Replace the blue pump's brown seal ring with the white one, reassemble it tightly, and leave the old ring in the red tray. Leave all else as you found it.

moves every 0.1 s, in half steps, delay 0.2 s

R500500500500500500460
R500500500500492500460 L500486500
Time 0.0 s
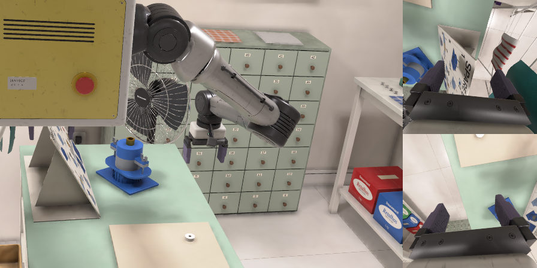C524 R530708678500600500404500473094e564642606 L422694661500600500404500473094e352624626

R500500500500478500460 L500462500
R506500489500466500500 L500432500
R517502469500462500460 L500410500
R530506441500462500460 L500398500e482442513
R540510419500460500463 L500394500e483440512
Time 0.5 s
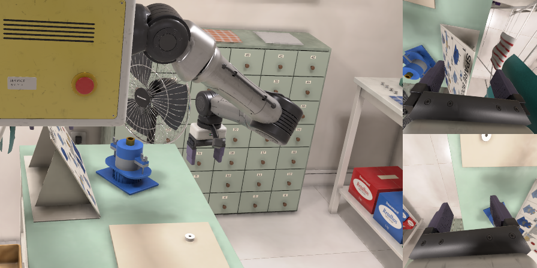C524 R532708675500600500412500453067e567638605 L422682661500600500404500473094e349618627

R546510407500460500500 L499392498e485436511
R548510402498460501500 L498394496
R545508410498460501500 L491396489
R540508419500462500500 L481400476
R531506436500462500500 L465414456
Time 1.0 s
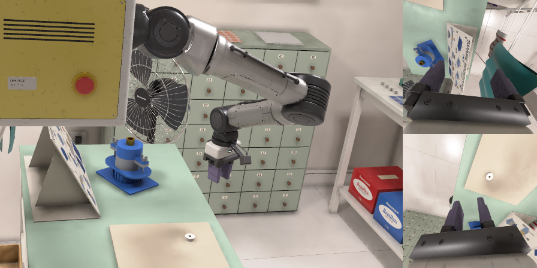C524 R543710652500600500435500424030e580617595 L421653660500600500404500473094e345602630

R521504453498460501500 L453434438
R511502475498470501500 L444456424
R504502489 L437474418
R501500497500498500500 L438486420e428486456
Re500500500 L445490426
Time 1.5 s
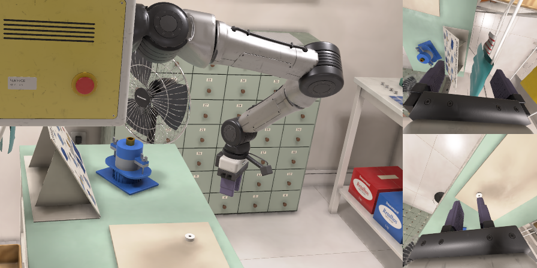C524 R548711641500600500458500409030e582604598 L409637643500600501404500473094e329594623

L458492440
L471494458
L483498477
hold
hold
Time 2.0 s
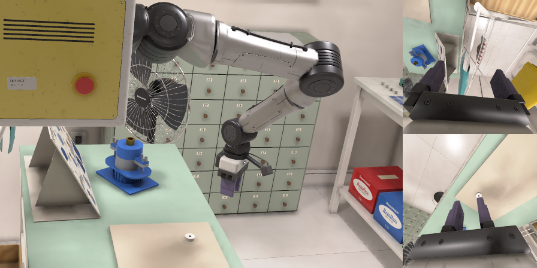C524 R548711641500600500458500409030e583604598 L399635630500600500404500473094e318591614

hold
B500499502
B500496508
B500491517
B500486526
B500482534
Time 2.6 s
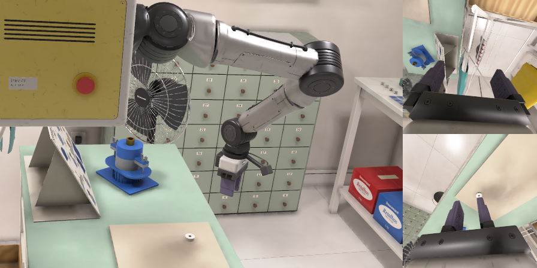C524 R548711643500600500459500409030e583604602 L398635629500600500404500471094e318591612

R501500502 B499478542
B498473549
B497468556
B495465563
L500500500 B492461568
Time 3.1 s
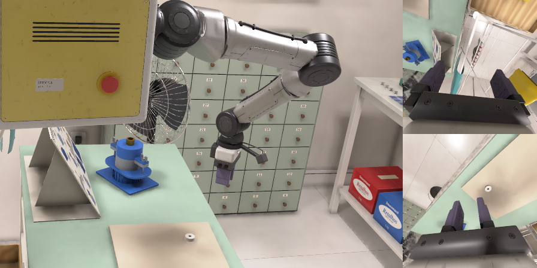C524 R544712664500600500475500403030e585605628 L398635625500600500410500456094e322591595

B490458573
B487455577
B484454580
B480454583
B477454584
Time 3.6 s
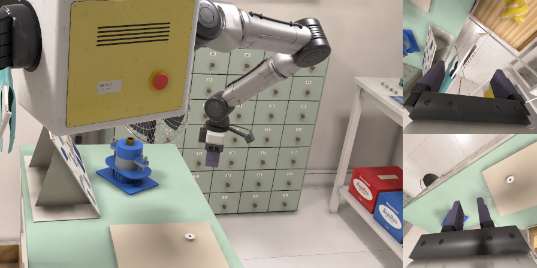C524 R534711688500600500499500400030e583605667 L403635615500600500424500435094e338591564

B474454585
B471456584
B469459583
B468463581
B468467579
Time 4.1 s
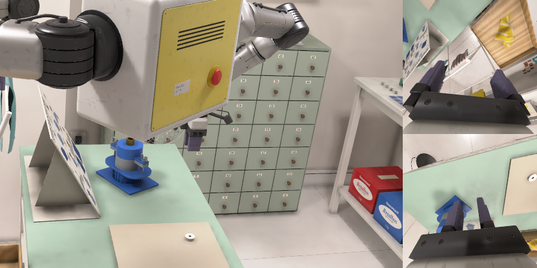C524 R519711708500600500530500405030e571605702 L416635598500600500447500415094e370591530

B468470575
B468474570
B470478564
B473482558
B476486551
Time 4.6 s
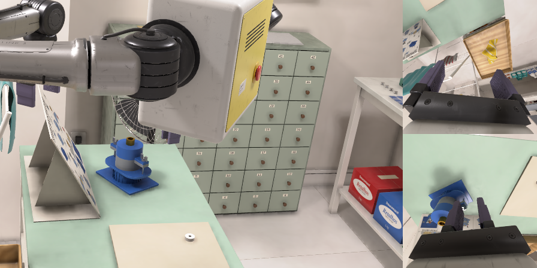C524 R502711714500600500555500416030e555605722 L433635581500600500473500404094e407591502

B479489545
B482492537
B486494529
B490496520
B495498512
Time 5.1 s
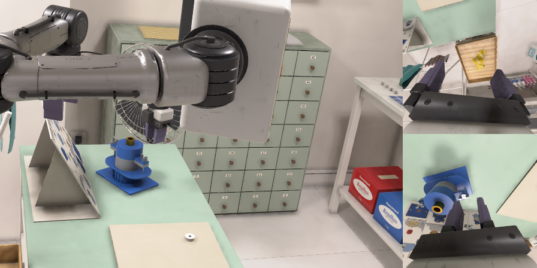C524 R491711713500600500568500427030e543605728 L446635569500600500489500401094e432591488

hold
hold
hold
hold
hold
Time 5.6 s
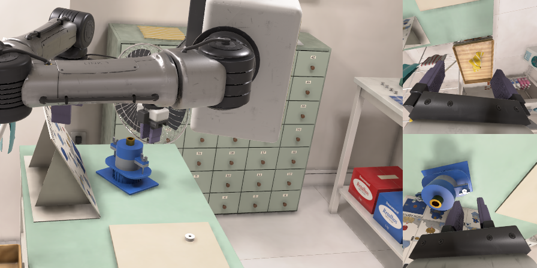C524 R489711712500600500570500429030e541604729 L448635567500600500492500400094e435591486

hold
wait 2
R511520509
R525542517
R528562517
R520566514
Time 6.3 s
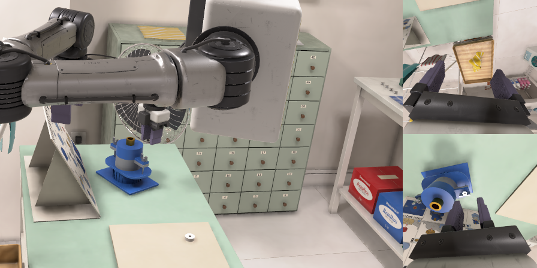C524 R492717714500600500570500429030e543608728 L448635567500600500492500400094e435591486

R511556506
R504538501
R499518501
hold
hold
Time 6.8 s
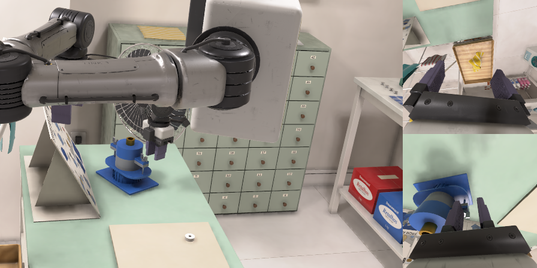C524 R494728715500600500570500429030e548621723 L448635567500600500492500400094e435591486

R500500500
R499500501
R487500507
R470500507
R447500477
R434500444
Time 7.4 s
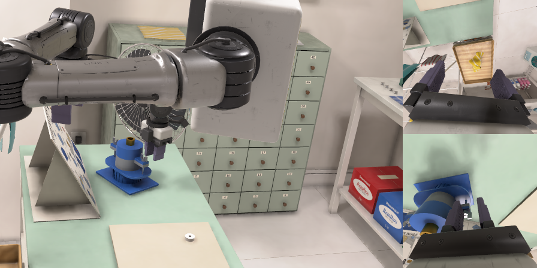C524 R490728716501600500570499429030e547623723 L448635567500600500492500400094e435591486

R447498431
R489500449
R524498473
R541500485
R560502522
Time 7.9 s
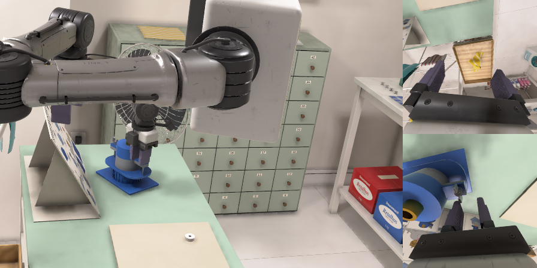C524 R485728704500600500570500429031e546630720 L448635567500600500492500400094e435591486

R570500558
R549500567
R508498551
R476500529
R460498514
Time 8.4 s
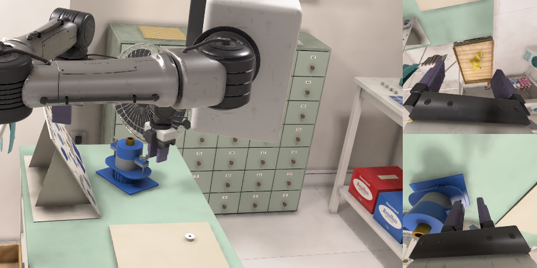C524 R495728715500600499571499429030e548620724 L448635567500600500492500400094e435591486

R442498478
R429498444
R450500431
R489500449
R524500471
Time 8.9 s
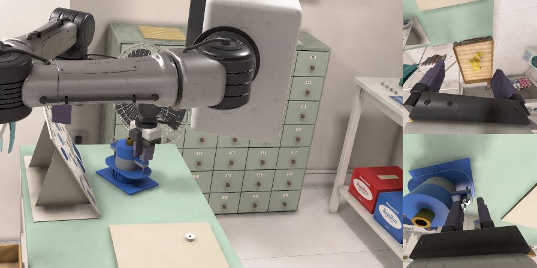C524 R482728708500600500570500429030e545629720 L448635567500600500492500400094e435591486

R540500486
R560500522
R570500558e518440521
R549500567
R509500552
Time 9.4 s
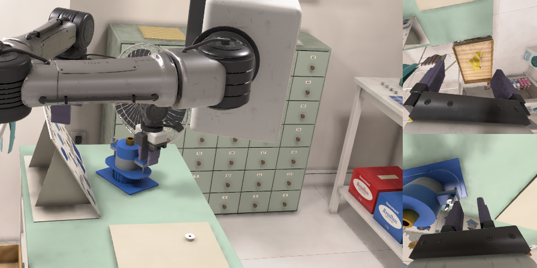C524 R494727709500600500570500429030e548622723 L448635567500600500492500400094e435591486

R475498532
R462498515
R441498477
R430498442
R450500431
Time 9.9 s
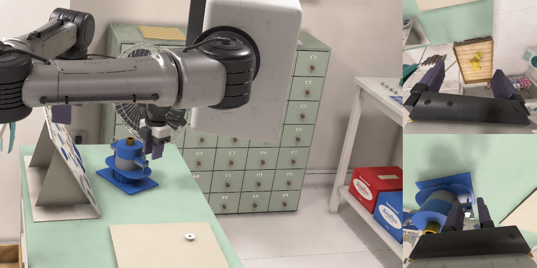C524 R487727714501600500570500429030e546624723 L448635567500600500492500400094e435591486

R489500449
R523500469
R540500486
R560502522
R570500558
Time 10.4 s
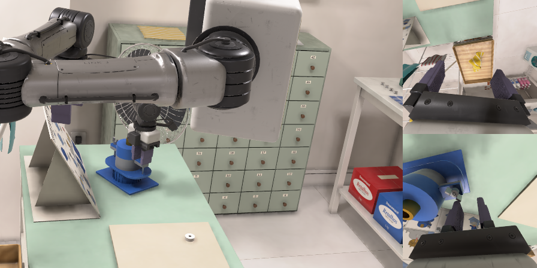C524 R486727704500600500570500429030e547628721 L448635567500600500492500400094e435591486

R549500567
R508498551
R477500531
R462498515
R442498478
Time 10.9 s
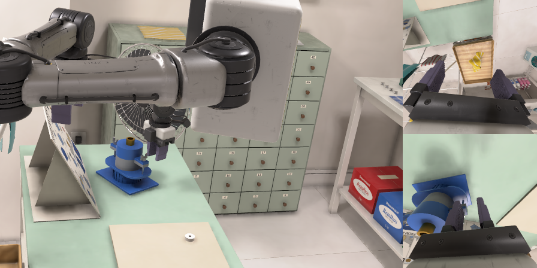C524 R494727716500600499571499429030e547619724 L448635567500600500492500400094e435591486

R430498442
R449500433
R488500447
R523500472
R538500485
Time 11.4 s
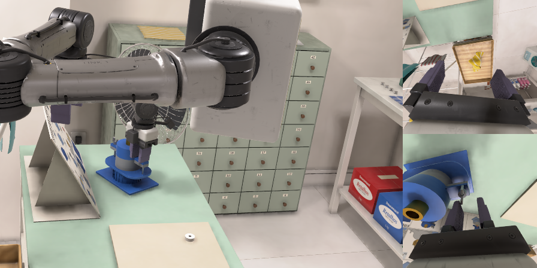C524 R483727706500600500570500429031e545629720 L448635567500600500492500400094e435591486

R559500521
R570500558e517440523
R547500569
R508500551
R476498529
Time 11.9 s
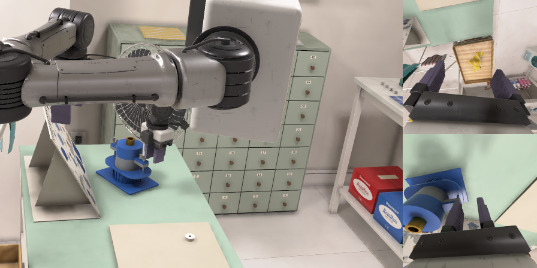C524 R496727714500600500570500429030e548619724 L448635567500600500492500400094e435592486

R462498512
R442500478
R429500444
R450500443
R488500470
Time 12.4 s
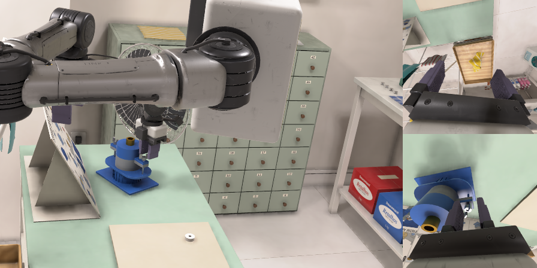C524 R485727711500600500570499429030e545627722 L448635567500600500492500400094e435591486

R518500513
R528500537
R518500538
R501500524
hold
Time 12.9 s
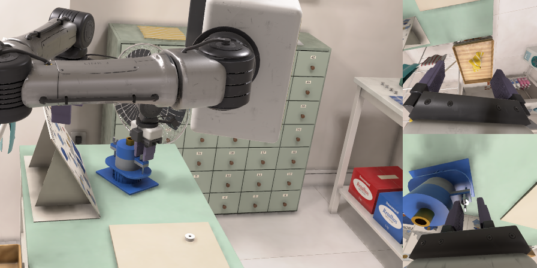C524 R486727713500600500570500429030e545625722 L448635567500600500492500400094e435591486

hold
hold
hold
R499500499500500500470
hold
R500500500
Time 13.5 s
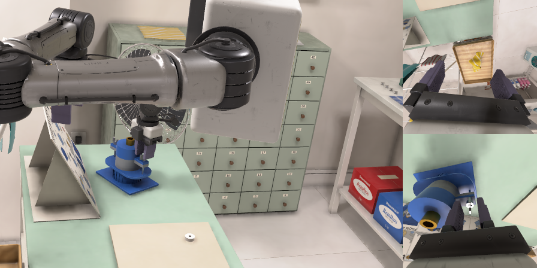C524 R485727714500600500570500429030e545625722 L448635567500600500492500400094e435591486

hold
hold
hold
hold
hold
hold
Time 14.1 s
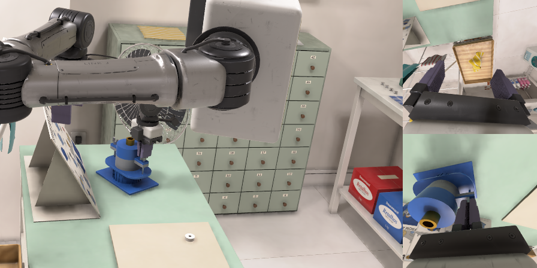C524 R486727714500600500570500429003e545625722 L448635567500600500492500400094e435591486

hold
R500496500
R499494501500494500500
R499496501500456500500
R500498500500422500500
R500500500500438500500
R500500500
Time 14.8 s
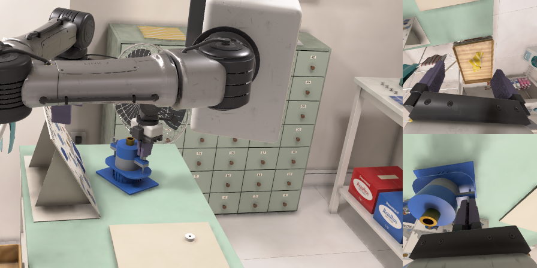C524 R485726714500600500584500445003e543623724 L448635567500600500492500400094e435591486

hold
hold
R500486500
R503468497500502500500
R517448486500510500500
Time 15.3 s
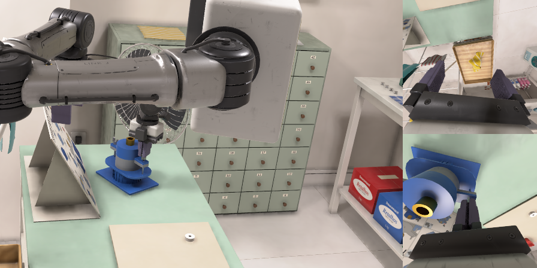C524 R485726714500600500592500462003e543621724 L448635567500600500492500400094e435591486

R534440467500522500500
R555466444500526500500
R566506433499526499500
R560554439497528500500
R543584458500528500500e564600460
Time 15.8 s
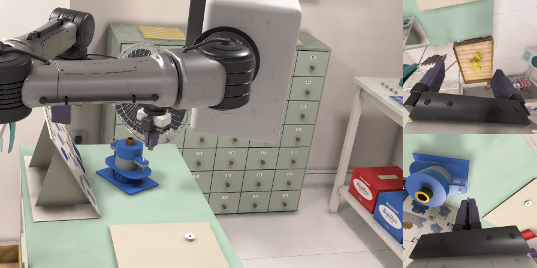C524 R494715706500600501586500449003e542607728 L448635567500600500492500400094e435591486

R524604476500528500500
R510608487500526500500
R501604496500516500500
R501592499
R500568500
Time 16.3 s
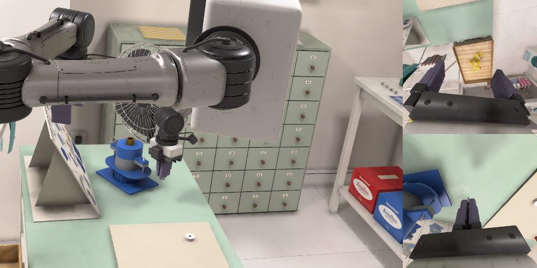C524 R502739698500600499571499429003e553635715 L448635567500600500492500400094e435591486

R499544501
R500522503
R501510501
R500504500
hold
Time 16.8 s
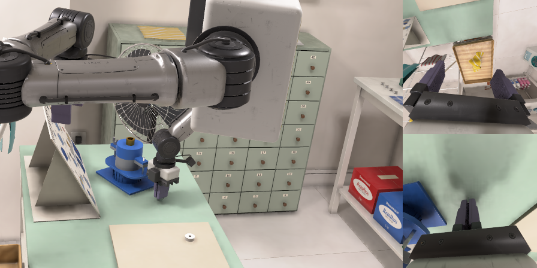C524 R502753698500600499570499429003e552644710 L448635567500600500492500400094e435591486

hold
hold
R500498500500500500513
hold
hold
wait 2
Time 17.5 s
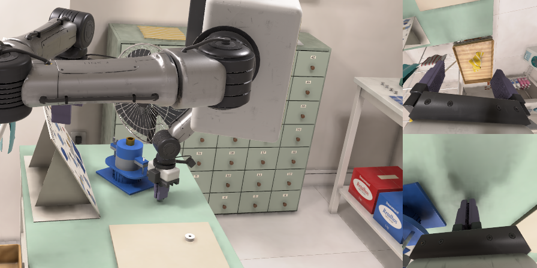C524 R502753697500600500570499429009e552644710 L448635567500600500492500400094e435591486

hold
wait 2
R500476500500500500514
R500446500
R499416504
R499400504
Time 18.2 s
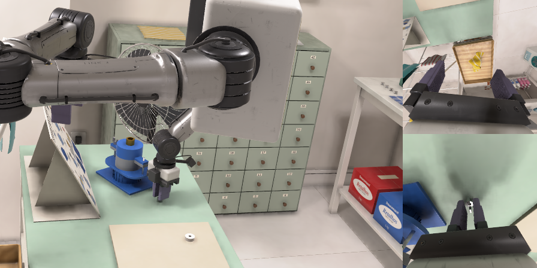C524 R502748697500600500570500429016e553640712 L448635567500600500492500400094e435591486

R493392510500500500500
R483394520
R461410538
R441432557
R428460570
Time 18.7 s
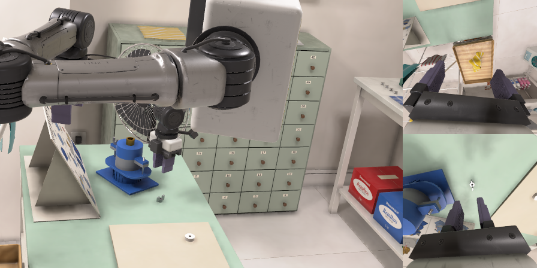C524 R498722702500600500570500429030e547615726 L448635567500600500492500400094e435591486

R422482578
R421494579
R418498579
R420500578
R422502578
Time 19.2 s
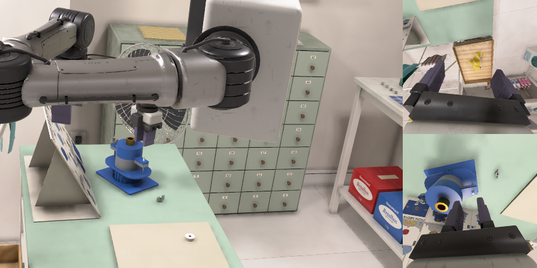C524 R480716720500600500570499429030e540617726 L448635567500600500492500400094e435591486

R425502575
R434500567
R451500547
R470502532
R486502517
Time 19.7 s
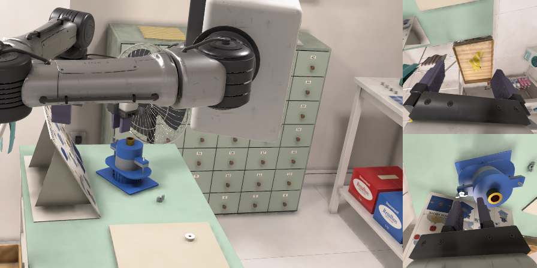C524 R460716740500600499570499429030e529631721 L448635567500600500492500400094e435591486

hold
hold
hold
hold
hold
hold
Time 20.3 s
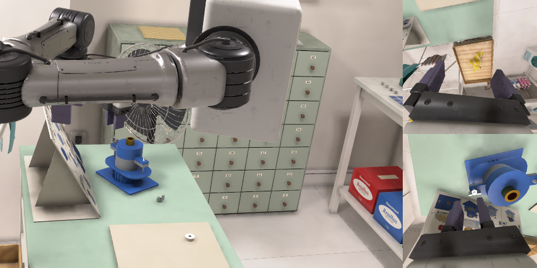C524 R458716742500600500570500429030e527632720 L448635567500600500492500400094e435591486

R483510491
R466522483
R465540478
R478550486
R489544494
R496532499
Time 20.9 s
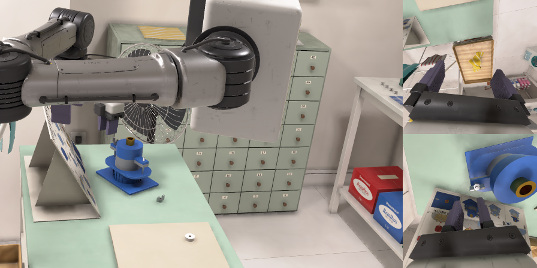C524 R452724738500600499570499429030e520640715 L448635567500600500492500400094e435591486

R500516500
hold
hold
hold
R514498495
R530498493
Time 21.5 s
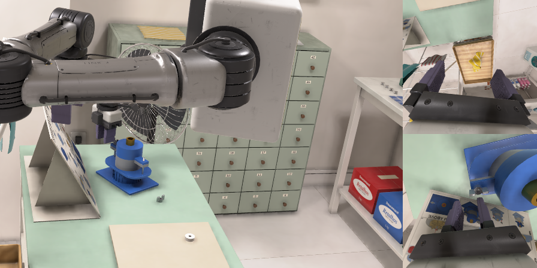C524 R452728738500600500570500429030e518642713 L448635567500600500492500400094e435591486

R555500525
R566500556
R548500567
R509498550
R474500525
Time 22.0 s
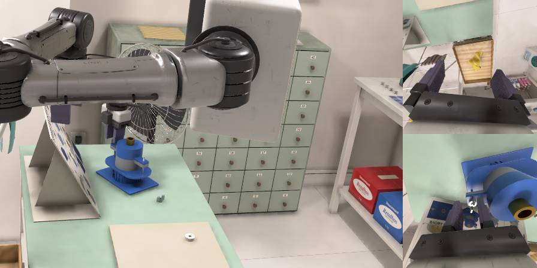C524 R463728745500600500570500429030e526638716 L448635567500600500492500400094e435591486

R462500512
R440498478
R430498442
R451500433
R492502449
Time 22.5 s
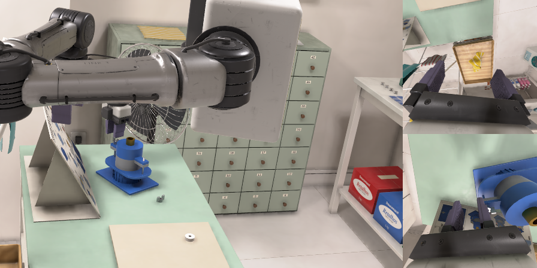C524 R454727747501600500570499429030e516642712 L448635567500600500492500400094e435591486

R524500471
R538500488
R558502522
R568502556
R551500567
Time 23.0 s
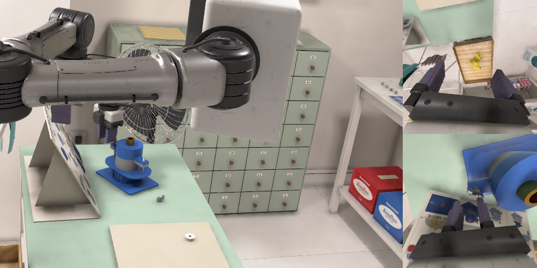C524 R455727737500600500570500429030e523640715 L448635567500600500492500400094e435591486

R509498552
R476498529
R460498514
R441498477
R432500441
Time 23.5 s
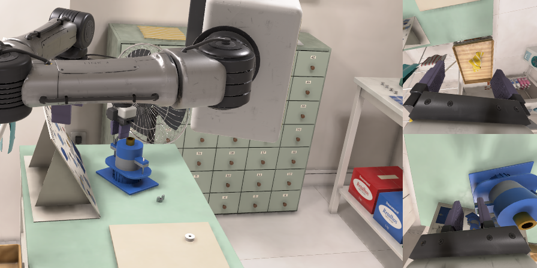C524 R460727750500600499570499429030e520640714 L448635567500600500492500400094e435591486

R453500431
R491500450
R524500471
R538500488
R558502522
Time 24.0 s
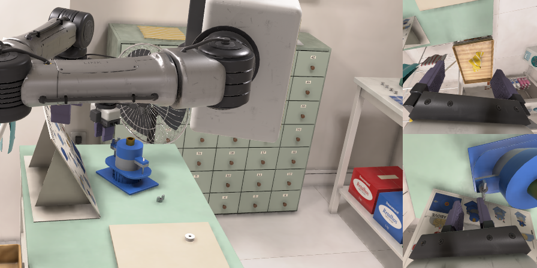C524 R451727738500600500570500429030e519642713 L448635567500600500492500400094e435591486

R570502558
R551500567
R511498551
R474500528
R460498514
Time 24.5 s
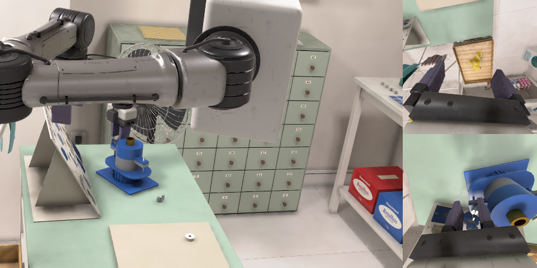C524 R463727748500600500570499429031e525639716 L448635567500600500492500400094e435591486

R440498478
R430498442
R451500433
R492500449
R526502472
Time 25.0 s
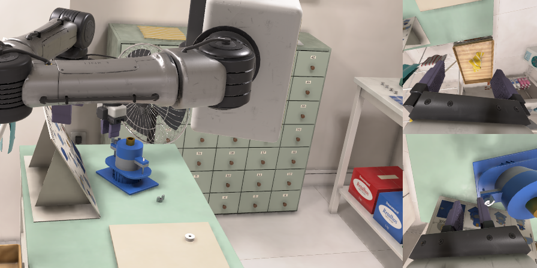C524 R450727742500600500570500429030e516642712 L448635567500600500492500400094e435591486

R538500488
R558502522
R570502555
R551500567
R509498552
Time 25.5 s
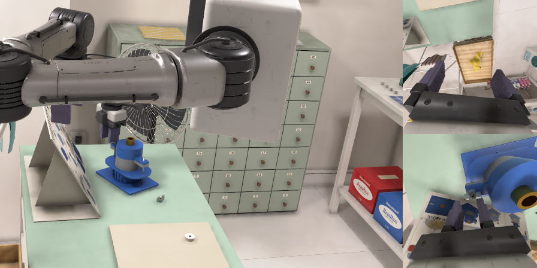C524 R459727740500600500570500429030e526639716 L448635567500600500492500400094e435591486

R474498528
R460498514
R441498479
R430500442
R453500431
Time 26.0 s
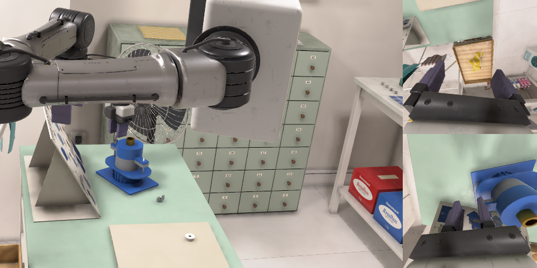C524 R458727750500600500570499429030e518641714 L448635567500600500492500400094e435591486

R491500448
R526500472
R538500488
R558502522
R568502556
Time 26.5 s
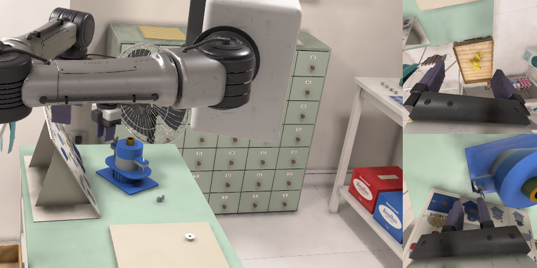C524 R453726737500600500570500429030e522641714 L448635567500600500492500400094e435591486

R553500560
R514498531
R480500488
R471502461
R482500462
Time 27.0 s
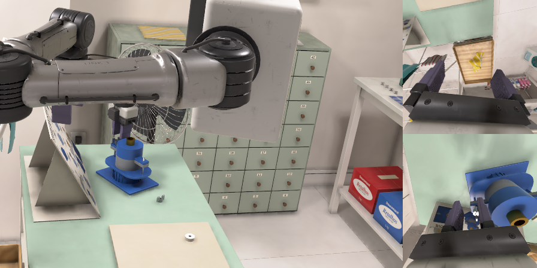C524 R462727745500600500570500429030e526638716 L448635567500600500492500400094e435591486

R500500477
hold
hold
hold
R500500500
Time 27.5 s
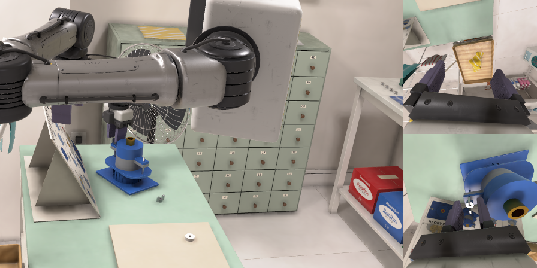C524 R460727740500600500570500429030e526639716 L448635567500600500492500400094e435591486

R500500500500500500470
hold
hold
hold
hold
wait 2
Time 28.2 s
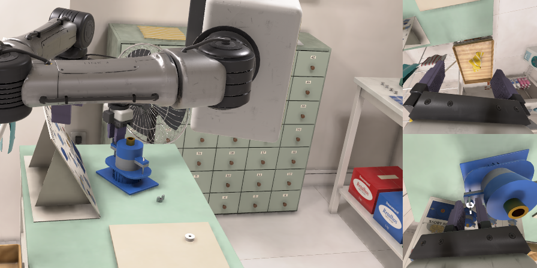C524 R460727740500600500570500429011e526639716 L448635567500600500492500400094e435591486

hold
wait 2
R500498500
R500494500500492500500
R500496500500456500500
R500498500500422500500
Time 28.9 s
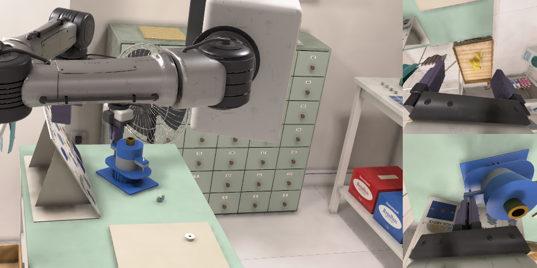C524 R460726740500600500572500430003e526638716 L448635567500600500492500400094e435591486

R500500500500440500500
R500498500500476500500
R500500500
hold
R500498500
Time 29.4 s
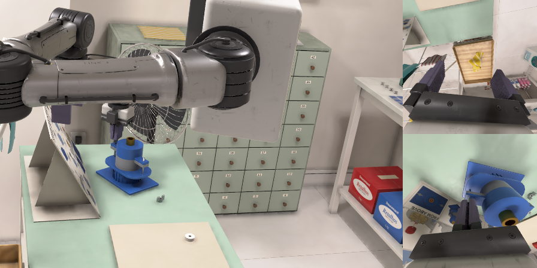C524 R460726740500600500593500462003e526637717 L448635567500600500492500400094e435591486

R500486500
R504470501
R523450503500506500500
R548440504500512500500
R576456507500516500500
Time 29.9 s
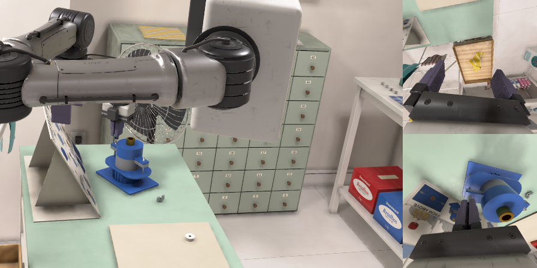C524 R463718740500600500591500460003e529632720 L448635567500600500492500400094e435591486

R598480506497516500500e548402535
R609496506497516500500e532398530
R610500507500516500500e508396526
R610502507500516500500
R610506507499516499500
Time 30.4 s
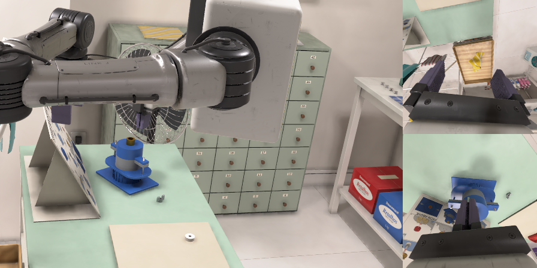C524 R487714742500600500585500448003e539606729 L448635567500600500492500400094e435591486

R607514507499516499500
R600528506500516500500
R578558505500514500500
R552584505500514500500
R525602500501516499500
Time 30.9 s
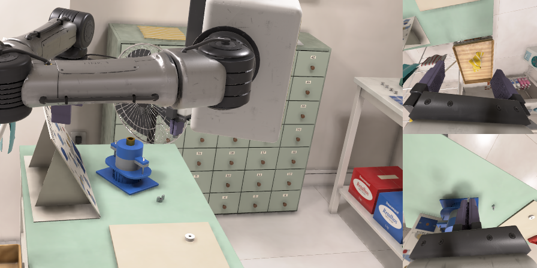C524 R513721744500600500577500436003e538598730 L448635567500600500492500400094e435591486

R507606502501516499500
R497602500
R499590499
R499566499
R497542500
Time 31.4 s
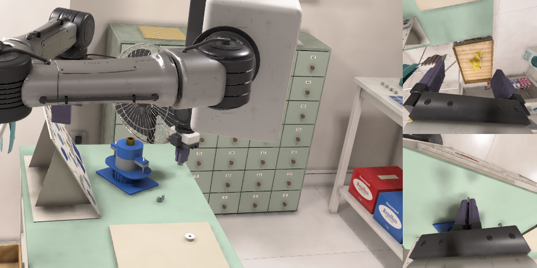C524 R516747743500600499570499429003e550630719 L448635567500600500492500400094e435591486

R497522500
R499510501
R500504500
hold
hold
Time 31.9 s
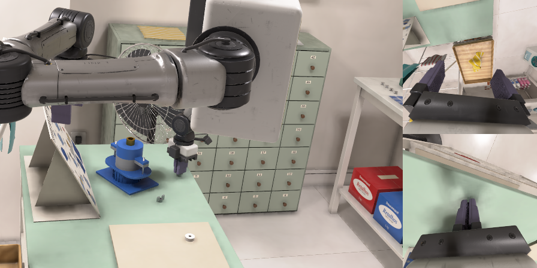C524 R516753743501600500571500429003e548637715 L448635567500600500492500400094e435591486

R499500501500500500513
hold
R500500500
hold
hold
hold
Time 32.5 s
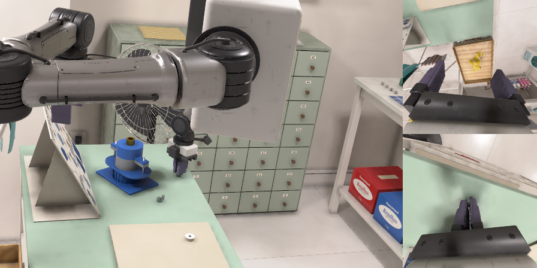C524 R516753743500600500570500429016e548638715 L448635567500600500492500400094e435591486

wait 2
R500476500500500500530
R499450501
R500420506
R499404501
R492396497
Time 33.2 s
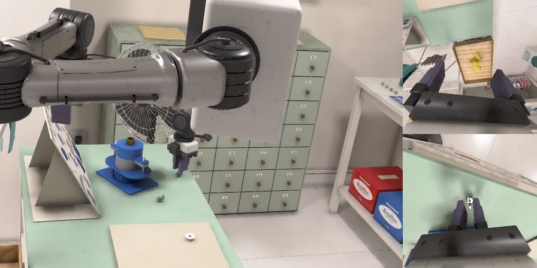C524 R516746744500600500570500429017e550627721 L448635567500600500492500400094e435591486

R477398491
R455412480
R433430471
R414454463
R406476460
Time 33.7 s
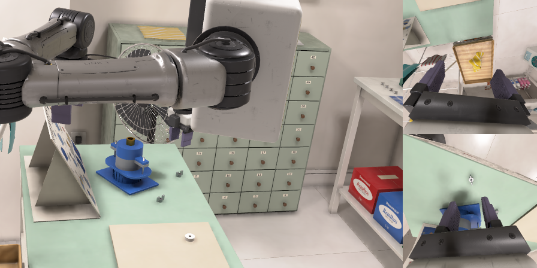C524 R509721741500600501571500429046e538598730 L448635567500600500492500400094e435591486

R403492460
R402500462
R407500465
R420500469
R441500479
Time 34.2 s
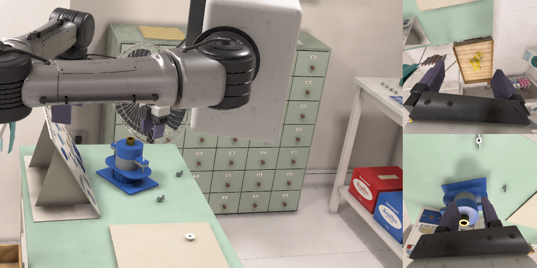C524 R484716731501600500570499429046e541613727 L448635567500600500492500400094e435591486

R462502487
R483502491
R494500497
hold
hold
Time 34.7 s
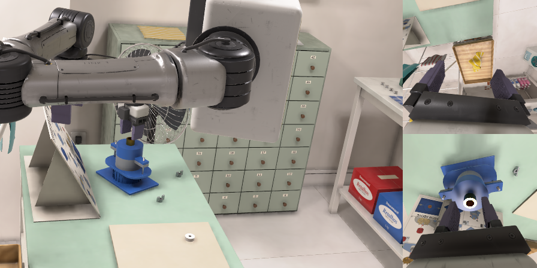C524 R473717727501600500571499429046e538622724 L448635567500600500492500400094e435591486

hold
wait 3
R500518500
R501534499
R503534497
R500520500
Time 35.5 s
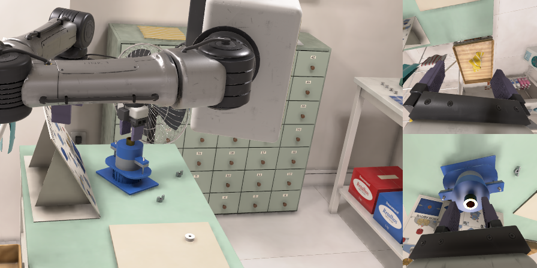C524 R473721727501600500571499429046e538625723 L448635567500600500492500400094e435591486

R499508501
hold
hold
hold
R501500501500500500460
R501500501500500500460
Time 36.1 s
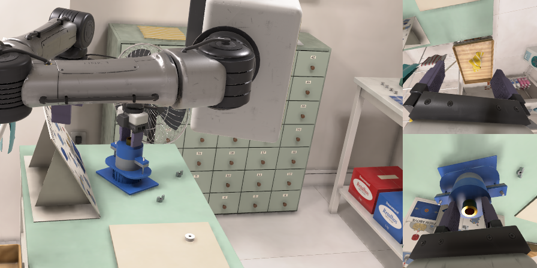C524 R473723727500600500571500429046e538627722 L448635567500600500492500400094e435591486

R500500500500500500460
hold
R500500500500500500460
R500500500500500500466
hold
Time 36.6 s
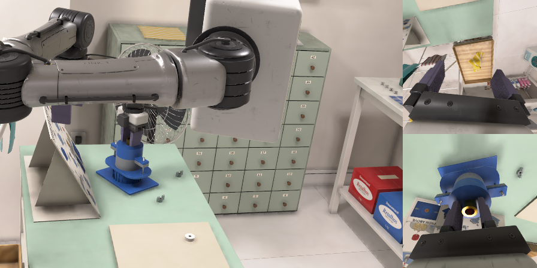C524 R473723727500600500571500429028e538627722 L448635567500600500492500400094e435591486

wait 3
R500486500
R500470500
R501454499
R503448489
R513452454
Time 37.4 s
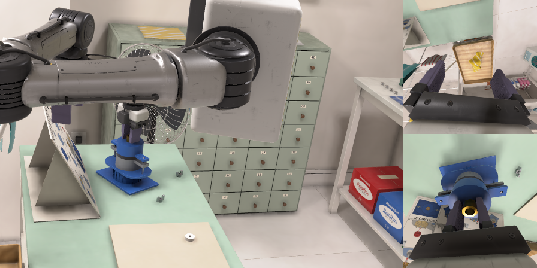C524 R473717727500600500570500429028e538622724 L448635567500600500492500400094e435591486

R522462420
R528480397
R530492390
R531498389
R531500389
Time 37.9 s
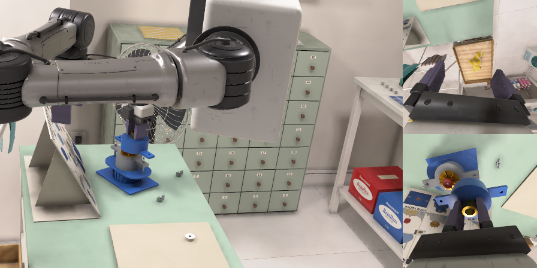C524 R480710703500600500571500429028e540613727 L448635567500600500492500400094e435591486

R531502392
R530502390
R530500390
R530500390
R531502392
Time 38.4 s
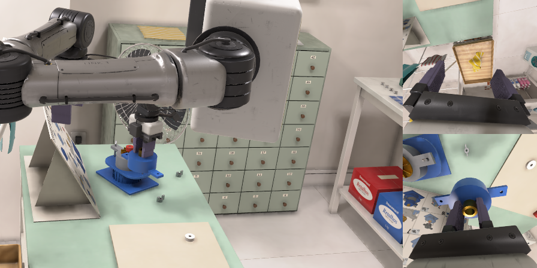C524 R487710677500600500570500429028e545627722 L448635567500600500492500400094e435591486

R531502392
R530504390
R528510392
R527530399
R525552411
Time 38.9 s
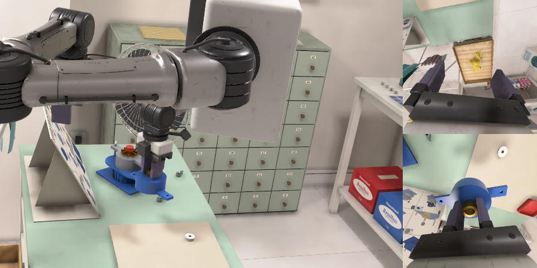C524 R496712645500600500570500429028e549648707 L448635567500600500492500400094e435591486

R519578434
R512594461
R506598483
R501588496
R500566500
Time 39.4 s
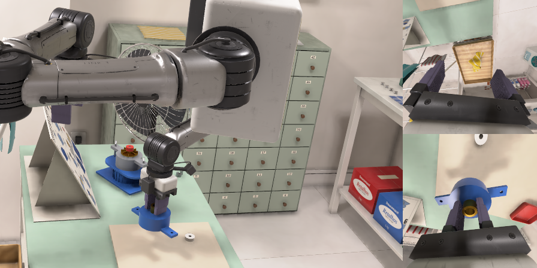C524 R500735633501600500571500429028e551662691 L448635567500600500492500400094e435591486

R500542503
R500522500
R500510500
R500502500
hold
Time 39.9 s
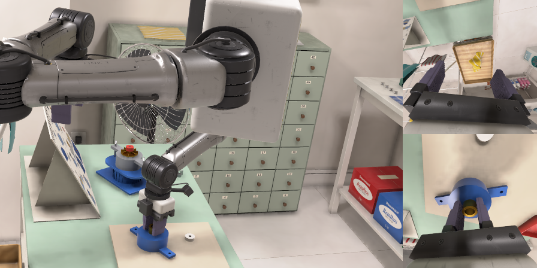C524 R500744633500600500571500429028e551665687 L448635567500600500492500400094e435591486

hold
hold
R500500500500500500518
hold
hold
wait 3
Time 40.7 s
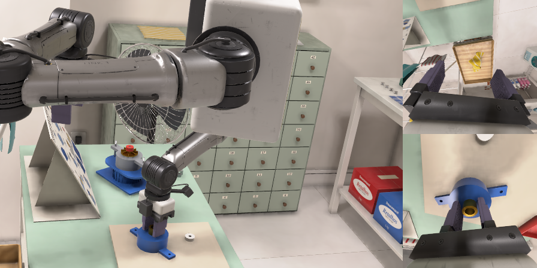C524 R500744633500600500571500429042e551665687 L448635567500600500492500400094e435591486

hold
hold
R500476503500508500500
R498450507500514500500
R494428523500516500500
R488420539500518500500
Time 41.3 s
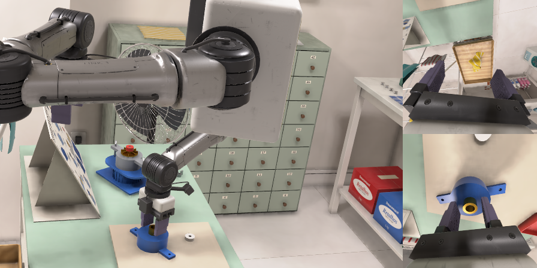C524 R499737634500600500566499425046e552664689 L448635567500600500492500400094e435591486

R479430568501518501500
R476452587500518500500
R472474600500518500500e499446557
R470490604500516500500
R472498603500516500500
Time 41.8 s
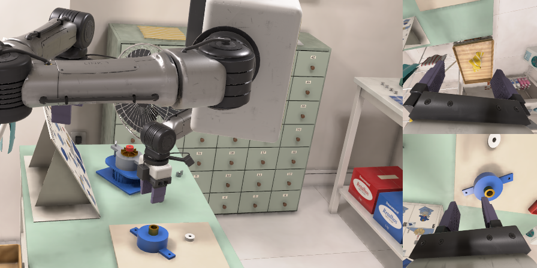C524 R494724652500600500554500416046e553652703 L448635567500600500492500400094e435591486

R470500604500518500500
R470500604500518500500
R470500604500516500500
R470498604500516500500
R470500604501518501500
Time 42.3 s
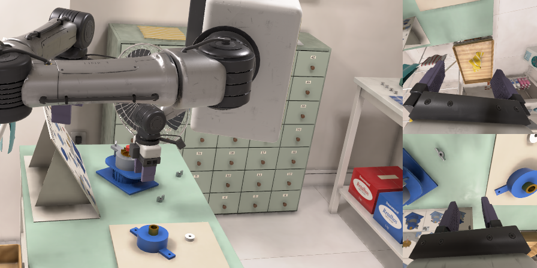C524 R487724679500600499540499408046e550639714 L448635567500600500492500400094e435591486

R470500604501518501500
R470500604500518500500
R470498604500516500500
R472500603500516500500
R475500594501518499500
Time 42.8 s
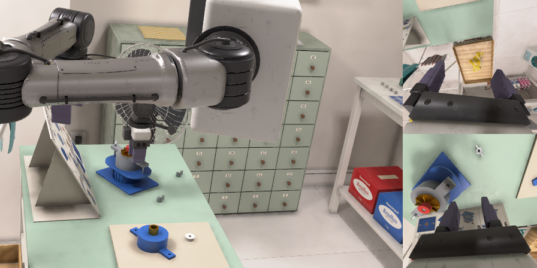C524 R479724707500600499525499403046e545632719 L448635567500600500492500400094e435591486

R478500583501518499500
R482500559501516501500
R488500539501516501500
R495500518
hold
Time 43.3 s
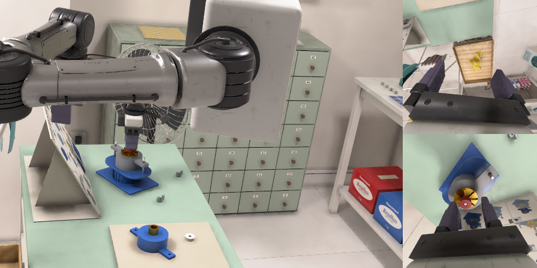C524 R473724726500600500510500400046e541632719 L448635567500600500492500400094e435591486

hold
hold
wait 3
R500514500500500500492
R500528500
R499526499
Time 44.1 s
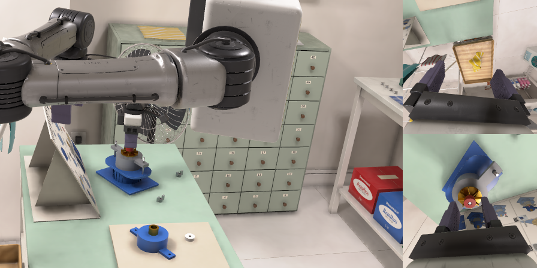C524 R473725727500600500509500400046e541633719 L448635567500600500492500400094e435591486

R497516500
R499506501
hold
hold
hold
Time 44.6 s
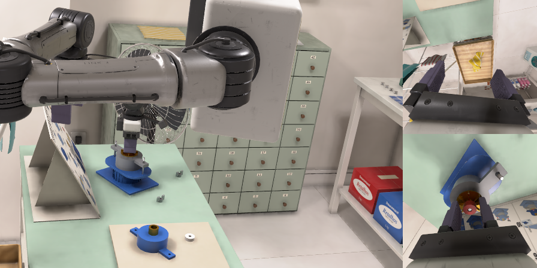C524 R473729727500600500509500400038e540636717 L448635567500600500492500400094e435591486

hold
hold
R500500500500500500462
hold
hold
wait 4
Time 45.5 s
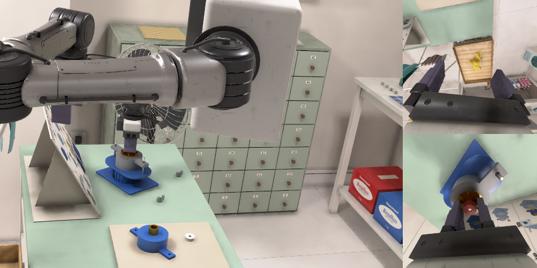C524 R473729727500600500509500400026e540636717 L448635567500600500492500400094e435591486

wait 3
R500500500500456500500
R500500500500410500500
R500500500500388500500
R500500500500386500500
R500500500500386500500
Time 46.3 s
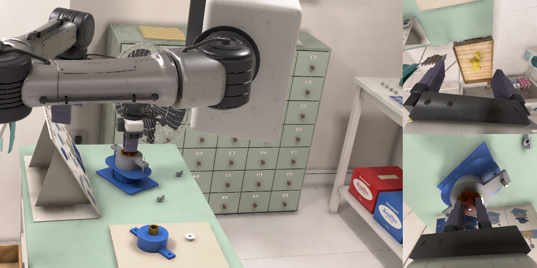C524 R473729727500600500548500412025e538633719 L448635567500600500492500400094e435591486

R500500500500396500500
R500500500500434500500
R500500500500474500500
hold
hold
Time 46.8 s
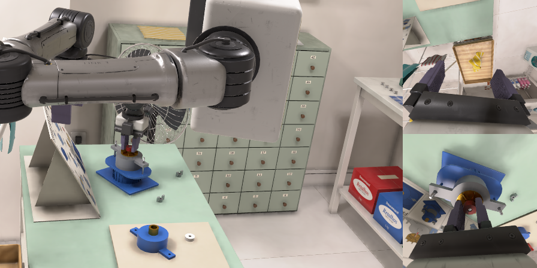C524 R473728727500600500597500475025e536630721 L448635567500600500492500400094e435591486

R500500500500500500510
R500500500500500500504
hold
hold
R501500504
R507500521
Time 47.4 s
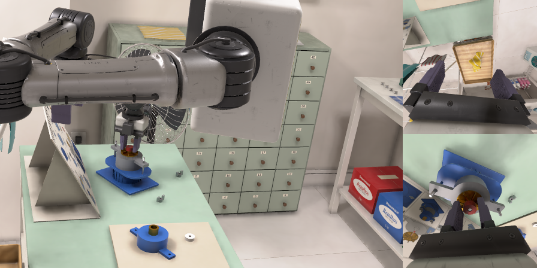C524 R473728727500600500597500476029e536630721 L448635567500600500492500400094e435591486

R511500540
R511498531
R508500503
R495502455
R481500421
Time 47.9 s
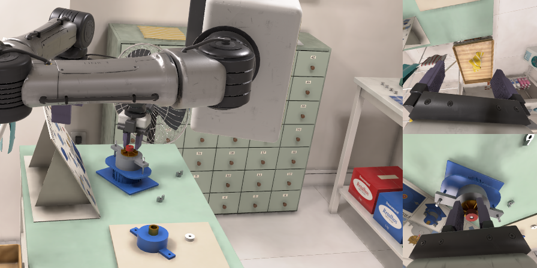C524 R475728733500600500597500476029e536629721 L448635567500600500492500400094e435591486

R480502430
R485502479
R501500544
R514498581
R522498565
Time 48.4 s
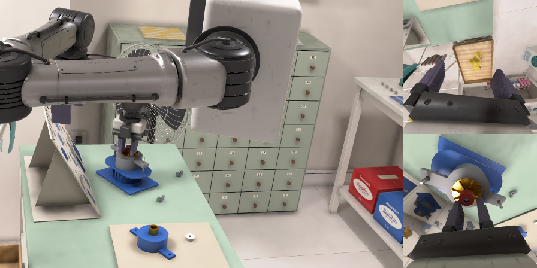C524 R471729722500600500597500475029e535631720 L448635567500600500492500400094e435591486

R515498519
R499502453
R484500418e506518492
R481502432e499522490
R485502481
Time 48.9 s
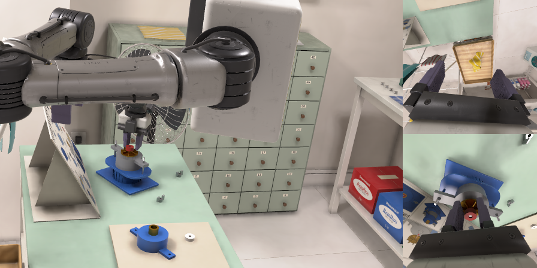C524 R473728727500600500597500475029e537631721 L448635567500600500492500400094e435591486

R499500545
R516498579
R522496565
R517498517
R501502455
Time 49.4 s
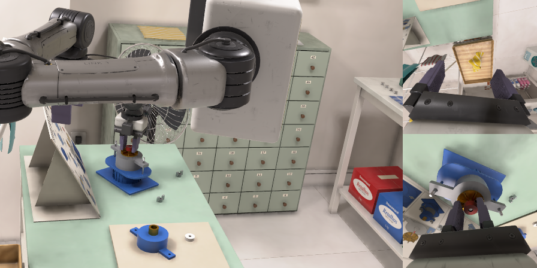C524 R474728731500600500597500475029e536630721 L448635567500600500492500400094e435591486

R483500419
R480502433
R485502481
R499498545
R517498581
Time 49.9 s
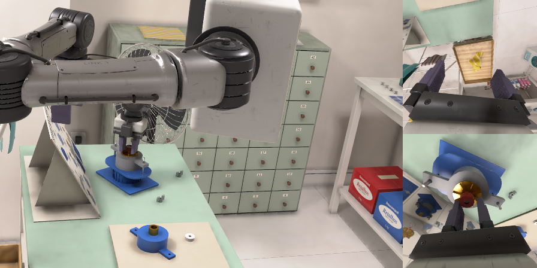C524 R472728721500600500597500476029e536632720 L448635567500600500492500400094e435591486

R522498565
R515498519
R499502453
R483500419
R480502433
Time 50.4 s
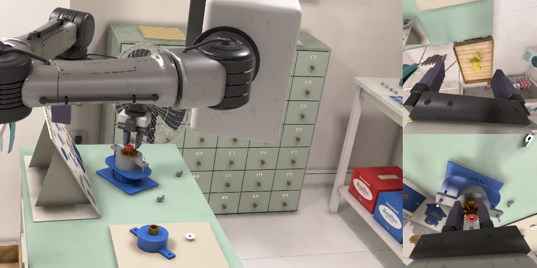C524 R475728731500600500597500475030e537630721 L448635567500600500492500400094e435591486

R485502481
R502498545
R517498581
R522498565
R515498516
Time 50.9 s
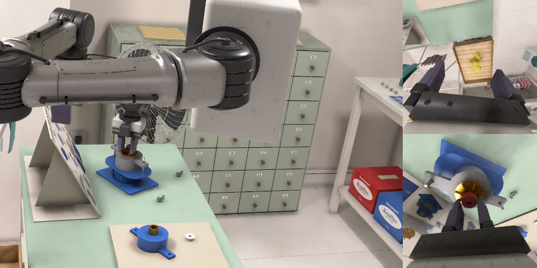C524 R473728727500600500597500475029e536630721 L448635567500600500492500400094e435591486

R499502453
R483500419
R480502433
R485502481
R502500545
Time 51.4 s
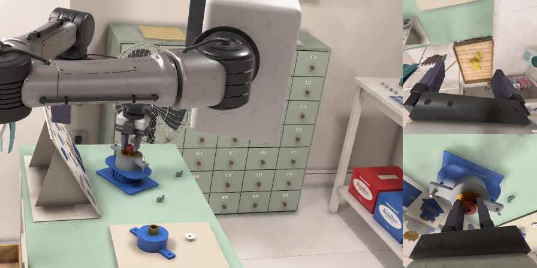C524 R472728722499600500597501475029e536631720 L448635567500600500492500400094e435591486

R516498582
R522496565
R515498516
R501502452
R484502418
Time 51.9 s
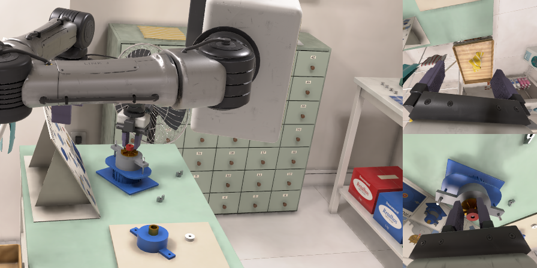C524 R475728732500600500597500475029e536629721 L448635567500600500492500400094e435591486

R480502433
R486502480
R499498545
R516498582
R520498567
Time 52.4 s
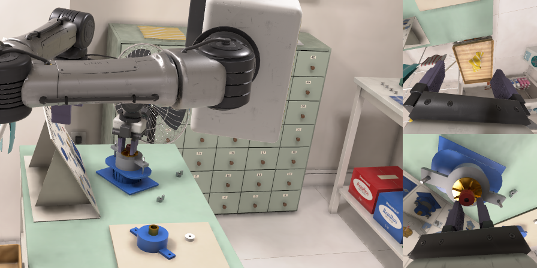C524 R471728722500600500597500475029e535631721 L448635567500600500492500400094e435591486

R515498519
R499502453
R484500418
R480502433
R486502480
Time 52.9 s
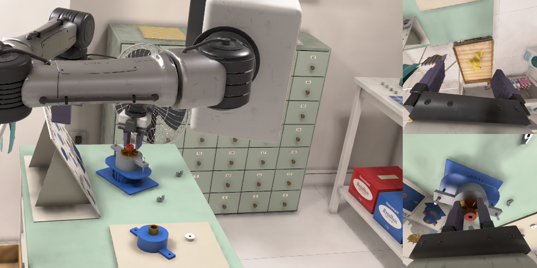C524 R473728725500600500597500475030e536630721 L448635567500600500492500400094e435591486

R502500545
R514498581
R515498567
R504498527
hold
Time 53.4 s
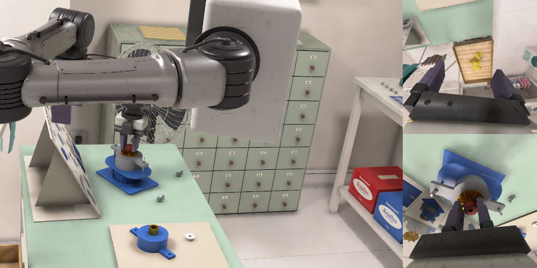C524 R474728733500600500597500475029e535629721 L448635567500600500492500400094e435591486

hold
R507500499
R511500489
R501500452
R483500419
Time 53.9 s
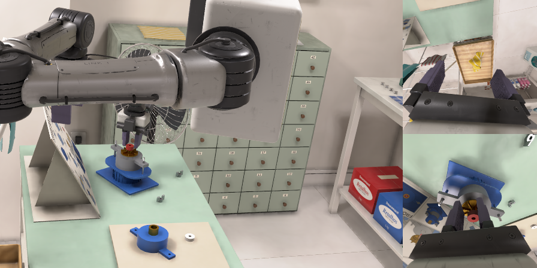C524 R475728732500600500597500475029e536628722 L448635567500600500492500400094e435591486

R478502432
R485500481
R502500545
R516498582
R522498565
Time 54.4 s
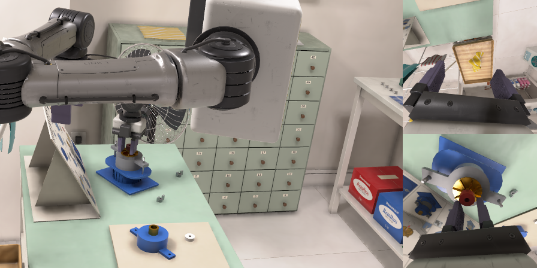C524 R471728722500600500597500475029e535630721 L448635567500600500492500400094e435591486

R515498516e510496502
R501502452
R483502419
R480502433
R486502480
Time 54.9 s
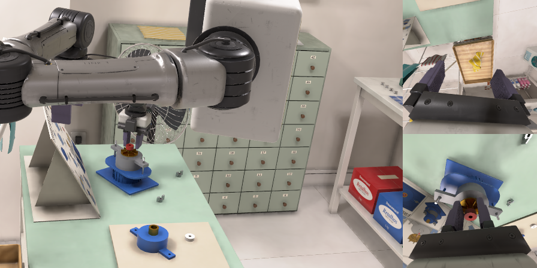C524 R474727727500600500597500475029e537630721 L448635567500600500492500400094e435591486

R501498547
R517498581
R520498564
R515500516
R499502453
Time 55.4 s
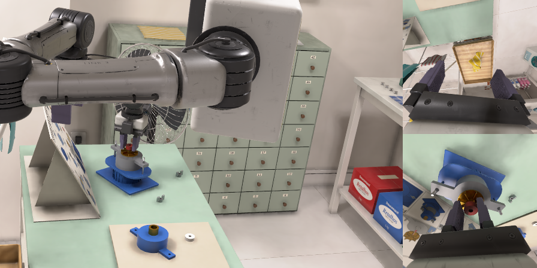C524 R474728732500600500597500475029e536629721 L448635567500600500492500400094e435591486

R483500419
R480500436
R486502483
R501500547
R514498581
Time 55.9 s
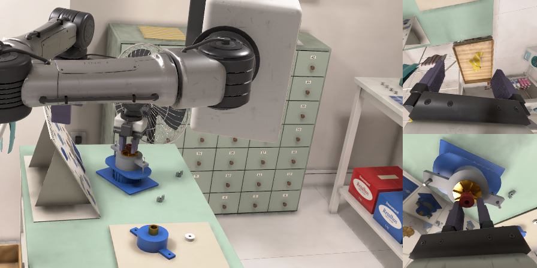C524 R472728721500600500597500476029e536631720 L448635567500600500492500400094e435591486

R517498564
R511500520
R500502477
R492500460
R492498469
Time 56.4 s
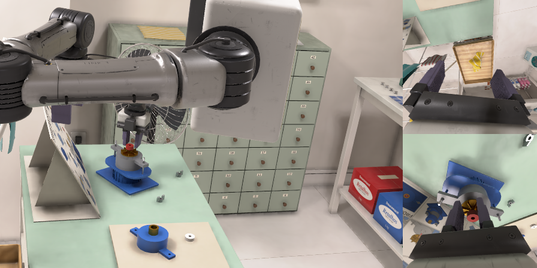C524 R474728732500600500597500475029e536629721 L448635567500600500492500400094e435591486

R497500486
hold
hold
R500500500500500500471
hold
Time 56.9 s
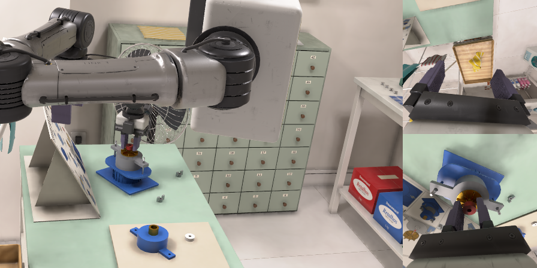C524 R473727727500600500597500476029e536629721 L448635567500600500492500400094e435591486

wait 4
R500500500
hold
hold
R500498500
R500494500500494500500
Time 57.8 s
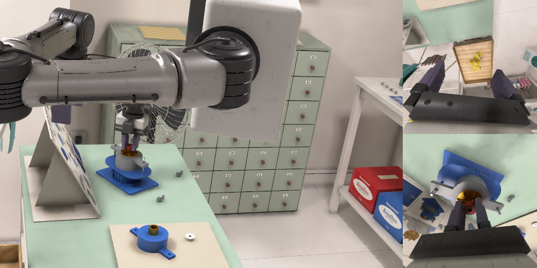C524 R473727727500600500597500476023e536629721 L448635567500600500492500400094e435591486

R500494500500456500500
R500498500500420500500
R500500500500438500500
R500500500500476500500
hold
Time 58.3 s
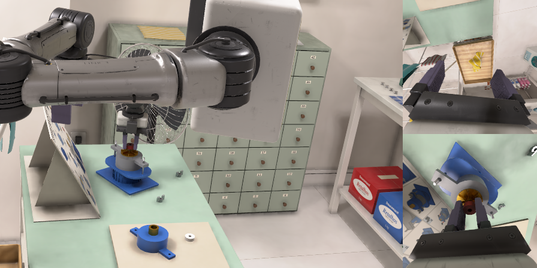C524 R473727727500600500599500514023e535628722 L448635567500600500492500400094e435591486

hold
R500486500
R503474494500502500500
R519468471500512500500
R535472444500524500500
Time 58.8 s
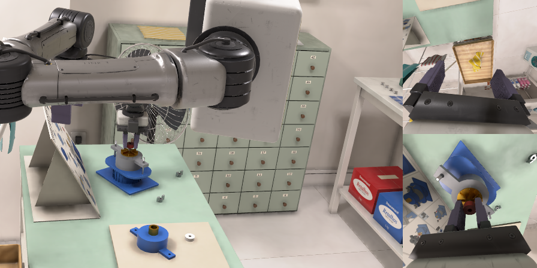C524 R473723726500600500599500514023e536625723 L448635567500600500492500400094e435591486

R545482423500530500500
R549492413499532499500
R554502409499532499500
R555508410499532499500
R552520413500532500500e533532485
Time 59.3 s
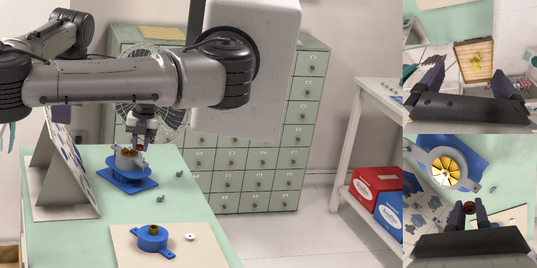C524 R485720707500600500599500490023e540617726 L448635567500600500492500400094e435591486

R548536417500530500500e541554474
R539560431500530500500
R528578451500532500500
R517592472500532500500
R509598486500528500500
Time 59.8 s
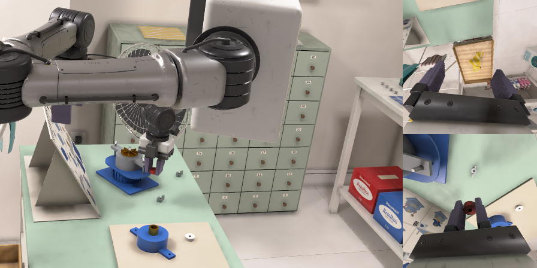C524 R497735687500600500591500459023e550632718 L448635567500600500492500400094e435591486

R503592494500518500500
R500576497
R499552501
R500534503
R501518501
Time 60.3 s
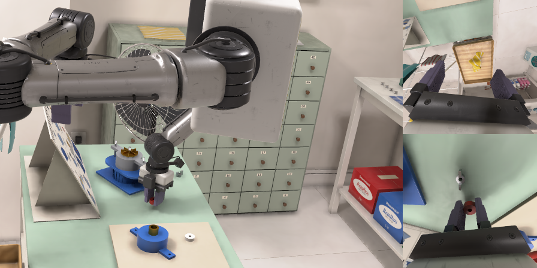C524 R497754686501600500586500450023e550649706 L448635567500600500492500400094e435591486

R500508500
R500504500
hold
hold
R500500500500500500515
hold
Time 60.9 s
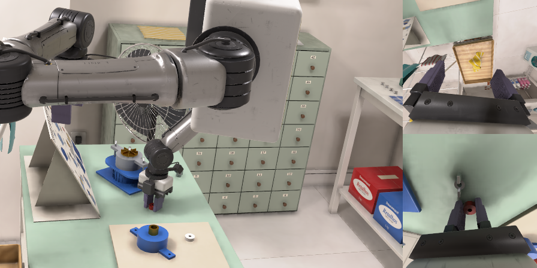C524 R497757686500600500586500450023e550651704 L448635567500600500492500400094e435591486

hold
hold
hold
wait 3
R500478500500500500534
R500452500
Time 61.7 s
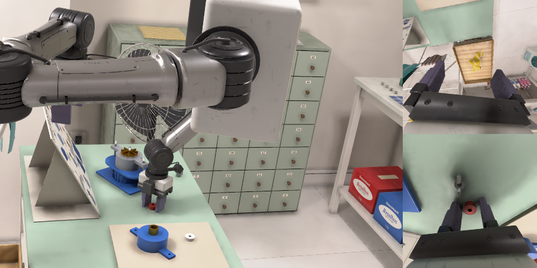C524 R497757686500600500586500450038e550651704 L448635567500600500492500400094e435591486

R500426503500504500500
R499410504500508500500
R491402514500510500500
R481406529500510500500e495428547
R470422552500510500500e487434541
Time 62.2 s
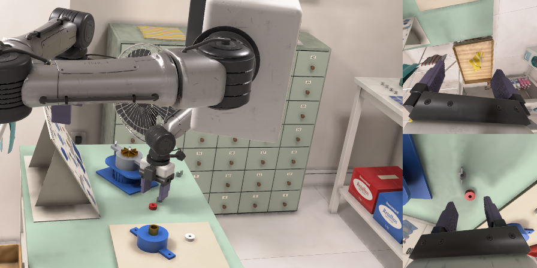C524 R497737687500600500584500446068e552637714 L448635567500600500492500400094e435591486

R461444569499510499500
R451466581499510499500
R446484588499512501500
R446496588499512501500
R449500588500510500500
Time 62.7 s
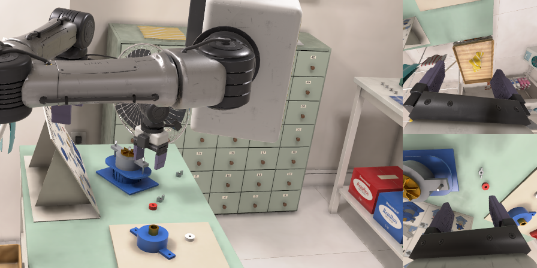C524 R487724703500600500579500439072e546625722 L448635567500600500492500400094e435591486

R452500580500510500500
R458500569500510500500
R470500552503510500500
R481502532503508500500
R493502515500506500500
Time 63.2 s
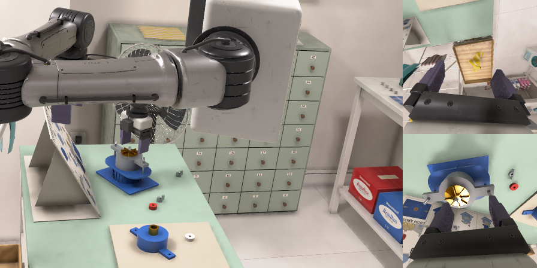C524 R475724724500600499573499431072e540629721 L448635567500600500492500400094e435591486

hold
hold
hold
hold
hold
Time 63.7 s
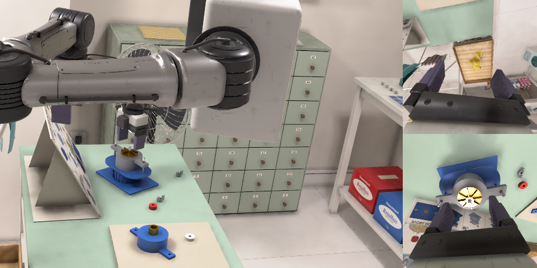C524 R473724727500600500570500429072e539630721 L448635567500600500492500400094e435591486

hold
R500514500
R500528500
R499534499
R499530499
R499522501
R500514500
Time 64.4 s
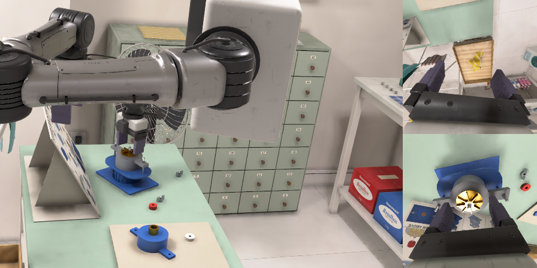C524 R473730727500600499570499429072e538635718 L448635567500600500492500400094e435591486

hold
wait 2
R500500500500500500460
R500500500500500500460
R500500500500500500460
R500500500500500500460
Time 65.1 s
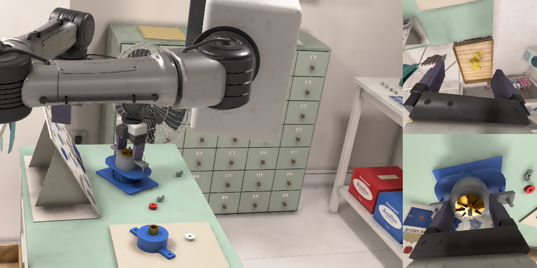C524 R473732727500600500570500429070e537636717 L448635567500600500492500400094e435591486

R500500500500500500460
R500500500500500500490
R500500500500500500490
R500500500500500500490
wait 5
R500488500
R500474500
R500460500
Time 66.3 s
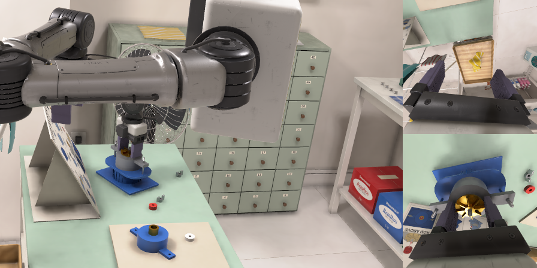C524 R473732727500600500570500429055e538636718 L448635567500600500492500400094e435591486

R506456497
R529458478
R554466456500500500500
R574482439
R580492433
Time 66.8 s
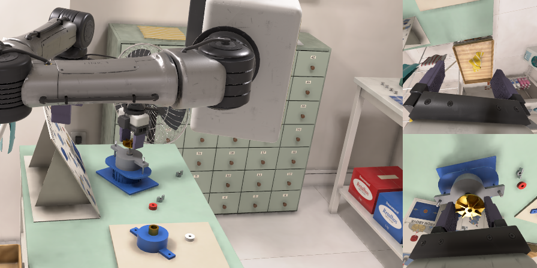C524 R477722724500600500570500429055e542623723 L448635567500600500492500400094e435591486

R583500430
R583502430e525466506
R584504432e528480500
R584506432
R582514432
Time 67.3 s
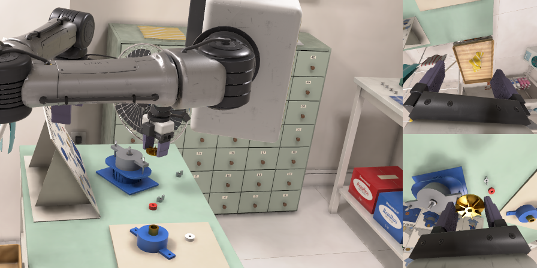C524 R498720706500600500570500429055e549612726 L448635567500600500492500400094e435591486

R579526435
R569550444
R553572457
R533592471
R516600485
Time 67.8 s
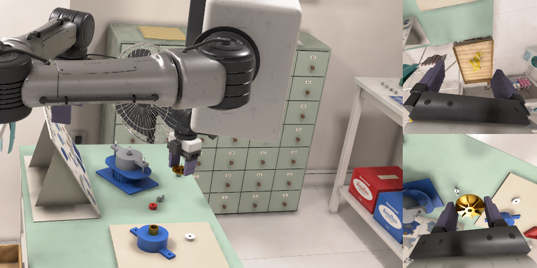C524 R518729690500600500570500429055e563622719 L448635567500600500492500400094e435591486

R506596494
R501582499
R500558500
R499538501
R500520503
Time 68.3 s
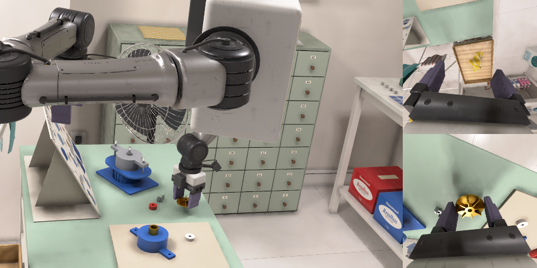C524 R522753687500600500570500429055e565641707 L448635567500600500492500400094e435591486

R501510501
R500502500
hold
hold
hold
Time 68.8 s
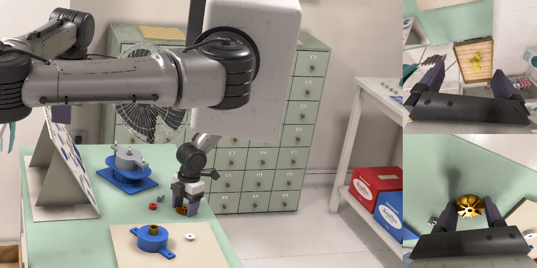C524 R522757687500600500570500429055e564643705 L448635567500600500492500400094e435591486

R500500500500500500517
hold
hold
hold
hold
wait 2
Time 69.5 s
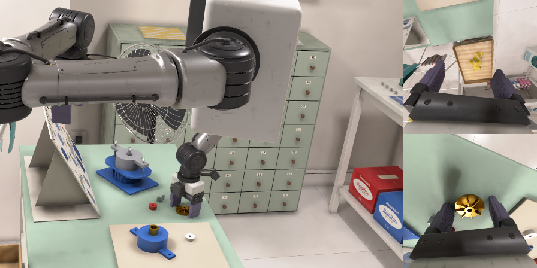C524 R522757687500600500570500429072e564643705 L448635567500600500492500400094e435591486

hold
R500476500500500500522
R500448500500502500500
R500420503500514500500
R496404504500526500500e519432534
R486398514500532500500
R471404525500532500500
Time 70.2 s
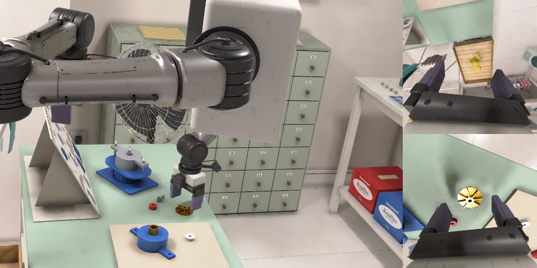C524 R521742687500600500563500423094e567632712 L448635567500600500492500400094e435591486

R448424542500532500500
R431446556500532500500
R418470565500534500500
R414488569500534500500
R416498568500532500500
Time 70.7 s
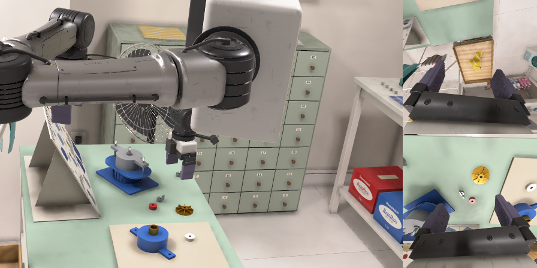C524 R510724697500600500541500409094e560619721 L448635567500600500492500400094e435591486

R416500571500532500500
R416500571500532500500
R417500567500532500500
R424500563500532500500
R433500557501532501500
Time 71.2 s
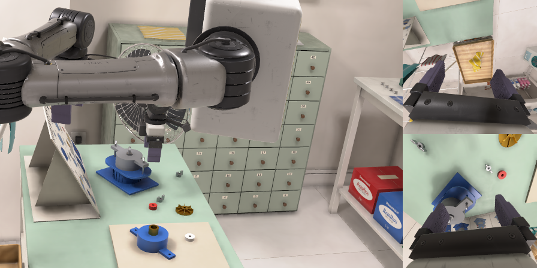C524 R487724715500600500511499401094e550628720 L448635567500600500492500400094e435591486

R451502542501532501500
R467502526500530500500
R484502512501518499500
hold
hold
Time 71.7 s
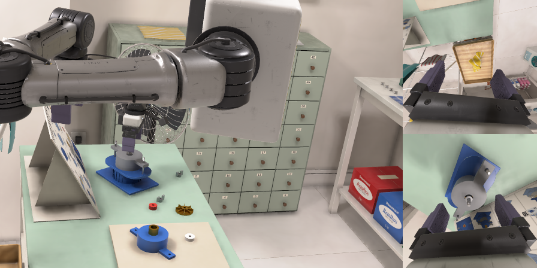C524 R473724727500600499483499401094e542636717 L448635567500600500492500400094e435591486

hold
hold
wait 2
R500520500
R500542500
R500556497
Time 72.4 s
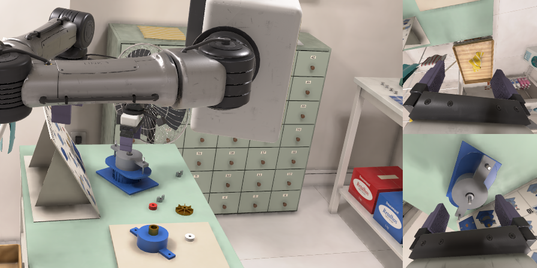C524 R473724727500600500483500402094e542637716 L448635567500600500492500400094e435591486

R501556499
R501542501
R500524500
R499510501
hold
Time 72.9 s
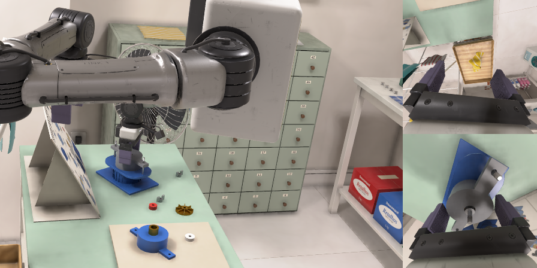C524 R473737727501600500483500402094e539645711 L448635567500600500492500400094e435591486

R501500499500502500500
hold
hold
R500500500500500500460
R500500500500500500460
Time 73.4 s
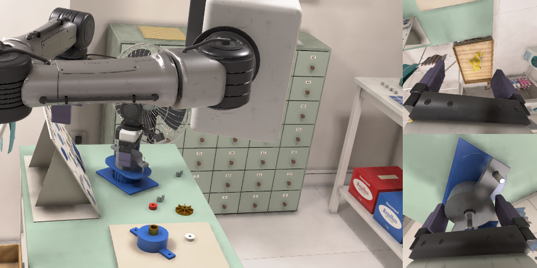C524 R473738727500600500482500402094e539646711 L448635567500600500492500400094e435591486

R500500500500500500460
hold
R500500500500500500460
R500500500500500500460
R500500500500500500490
R500500500500500500490
R500500500500500500490
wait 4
R500486500
R500472500
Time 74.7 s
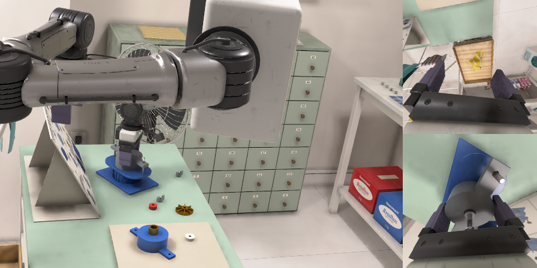C524 R473738727500600500482500402084e539646711 L448635567500600500492500400094e435591486

R500460500
R500456500
R500452500
R501452501
R499450501
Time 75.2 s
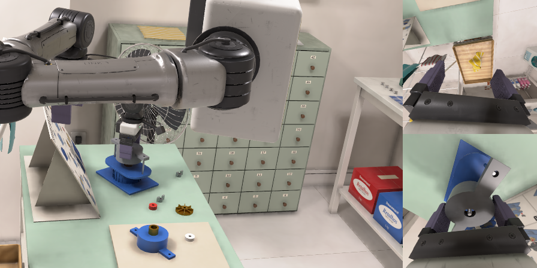C524 R473728727500600500482500402084e542639715 L448635567500600500492500400094e435591486

R499452496
R503456469
R507464438
R508480408
R509494394e517522486
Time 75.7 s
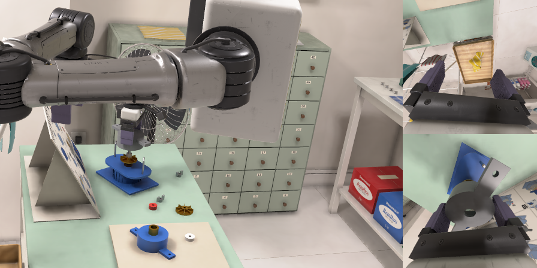C524 R474716720500600500482500402084e545630720 L448635567500600500492500400094e435591486

R510508387
R510520390
R506542402
R507566418
R505588442499500501500
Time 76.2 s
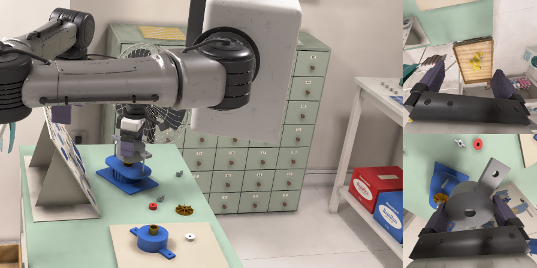C524 R476718695500600500482500402084e548641713 L448635567500600500492500400094e435591486

R503600469
R502600487
R500592497
R500568500
R501544501
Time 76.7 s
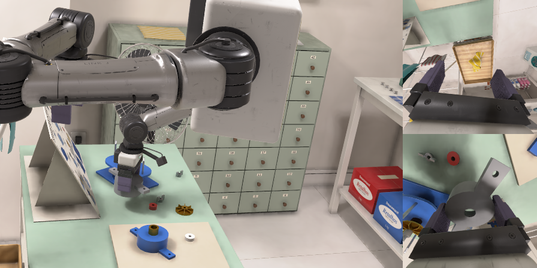C524 R477742684500600500482500402084e545657700 L448635567500600500492500400094e435591486

R500522503
R500510500
R500502500
hold
hold
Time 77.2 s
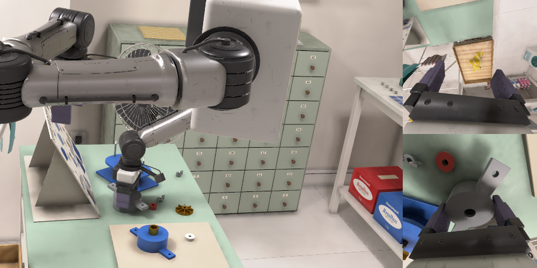C524 R477751684500600500482500402084e544660697 L448635567500600500492500400094e435591486

R499500501500500500510
R500500500
hold
hold
hold
hold
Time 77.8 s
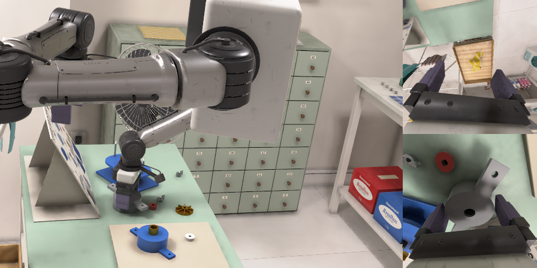C524 R477751684500600500482500402094e544660697 L448635567500600500492500400094e435591486

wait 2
R499478501500486500500
R500450503500470500500
R500422508500462500500
R500410514500462500500
R497408534500462500500
R495420558500462500500
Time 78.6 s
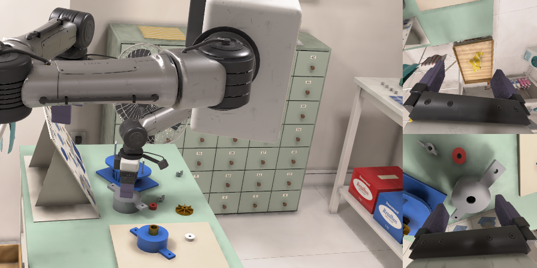C524 R477734686500600500510500400094e545650707 L448635567500600500492500400094e435591486

R493444582499464499500
R490466596499464499500
R489484603500464500500
R490494605500462500500
R493500596500462500500
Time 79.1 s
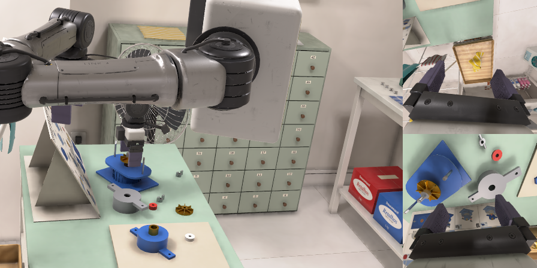C524 R474723710500600500542500409094e541631720 L448635567500600500492500400094e435591486

R492500583501464501500
R495502561501464501500
R497502540500464500500
R498502518500478500500
R500500506500492500500
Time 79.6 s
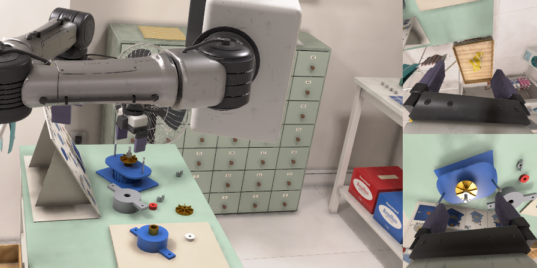C524 R473724726500600500568500426094e537627722 L448635567500600500492500400094e435591486

hold
hold
hold
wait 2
R500518500500500500460
R499536499500500500460
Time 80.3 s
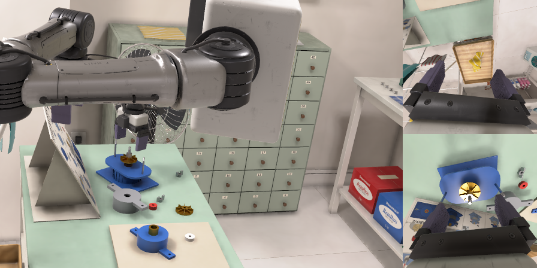C524 R473724727500600500570500429094e537627722 L448635567500600500492500400094e435591486

R500546497500500500460
R500544500501500499460
R500532500501500499460
R499518499500500500461
hold
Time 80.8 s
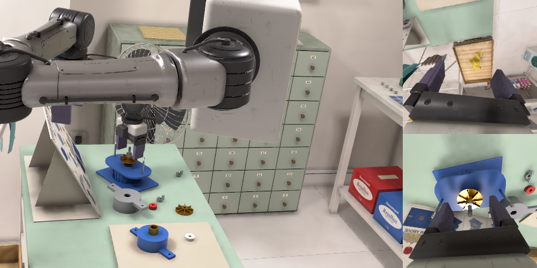C524 R473734727501600500570499429065e535636718 L448635567500600500492500400094e435591486

hold
R500500500
hold
R500500500500500500466
R500500500
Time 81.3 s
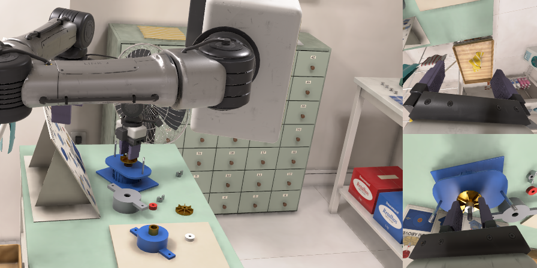C524 R473735727500600500570500429030e535637717 L448635567500600500492500400094e435591486

hold
hold
hold
hold
R500488500
R500472500
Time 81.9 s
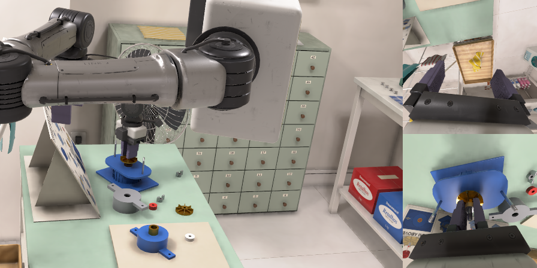C524 R473734727500600500570500429017e535637717 L448635567500600500492500400094e435591486

R501460501
R503454500
R517452500
R538454502
R572468502
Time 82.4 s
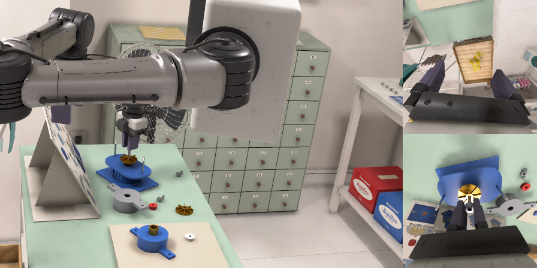C524 R475723727500600500570500429017e538627722 L448635567500600500492500400094e435591486

R596486501
R610504502
R610516502
R599540501500500500500
R585566501
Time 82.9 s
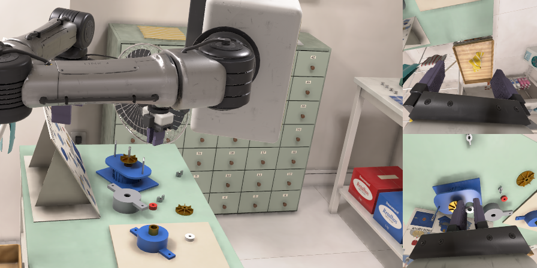C524 R498722727500600500570500429017e541606729 L448635567500600500492500400094e435591486

R558590499
R533602502
R511604500
R503594497
R499570499
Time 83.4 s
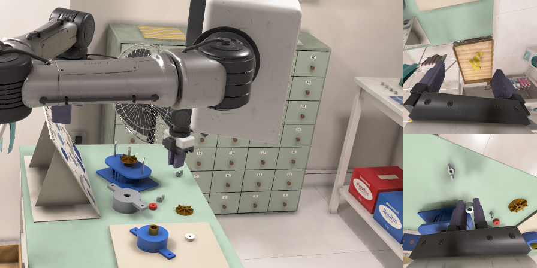C524 R512745728500600499570500429017e550626721 L448635567500600500492500400094e435591486

R497546500
R499524501
R499512501
hold
hold
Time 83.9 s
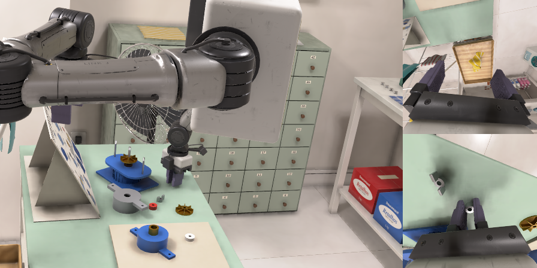C524 R512756727500600500570500429017e549639714 L448635567500600500492500400094e435591486

R500500500
hold
R500500500500500500517
hold
hold
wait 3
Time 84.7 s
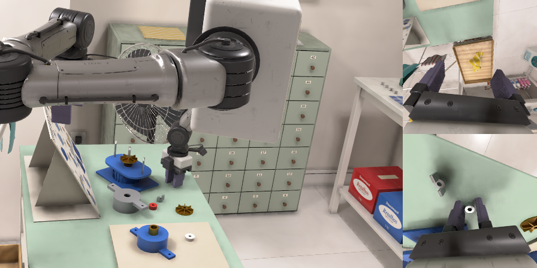C524 R512756728500600500570500429034e549639714 L448635567500600500492500400094e435591486

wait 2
R500476500500500500538
R500450500
R499420504
R496404501
R480398500
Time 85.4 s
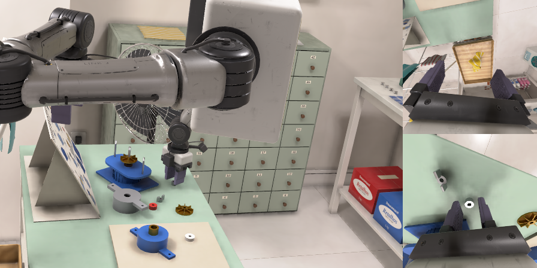C524 R512749728500600500570500429042e550629720 L448635567500600500492500400094e435591486

R462406498
R435426496
R414448497
R400472497
R394488497
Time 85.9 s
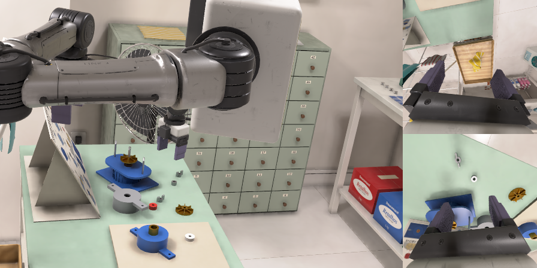C524 R502726727500600500570500429072e543610728 L448635567500600500492500400094e435591486

R401498496
R412500499
R436502500
R458502499
R480502500
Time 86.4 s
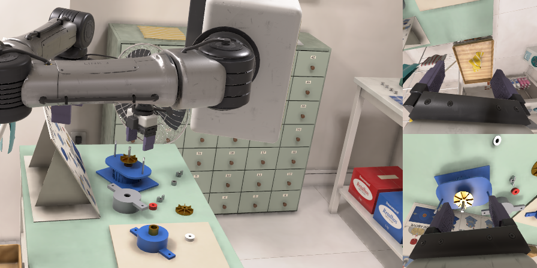C524 R475724727500600500570500429072e538625723 L448635567500600500492500400094e435591486

hold
hold
hold
hold
hold
hold
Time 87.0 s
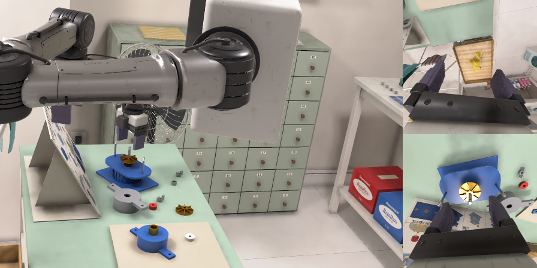C524 R473724727500600500570500429072e537627722 L448635567500600500492500400094e435591486

R501522499
R501544499
R501558499
R499554501
R500542500
R501526499
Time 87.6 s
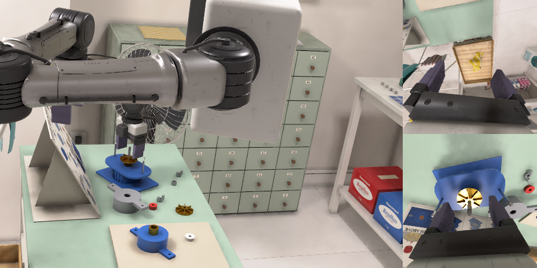C524 R473734727500600500570500429072e535636718 L448635567500600500492500400094e435591486

R501510501
R500502503
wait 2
R500500500500500500460
R500500500500500500460
R500500500500500500460
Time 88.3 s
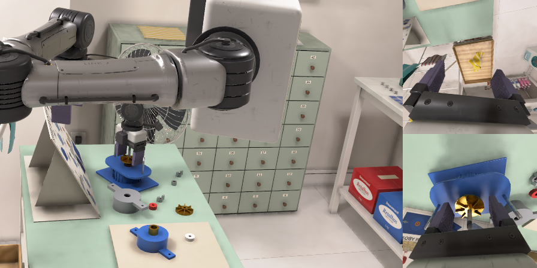C524 R473738727500600500570500429072e535639716 L448635567500600500492500400094e435591486

hold
R500500500500500500460
R500500500500500500490
R500500500500500500490
R500500500500500500490
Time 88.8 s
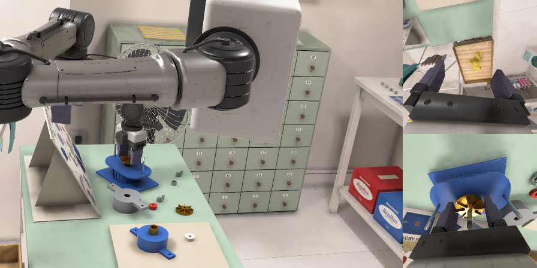C524 R473738727500600500570500429055e535639716 L448635567500600500492500400094e435591486

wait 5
R500486500
R500472500
R500460500
R500456500
R500450500
R506450497
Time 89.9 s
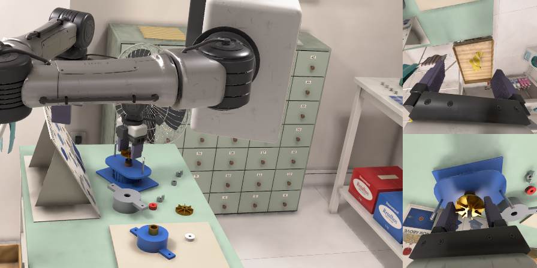C524 R473730727500600500570500429055e536633720 L448635567500600500492500400094e435591486

R531456486
R564466474e531426526
R590480463
R600494456
R603506453
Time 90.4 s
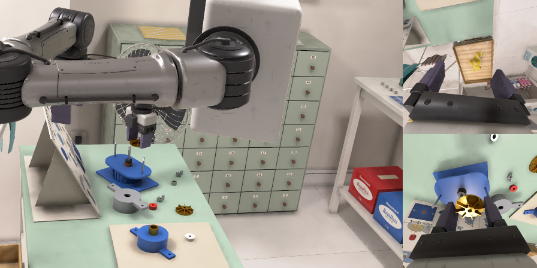C524 R487720721500600501570500429055e542616726 L448635567500600500492500400094e435591486

R601518455
R591542459
R578566466
R556588477
R530602488
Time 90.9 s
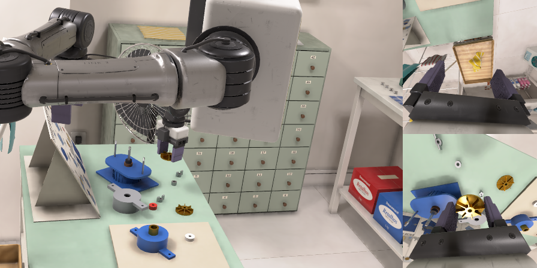C524 R509729711500600500570500429055e548612726 L448635567500600500492500400094e435591486

R510602493
R501592496
R500568500
R500546500
R500524503
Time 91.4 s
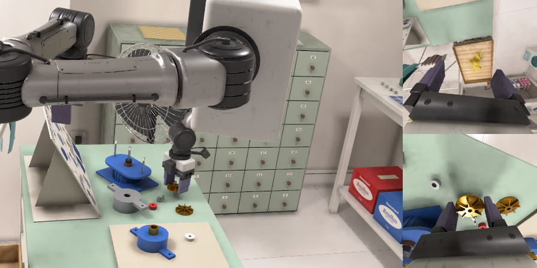C524 R513753709500600500570500429055e553636715 L448635567500600500492500400094e435591486

R499510501
hold
R500500500
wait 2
R500500500500500500517
hold
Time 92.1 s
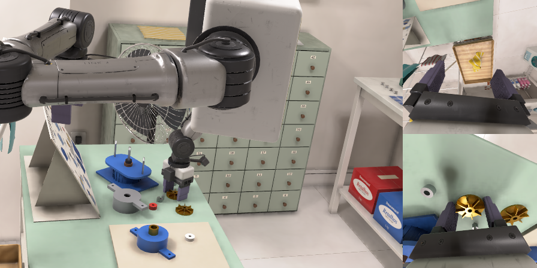C524 R514757709500600500570500429055e553639713 L448635567500600500492500400094e435591486

hold
hold
hold
hold
hold
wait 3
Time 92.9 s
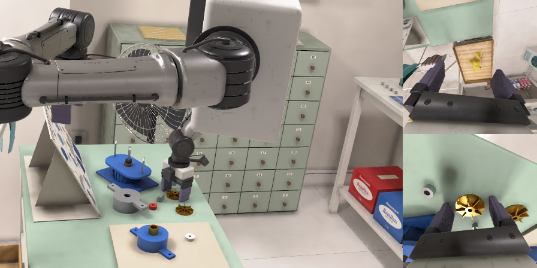C524 R514757709500600500570500429072e553639713 L448635567500600500492500400094e435591486

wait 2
R500480500
R500454500
R500428503
R497412503
R489406505
R474406511
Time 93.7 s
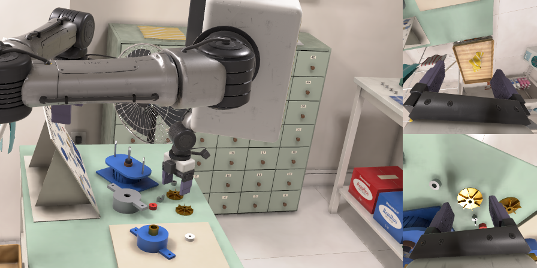C524 R513746709500600500570500429072e553626720 L448635567500600500492500400094e435591486

R453420521
R433438529
R419462534
R412480538e487524496
R409494538
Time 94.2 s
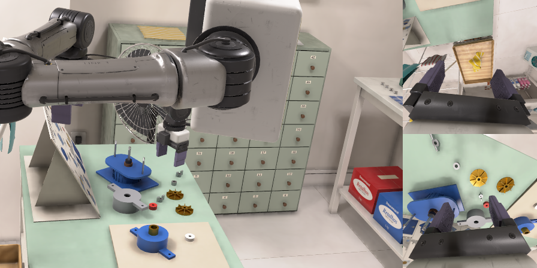C524 R500724715500600500570500429072e544610727 L448635567500600500492500400094e435591486

R409498538
R416500537
R430500532
R449502522
R466502514
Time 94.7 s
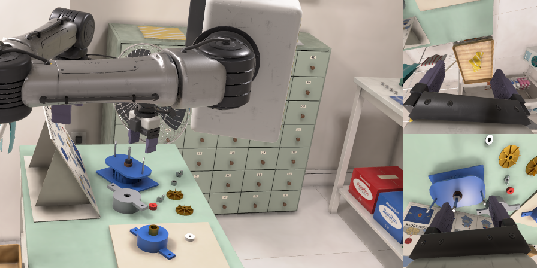C524 R478724725500600500570499429072e539624723 L448635567500600500492500400094e435591486

R484502507
hold
hold
hold
hold
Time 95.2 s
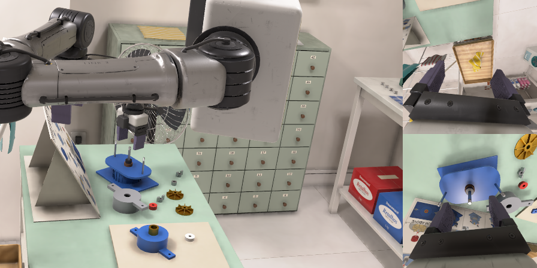C524 R473724727500600500570500429072e537627722 L448635567500600500492500400094e435591486

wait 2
R500518500500500500466
R500536500
R500548497
R500550500
R499550501
R500544500
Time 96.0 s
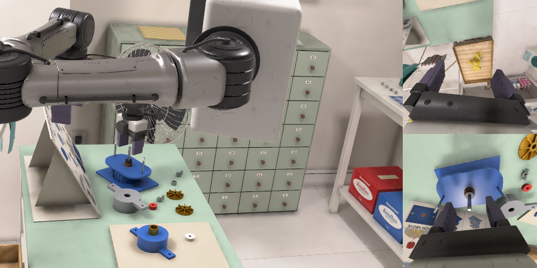C524 R473731727500600500570500429052e536635718 L448635567500600500492500400094e435591486

R500532500
R501518501
hold
hold
R500500500
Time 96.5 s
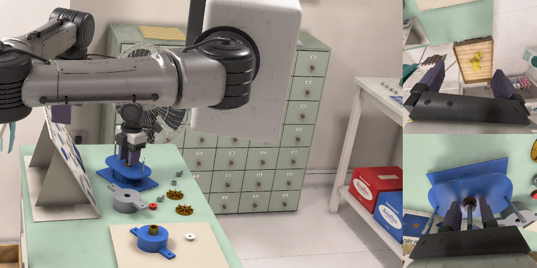C524 R473740727500600500570500429038e534641715 L448635567500600500492500400094e435591486

hold
R500500500500500500462
hold
hold
hold
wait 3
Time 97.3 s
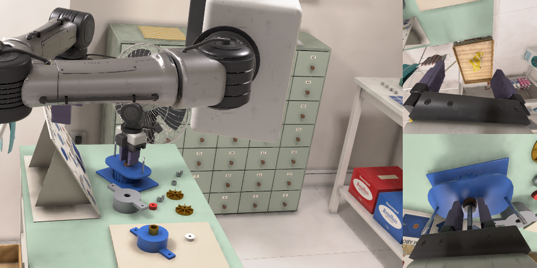C524 R473740727500600500570500429023e534641715 L448635567500600500492500400094e435591486

hold
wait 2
R500488500
R500474500
R500462500
R500458500
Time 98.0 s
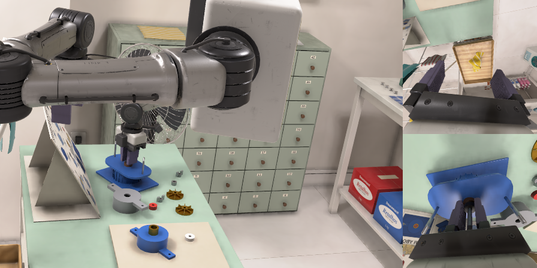C524 R473737727500600500570500429021e535639716 L448635567500600500492500400094e435591486

R500456500
R500454500
R504452501
R514452506
R545464520
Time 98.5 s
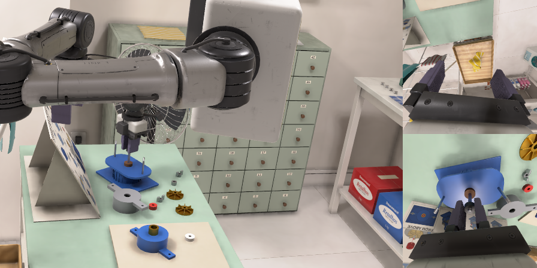C524 R473726727500600500570500429021e537629722 L448635567500600500492500400094e435591486

R577480534
R596502541
R591522540
R577550534
R559576526
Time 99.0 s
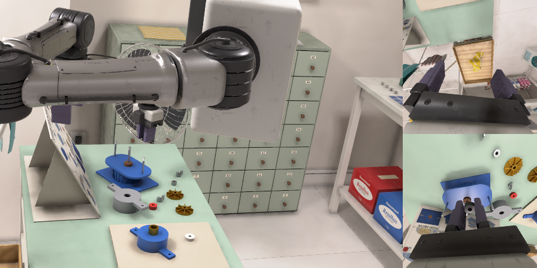C524 R490722734500600500570500429021e542612727 L448635567500600500492500400094e435591486

R537596515
R518604507
R504598501
R500586497
R497564497
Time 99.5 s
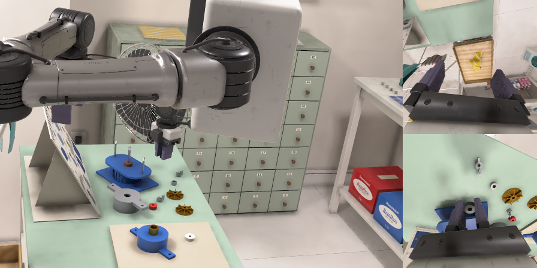C524 R501744739500600499570499429021e545635717 L448635567500600500492500400094e435591486

R497542500
R499522501
R500510500
hold
hold
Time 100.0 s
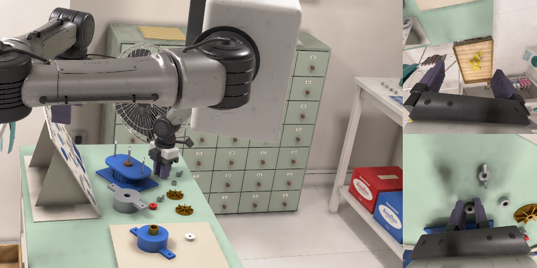C524 R501756739500600500570500429021e542645711 L448635567500600500492500400094e435591486

hold
hold
R499500499500500500517
hold
hold
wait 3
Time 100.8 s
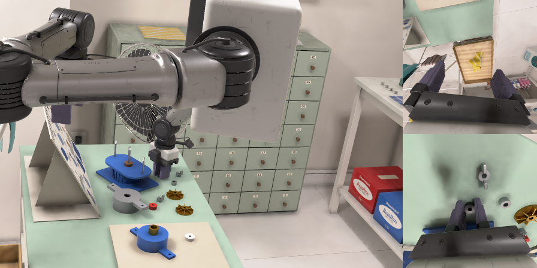C524 R501756739500600500570500429030e542645711 L448635567500600500492500400094e435591486

hold
hold
R500474500
R499446501
R500414506
R497398500
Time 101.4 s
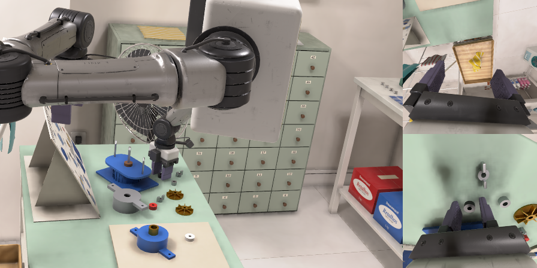C524 R501751739500600500570500429038e544640714 L448635567500600500492500400094e435591486

R480392491
R461400482
R434426469
R416454462
R409480458
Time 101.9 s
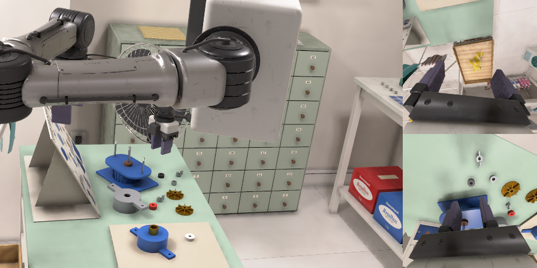C524 R495728737500600501570500429038e543616726 L448635567500600500492500400094e435591486

R414494463
R435502471
R456502481
R480500491
R494500497
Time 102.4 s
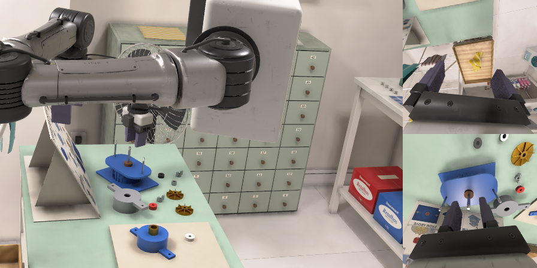C524 R475724727500600500570500429038e538627722 L448635567500600500492500400094e435591486

hold
hold
hold
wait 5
R500522500
R500544500
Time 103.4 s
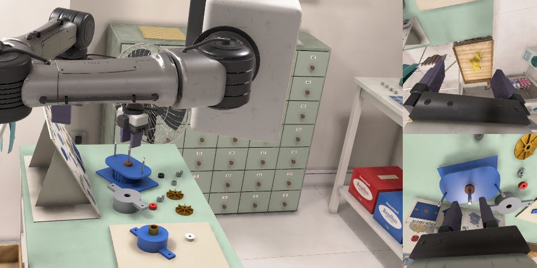C524 R473724727500600500570500429038e537627722 L448635567500600500492500400094e435591486

R500558497
R500560500
R500554500
R500544500
R500528500
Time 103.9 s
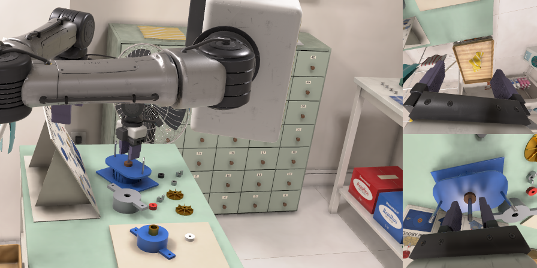C524 R473739727500600500570500429038e535639716 L448635567500600500492500400094e435591486

R499514501
hold
hold
R501500499
hold
R500500500500500500462
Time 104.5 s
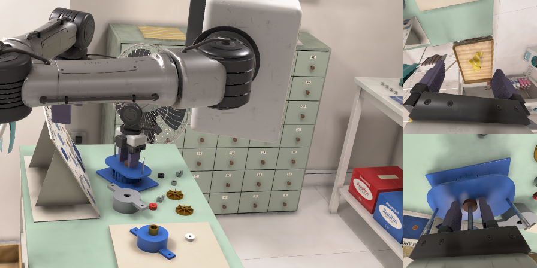C524 R473741727500600500570500429038e534642714 L448635567500600500492500400094e435591486

hold
hold
hold
hold
hold
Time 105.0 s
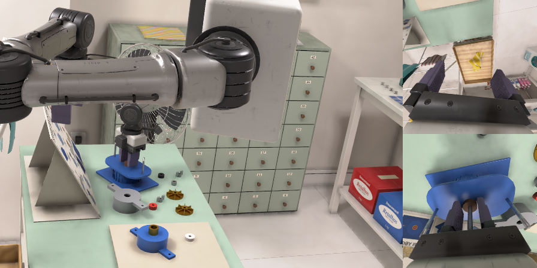C524 R473741727500600500570500429027e534642714 L448635567500600500492500400094e435591486

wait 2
R500488500
R500472500
R500460500
R500456500
R500454500
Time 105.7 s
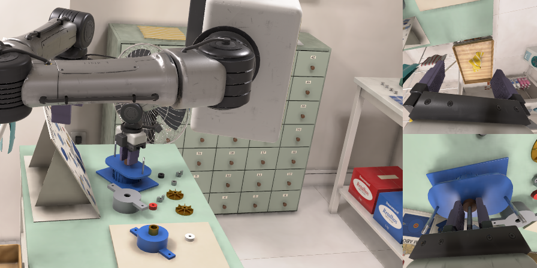C524 R473736727500600500570500429027e535638716 L448635567500600500492500400094e435591486

R499454501
R500454500
R501454496
R508454470
R512460438
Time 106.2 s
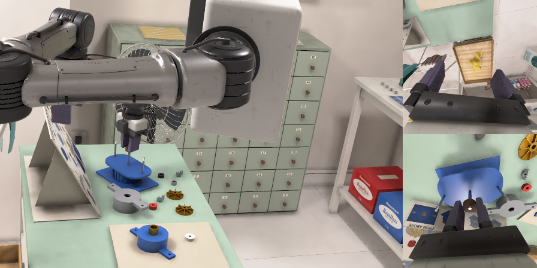C524 R473725727500600500570500429027e537628722 L448635567500600500492500400094e435591486

R520474411
R523490397
R524500390
R523502389
R521502390
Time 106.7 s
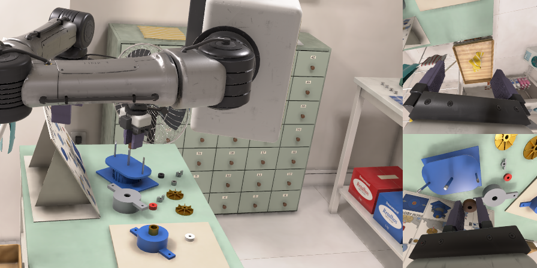C524 R477718707500600500570500429027e541623723 L448635567500600500492500400094e435591486

R524504390
R523504389
R524504390
R521502390
R523502391e515570449
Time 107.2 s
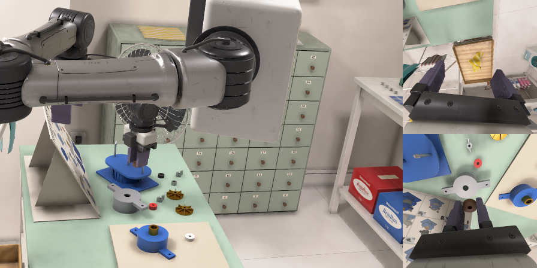C524 R483719678500600500570500429027e544636717 L448635567500600500492500400094e435591486

R521502390
R524504390
R523504389
R524502390
R524502390
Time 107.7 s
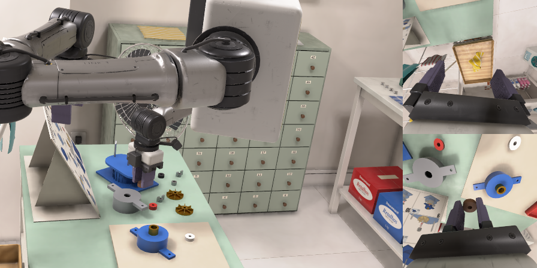C524 R490720649500600500570500429027e547655701 L448635567500600500492500400094e435591486

R524502390
R521502390
R521502390
R524504390
R524504390
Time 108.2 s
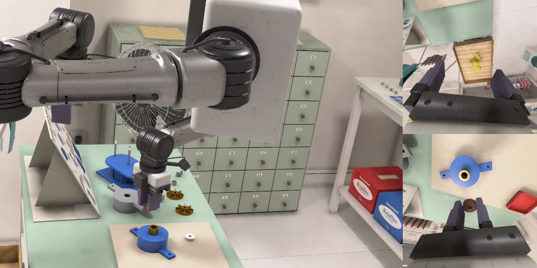C524 R496720619500600500570500429027e547670680 L448635567500600500492500400094e435591486

R524502390
R523502391
R523504391
R523510391
R521528396
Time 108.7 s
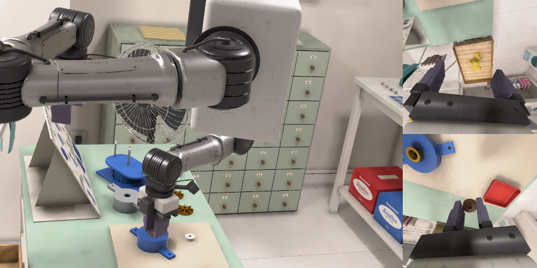C524 R502721590500600500570500429027e547679655 L448635567500600500492500400094e435591486

R520548408
R514566434
R509574461
R505562482
R502542493
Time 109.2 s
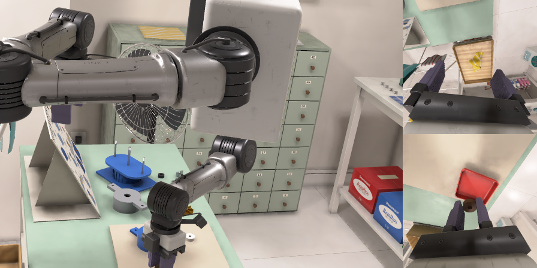C524 R507735566500600501570500429027e546681637 L448635567500600500492500400094e435591486

R500520500
R500508503
hold
hold
hold
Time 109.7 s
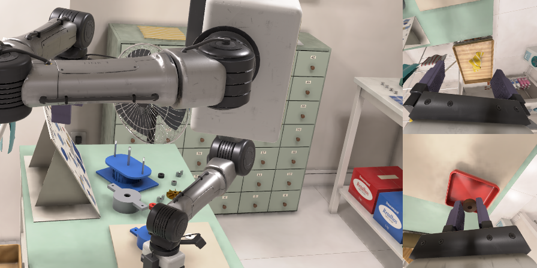C524 R507740565500600500570500429027e546681636 L448635567500600500492500400094e435591486

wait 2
R499516499
R497532497
R496540499
R499542499
R500534500
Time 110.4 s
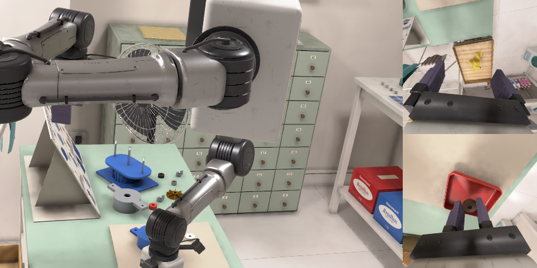C524 R507746565500600500570500429027e545681635 L448635567500600500492500400094e435591486

R499522499
R499512499
R500506500
hold
hold
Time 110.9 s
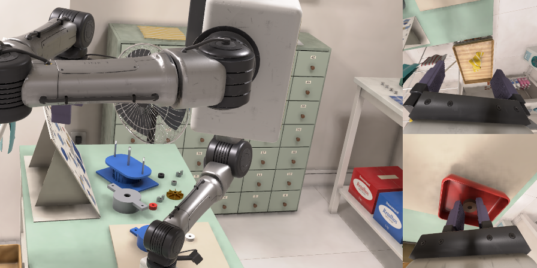C524 R507752565500600500570500429027e544681634 L448635567500600500492500400094e435591486

R500500500
hold
R500500500500500500511
hold
hold
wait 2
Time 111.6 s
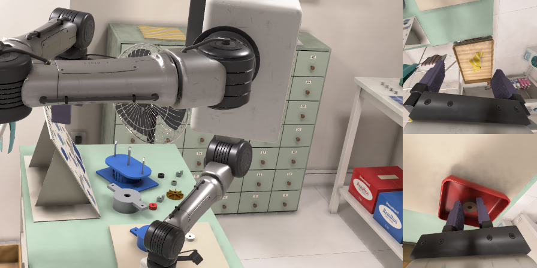C524 R507752565500600500570500429038e544681634 L448635567500600500492500400094e435591486

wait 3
R501476501
R503452509
R511452543
R519466582e527492585
R527480608e530486605
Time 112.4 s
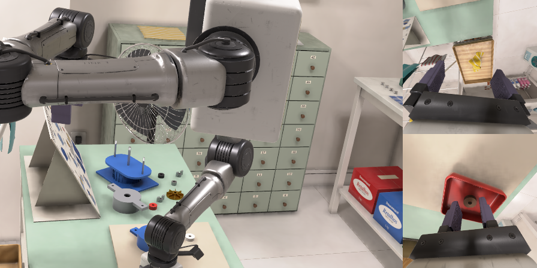C524 R507745566500600500570500429038e546681638 L448635567500600500492500400094e435591486

R528492612
R528498609
R527500614
R527502614
R527502611
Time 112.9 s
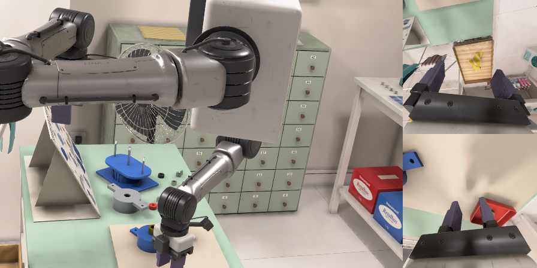C524 R514741597500600500570500429038e554675665 L448635567500600500492500400094e435591486

R527500608
R527500608
R527504611
R525508609
R524518597
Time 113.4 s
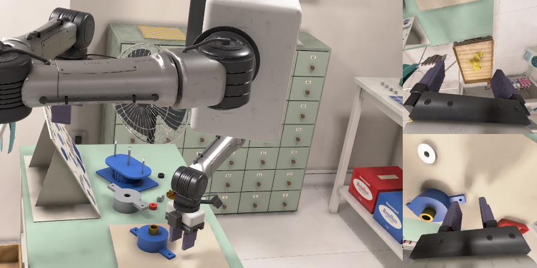C524 R521742626500600500570500429038e559661690 L448635567500600500492500400094e435591486

R520528581e494460548
R513532551
R505530526
R503520506
hold
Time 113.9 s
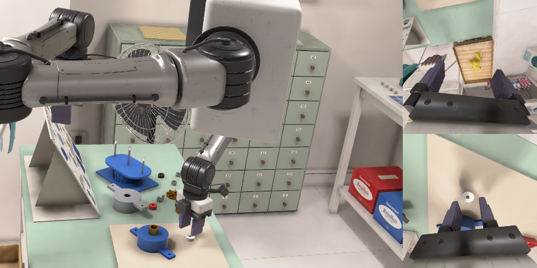C524 R526748644500600500570500429038e559652700 L448635567500600500492500400094e435591486

hold
hold
hold
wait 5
R500512500
R500522500
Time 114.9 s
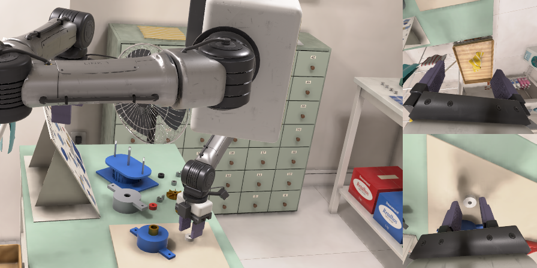C524 R526749644500600500570500429038e559653700 L448635567500600500492500400094e435591486

R499520499
R499512499
hold
hold
hold
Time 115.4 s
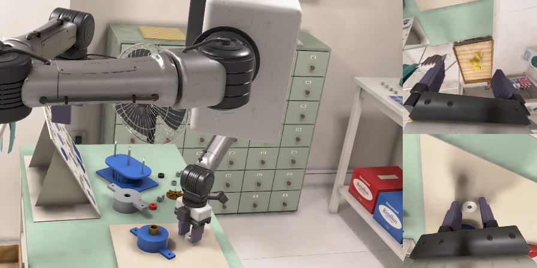C524 R526753644500600500570500429038e558655698 L448635567500600500492500400094e435591486

R499500501500500500462
hold
hold
hold
hold
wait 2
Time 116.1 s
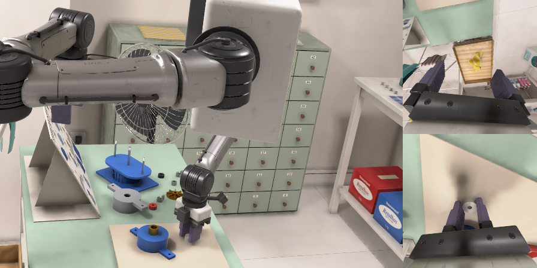C524 R526753644500600500570500429026e558655698 L448635567500600500492500400094e435591486

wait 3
R500482500
R500460503
R496434510
R488418520
R474420542
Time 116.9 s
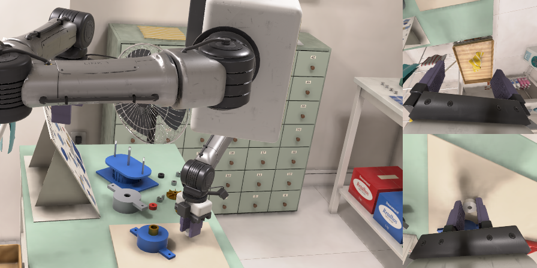C524 R525745645500600500570500429026e559651702 L448635567500600500492500400094e435591486

R459432562
R451450576
R445464581
R444472585
R444476588
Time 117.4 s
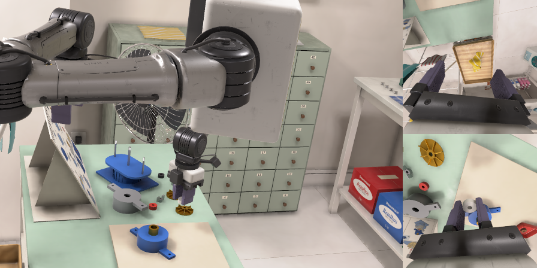C524 R515729661500600500570500429026e551635716 L448635567500600500492500400094e435591486

R444478588
R444478588
R444480588
R444482588
R444484588
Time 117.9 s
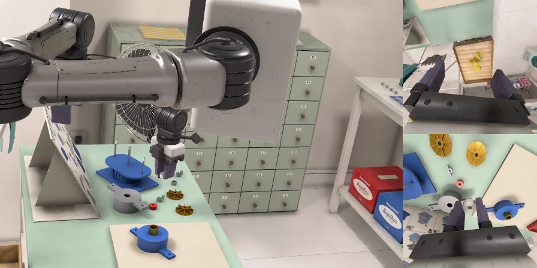C524 R500723684500600500570500429026e541619725 L448635567500600500492500400094e435591486

R444488588
R444492588
R444494588
R442496590
R444500588
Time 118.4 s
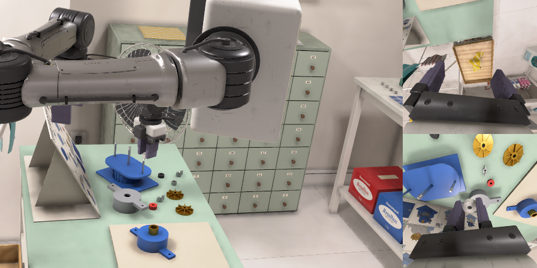C524 R485720708500600500570499429026e536613727 L448635567500600500492500400094e435591486

R448502578
R458506566
R474514542
R488522517
R499516501
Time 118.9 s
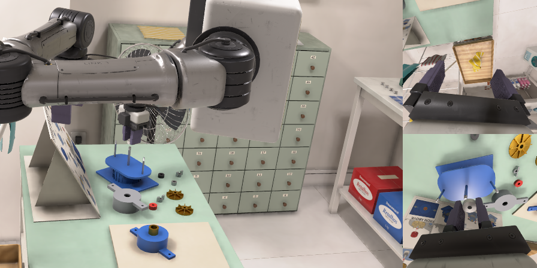C524 R473721727500600499570499429026e532619726 L448635567500600500492500400094e435591486

hold
hold
hold
R500500500
hold
hold
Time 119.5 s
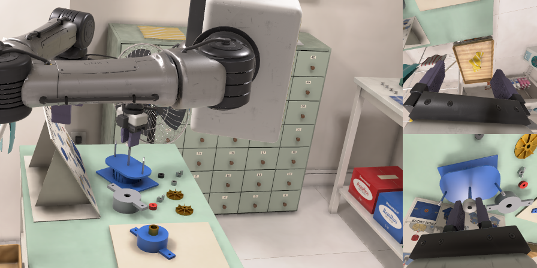C524 R473723727500600500570500429026e532621725 L448635567500600500492500400094e435591486

hold
R500502500
R501504501
R501506501
R501506499
R500506497
R500506500
R500506500
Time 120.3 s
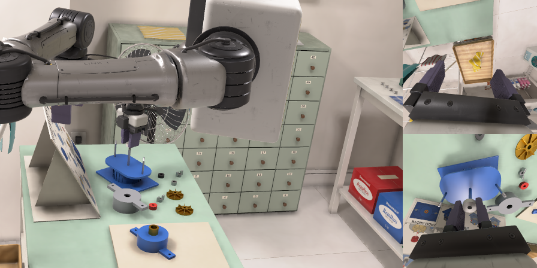C524 R473725727500600500570500429026e532622725 L448635567500600500492500400094e435591486

R500506500
hold
hold
hold
R500514500
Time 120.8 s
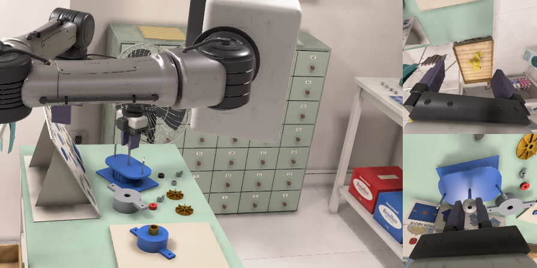C524 R473726727500600500570500429026e532623724 L448635567500600500492500400094e435591486

R500530500
R500540500
R500542500
R500542500
R500540500
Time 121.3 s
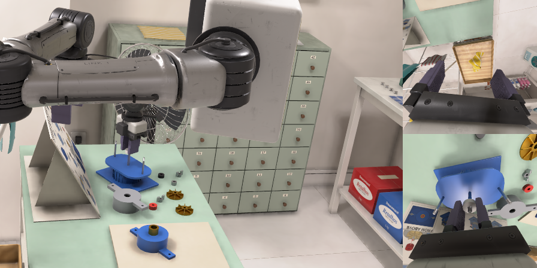C524 R473732727500600500570500429025e531630721 L448635567500600500492500400094e435591486

R500532500
R500524500
R500514500
R500506500
hold
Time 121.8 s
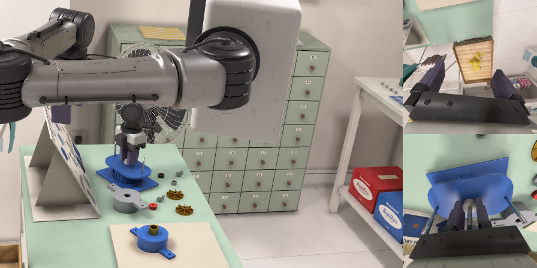C524 R473741727500600500570500429025e529636718 L448635567500600500492500400094e435591486

hold
R500500500500500500514
hold
hold
hold
hold
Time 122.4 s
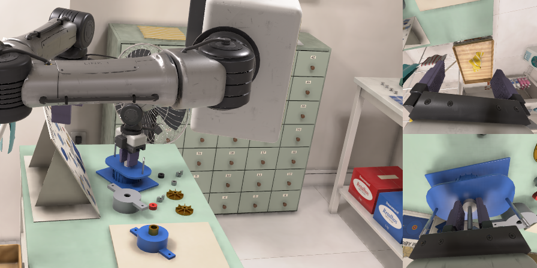C524 R473741727500600500570500429036e529637717 L448635567500600500492500400094e435591486

hold
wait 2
R500476500
R501446501
R506418506
R520412509
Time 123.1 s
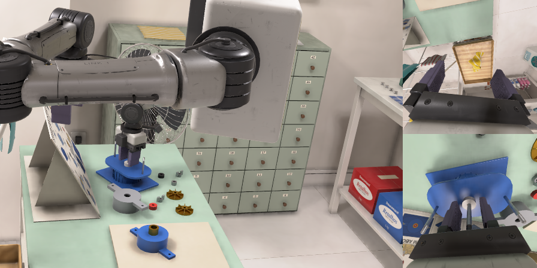C524 R473734727500600500570500429039e530632720 L448635567500600500492500400094e435591486

R552438522
R586476537
R601512541
R596534541
R573564532
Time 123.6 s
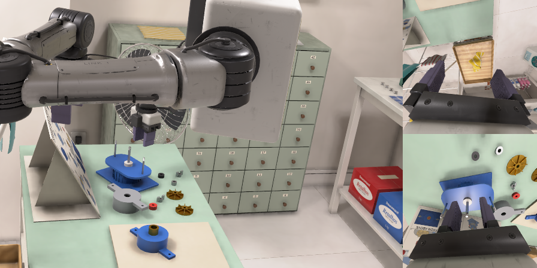C524 R489724734500600500570500429039e536612728 L448635567500600500492500400094e435591486

R552588522
R528598509
R511592503
R501570501
R499546499
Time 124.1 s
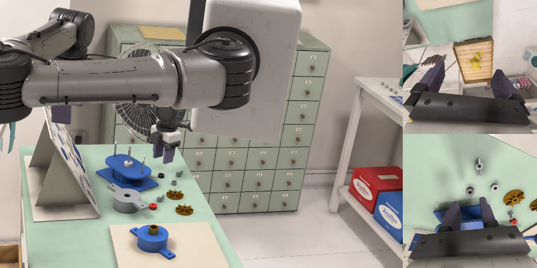C524 R501748739500600499570499429039e539630721 L448635567500600500492500400094e435591486

R499522501
hold
hold
hold
R499500499
hold
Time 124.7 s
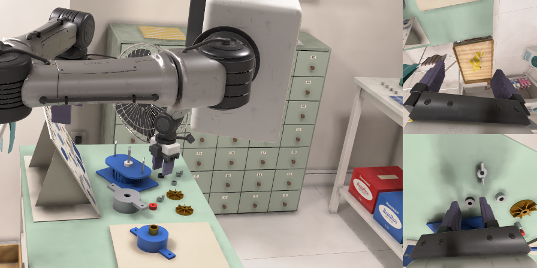C524 R501752739500600500570500429039e539636717 L448635567500600500492500400094e435591486

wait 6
R500514500
R499528499
R497528497
R500516500
R500506503
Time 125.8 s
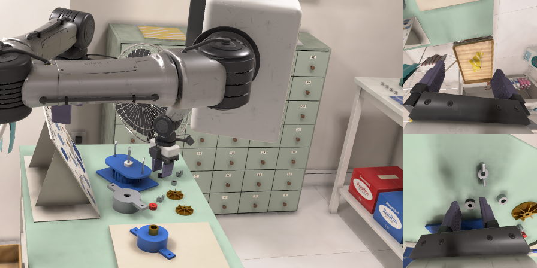C524 R501756738500600500570500429039e537641715 L448635567500600500492500400094e435591486

R500502500
hold
hold
R501500501500500500461
R500500500
hold
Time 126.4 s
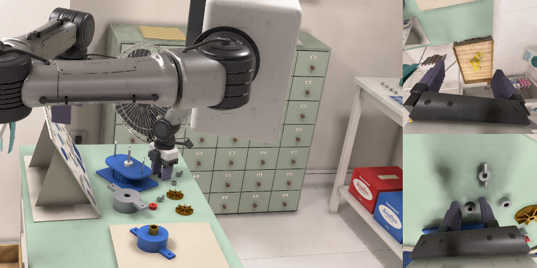C524 R501757739500600500570500429039e537642714 L448635567500600500492500400094e435591486

hold
hold
hold
hold
hold
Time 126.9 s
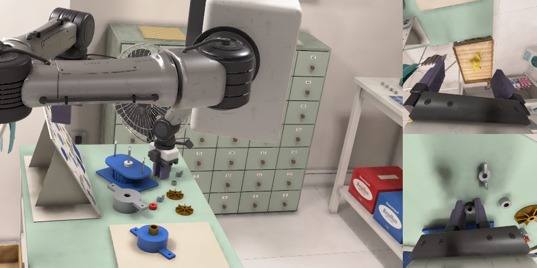C524 R501757739500600500570500429021e537642714 L448635567500600500492500400094e435591486

R500482500
R500460500
R500430503
R500410500
R494398497
R485398493
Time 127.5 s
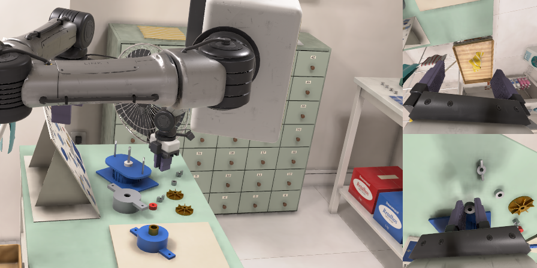C524 R501743739500600501570500429021e540628722 L448635567500600500492500400094e435591486

R463408482
R442424475
R421452465
R409478460
R410498459
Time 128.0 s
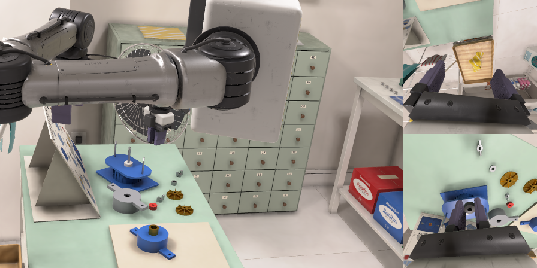C524 R486722733500600500571500429021e537610728 L448635567500600500492500400094e435591486

R423504466
R454514481e479540487
R480522491
R496516499
hold
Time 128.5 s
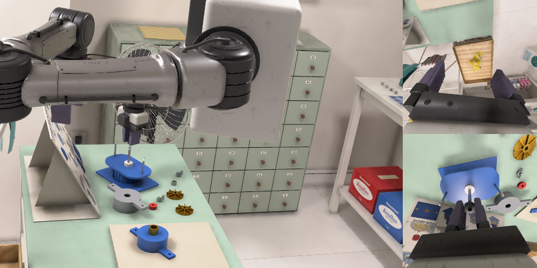C524 R473724727500600500570500429021e532622725 L448635567500600500492500400094e435591486

hold
hold
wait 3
R500502500
R500504500
R500506500
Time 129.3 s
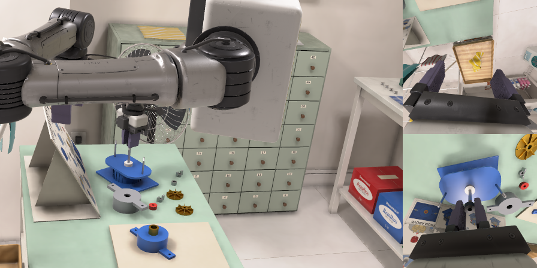C524 R473725727500600500570500429021e532622724 L448635567500600500492500400094e435591486

R500506500
R500506500
R500506500
R500506500
R500506500
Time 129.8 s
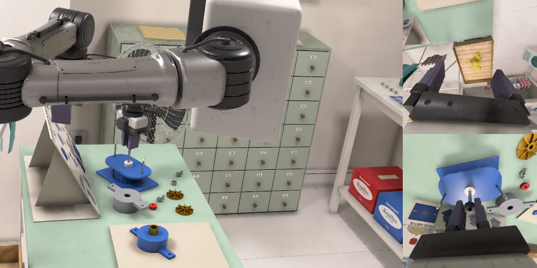C524 R473726727500600500570500429021e532624724 L448635567500600500492500400094e435591486

hold
hold
hold
R500516500
R500534500
R500546500
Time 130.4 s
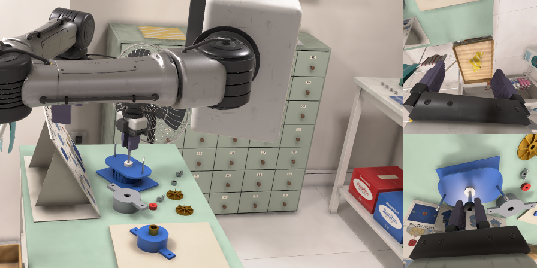C524 R473727727500600500570500429021e532625723 L448635567500600500492500400094e435591486

R500546500
R500540500
R500530500
R500518500
R501508501
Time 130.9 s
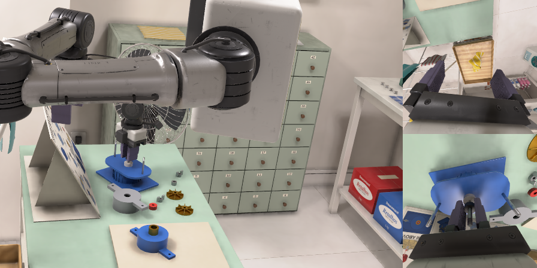C524 R473738727500600500570500429021e530635718 L448635567500600500492500400094e435591486

hold
R500502500
hold
R500500500
R500500500500500500517
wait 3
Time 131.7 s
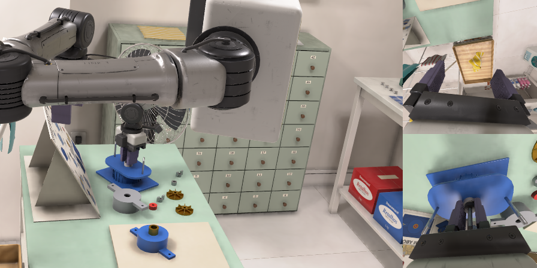C524 R473740727500600500570500429021e529636718 L448635567500600500492500400094e435591486

hold
hold
hold
hold
R500478500500500500534
R500454500
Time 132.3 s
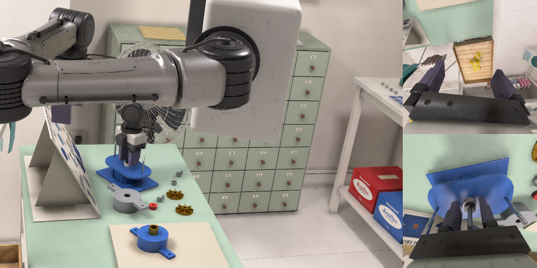C524 R473740727500600500570500429038e529636718 L448635567500600500492500400094e435591486

R503428503
R513418496
R541436482
R573468469
R593494458
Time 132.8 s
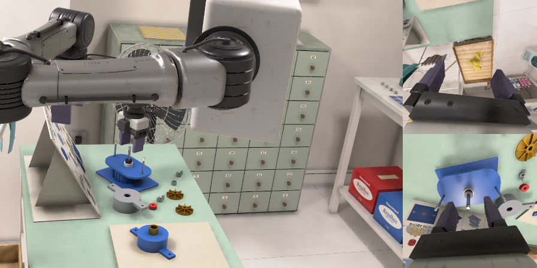C524 R479723725500600500570500429068e534619726 L448635567500600500492500400094e435591486

R595502458
R594504459
R594510459
R588526462
R578546466
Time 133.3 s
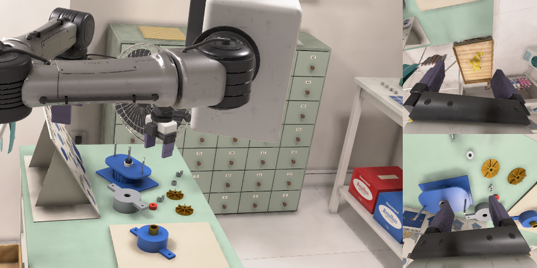C524 R501724715500600500570500429072e538606729 L448635567500600500492500400094e435591486

R553570474
R528588486
R509588494
R501576499
R500556500
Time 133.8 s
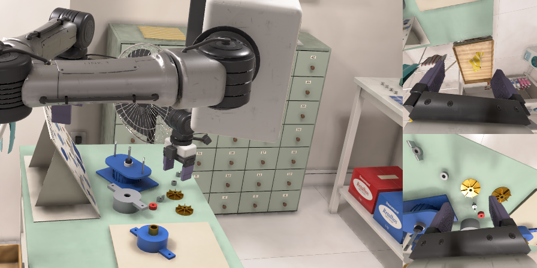C524 R513742709500600500570500429072e545622724 L448635567500600500492500400094e435591486

R500536500
R501518501
hold
hold
hold
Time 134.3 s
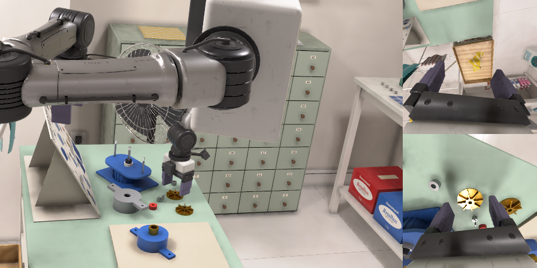C524 R513751709500600500570500429072e545630720 L448635567500600500492500400094e435591486

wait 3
R500516500
R500532500
R500532497
R499518499
R499506501
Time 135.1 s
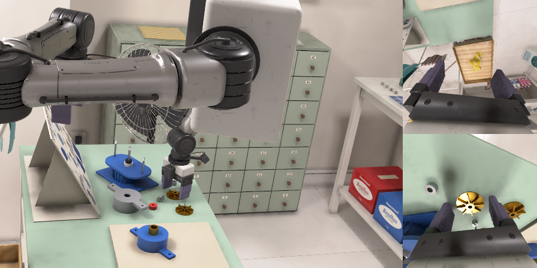C524 R513756709500600500570500429072e545635717 L448635567500600500492500400094e435591486

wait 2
R500500500500500500460
R500500500500500500460
R500500500500500500460
R500500500500500500460
R500500500500500500460
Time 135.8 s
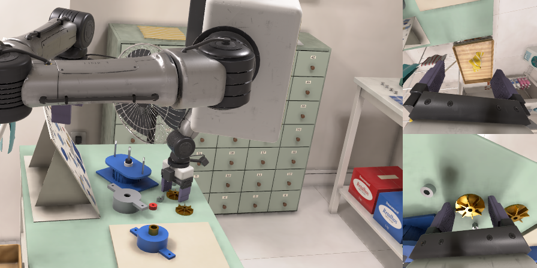C524 R513757709500600500570500429060e545635717 L448635567500600500492500400094e435591486

R500502500500500500490
R500502500500500500490
R500500500500500500490
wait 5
R500482500
R500460500
R500428503
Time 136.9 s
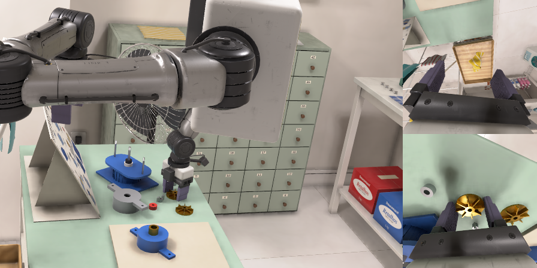C524 R513756709500600500570500429055e545634718 L448635567500600500492500400094e435591486

R500406503
R491396506
R479398510
R456410518
R433428529
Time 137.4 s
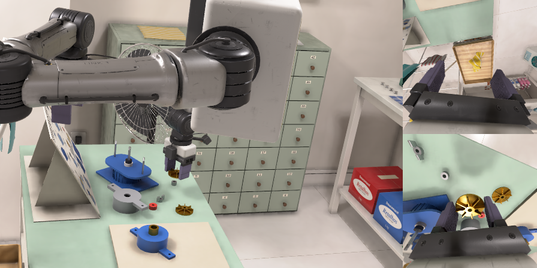C524 R511732710500600500570500429055e542612727 L448635567500600500492500400094e435591486

R415454536
R405478542
R400492544
R402498542
R407502540
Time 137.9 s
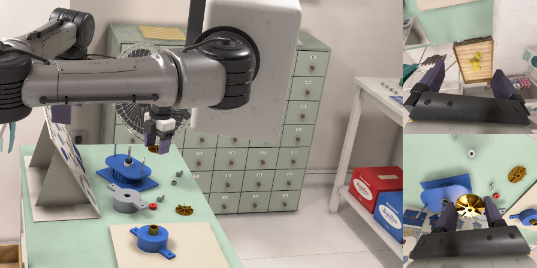C524 R489721720500600500570499429055e537609728 L448635567500600500492500400094e435591486

R422506534
R450514520
R479520510
R497516503
hold
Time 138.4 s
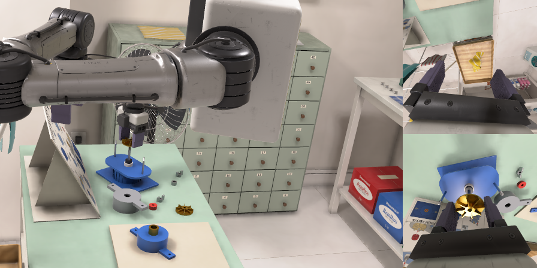C524 R473724727500600500570500429055e532622725 L448635567500600500492500400094e435591486

R500500500
hold
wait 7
R501500501
R501502501
R501504501
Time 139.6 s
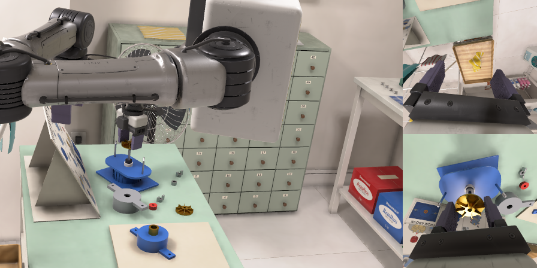C524 R473725727500600500570500429055e532623724 L448635567500600500492500400094e435591486

R500506500
R500506500
R500506500
R500506500
R500506500
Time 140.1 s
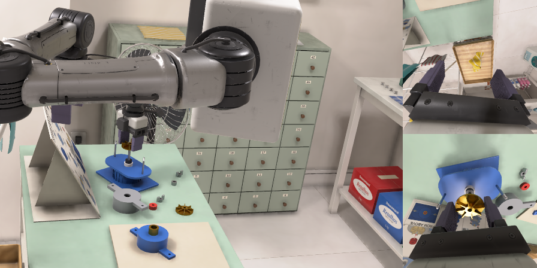C524 R473726727500600500570500429055e532624724 L448635567500600500492500400094e435591486

hold
hold
hold
R500514500
R500530500
R500540500
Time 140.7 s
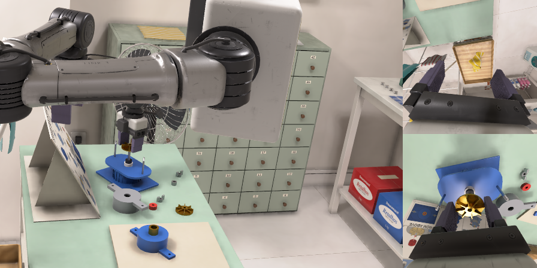C524 R473727727500600500570500429055e532625723 L448635567500600500492500400094e435591486

R500538500
R500530500
R500520500
R499510501
R499506501
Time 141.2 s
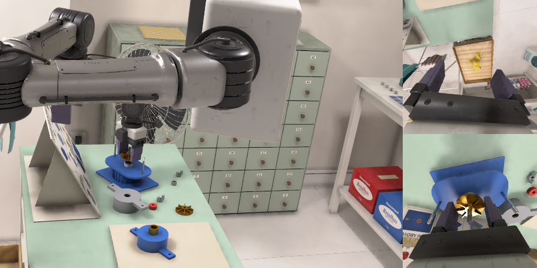C524 R473737727500600500570500429055e530633719 L448635567500600500492500400094e435591486

hold
R501500501
hold
hold
R500500500500500500517
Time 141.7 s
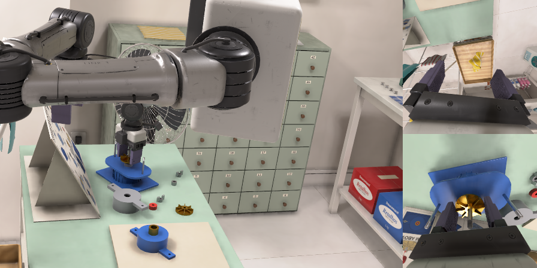C524 R473738727500600500570500429055e530634719 L448635567500600500492500400094e435591486

hold
hold
hold
hold
hold
hold
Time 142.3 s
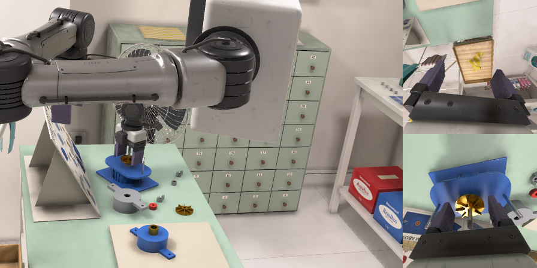C524 R473738727500600500570500429072e530634719 L448635567500600500492500400094e435591486

hold
R500476500
R503450500
R513426504
R530418502
R562440501
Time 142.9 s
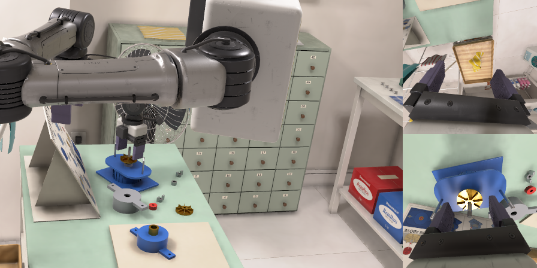C524 R474729727500600500570500429072e532625723 L448635567500600500492500400094e435591486

R591470501
R609496500
R610510502
R600530503
R589552500
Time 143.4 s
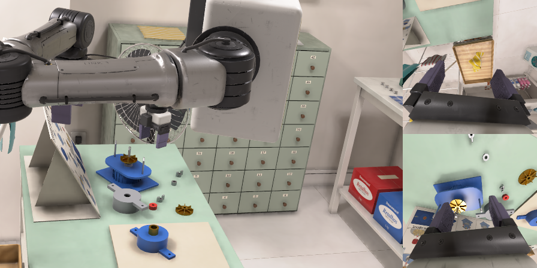C524 R497721728500600500570500429072e537604729 L448635567500600500492500400094e435591486

R566578500
R544594499
R521594499
R506584500
R499564501
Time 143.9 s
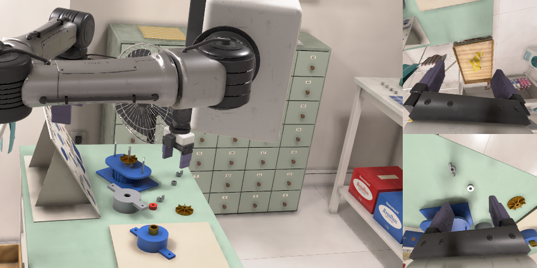C524 R512743728500600499570500429072e543619725 L448635567500600500492500400094e435591486

R500542500
R501520501
R499506501
hold
hold
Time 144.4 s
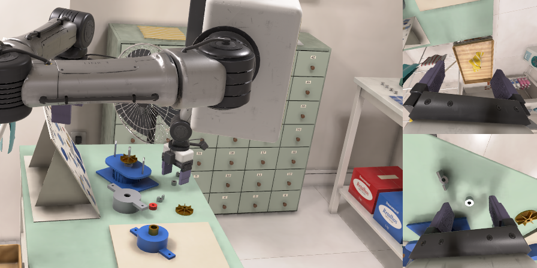C524 R512751728500600500571500429072e543630720 L448635567500600500492500400094e435591486

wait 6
R500516500500500500462
R500530500
R500530497
R500518500
hold
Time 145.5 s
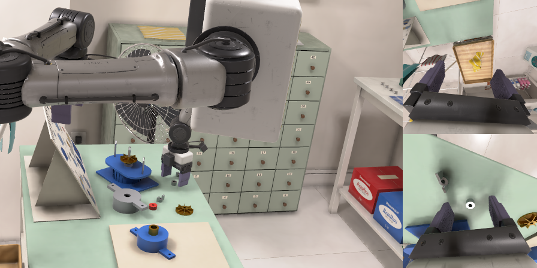C524 R512755728500600500570500429063e543634718 L448635567500600500492500400094e435591486

hold
R500500500
hold
R500500500500500500466
hold
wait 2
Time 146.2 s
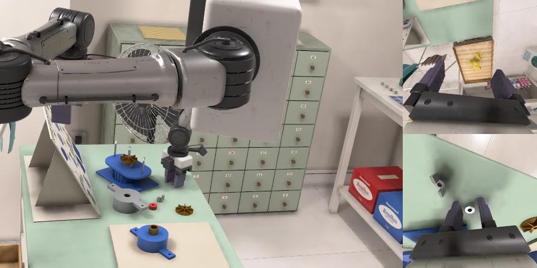C524 R512757728500600500570500429034e543635717 L448635567500600500492500400094e435591486

hold
hold
hold
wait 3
R500484500
R500462500
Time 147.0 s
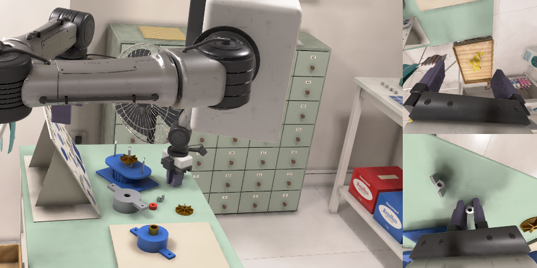C524 R512757728500600500570500429017e543635717 L448635567500600500492500400094e435591486

R500434503
R499414501
R493402501
R483402500
R462410498
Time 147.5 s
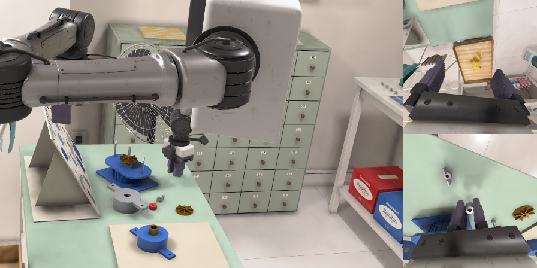C524 R512741728500600500570500429017e542617726 L448635567500600500492500400094e435591486

R441424496
R419448497
R405470497
R400488497
R400496497
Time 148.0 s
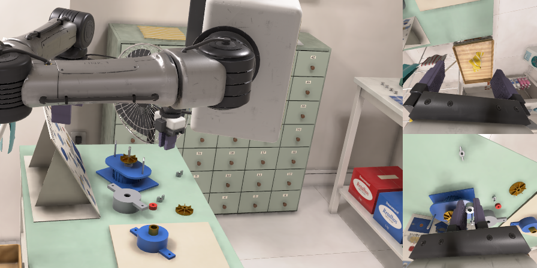C524 R495722727500600500570500429017e537605729 L448635567500600500492500400094e435591486

R408502497
R422506497
R452514499
R480522500
R497518500
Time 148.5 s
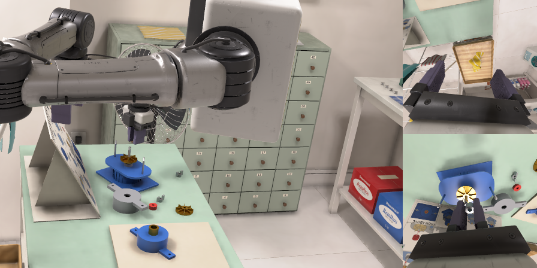C524 R473722727500600500570500429017e533620725 L448635567500600500492500400094e435591486

hold
hold
hold
hold
hold
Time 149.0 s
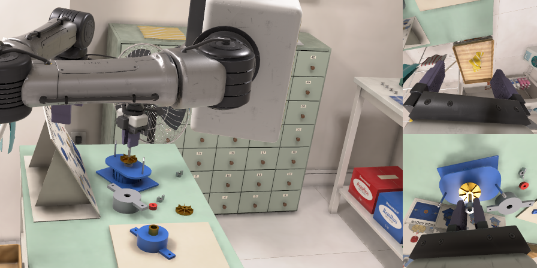C524 R473725727500600500570500429017e533623724 L448635567500600500492500400094e435591486

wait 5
R501502501
R501504501
R500506500
R500506500
R500506500
R500506500
R500506500
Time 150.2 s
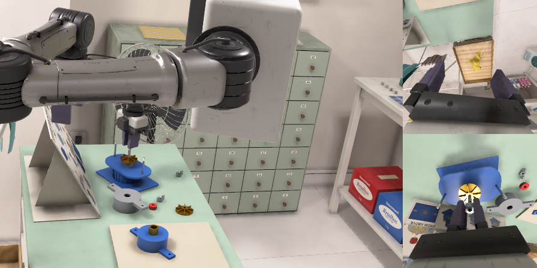C524 R473726727500600500570500429017e533624724 L448635567500600500492500400094e435591486

R500504500
hold
hold
R500516500
R500532500
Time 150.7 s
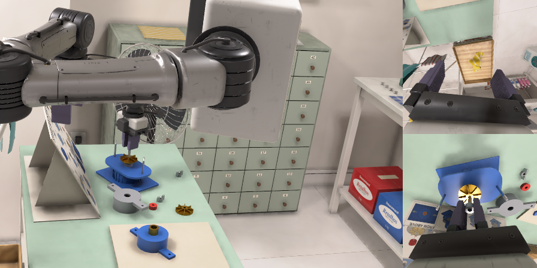C524 R473727727500600500570500429017e533625723 L448635567500600500492500400094e435591486

R500536500
R500528500
R501516501
R500508500
R500504500
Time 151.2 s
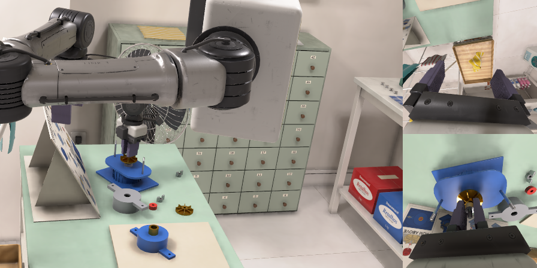C524 R473734727500600500570500429017e531631721 L448635567500600500492500400094e435591486

hold
hold
hold
R501498501500500500517
hold
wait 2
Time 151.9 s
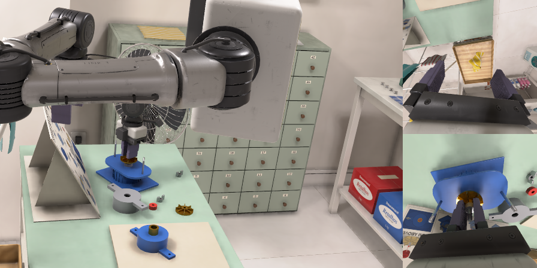C524 R473734727500600500570500429023e531631720 L448635567500600500492500400094e435591486

hold
hold
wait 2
R499478499500500500540
R499454496500500500540
R500434483500500500540
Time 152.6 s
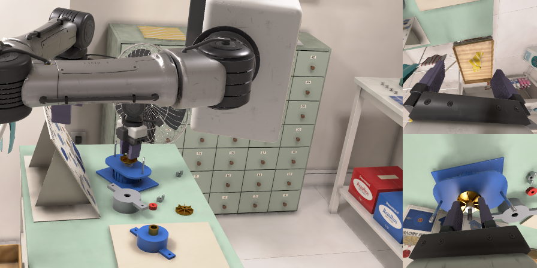C524 R473733727500600500571500429034e532630721 L448635567500600500492500400094e435591486

R503432469500502500540
R503456472500510500540
R502484482500520500540
R503498455499528499537
R507498418499536499500
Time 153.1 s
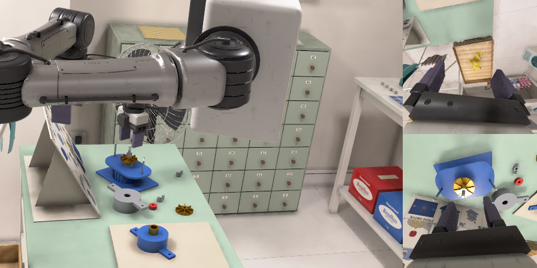C524 R473720722500600501567501426062e534619726 L448635567500600500492500400094e435591486

R509500397500540500500
R509506394500540500500
R509514397500540500500
R508524403499540501500
R507550421499540501500
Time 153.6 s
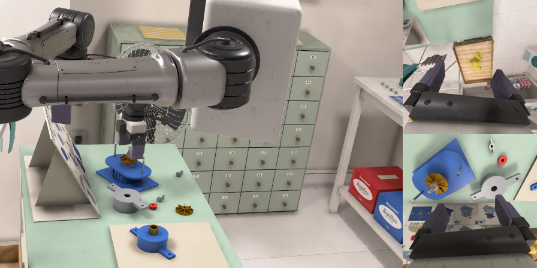C524 R475721700500600500539500408094e536626723 L448635567500600500492500400094e435591486

R505574445500540500500
R503586469499540499500
R502578490500538500500
R500558500500538500500
R500538500500536500500
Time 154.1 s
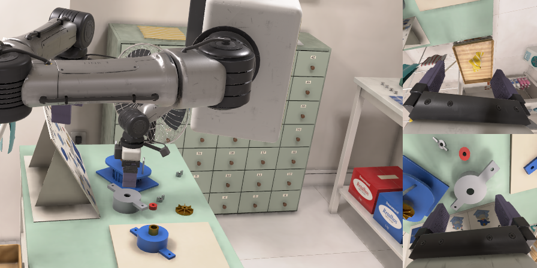C524 R477737684500600500503500400094e538645711 L448635567500600500492500400094e435591486

R500518500500524500500
hold
hold
R500500500
hold
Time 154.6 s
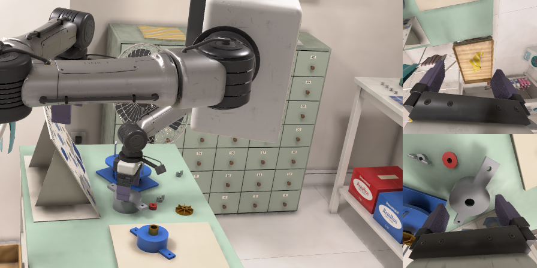C524 R477744684500600500482500402094e538650708 L448635567500600500492500400094e435591486

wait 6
R500514500
R500528500
R501532499
R500528500
R500520500
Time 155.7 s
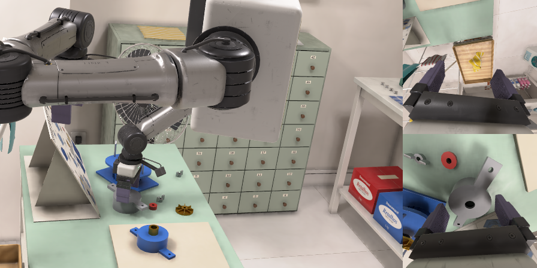C524 R477748684500600500482500402094e538652705 L448635567500600500492500400094e435591486

R500512500
hold
hold
hold
R500500500500500500460
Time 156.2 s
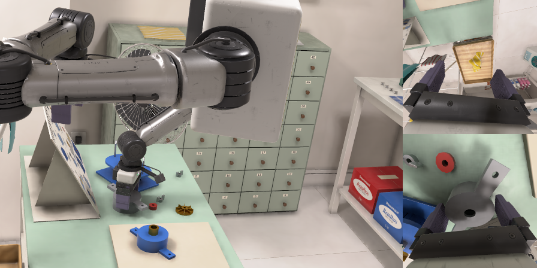C524 R477752684500600500482500402094e537654704 L448635567500600500492500400094e435591486

R500500500500500500460
R500500500500500500460
R500500500500500500460
R500500500500500500490
R500500500500500500490
R500500500500500500490
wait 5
R500482500
R500460500
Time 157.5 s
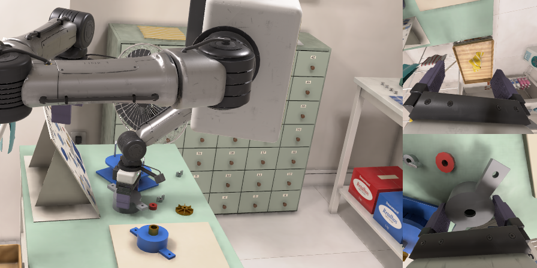C524 R477752684500600500482500402084e537654704 L448635567500600500492500400094e435591486

R500430503
R500408503
R498398510
R497400520500500500500
R495410544
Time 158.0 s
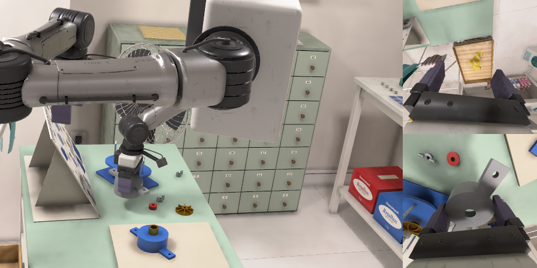C524 R477733685500600500482500402084e540643713 L448635567500600500492500400094e435591486

R493426568
R492452589
R491474600
R491490606
R489496606
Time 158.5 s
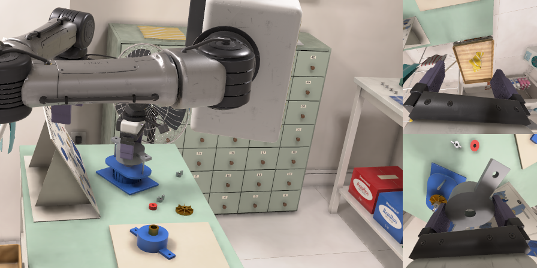C524 R475716703500600500482500402084e539623724 L448635567500600500492500400094e435591486

R490500596
R492504583
R495512555
R498518524
R501514504
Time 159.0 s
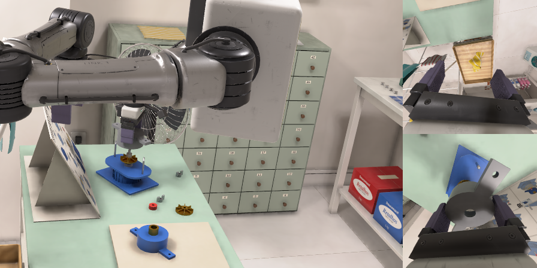C524 R473717726500600500482500402084e537620725 L448635567500600500492500400094e435591486

hold
hold
hold
hold
hold
hold
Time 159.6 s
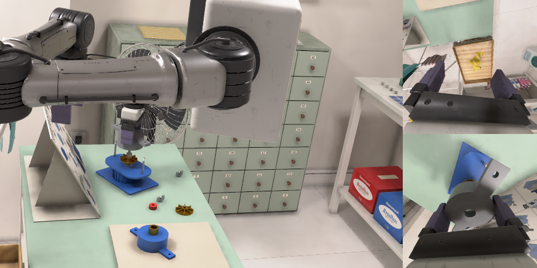C524 R473719727500600500482500402084e537622724 L448635567500600500492500400094e435591486

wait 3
R499500501
R499504501
R499520501
R500534500
R500544500
R500542500
R500530500
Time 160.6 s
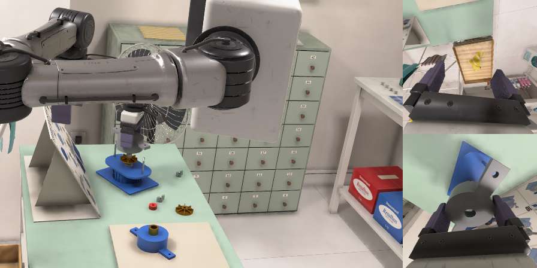C524 R473724727500600500482500402084e536628722 L448635567500600500492500400094e435591486

R500518500
R500510503
R500508500
R500506500
R500504500
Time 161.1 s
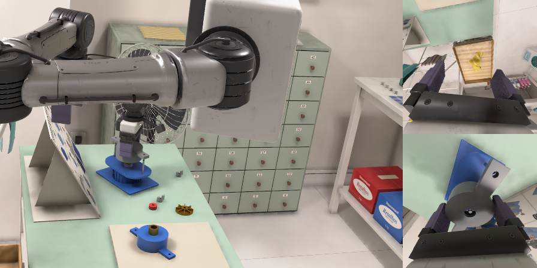C524 R473731727500600500482500402084e536633719 L448635567500600500492500400094e435591486

R500502500
hold
hold
hold
R499514501
R499526501
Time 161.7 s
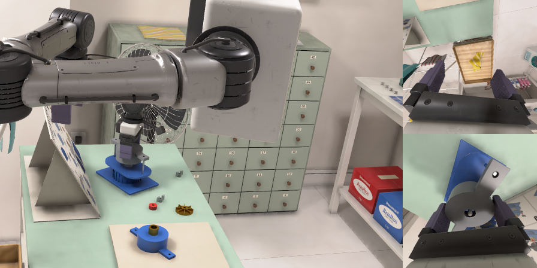C524 R473732727500600500482500402084e536633719 L448635567500600500492500400094e435591486

R500526500
R500518500
R500512500
R500506500
hold
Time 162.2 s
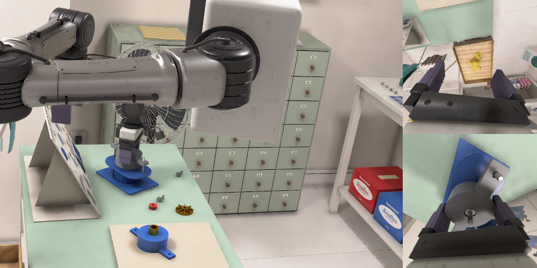C524 R473737727500600500482500402084e534638716 L448635567500600500492500400094e435591486

hold
hold
R500500500500500500510
hold
hold
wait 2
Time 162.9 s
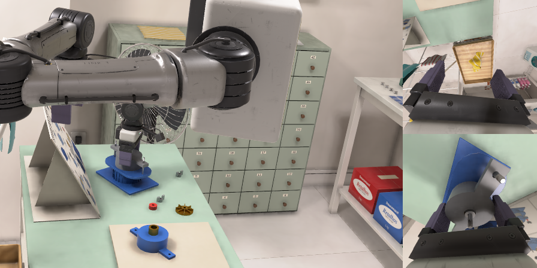C524 R473738727500600500482500402089e534638716 L448635567500600500492500400094e435591486

hold
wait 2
R500478500
R500454500
R504426499
R513416490500498500500
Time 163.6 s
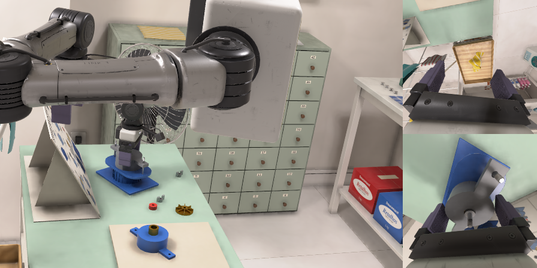C524 R473734727500600500482500402094e536634719 L448635567500600500492500400094e435591486

R539436468500488500500
R563468447499478499500
R580494433499472499500
R580500433499472499500
R582504432497470500500
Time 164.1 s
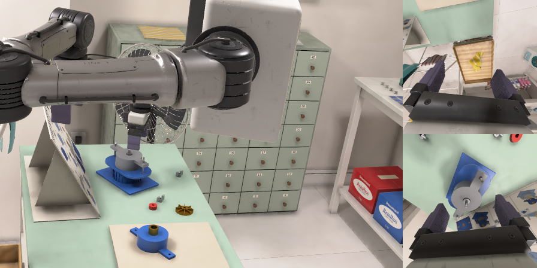C524 R483720719500600501493501400094e541615727 L448635567500600500492500400094e435591486

R582504432499470501500
R582504432500472500500
R580502433499472499500
R580504433499472499500
R580508436500470500500
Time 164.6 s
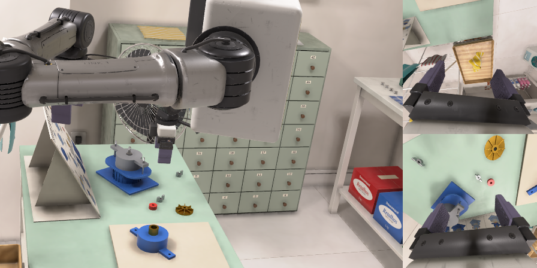C524 R504720701500600500519500402094e543607728 L448635567500600500492500400094e435591486

R569532444500470500500
R553558457500472500500
R529584475500472500500
R509594492500472500500
R499592499500472500500
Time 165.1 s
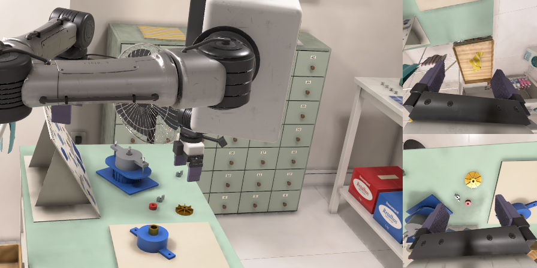C524 R522732687500600500547500412094e553619723 L448635567500600500492500400094e435591486

R499580499500472500500
R500558500500470500500
R499536501500472500500
R500518503500484500500
hold
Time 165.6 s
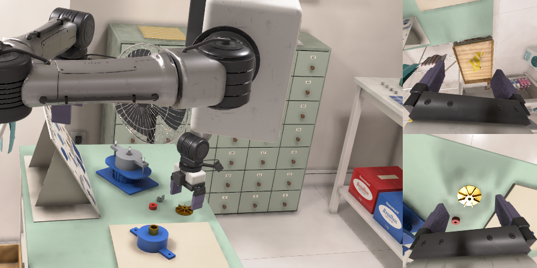C524 R522750687500600500569500427094e553634716 L448635567500600500492500400094e435591486

hold
hold
hold
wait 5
R500516500501500499478
R500532500
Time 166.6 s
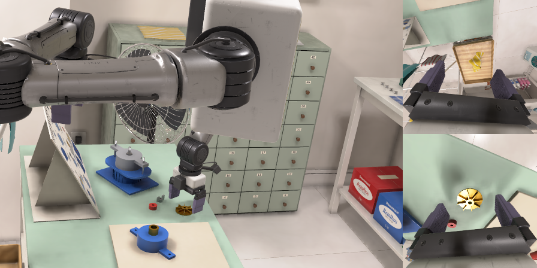C524 R522751687500600500570500429094e553635715 L448635567500600500492500400094e435591486

R499530499
R497518500
R499508501
hold
hold
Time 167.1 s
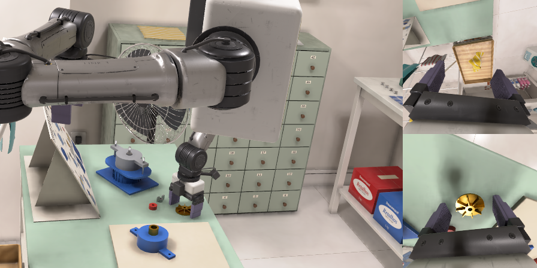C524 R521757687500600500570500429076e553640712 L448635567500600500492500400094e435591486

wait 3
R500500500500500500460
R500500500500500500460
R500500500500500500460
hold
hold
R500500500500500500460
R500500500500500500460
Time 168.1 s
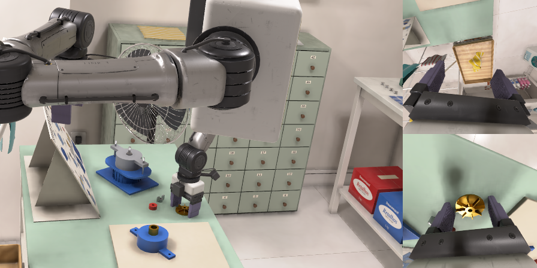C524 R522757687500600500570500429060e553640712 L448635567500600500492500400094e435591486

R500500500500500500490
R500500500500500500490
R500500500500500500490
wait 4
R500482500
R500462500
R500434503
R499412501
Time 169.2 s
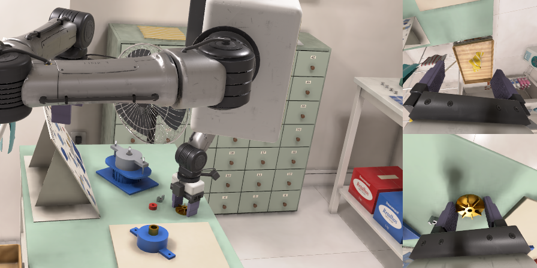C524 R521754687500600500570500429055e553637714 L448635567500600500492500400094e435591486

R494400506
R486400511
R469410525
R450426540
R433450554
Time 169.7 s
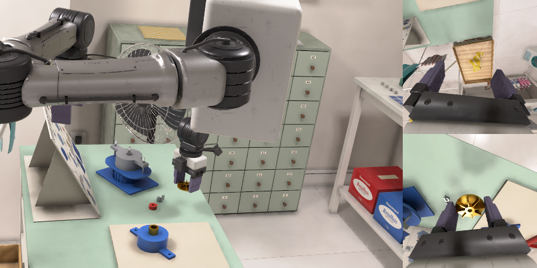C524 R518729689500600501570500429055e547615725 L448635567500600500492500400094e435591486

R424472563
R421488565
R420496567
R420498567
R418500568
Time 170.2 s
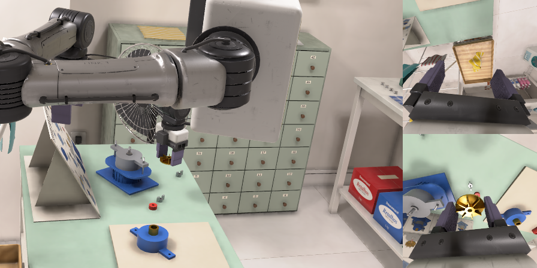C524 R499721705501600500570500429055e539608728 L448635567500600500492500400094e435591486

R417500567
R420500564
R427502560
R438504551
R463512531
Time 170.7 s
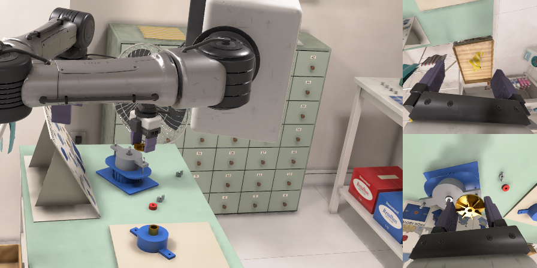C524 R478722723501600500570500429055e535618726 L448635567500600500492500400094e435591486

R486520514
R500518503
hold
hold
hold
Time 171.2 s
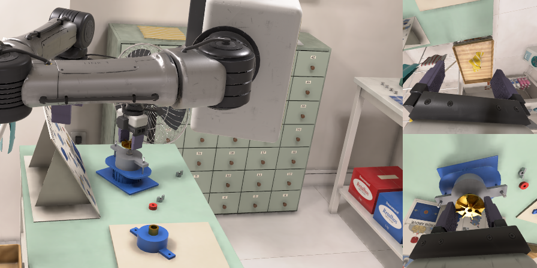C524 R473725727500600500570500429055e533624724 L448635567500600500492500400094e435591486

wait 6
R500500500
R500502500
R500504500
R500506500
R500506500
R500506500
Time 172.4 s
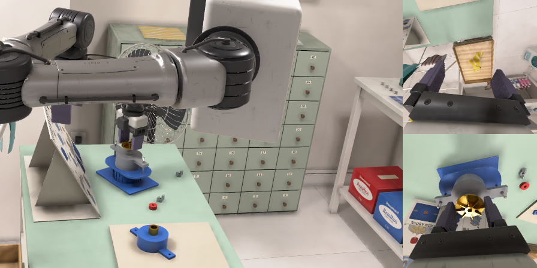C524 R473726727500600500570500429055e533624724 L448635567500600500492500400094e435591486

R500506500
R500504500
R500502500
hold
hold
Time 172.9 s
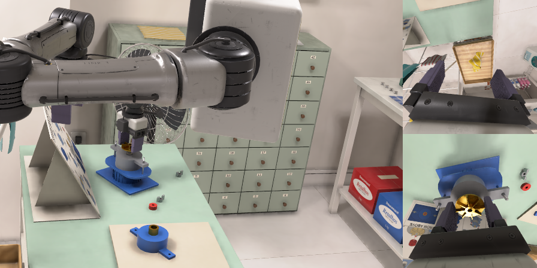C524 R473727727500600500570500429055e533626723 L448635567500600500492500400094e435591486

R500512500
R500522500
R499520499
R500512500
R500508500
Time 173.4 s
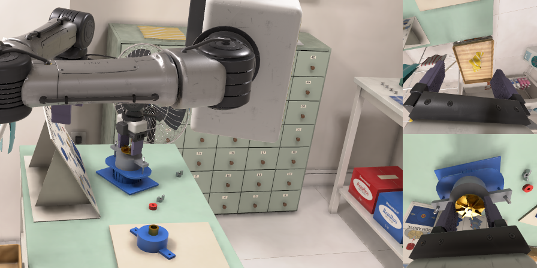C524 R473731727500600500570500429055e532629722 L448635567500600500492500400094e435591486

R500506500
hold
hold
hold
R500500500499500501517
hold
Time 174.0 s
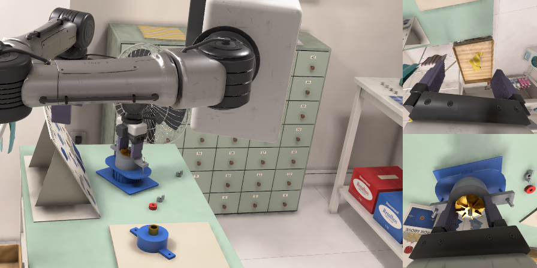C524 R473732727500600500570500429055e532630721 L448635567500600500492500400094e435591486

hold
hold
hold
hold
hold
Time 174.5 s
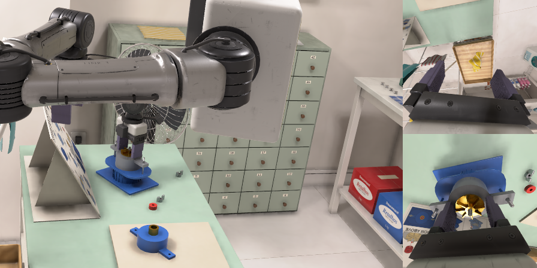C524 R473732727500600500570500429070e532630721 L448635567500600500492500400094e435591486

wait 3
R500474500
R503452494500498500500
R520452469501494499500
R541468433500492500500
R555488407499490499500
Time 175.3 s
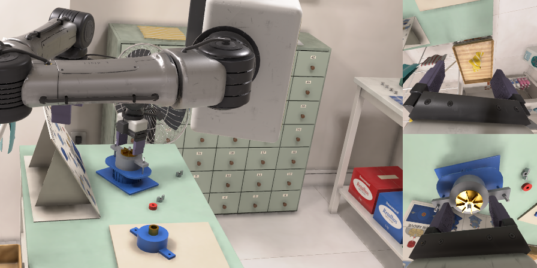C524 R473725726500600500571500429072e534622724 L448635567500600500492500400094e435591486

R557498403499490499500
R557504400500490500500
R558508402500490500500
R557514406500490500500
R552526413499490499500
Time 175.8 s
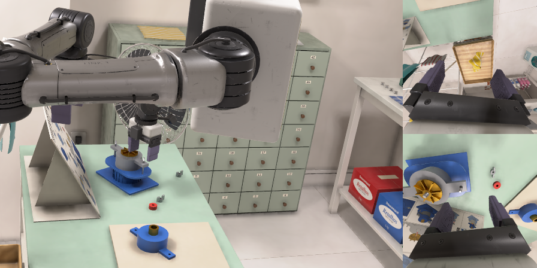C524 R489723699500600501577500437072e539618726 L448635567500600500492500400094e435591486

R536560440499490499500
R516590471499490501500
R504600490500490500500
R500590497500490500500
R500566500500490500500
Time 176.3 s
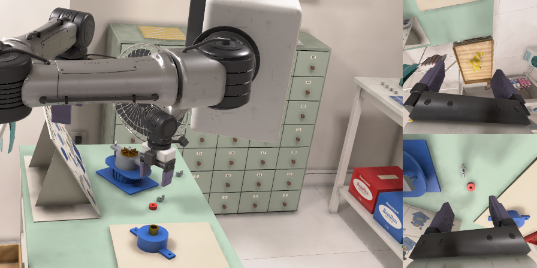C524 R497738686500600500582500443072e543635718 L448635567500600500492500400094e435591486

R501542501500490500500
R500520503
hold
R500500500
hold
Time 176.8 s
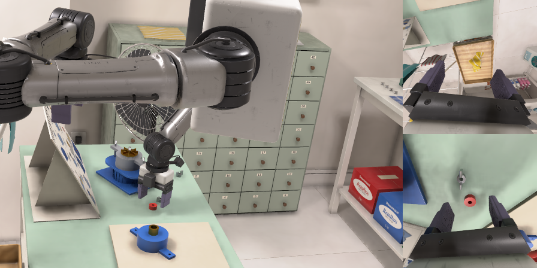C524 R497751686500600500586500449072e542642713 L448635567500600500492500400094e435591486

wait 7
R500516500500500500466
R500530500
R500528497
R500518500
hold
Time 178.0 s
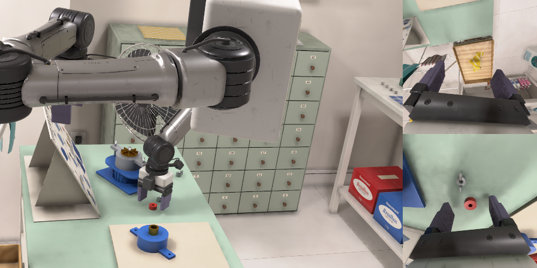C524 R497755686501600500586499449069e542645711 L448635567500600500492500400094e435591486

hold
hold
R500500500
hold
hold
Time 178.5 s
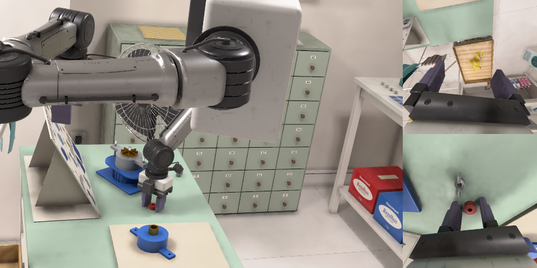C524 R497757686500600500586500449038e541646710 L448635567500600500492500400094e435591486

R500500500500500500462
hold
hold
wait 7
R500480500
R500456500
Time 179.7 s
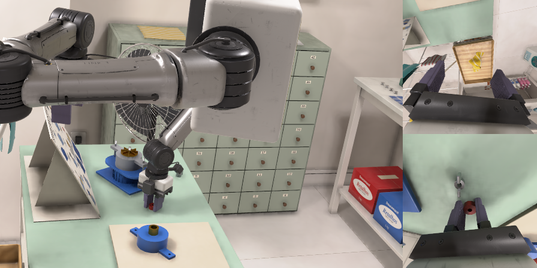C524 R497757686500600500586500449023e541646710 L448635567500600500492500400094e435591486

R500426503
R500404503
R494392511
R485394525
R471412548
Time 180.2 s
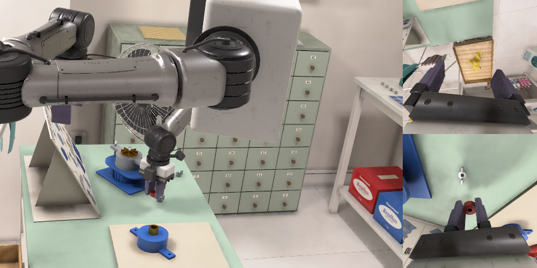C524 R497739686500600500586500449023e542631720 L448635567500600500492500400094e435591486

R458434569
R449460586
R443482594
R442494598
R443498597
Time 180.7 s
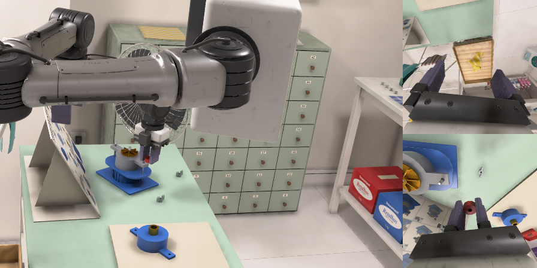C524 R487721703500600500586499449023e537615727 L448635567500600500492500400094e435591486

R448502590
R455506577
R471514548
R487520521
R497516506
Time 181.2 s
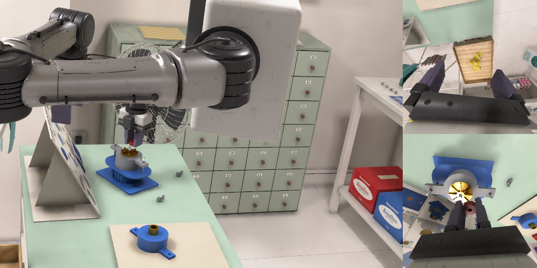C524 R473722726500600499586499449023e532620725 L448635567500600500492500400094e435591486

R500506503
hold
hold
hold
hold
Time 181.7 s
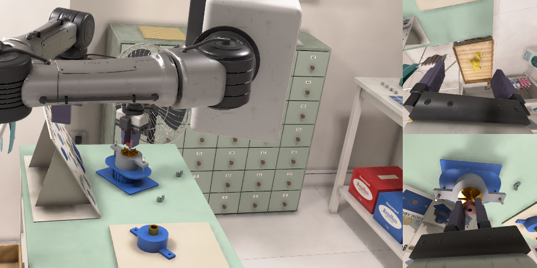C524 R473725727500600500586500449023e532622725 L448635567500600500492500400094e435591486

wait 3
R500502500
R500504500
R500504500
R500506500
R500506500
R500506500
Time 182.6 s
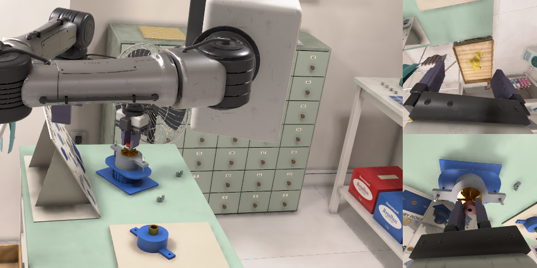C524 R473725727500600500586500449023e532623724 L448635567500600500492500400094e435591486

R500506500
R500506500
hold
hold
hold
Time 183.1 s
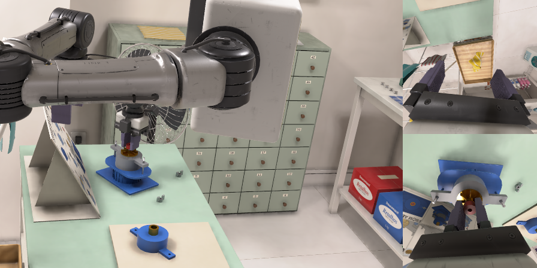C524 R473727727500600500586500449023e532624724 L448635567500600500492500400094e435591486

R500502500
R500504500
R500504500
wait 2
R500504500500500500510
R500504500500500500506
hold
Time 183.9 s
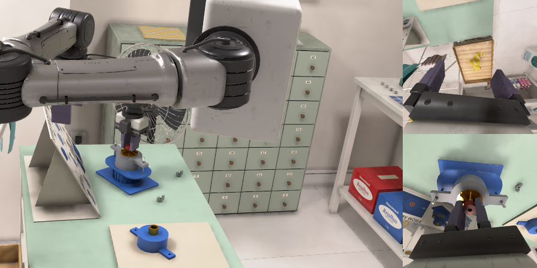C524 R473727727500600500586500449023e532625724 L448635567500600500492500400094e435591486

hold
R495498489
R482496470
R482498464
R492500477
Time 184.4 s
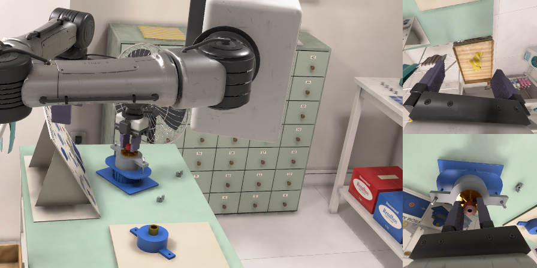C524 R472728725500600500586500449029e531626723 L448635567500600500492500400094e435591486

R517500514
R540500559
R543500573
R520500550
R485500496
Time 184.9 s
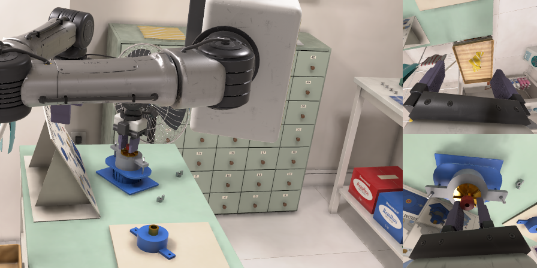C524 R475728730500600500586500450030e533623724 L448635567500600500492500400094e435591486

R457500444
R460500430
R484498455
R518498507
R544500557
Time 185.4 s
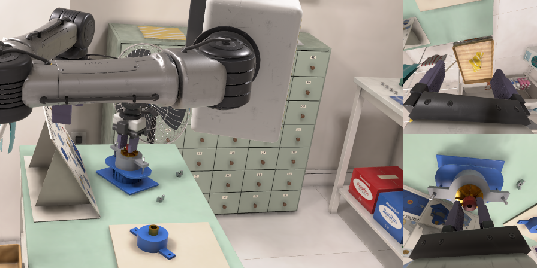C524 R470728722500600500586500450029e531627723 L448635567500600500492500400094e435591486

R540500570
R518500547
R485502496
R458502443
R461500429
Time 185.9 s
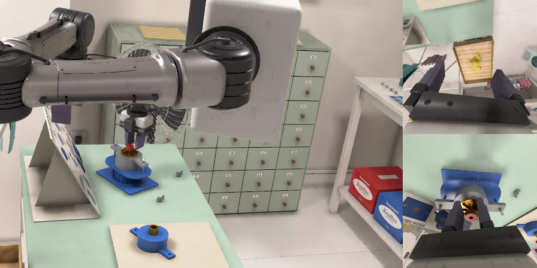C524 R476727732500600500586500449029e532624724 L448635567500600500492500400094e435591486

R482500453
R518500507
R543500559
R540500570
R519500546
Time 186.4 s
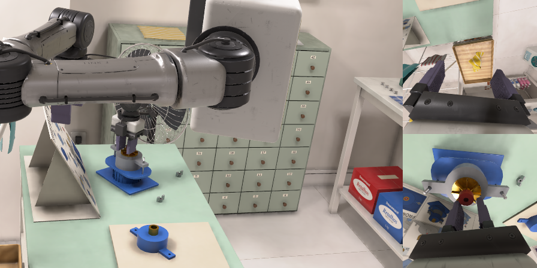C524 R473728726500600500586500450029e532624724 L448635567500600500492500400094e435591486

R485500496
R457500444
R461500432
R482500453
R517500506
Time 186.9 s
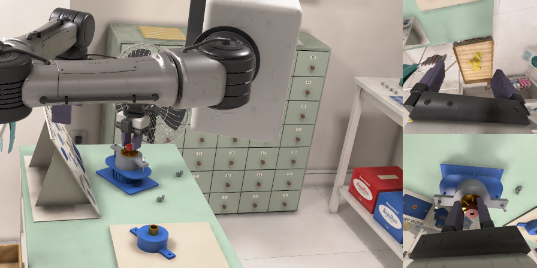C524 R471728725500600500586499450029e531627723 L448635567500600500492500400094e435591486

R544502557
R540500570
R519500548
R485500496
R457500444
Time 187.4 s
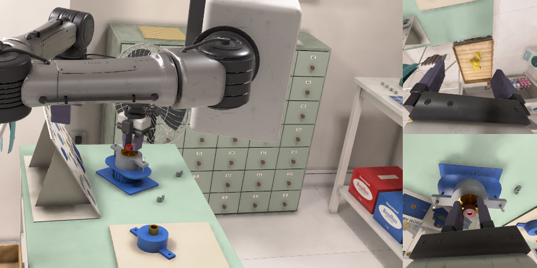C524 R476728732500600500586500450029e533623724 L448635567500600500492500400094e435591486

R461500429
R482500453
R517500506
R544500557
R540500570
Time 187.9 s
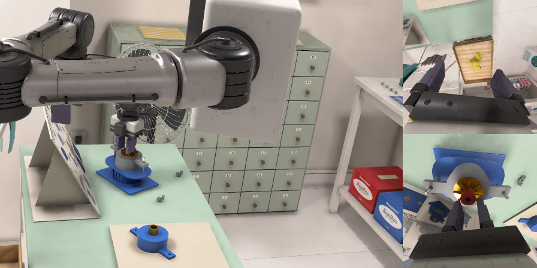C524 R471728723500600500586500450030e531626723 L448635567500600500492500400094e435591486

R519500546
R485500496
R457500444
R461500432
R482500453
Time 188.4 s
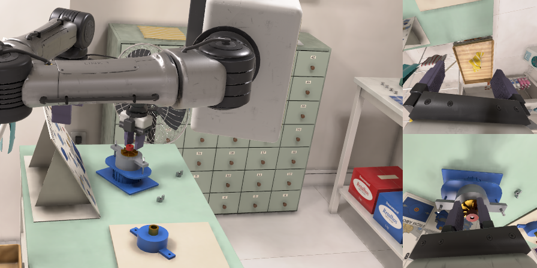C524 R474728730501600500586499449030e531625723 L448635567500600500492500400094e435591486

R517500506
R544500557
R540500570
R518500547
R485500496
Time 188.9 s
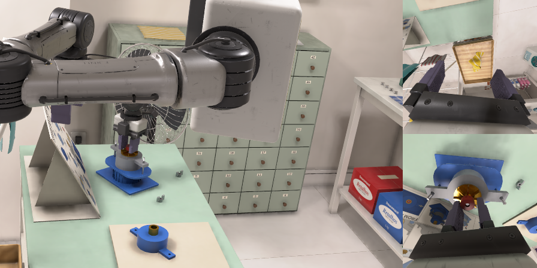C524 R475728729500600500586500450030e533624724 L448635567500600500492500400094e435591486

R457500444
R461500429
R482500453
R518500507
R544502557
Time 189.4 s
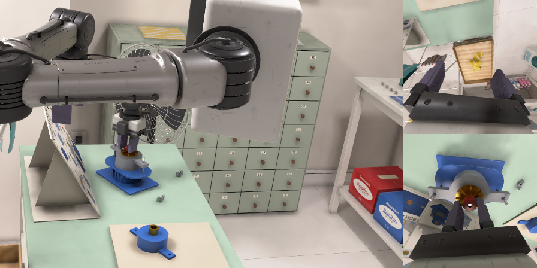C524 R470728722500600500586500450029e531627722 L448635567500600500492500400094e435591486

R540500570
R518500547
R485500496
R458500443
R459500432
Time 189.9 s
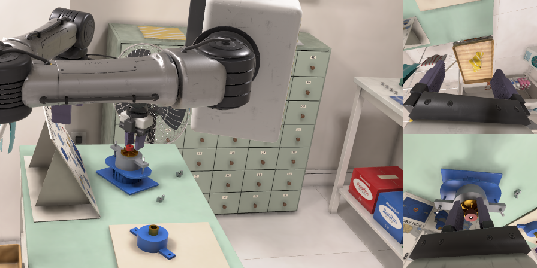C524 R476728732500600500586500449029e532624724 L448635567500600500492500400094e435591486

R472500460
hold
hold
hold
R506500497
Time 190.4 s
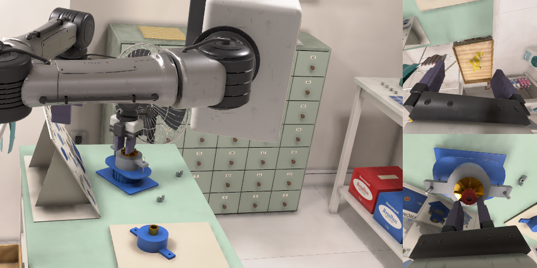C524 R469728722500600500586500449029e530628722 L448635567500600500492500400094e435591486

R516500499
R535500533
R544500569
R532500564
R501500524
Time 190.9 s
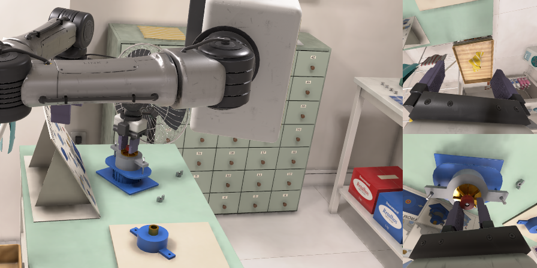C524 R475728728500600500586500450029e532624724 L448635567500600500492500400094e435591486

R468500467
R456500431
R471500439
R499500476
R533500534
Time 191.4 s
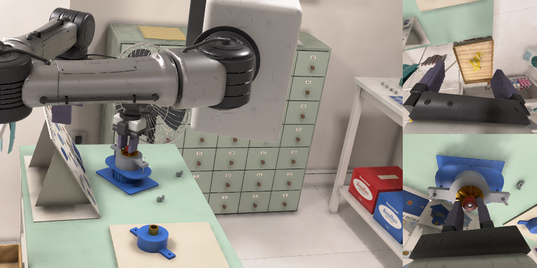C524 R470728722500600500586500450029e531627722 L448635567500600500492500400094e435591486

R546500570
R533500563
R504500524
R468502467
R454500430
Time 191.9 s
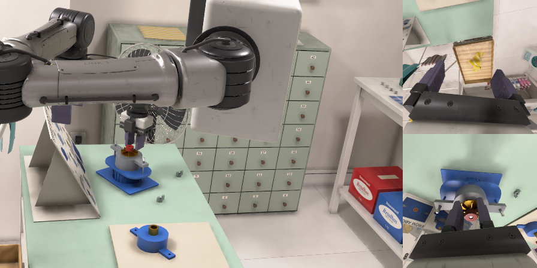C524 R475728731500600500586500449029e533624724 L448635567500600500492500400094e435591486

R470500437
R500500477
R533502534
R546502570
R533500563
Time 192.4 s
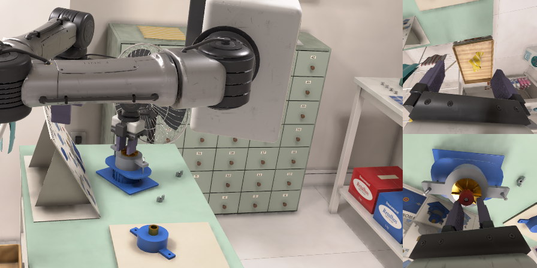C524 R473728726500600500586500450029e532626723 L448635567500600500492500400094e435591486

R502500525
R468500467
R454500430
R468500439
R499500476
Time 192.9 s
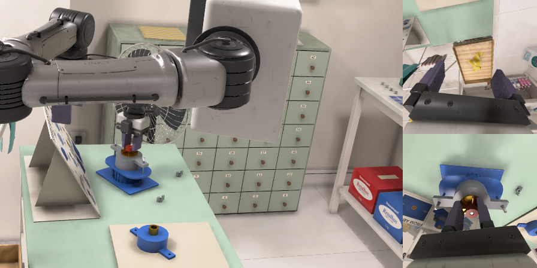C524 R470728723500600500586500450029e531627723 L448635567500600500492500400094e435591486

R533500534
R546500570
R532500564
R502502525
R468500467
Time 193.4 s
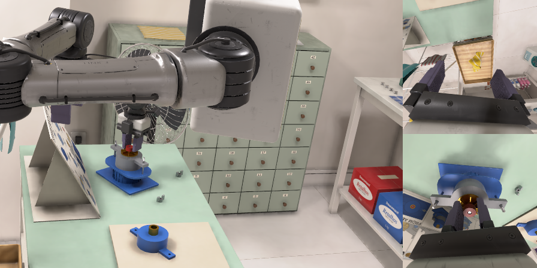C524 R476728732500600500586500450029e533624724 L448635567500600500492500400094e435591486

R454500430
R466500439
R489500474
R515500516
R525500534
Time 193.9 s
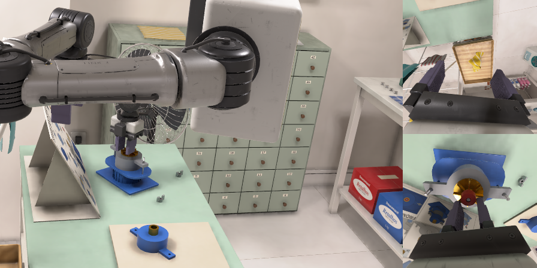C524 R470728722500600500586500450029e530627722 L448635567500600500492500400094e435591486

R517500529
hold
hold
hold
R500500500500500500471
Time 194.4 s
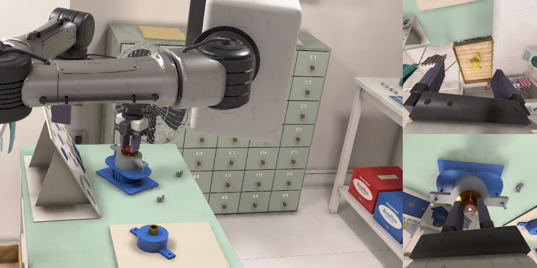C524 R473728727500600500586500450029e532626723 L448635567500600500492500400094e435591486

R500500500
hold
hold
hold
hold
hold
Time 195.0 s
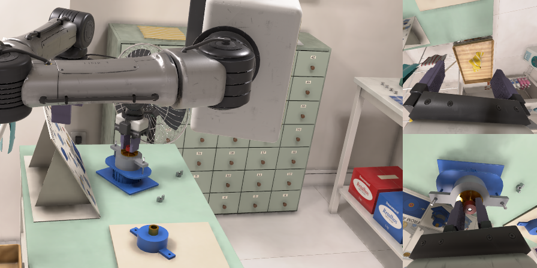C524 R473728727500600500586500450025e532626723 L448635567500600500492500400094e435591486

hold
R500500500500530500500
R500500500500562500500
R500500500500576500500
R500500500500570500500
R500500500500546500500
hold
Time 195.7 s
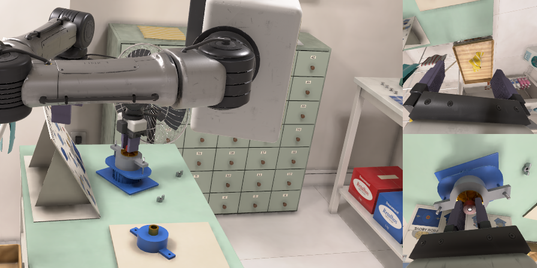C524 R473728727500600500550500414023e533627723 L448635567500600500492500400094e435591486

R500500500500506500500
hold
hold
R500500500500522500500
R500500500500538500500
R500500500500530500500
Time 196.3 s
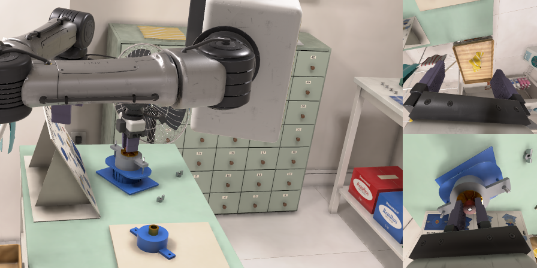C524 R473728727500600500543500410023e533627723 L448635567500600500492500400094e435591486

R500500500500514500500
hold
hold
hold
hold
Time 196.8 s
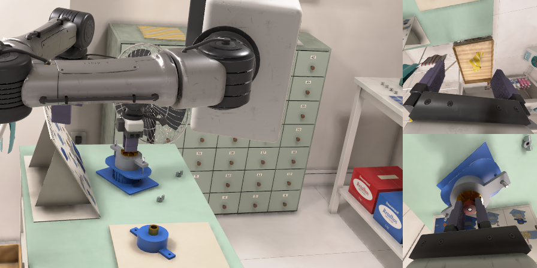C524 R473728727500600500532500405024e533627722 L448635567500600500492500400094e435591486

hold
R500500500500502500514
hold
hold
hold
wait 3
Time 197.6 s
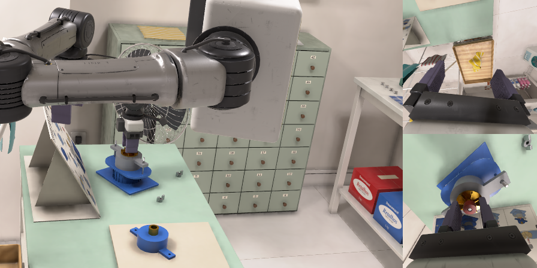C524 R473728727500600500531500405038e533627722 L448635567500600500492500400094e435591486

hold
R503482492500500500508
R507466479
R515466449500496500500
R524482415500490500500
R530496396499488499500
R530500396499486499500
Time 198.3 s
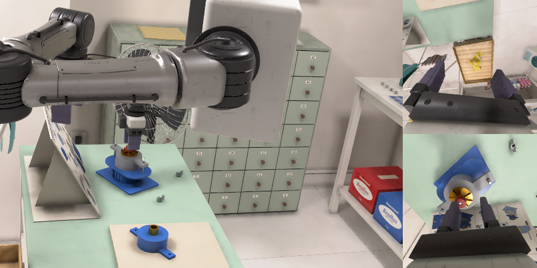C524 R477723713500600500535500406046e535621725 L448635567500600500492500400094e435591486

R530500399500486500500
R528502397500488500500
R530504396500488500500
R528504397500488500500
R528502397499488499500
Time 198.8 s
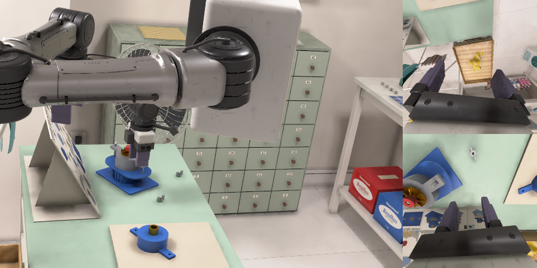C524 R484723689500600500545500411046e538626723 L448635567500600500492500400094e435591486

R528502397499486499500
R528502397500486500500
R530502396500488500500
R530504396500488500500
R530506399500486500500e503562455
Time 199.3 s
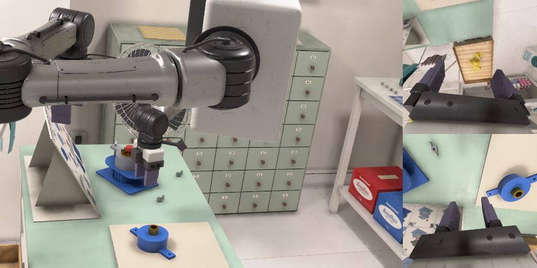C524 R491723662500600500555500416046e541640715 L448635567500600500492500400094e435591486

R528516400500486500500e501564449
R525526406500488500500
R521546424499488499500
R516556448499488499500
R507550473500488500500
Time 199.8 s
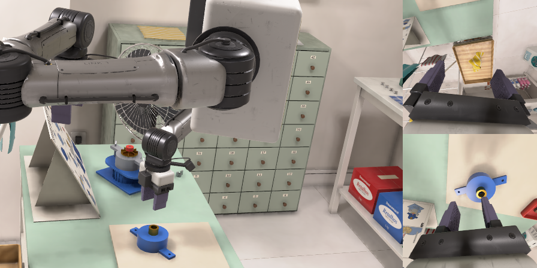C524 R499731635501600500565500424046e542657701 L448635567500600500492500400094e435591486

R503536489499488501500
R500518500499492501500
R501506501
hold
R500500500
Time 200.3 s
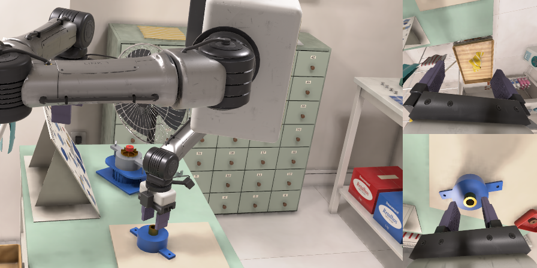C524 R500738633500600500570500429046e541660696 L448635567500600500492500400094e435591486

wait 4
R500518500
R500536500
R500534497
R499520499
R499510501
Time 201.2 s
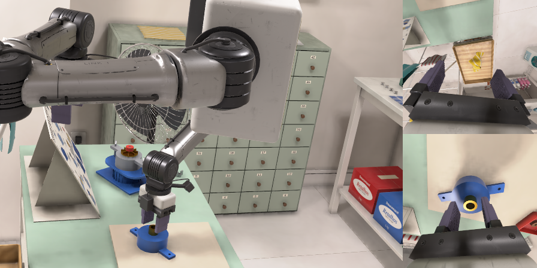C524 R500742633500600500570500429046e541662694 L448635567500600500492500400094e435591486

hold
hold
hold
R500500500501500499460
R500500500501500499460
R500500500500500500460
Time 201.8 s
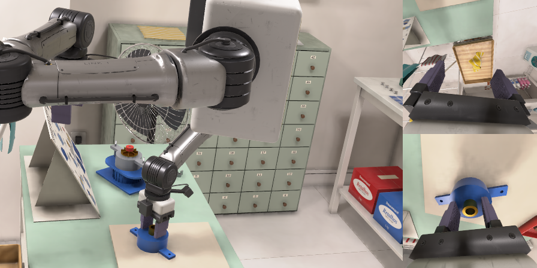C524 R500744633500600500570500429046e541662694 L448635567500600500492500400094e435591486

hold
hold
R500500500500500500462
hold
R500500500
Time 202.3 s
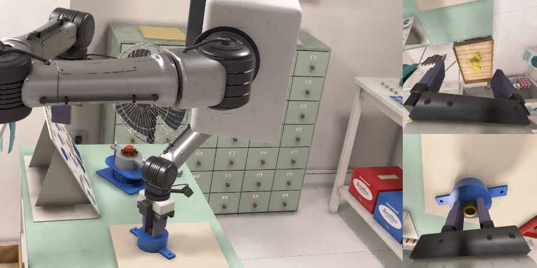C524 R500744633500600500570500429028e541662694 L448635567500600500492500400094e435591486

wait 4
R500482500
R499460501
R497432511
R494414525
R487416549
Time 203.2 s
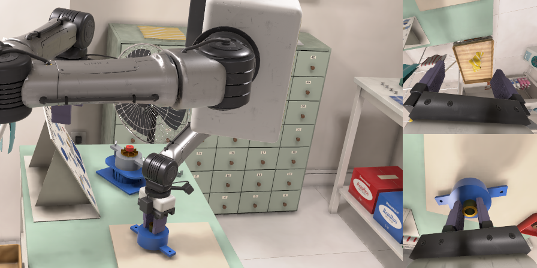C524 R500739633500600500570500429028e541660697 L448635567500600500492500400094e435591486

R478430572
R473448587
R472462594
R470472599
R470476601
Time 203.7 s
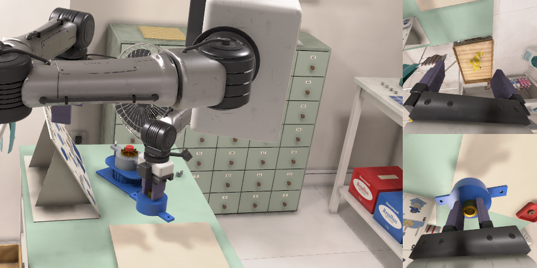C524 R495720650500600500570500429028e539643713 L448635567500600500492500400094e435591486

R472476603
R473476601
R470478601
R470480601
R470484601
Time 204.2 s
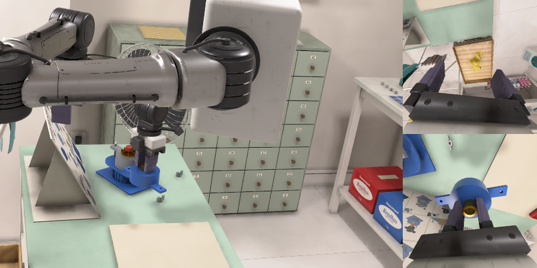C524 R487714676500600500570500429028e536621725 L448635567500600500492500400094e435591486

R472486603501502501500
R472490603
R472494603
R469496603
R470498601
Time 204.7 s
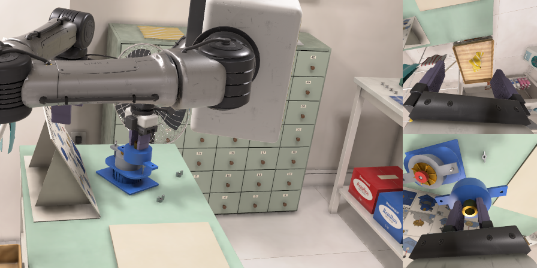C524 R480711703500600500570500428028e534609729 L448635567500600500492500400094e435591486

R475504589
R481512572
R488522539
R497526514
R500518500
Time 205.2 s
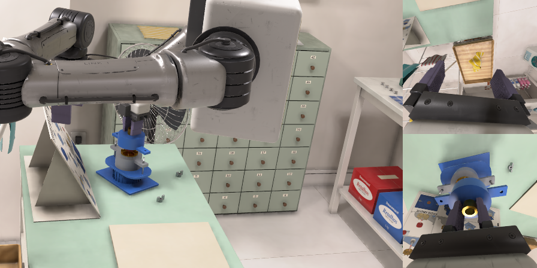C524 R473714727500600500570500428028e532612728 L448635567500600500492500400094e435591486

hold
R500498500
hold
hold
hold
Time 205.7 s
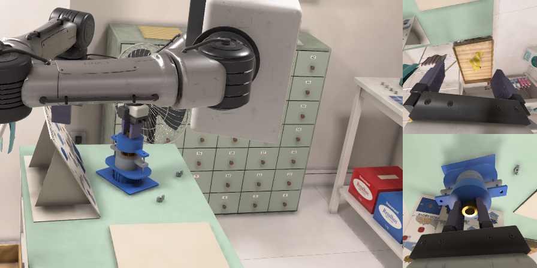C524 R473716727500600500570500428028e532614727 L448635567500600500492500400094e435591486

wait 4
R501500501
R501504501
R500506500
R499504499
R499502501
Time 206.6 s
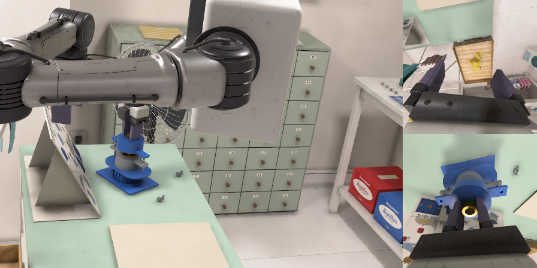C524 R473717727500600500570500428028e532615727 L448635567500600500492500400094e435591486

R500504503
R500504500
R500502500
hold
hold
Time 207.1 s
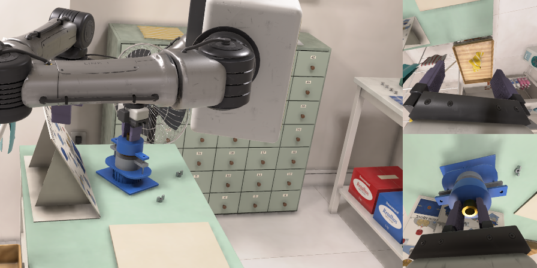C524 R473719727500600500570500428028e532616727 L448635567500600500492500400094e435591486

hold
R500510500
R500520500
R500520500
R499510501
hold
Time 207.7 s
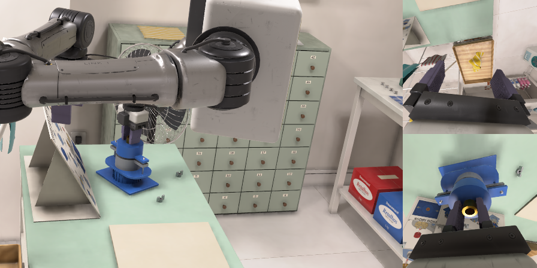C524 R473722727500600500570500429028e532619726 L448635567500600500492500400094e435591486

hold
hold
R500500500500500500518
hold
hold
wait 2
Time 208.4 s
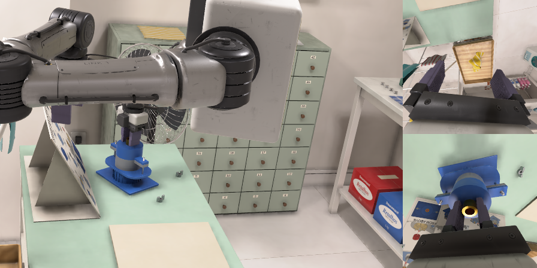C524 R473723727500600500570500428042e532620725 L448635567500600500492500400094e435591486

hold
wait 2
R506476503
R517456506
R549454522
R580470531
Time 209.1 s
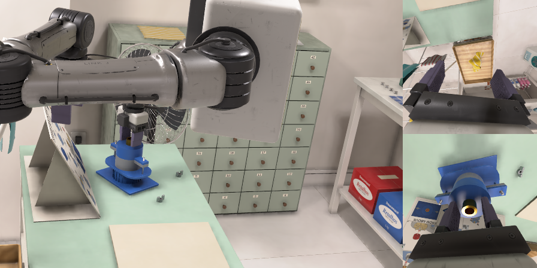C524 R474719727500600500570500428046e533614727 L448635567500600500492500400094e435591486

R601486538499500499500
R603498540
R604510538
R600520537
R590542535
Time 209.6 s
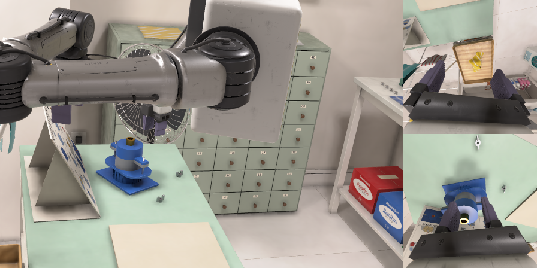C524 R496714736500600500570500429046e535596730 L448635567500600500492500400094e435591486

R576566529
R551590518
R528602509
R508600503
R503590500
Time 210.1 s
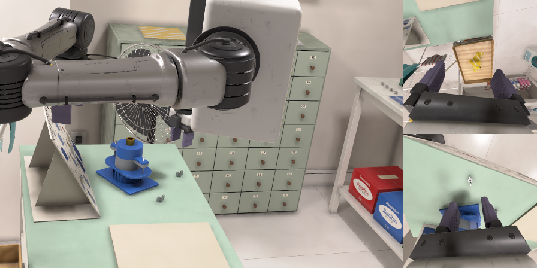C524 R515731743500600500570500429046e540611728 L448635567500600500492500400094e435591486

R497568500
R497544500
R499520501
hold
hold
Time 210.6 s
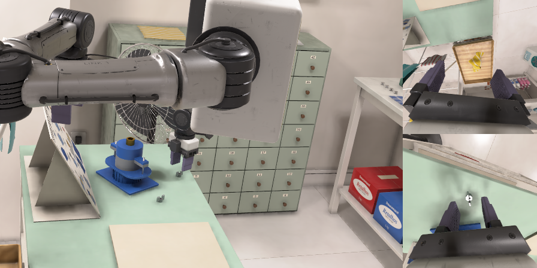C524 R516749743500600500570499429046e542629721 L448635567500600500492500400094e435591486

R497500500500498500500
hold
hold
hold
hold
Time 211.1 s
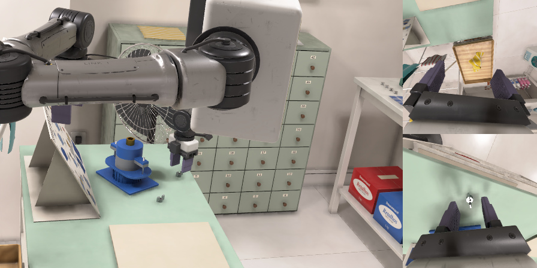C524 R516749743500600500571500429046e542629721 L448635567500600500492500400094e435591486

hold
R500514500500500500470
R500526500
R499526499
R500516500
hold
R500502500
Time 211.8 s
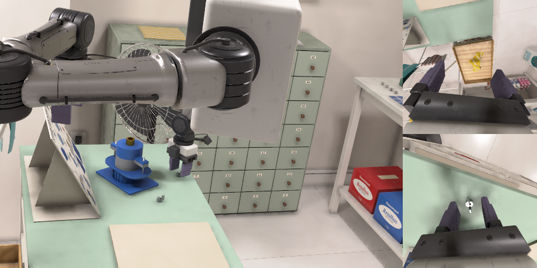C524 R516754743500600500571500429038e542634718 L448635567500600500492500400094e435591486

hold
hold
hold
hold
R500500500500500500484
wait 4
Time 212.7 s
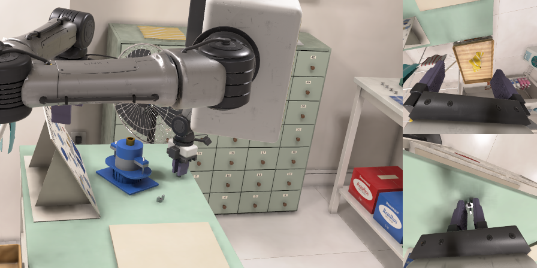C524 R516754743500600500571500429014e542634718 L448635567500600500492500400094e435591486

hold
hold
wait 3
R500482500
R500458500
R500428503
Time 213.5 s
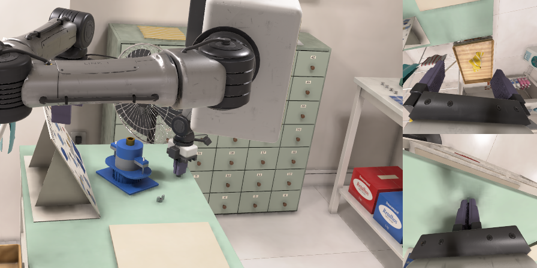C524 R516753743500600500571500429003e542633719 L448635567500600500492500400094e435591486

R499406501
R497394500
R492392500
R473400495
R451410495
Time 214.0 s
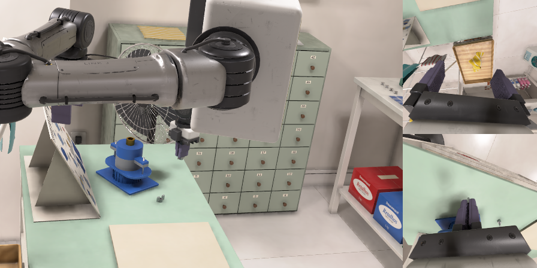C524 R516732744500600500571500429003e539606729 L448635567500600500492500400094e435591486

R424434493500502500500
R404458493
R394480491
R393492493
R393500493
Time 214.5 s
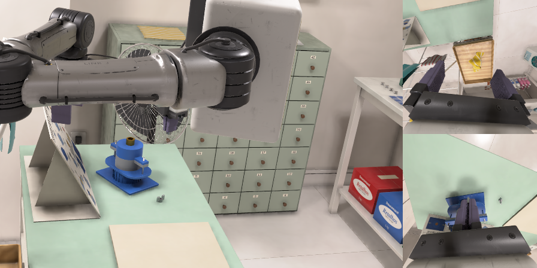C524 R498714742500600500570500429003e535597730 L448635567500600500492500400094e435591486

R390502493e483578486
R390502493
R394506494
R424528493
R456546495
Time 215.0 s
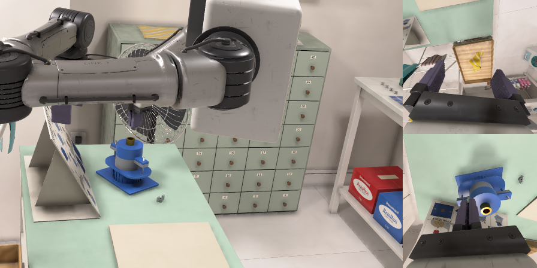C524 R469713740500600500570500429003e529618726 L448635567500600500492500400094e435591486

R483548497
R496538501
R500520503
hold
hold
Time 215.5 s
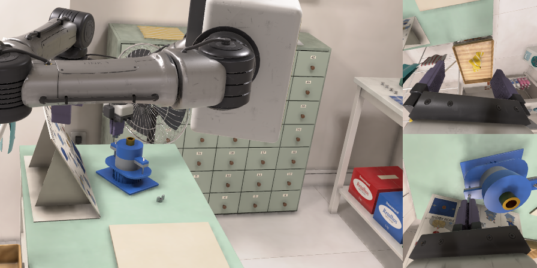C524 R460723740500600500570500429003e524629721 L448635567500600500492500400094e435591486

hold
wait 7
R500502500
R500504500
R501506499
R500506500
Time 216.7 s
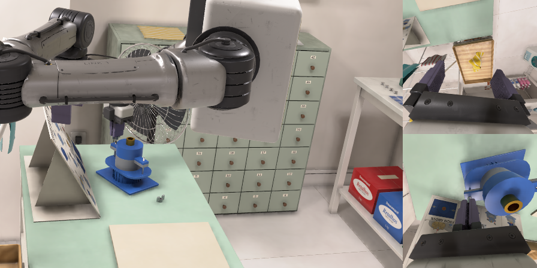C524 R460724740500600500570500429003e524630721 L448635567500600500492500400094e435591486

R500506500
R500506500
R500506500
R500506500
R500504500
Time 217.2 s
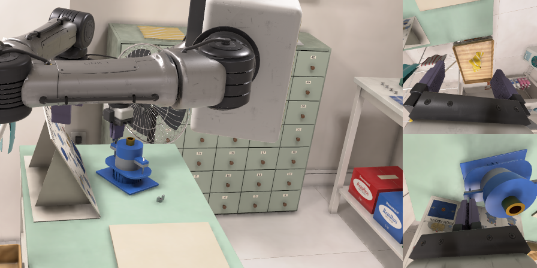C524 R460725740500600500570500429003e523631720 L448635567500600500492500400094e435591486

hold
hold
R500504500
R500506500
R500506500
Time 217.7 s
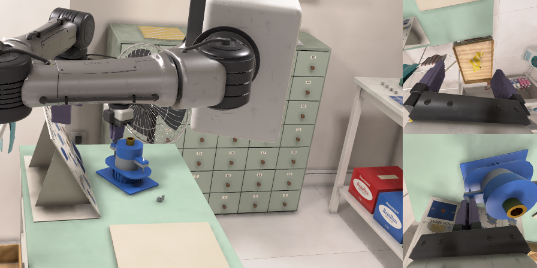C524 R460726740500600500570500429003e523631720 L448635567500600500492500400094e435591486

R500504500
hold
hold
R501502499500500500527
hold
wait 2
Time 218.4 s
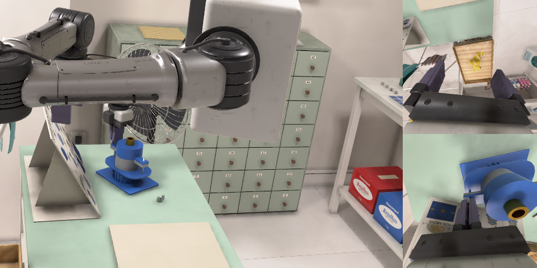C524 R460727740500600500570500429003e523632720 L448635567500600500492500400094e435591486

hold
R500500503
hold
hold
R487498493
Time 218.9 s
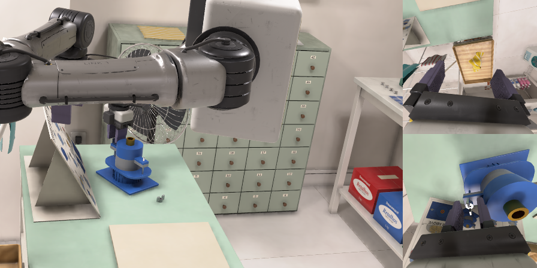C524 R461727740500600500570500429030e523632720 L448635567500600500492500400094e435591486

R469498483
R456500481
R456500492
R464500512
R477500531
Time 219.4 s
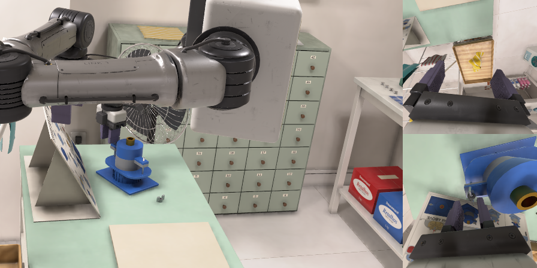C524 R453727737500600500570500429030e518635717 L448635567500600500492500400094e435591486

R504498550
R546498567
R567500560
R563498531
R540500489
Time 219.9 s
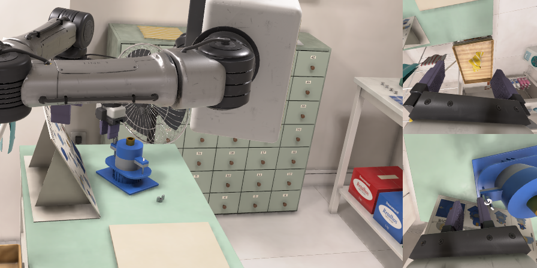C524 R458727749500600500570500428030e518635717 L448635567500600500492500400094e435591486

R525502468
R496502453
R457502433
R433502440
R438502468
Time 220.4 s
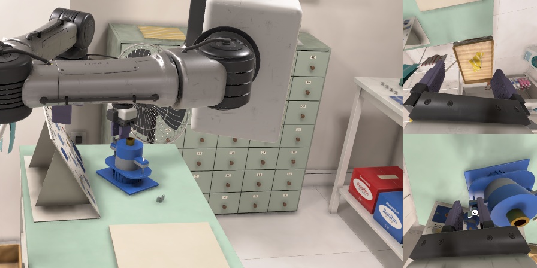C524 R458727739500600500570500429030e522633719 L448635567500600500492500400094e435591486

R460500508
R475498532
R502498548
R541498568
R567500560
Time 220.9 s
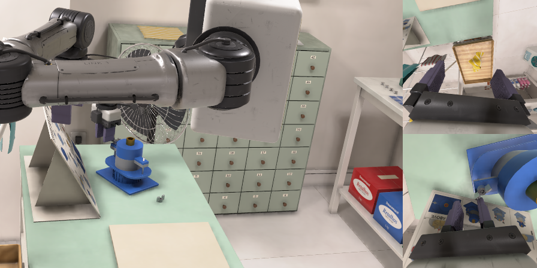C524 R451727742500600500570500429031e514637715 L448635567500600500492500400094e435591486

R566500531
R540502489e535476519
R523502469
R496502453
R457502433
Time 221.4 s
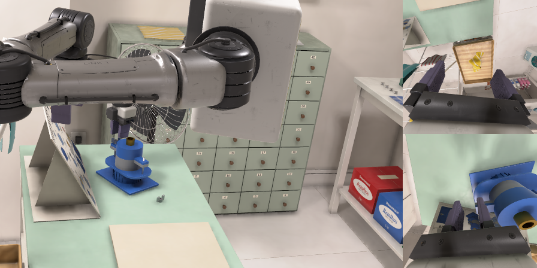C524 R463727747500600501570501428030e523632719 L448635567500600500492500400094e435591486

R434502438
R435502468
R460500508
R477498531
R504498550
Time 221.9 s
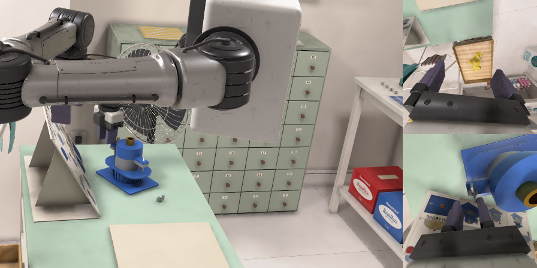C524 R452728738501600500570500429031e516637716 L448635567500600500492500400094e435591486

R543498570
R567500560
R563500531
R540502489
R525502468
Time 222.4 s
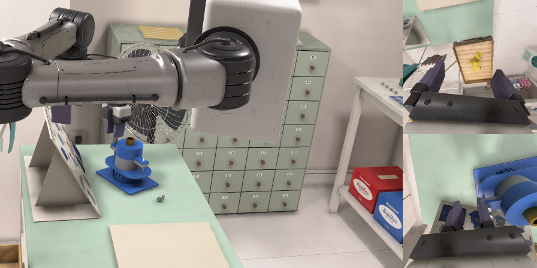C524 R461728749500600500570500428030e520635718 L448635567500600500492500400094e435591486

R498502452
R456502431
R430500440
R435500468
R462500509
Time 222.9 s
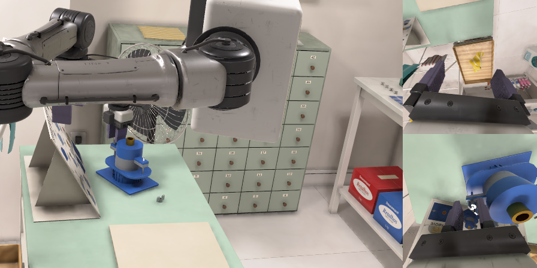C524 R454728737500600500570500429030e520635718 L448635567500600500492500400094e435591486

R477500531
R504500550
R541498568
R567498560
R565500529
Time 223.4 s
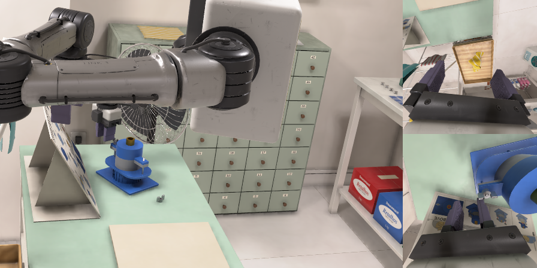C524 R453728746500600500570500428030e515637715 L448635567500600500492500400094e435591486

R540502489
R525502468
R496502453
R457502433
R436502437
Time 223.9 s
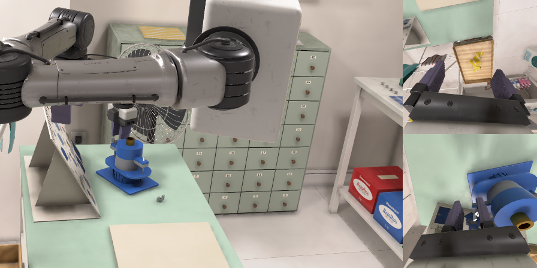C524 R463728745500600501570500428030e524633719 L448635567500600500492500400094e435591486

R447502462
R490500504e486500497
R528498526
R541498527
R532500508
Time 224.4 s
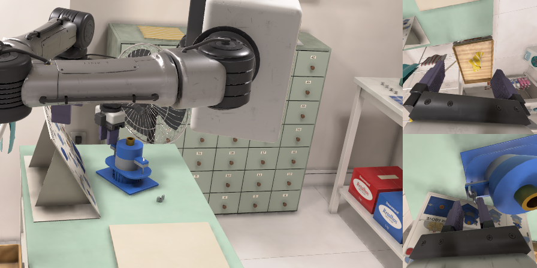C524 R458728740500600500570500428030e520635717 L448635567500600500492500400094e435591486

R513502493
hold
hold
hold
R500500500500500500470
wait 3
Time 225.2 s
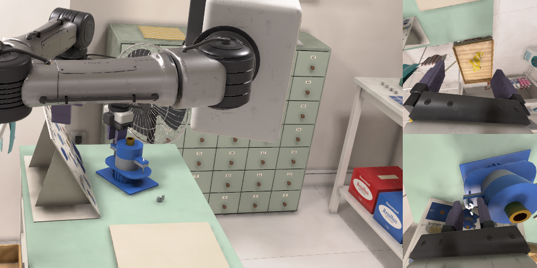C524 R461728740500600500570500429030e523633719 L448635567500600500492500400094e435591486

hold
hold
hold
hold
hold
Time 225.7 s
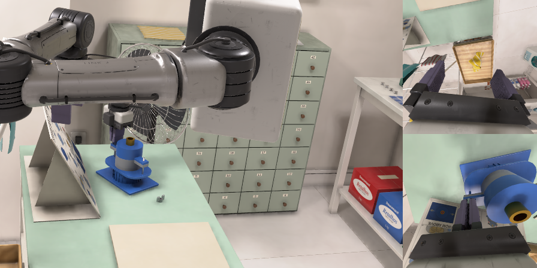C524 R460728740500600500570500429004e523633719 L448635567500600500492500400094e435591486

hold
R500500497500544500500
R500500497500588500500
R499500499500606500500
R500500500500600500500
R500500500499564501500
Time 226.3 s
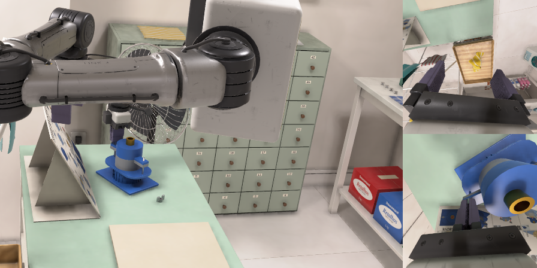C524 R461728740501600500527500404003e523634718 L448635567500600500492500400094e435591486

R500500500500524500500
hold
hold
R500500500500500500513
hold
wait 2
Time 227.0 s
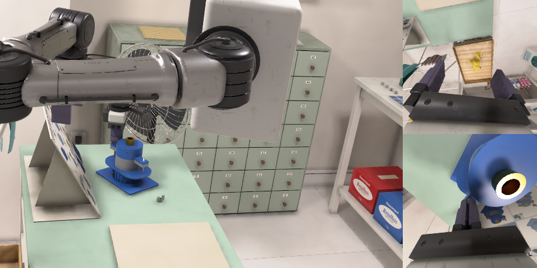C524 R461728740501600500499500400003e524635718 L448635567500600500492500400094e435591486

hold
hold
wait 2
R500478500
R503454497
R517436486
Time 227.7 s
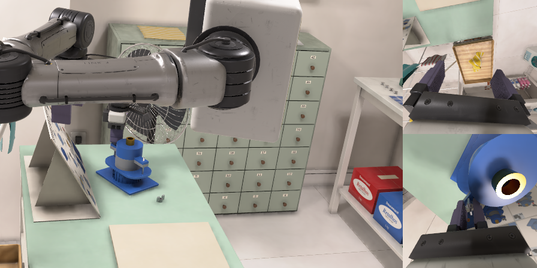C524 R461727739501600500499500400016e524634719 L448635567500600500492500400094e435591486

R534436467500498500500
R555456444500490500500
R569480430499480501500
R575498422497474500500
R576502423499472499500
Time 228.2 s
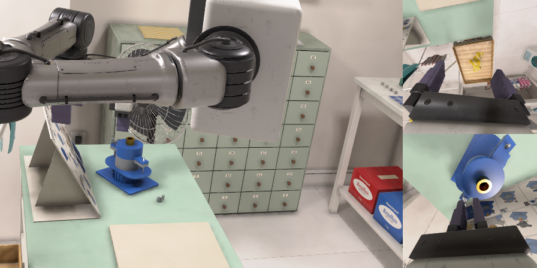C524 R469714731500600501504501400016e534615727 L448635567500600500492500400094e435591486

R575504425500472500500
R576508423499474499500
R575516425497474500500
R572526428497474500500
R562548437500472500500
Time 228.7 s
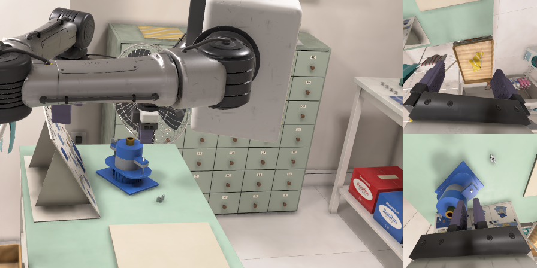C524 R491716709500600500531500405016e537605729 L448635567500600500492500400094e435591486

R549572450500472500500
R532592467500474500500e519586473
R517598483500474500500e513590468
R503594494500474500500
R501582499500474500500
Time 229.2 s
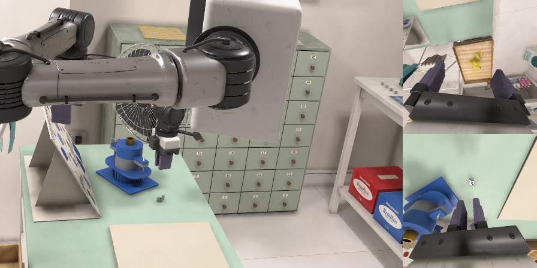C524 R502735698500600500553500415016e542623724 L448635567500600500492500400094e435591486

R500560500500474500500
R500538500500474500500
R499518501500484500500
hold
R501500501
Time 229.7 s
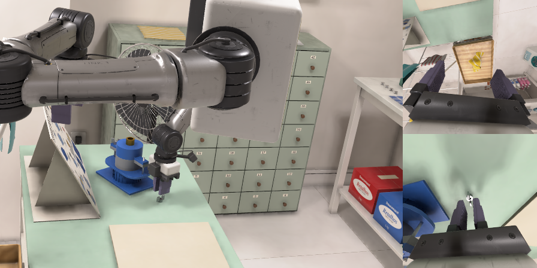C524 R502750697500600500570500429016e541635718 L448635567500600500492500400094e435591486

hold
hold
hold
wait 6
R500512500
R500524500
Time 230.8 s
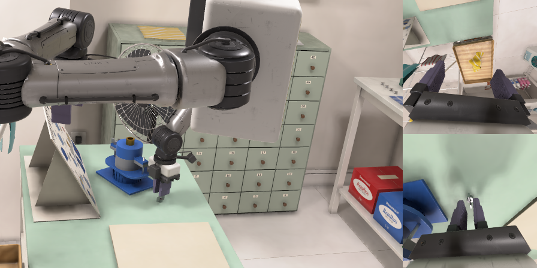C524 R502750698500600500570500429016e541635718 L448635567500600500492500400094e435591486

R500524497
R499514499
R499506501
hold
hold
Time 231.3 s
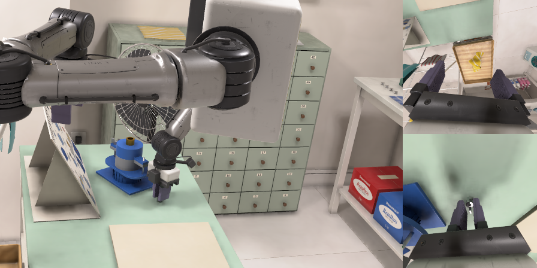C524 R502754697500600500570500429016e541638716 L448635567500600500492500400094e435591486

hold
R500500500500500500484
hold
hold
hold
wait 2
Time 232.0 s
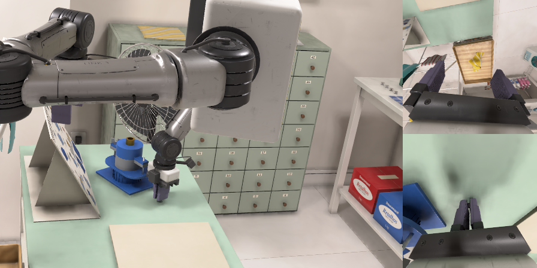C524 R502754697500600500570500429004e541638716 L448635567500600500492500400094e435591486

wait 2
R500478500
R500454500
R500424503
R501402501
R497388503
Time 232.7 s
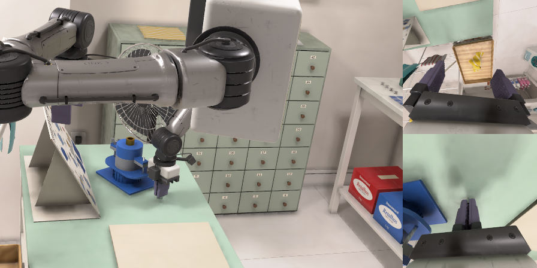C524 R502748698500600500570500429003e542631720 L448635567500600500492500400094e435591486

R493386507
R480394520
R464408535
R443440556500500500500
R430476568
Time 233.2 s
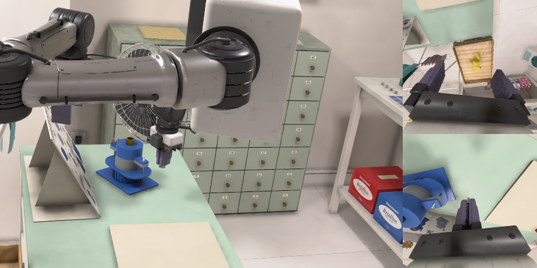C524 R498717702500600500570500429003e537605729 L448635567500600500492500400094e435591486

R440516559
R460544536
R481550515
R494540506
R500522503
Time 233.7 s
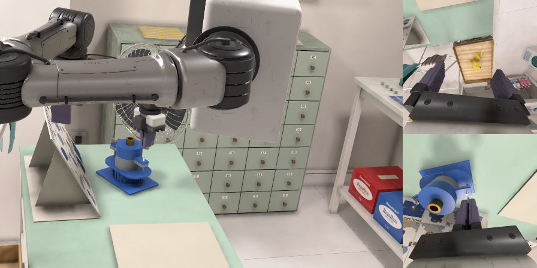C524 R486720713500600499570499429003e536612728 L448635567500600500492500400094e435591486

hold
hold
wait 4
R500502500
R500504500
R500506500
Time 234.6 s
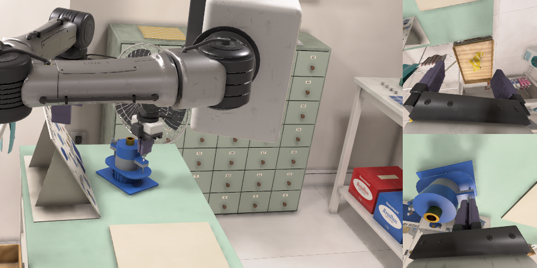C524 R485724714500600500570500429003e536615727 L448635567500600500492500400094e435591486

R500506500
R500506500
R500506500
R500506500
R500504500
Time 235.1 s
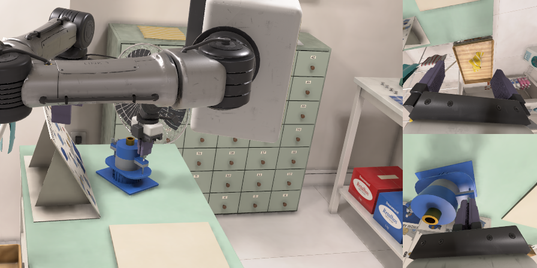C524 R485725714500600500570500429003e536616727 L448635567500600500492500400094e435591486

R500502500
hold
hold
R500504500
R500506500
R500506500
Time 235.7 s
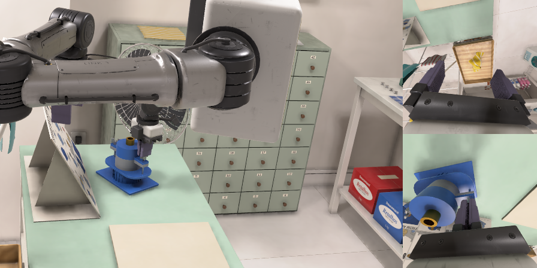C524 R485726714500600500570500429003e536617726 L448635567500600500492500400094e435591486

R500504500
hold
R500502500
hold
hold
R500502500500500500527
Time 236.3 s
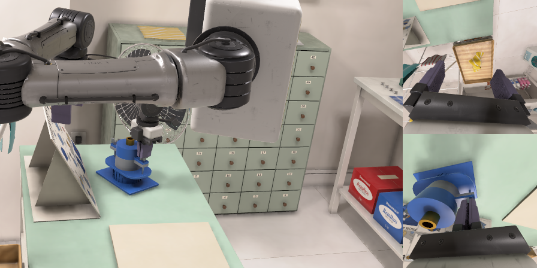C524 R485727714500600500570500429003e536618726 L448635567500600500492500400094e435591486

hold
hold
hold
hold
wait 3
R511498506
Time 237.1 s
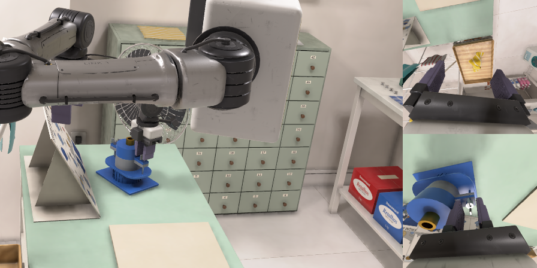C524 R485727714500600500570500429030e536618726 L448635567500600500492500400094e435591486

R531498517
R545500520
R545500506
R536500485
R523500469
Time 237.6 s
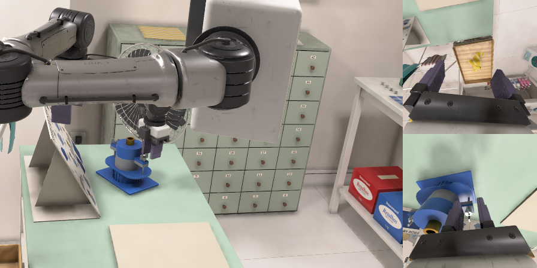C524 R494727716500600500570500429031e538613727 L448635567500600500492500400094e435591486

R498500452
R457502433
R433502440
R437502469
R460500511
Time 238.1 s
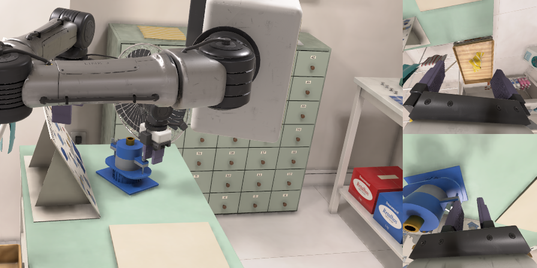C524 R487727703500600500570500429030e537619725 L448635567500600500492500400094e435591486

R475498532
R504498547
R541498568
R564498563
R565500532
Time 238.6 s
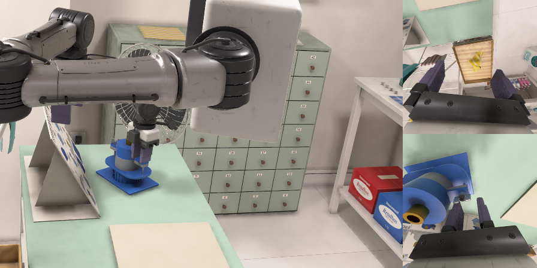C524 R486728712500600499570500429030e536618726 L448635567500600500492500400094e435591486

R540502489
R525502468
R498502452
R459502431
R434502438
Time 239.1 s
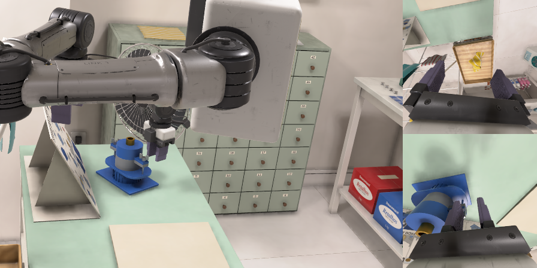C524 R494727710500600500570500429031e538614727 L448635567500600500492500400094e435591486

R437500469
R459500512
R475498532
R505498548
R543498567
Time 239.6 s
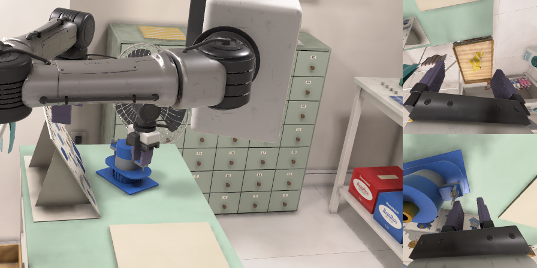C524 R483728706500600500570499429030e536622725 L448635567500600500492500400094e435591486

R566500562
R563500531
R541502491
R526502469
R499500450
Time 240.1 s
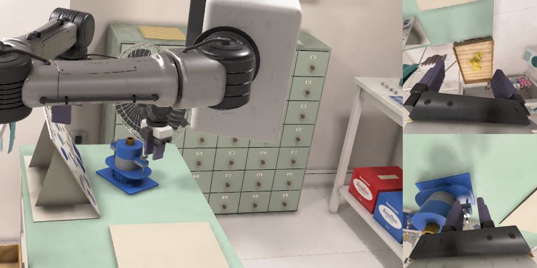C524 R495728715500600500570500429031e538613727 L448635567500600500492500400094e435591486

R456502431
R432500441
R438500471
R460500511
R475500532
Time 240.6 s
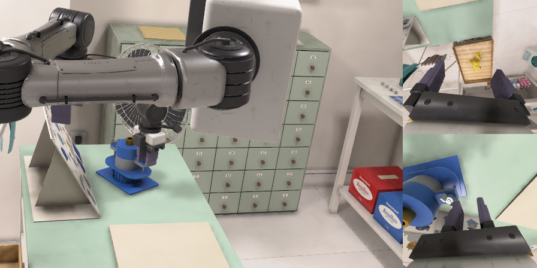C524 R486728704500600500570500429030e537621725 L448635567500600500492500400094e435591486

R504500547
R543498567
R567500560
R565500532
R540500489
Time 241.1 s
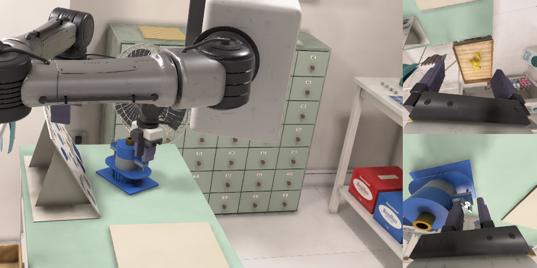C524 R492728717500600500570500429030e537616726 L448635567500600500492500400094e435591486

R525500468
R498502452
R457502433
R432500441
R437502469
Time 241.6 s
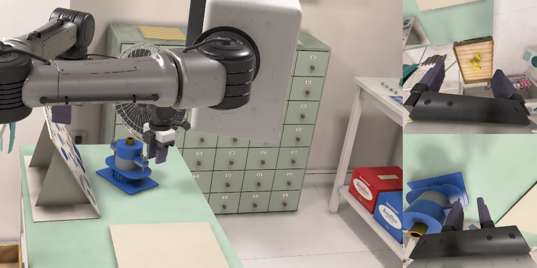C524 R493728708500600500570500429030e538617726 L448635567500600500492500400094e435591486

R460500511
R475500532
R504500550
R541498568
R563498565
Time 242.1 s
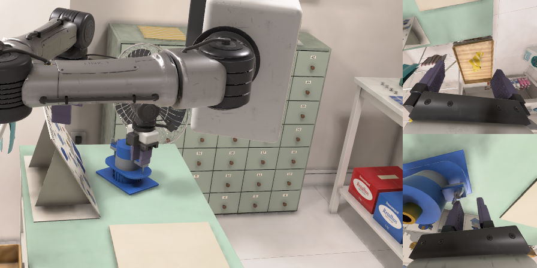C524 R483729709500600499570500429030e536622725 L448635567500600500492500400094e435591486

R557500542
R513500496
R475502471
R462502470
R468502484
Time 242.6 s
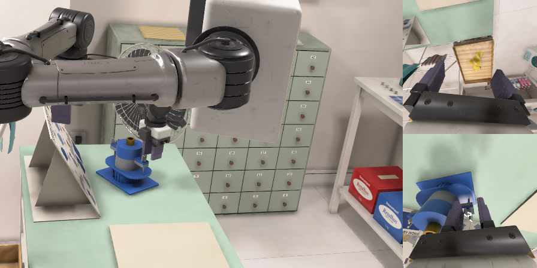C524 R489728714500600500570500429030e537616726 L448635567500600500492500400094e435591486

R484500504
hold
hold
hold
hold
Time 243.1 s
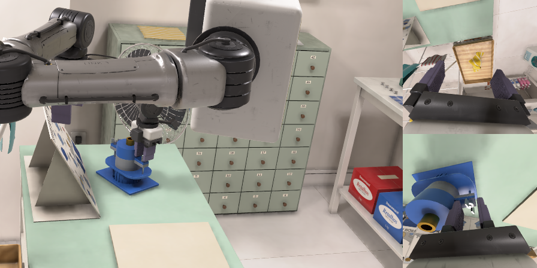C524 R485728714500600500570500429030e536619725 L448635567500600500492500400094e435591486

R500500500500500500470
hold
hold
hold
hold
hold
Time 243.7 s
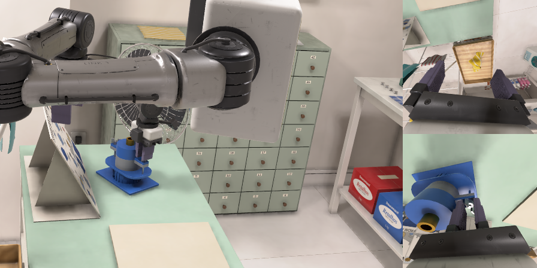C524 R485728714500600500570500429011e536619725 L448635567500600500492500400094e435591486

hold
hold
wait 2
R501502501500542500500
R501502501500582500500
R500502500500600500500
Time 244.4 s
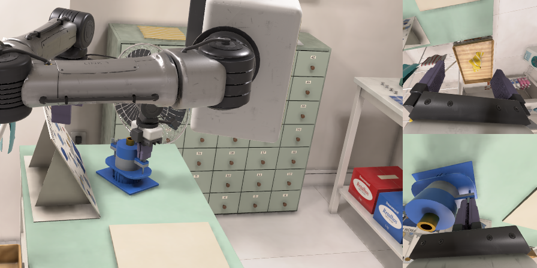C524 R485728714500600500562500422003e537619725 L448635567500600500492500400094e435591486

R500502500500594500500
R501502499500562500500
hold
hold
hold
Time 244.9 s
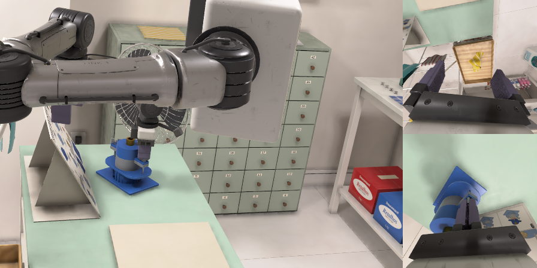C524 R485728714500600500506500400003e538621725 L448635567500600500492500400094e435591486

R501502499500518500500
R501502499500532500500
R501502499499524499500
R501502499499510499500
hold
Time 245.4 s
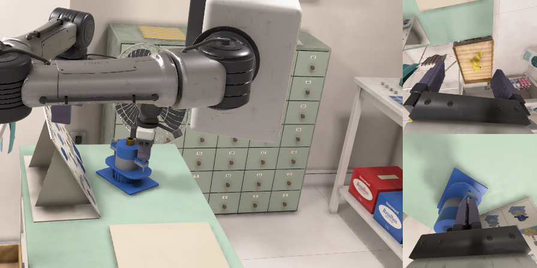C524 R485728714500600500492500400003e539621725 L448635567500600500492500400094e435591486

R501502499500504500500
hold
hold
R501502499500504500513
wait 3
R499498501500500500500
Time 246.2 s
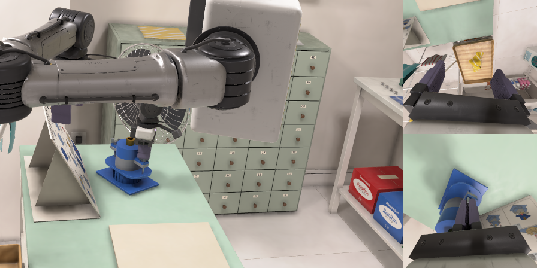C524 R486728714500600500491500400012e539621725 L448635567500600500492500400094e435591486

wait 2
R500500500
hold
R500496500
R500480500
R501458499
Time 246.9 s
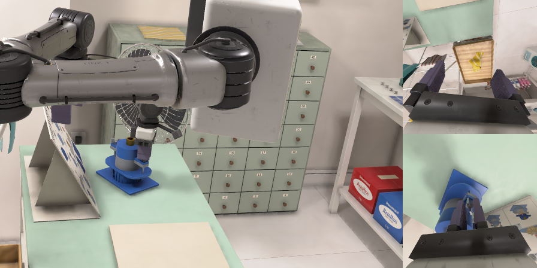C524 R486728714500600500490500400016e539621725 L448635567500600500492500400094e435591486

R504434493
R512420480
R523424461
R533438442
R538452438
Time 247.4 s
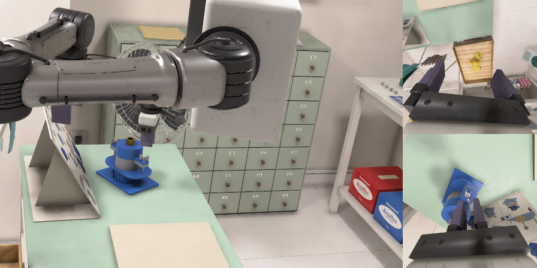C524 R488711710500600500490500400016e536602730 L448635567500600500492500400094e435591486

R533462445
R523474461
R516484473
R507492487
hold
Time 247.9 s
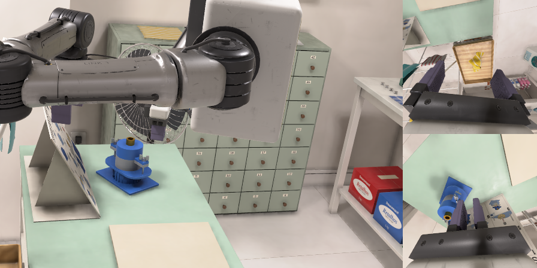C524 R496702697500600500490500400016e533592731 L448635567500600500492500400094e435591486

hold
hold
hold
hold
hold
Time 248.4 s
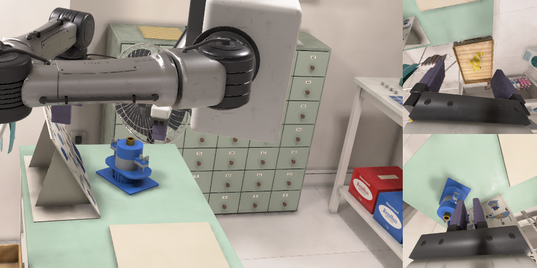C524 R496702697500600500490500400016e533591731 L448635567500600500492500400094e435591486

hold
hold
hold
hold
hold
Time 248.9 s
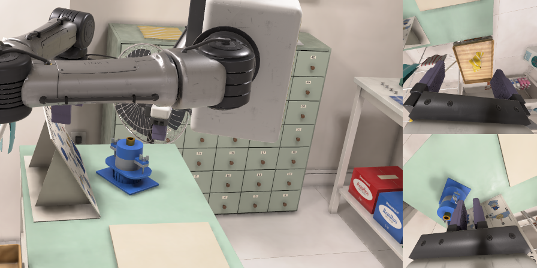C524 R496702697500600500490500400016e533591731 L448635567500600500492500400094e435591486

done
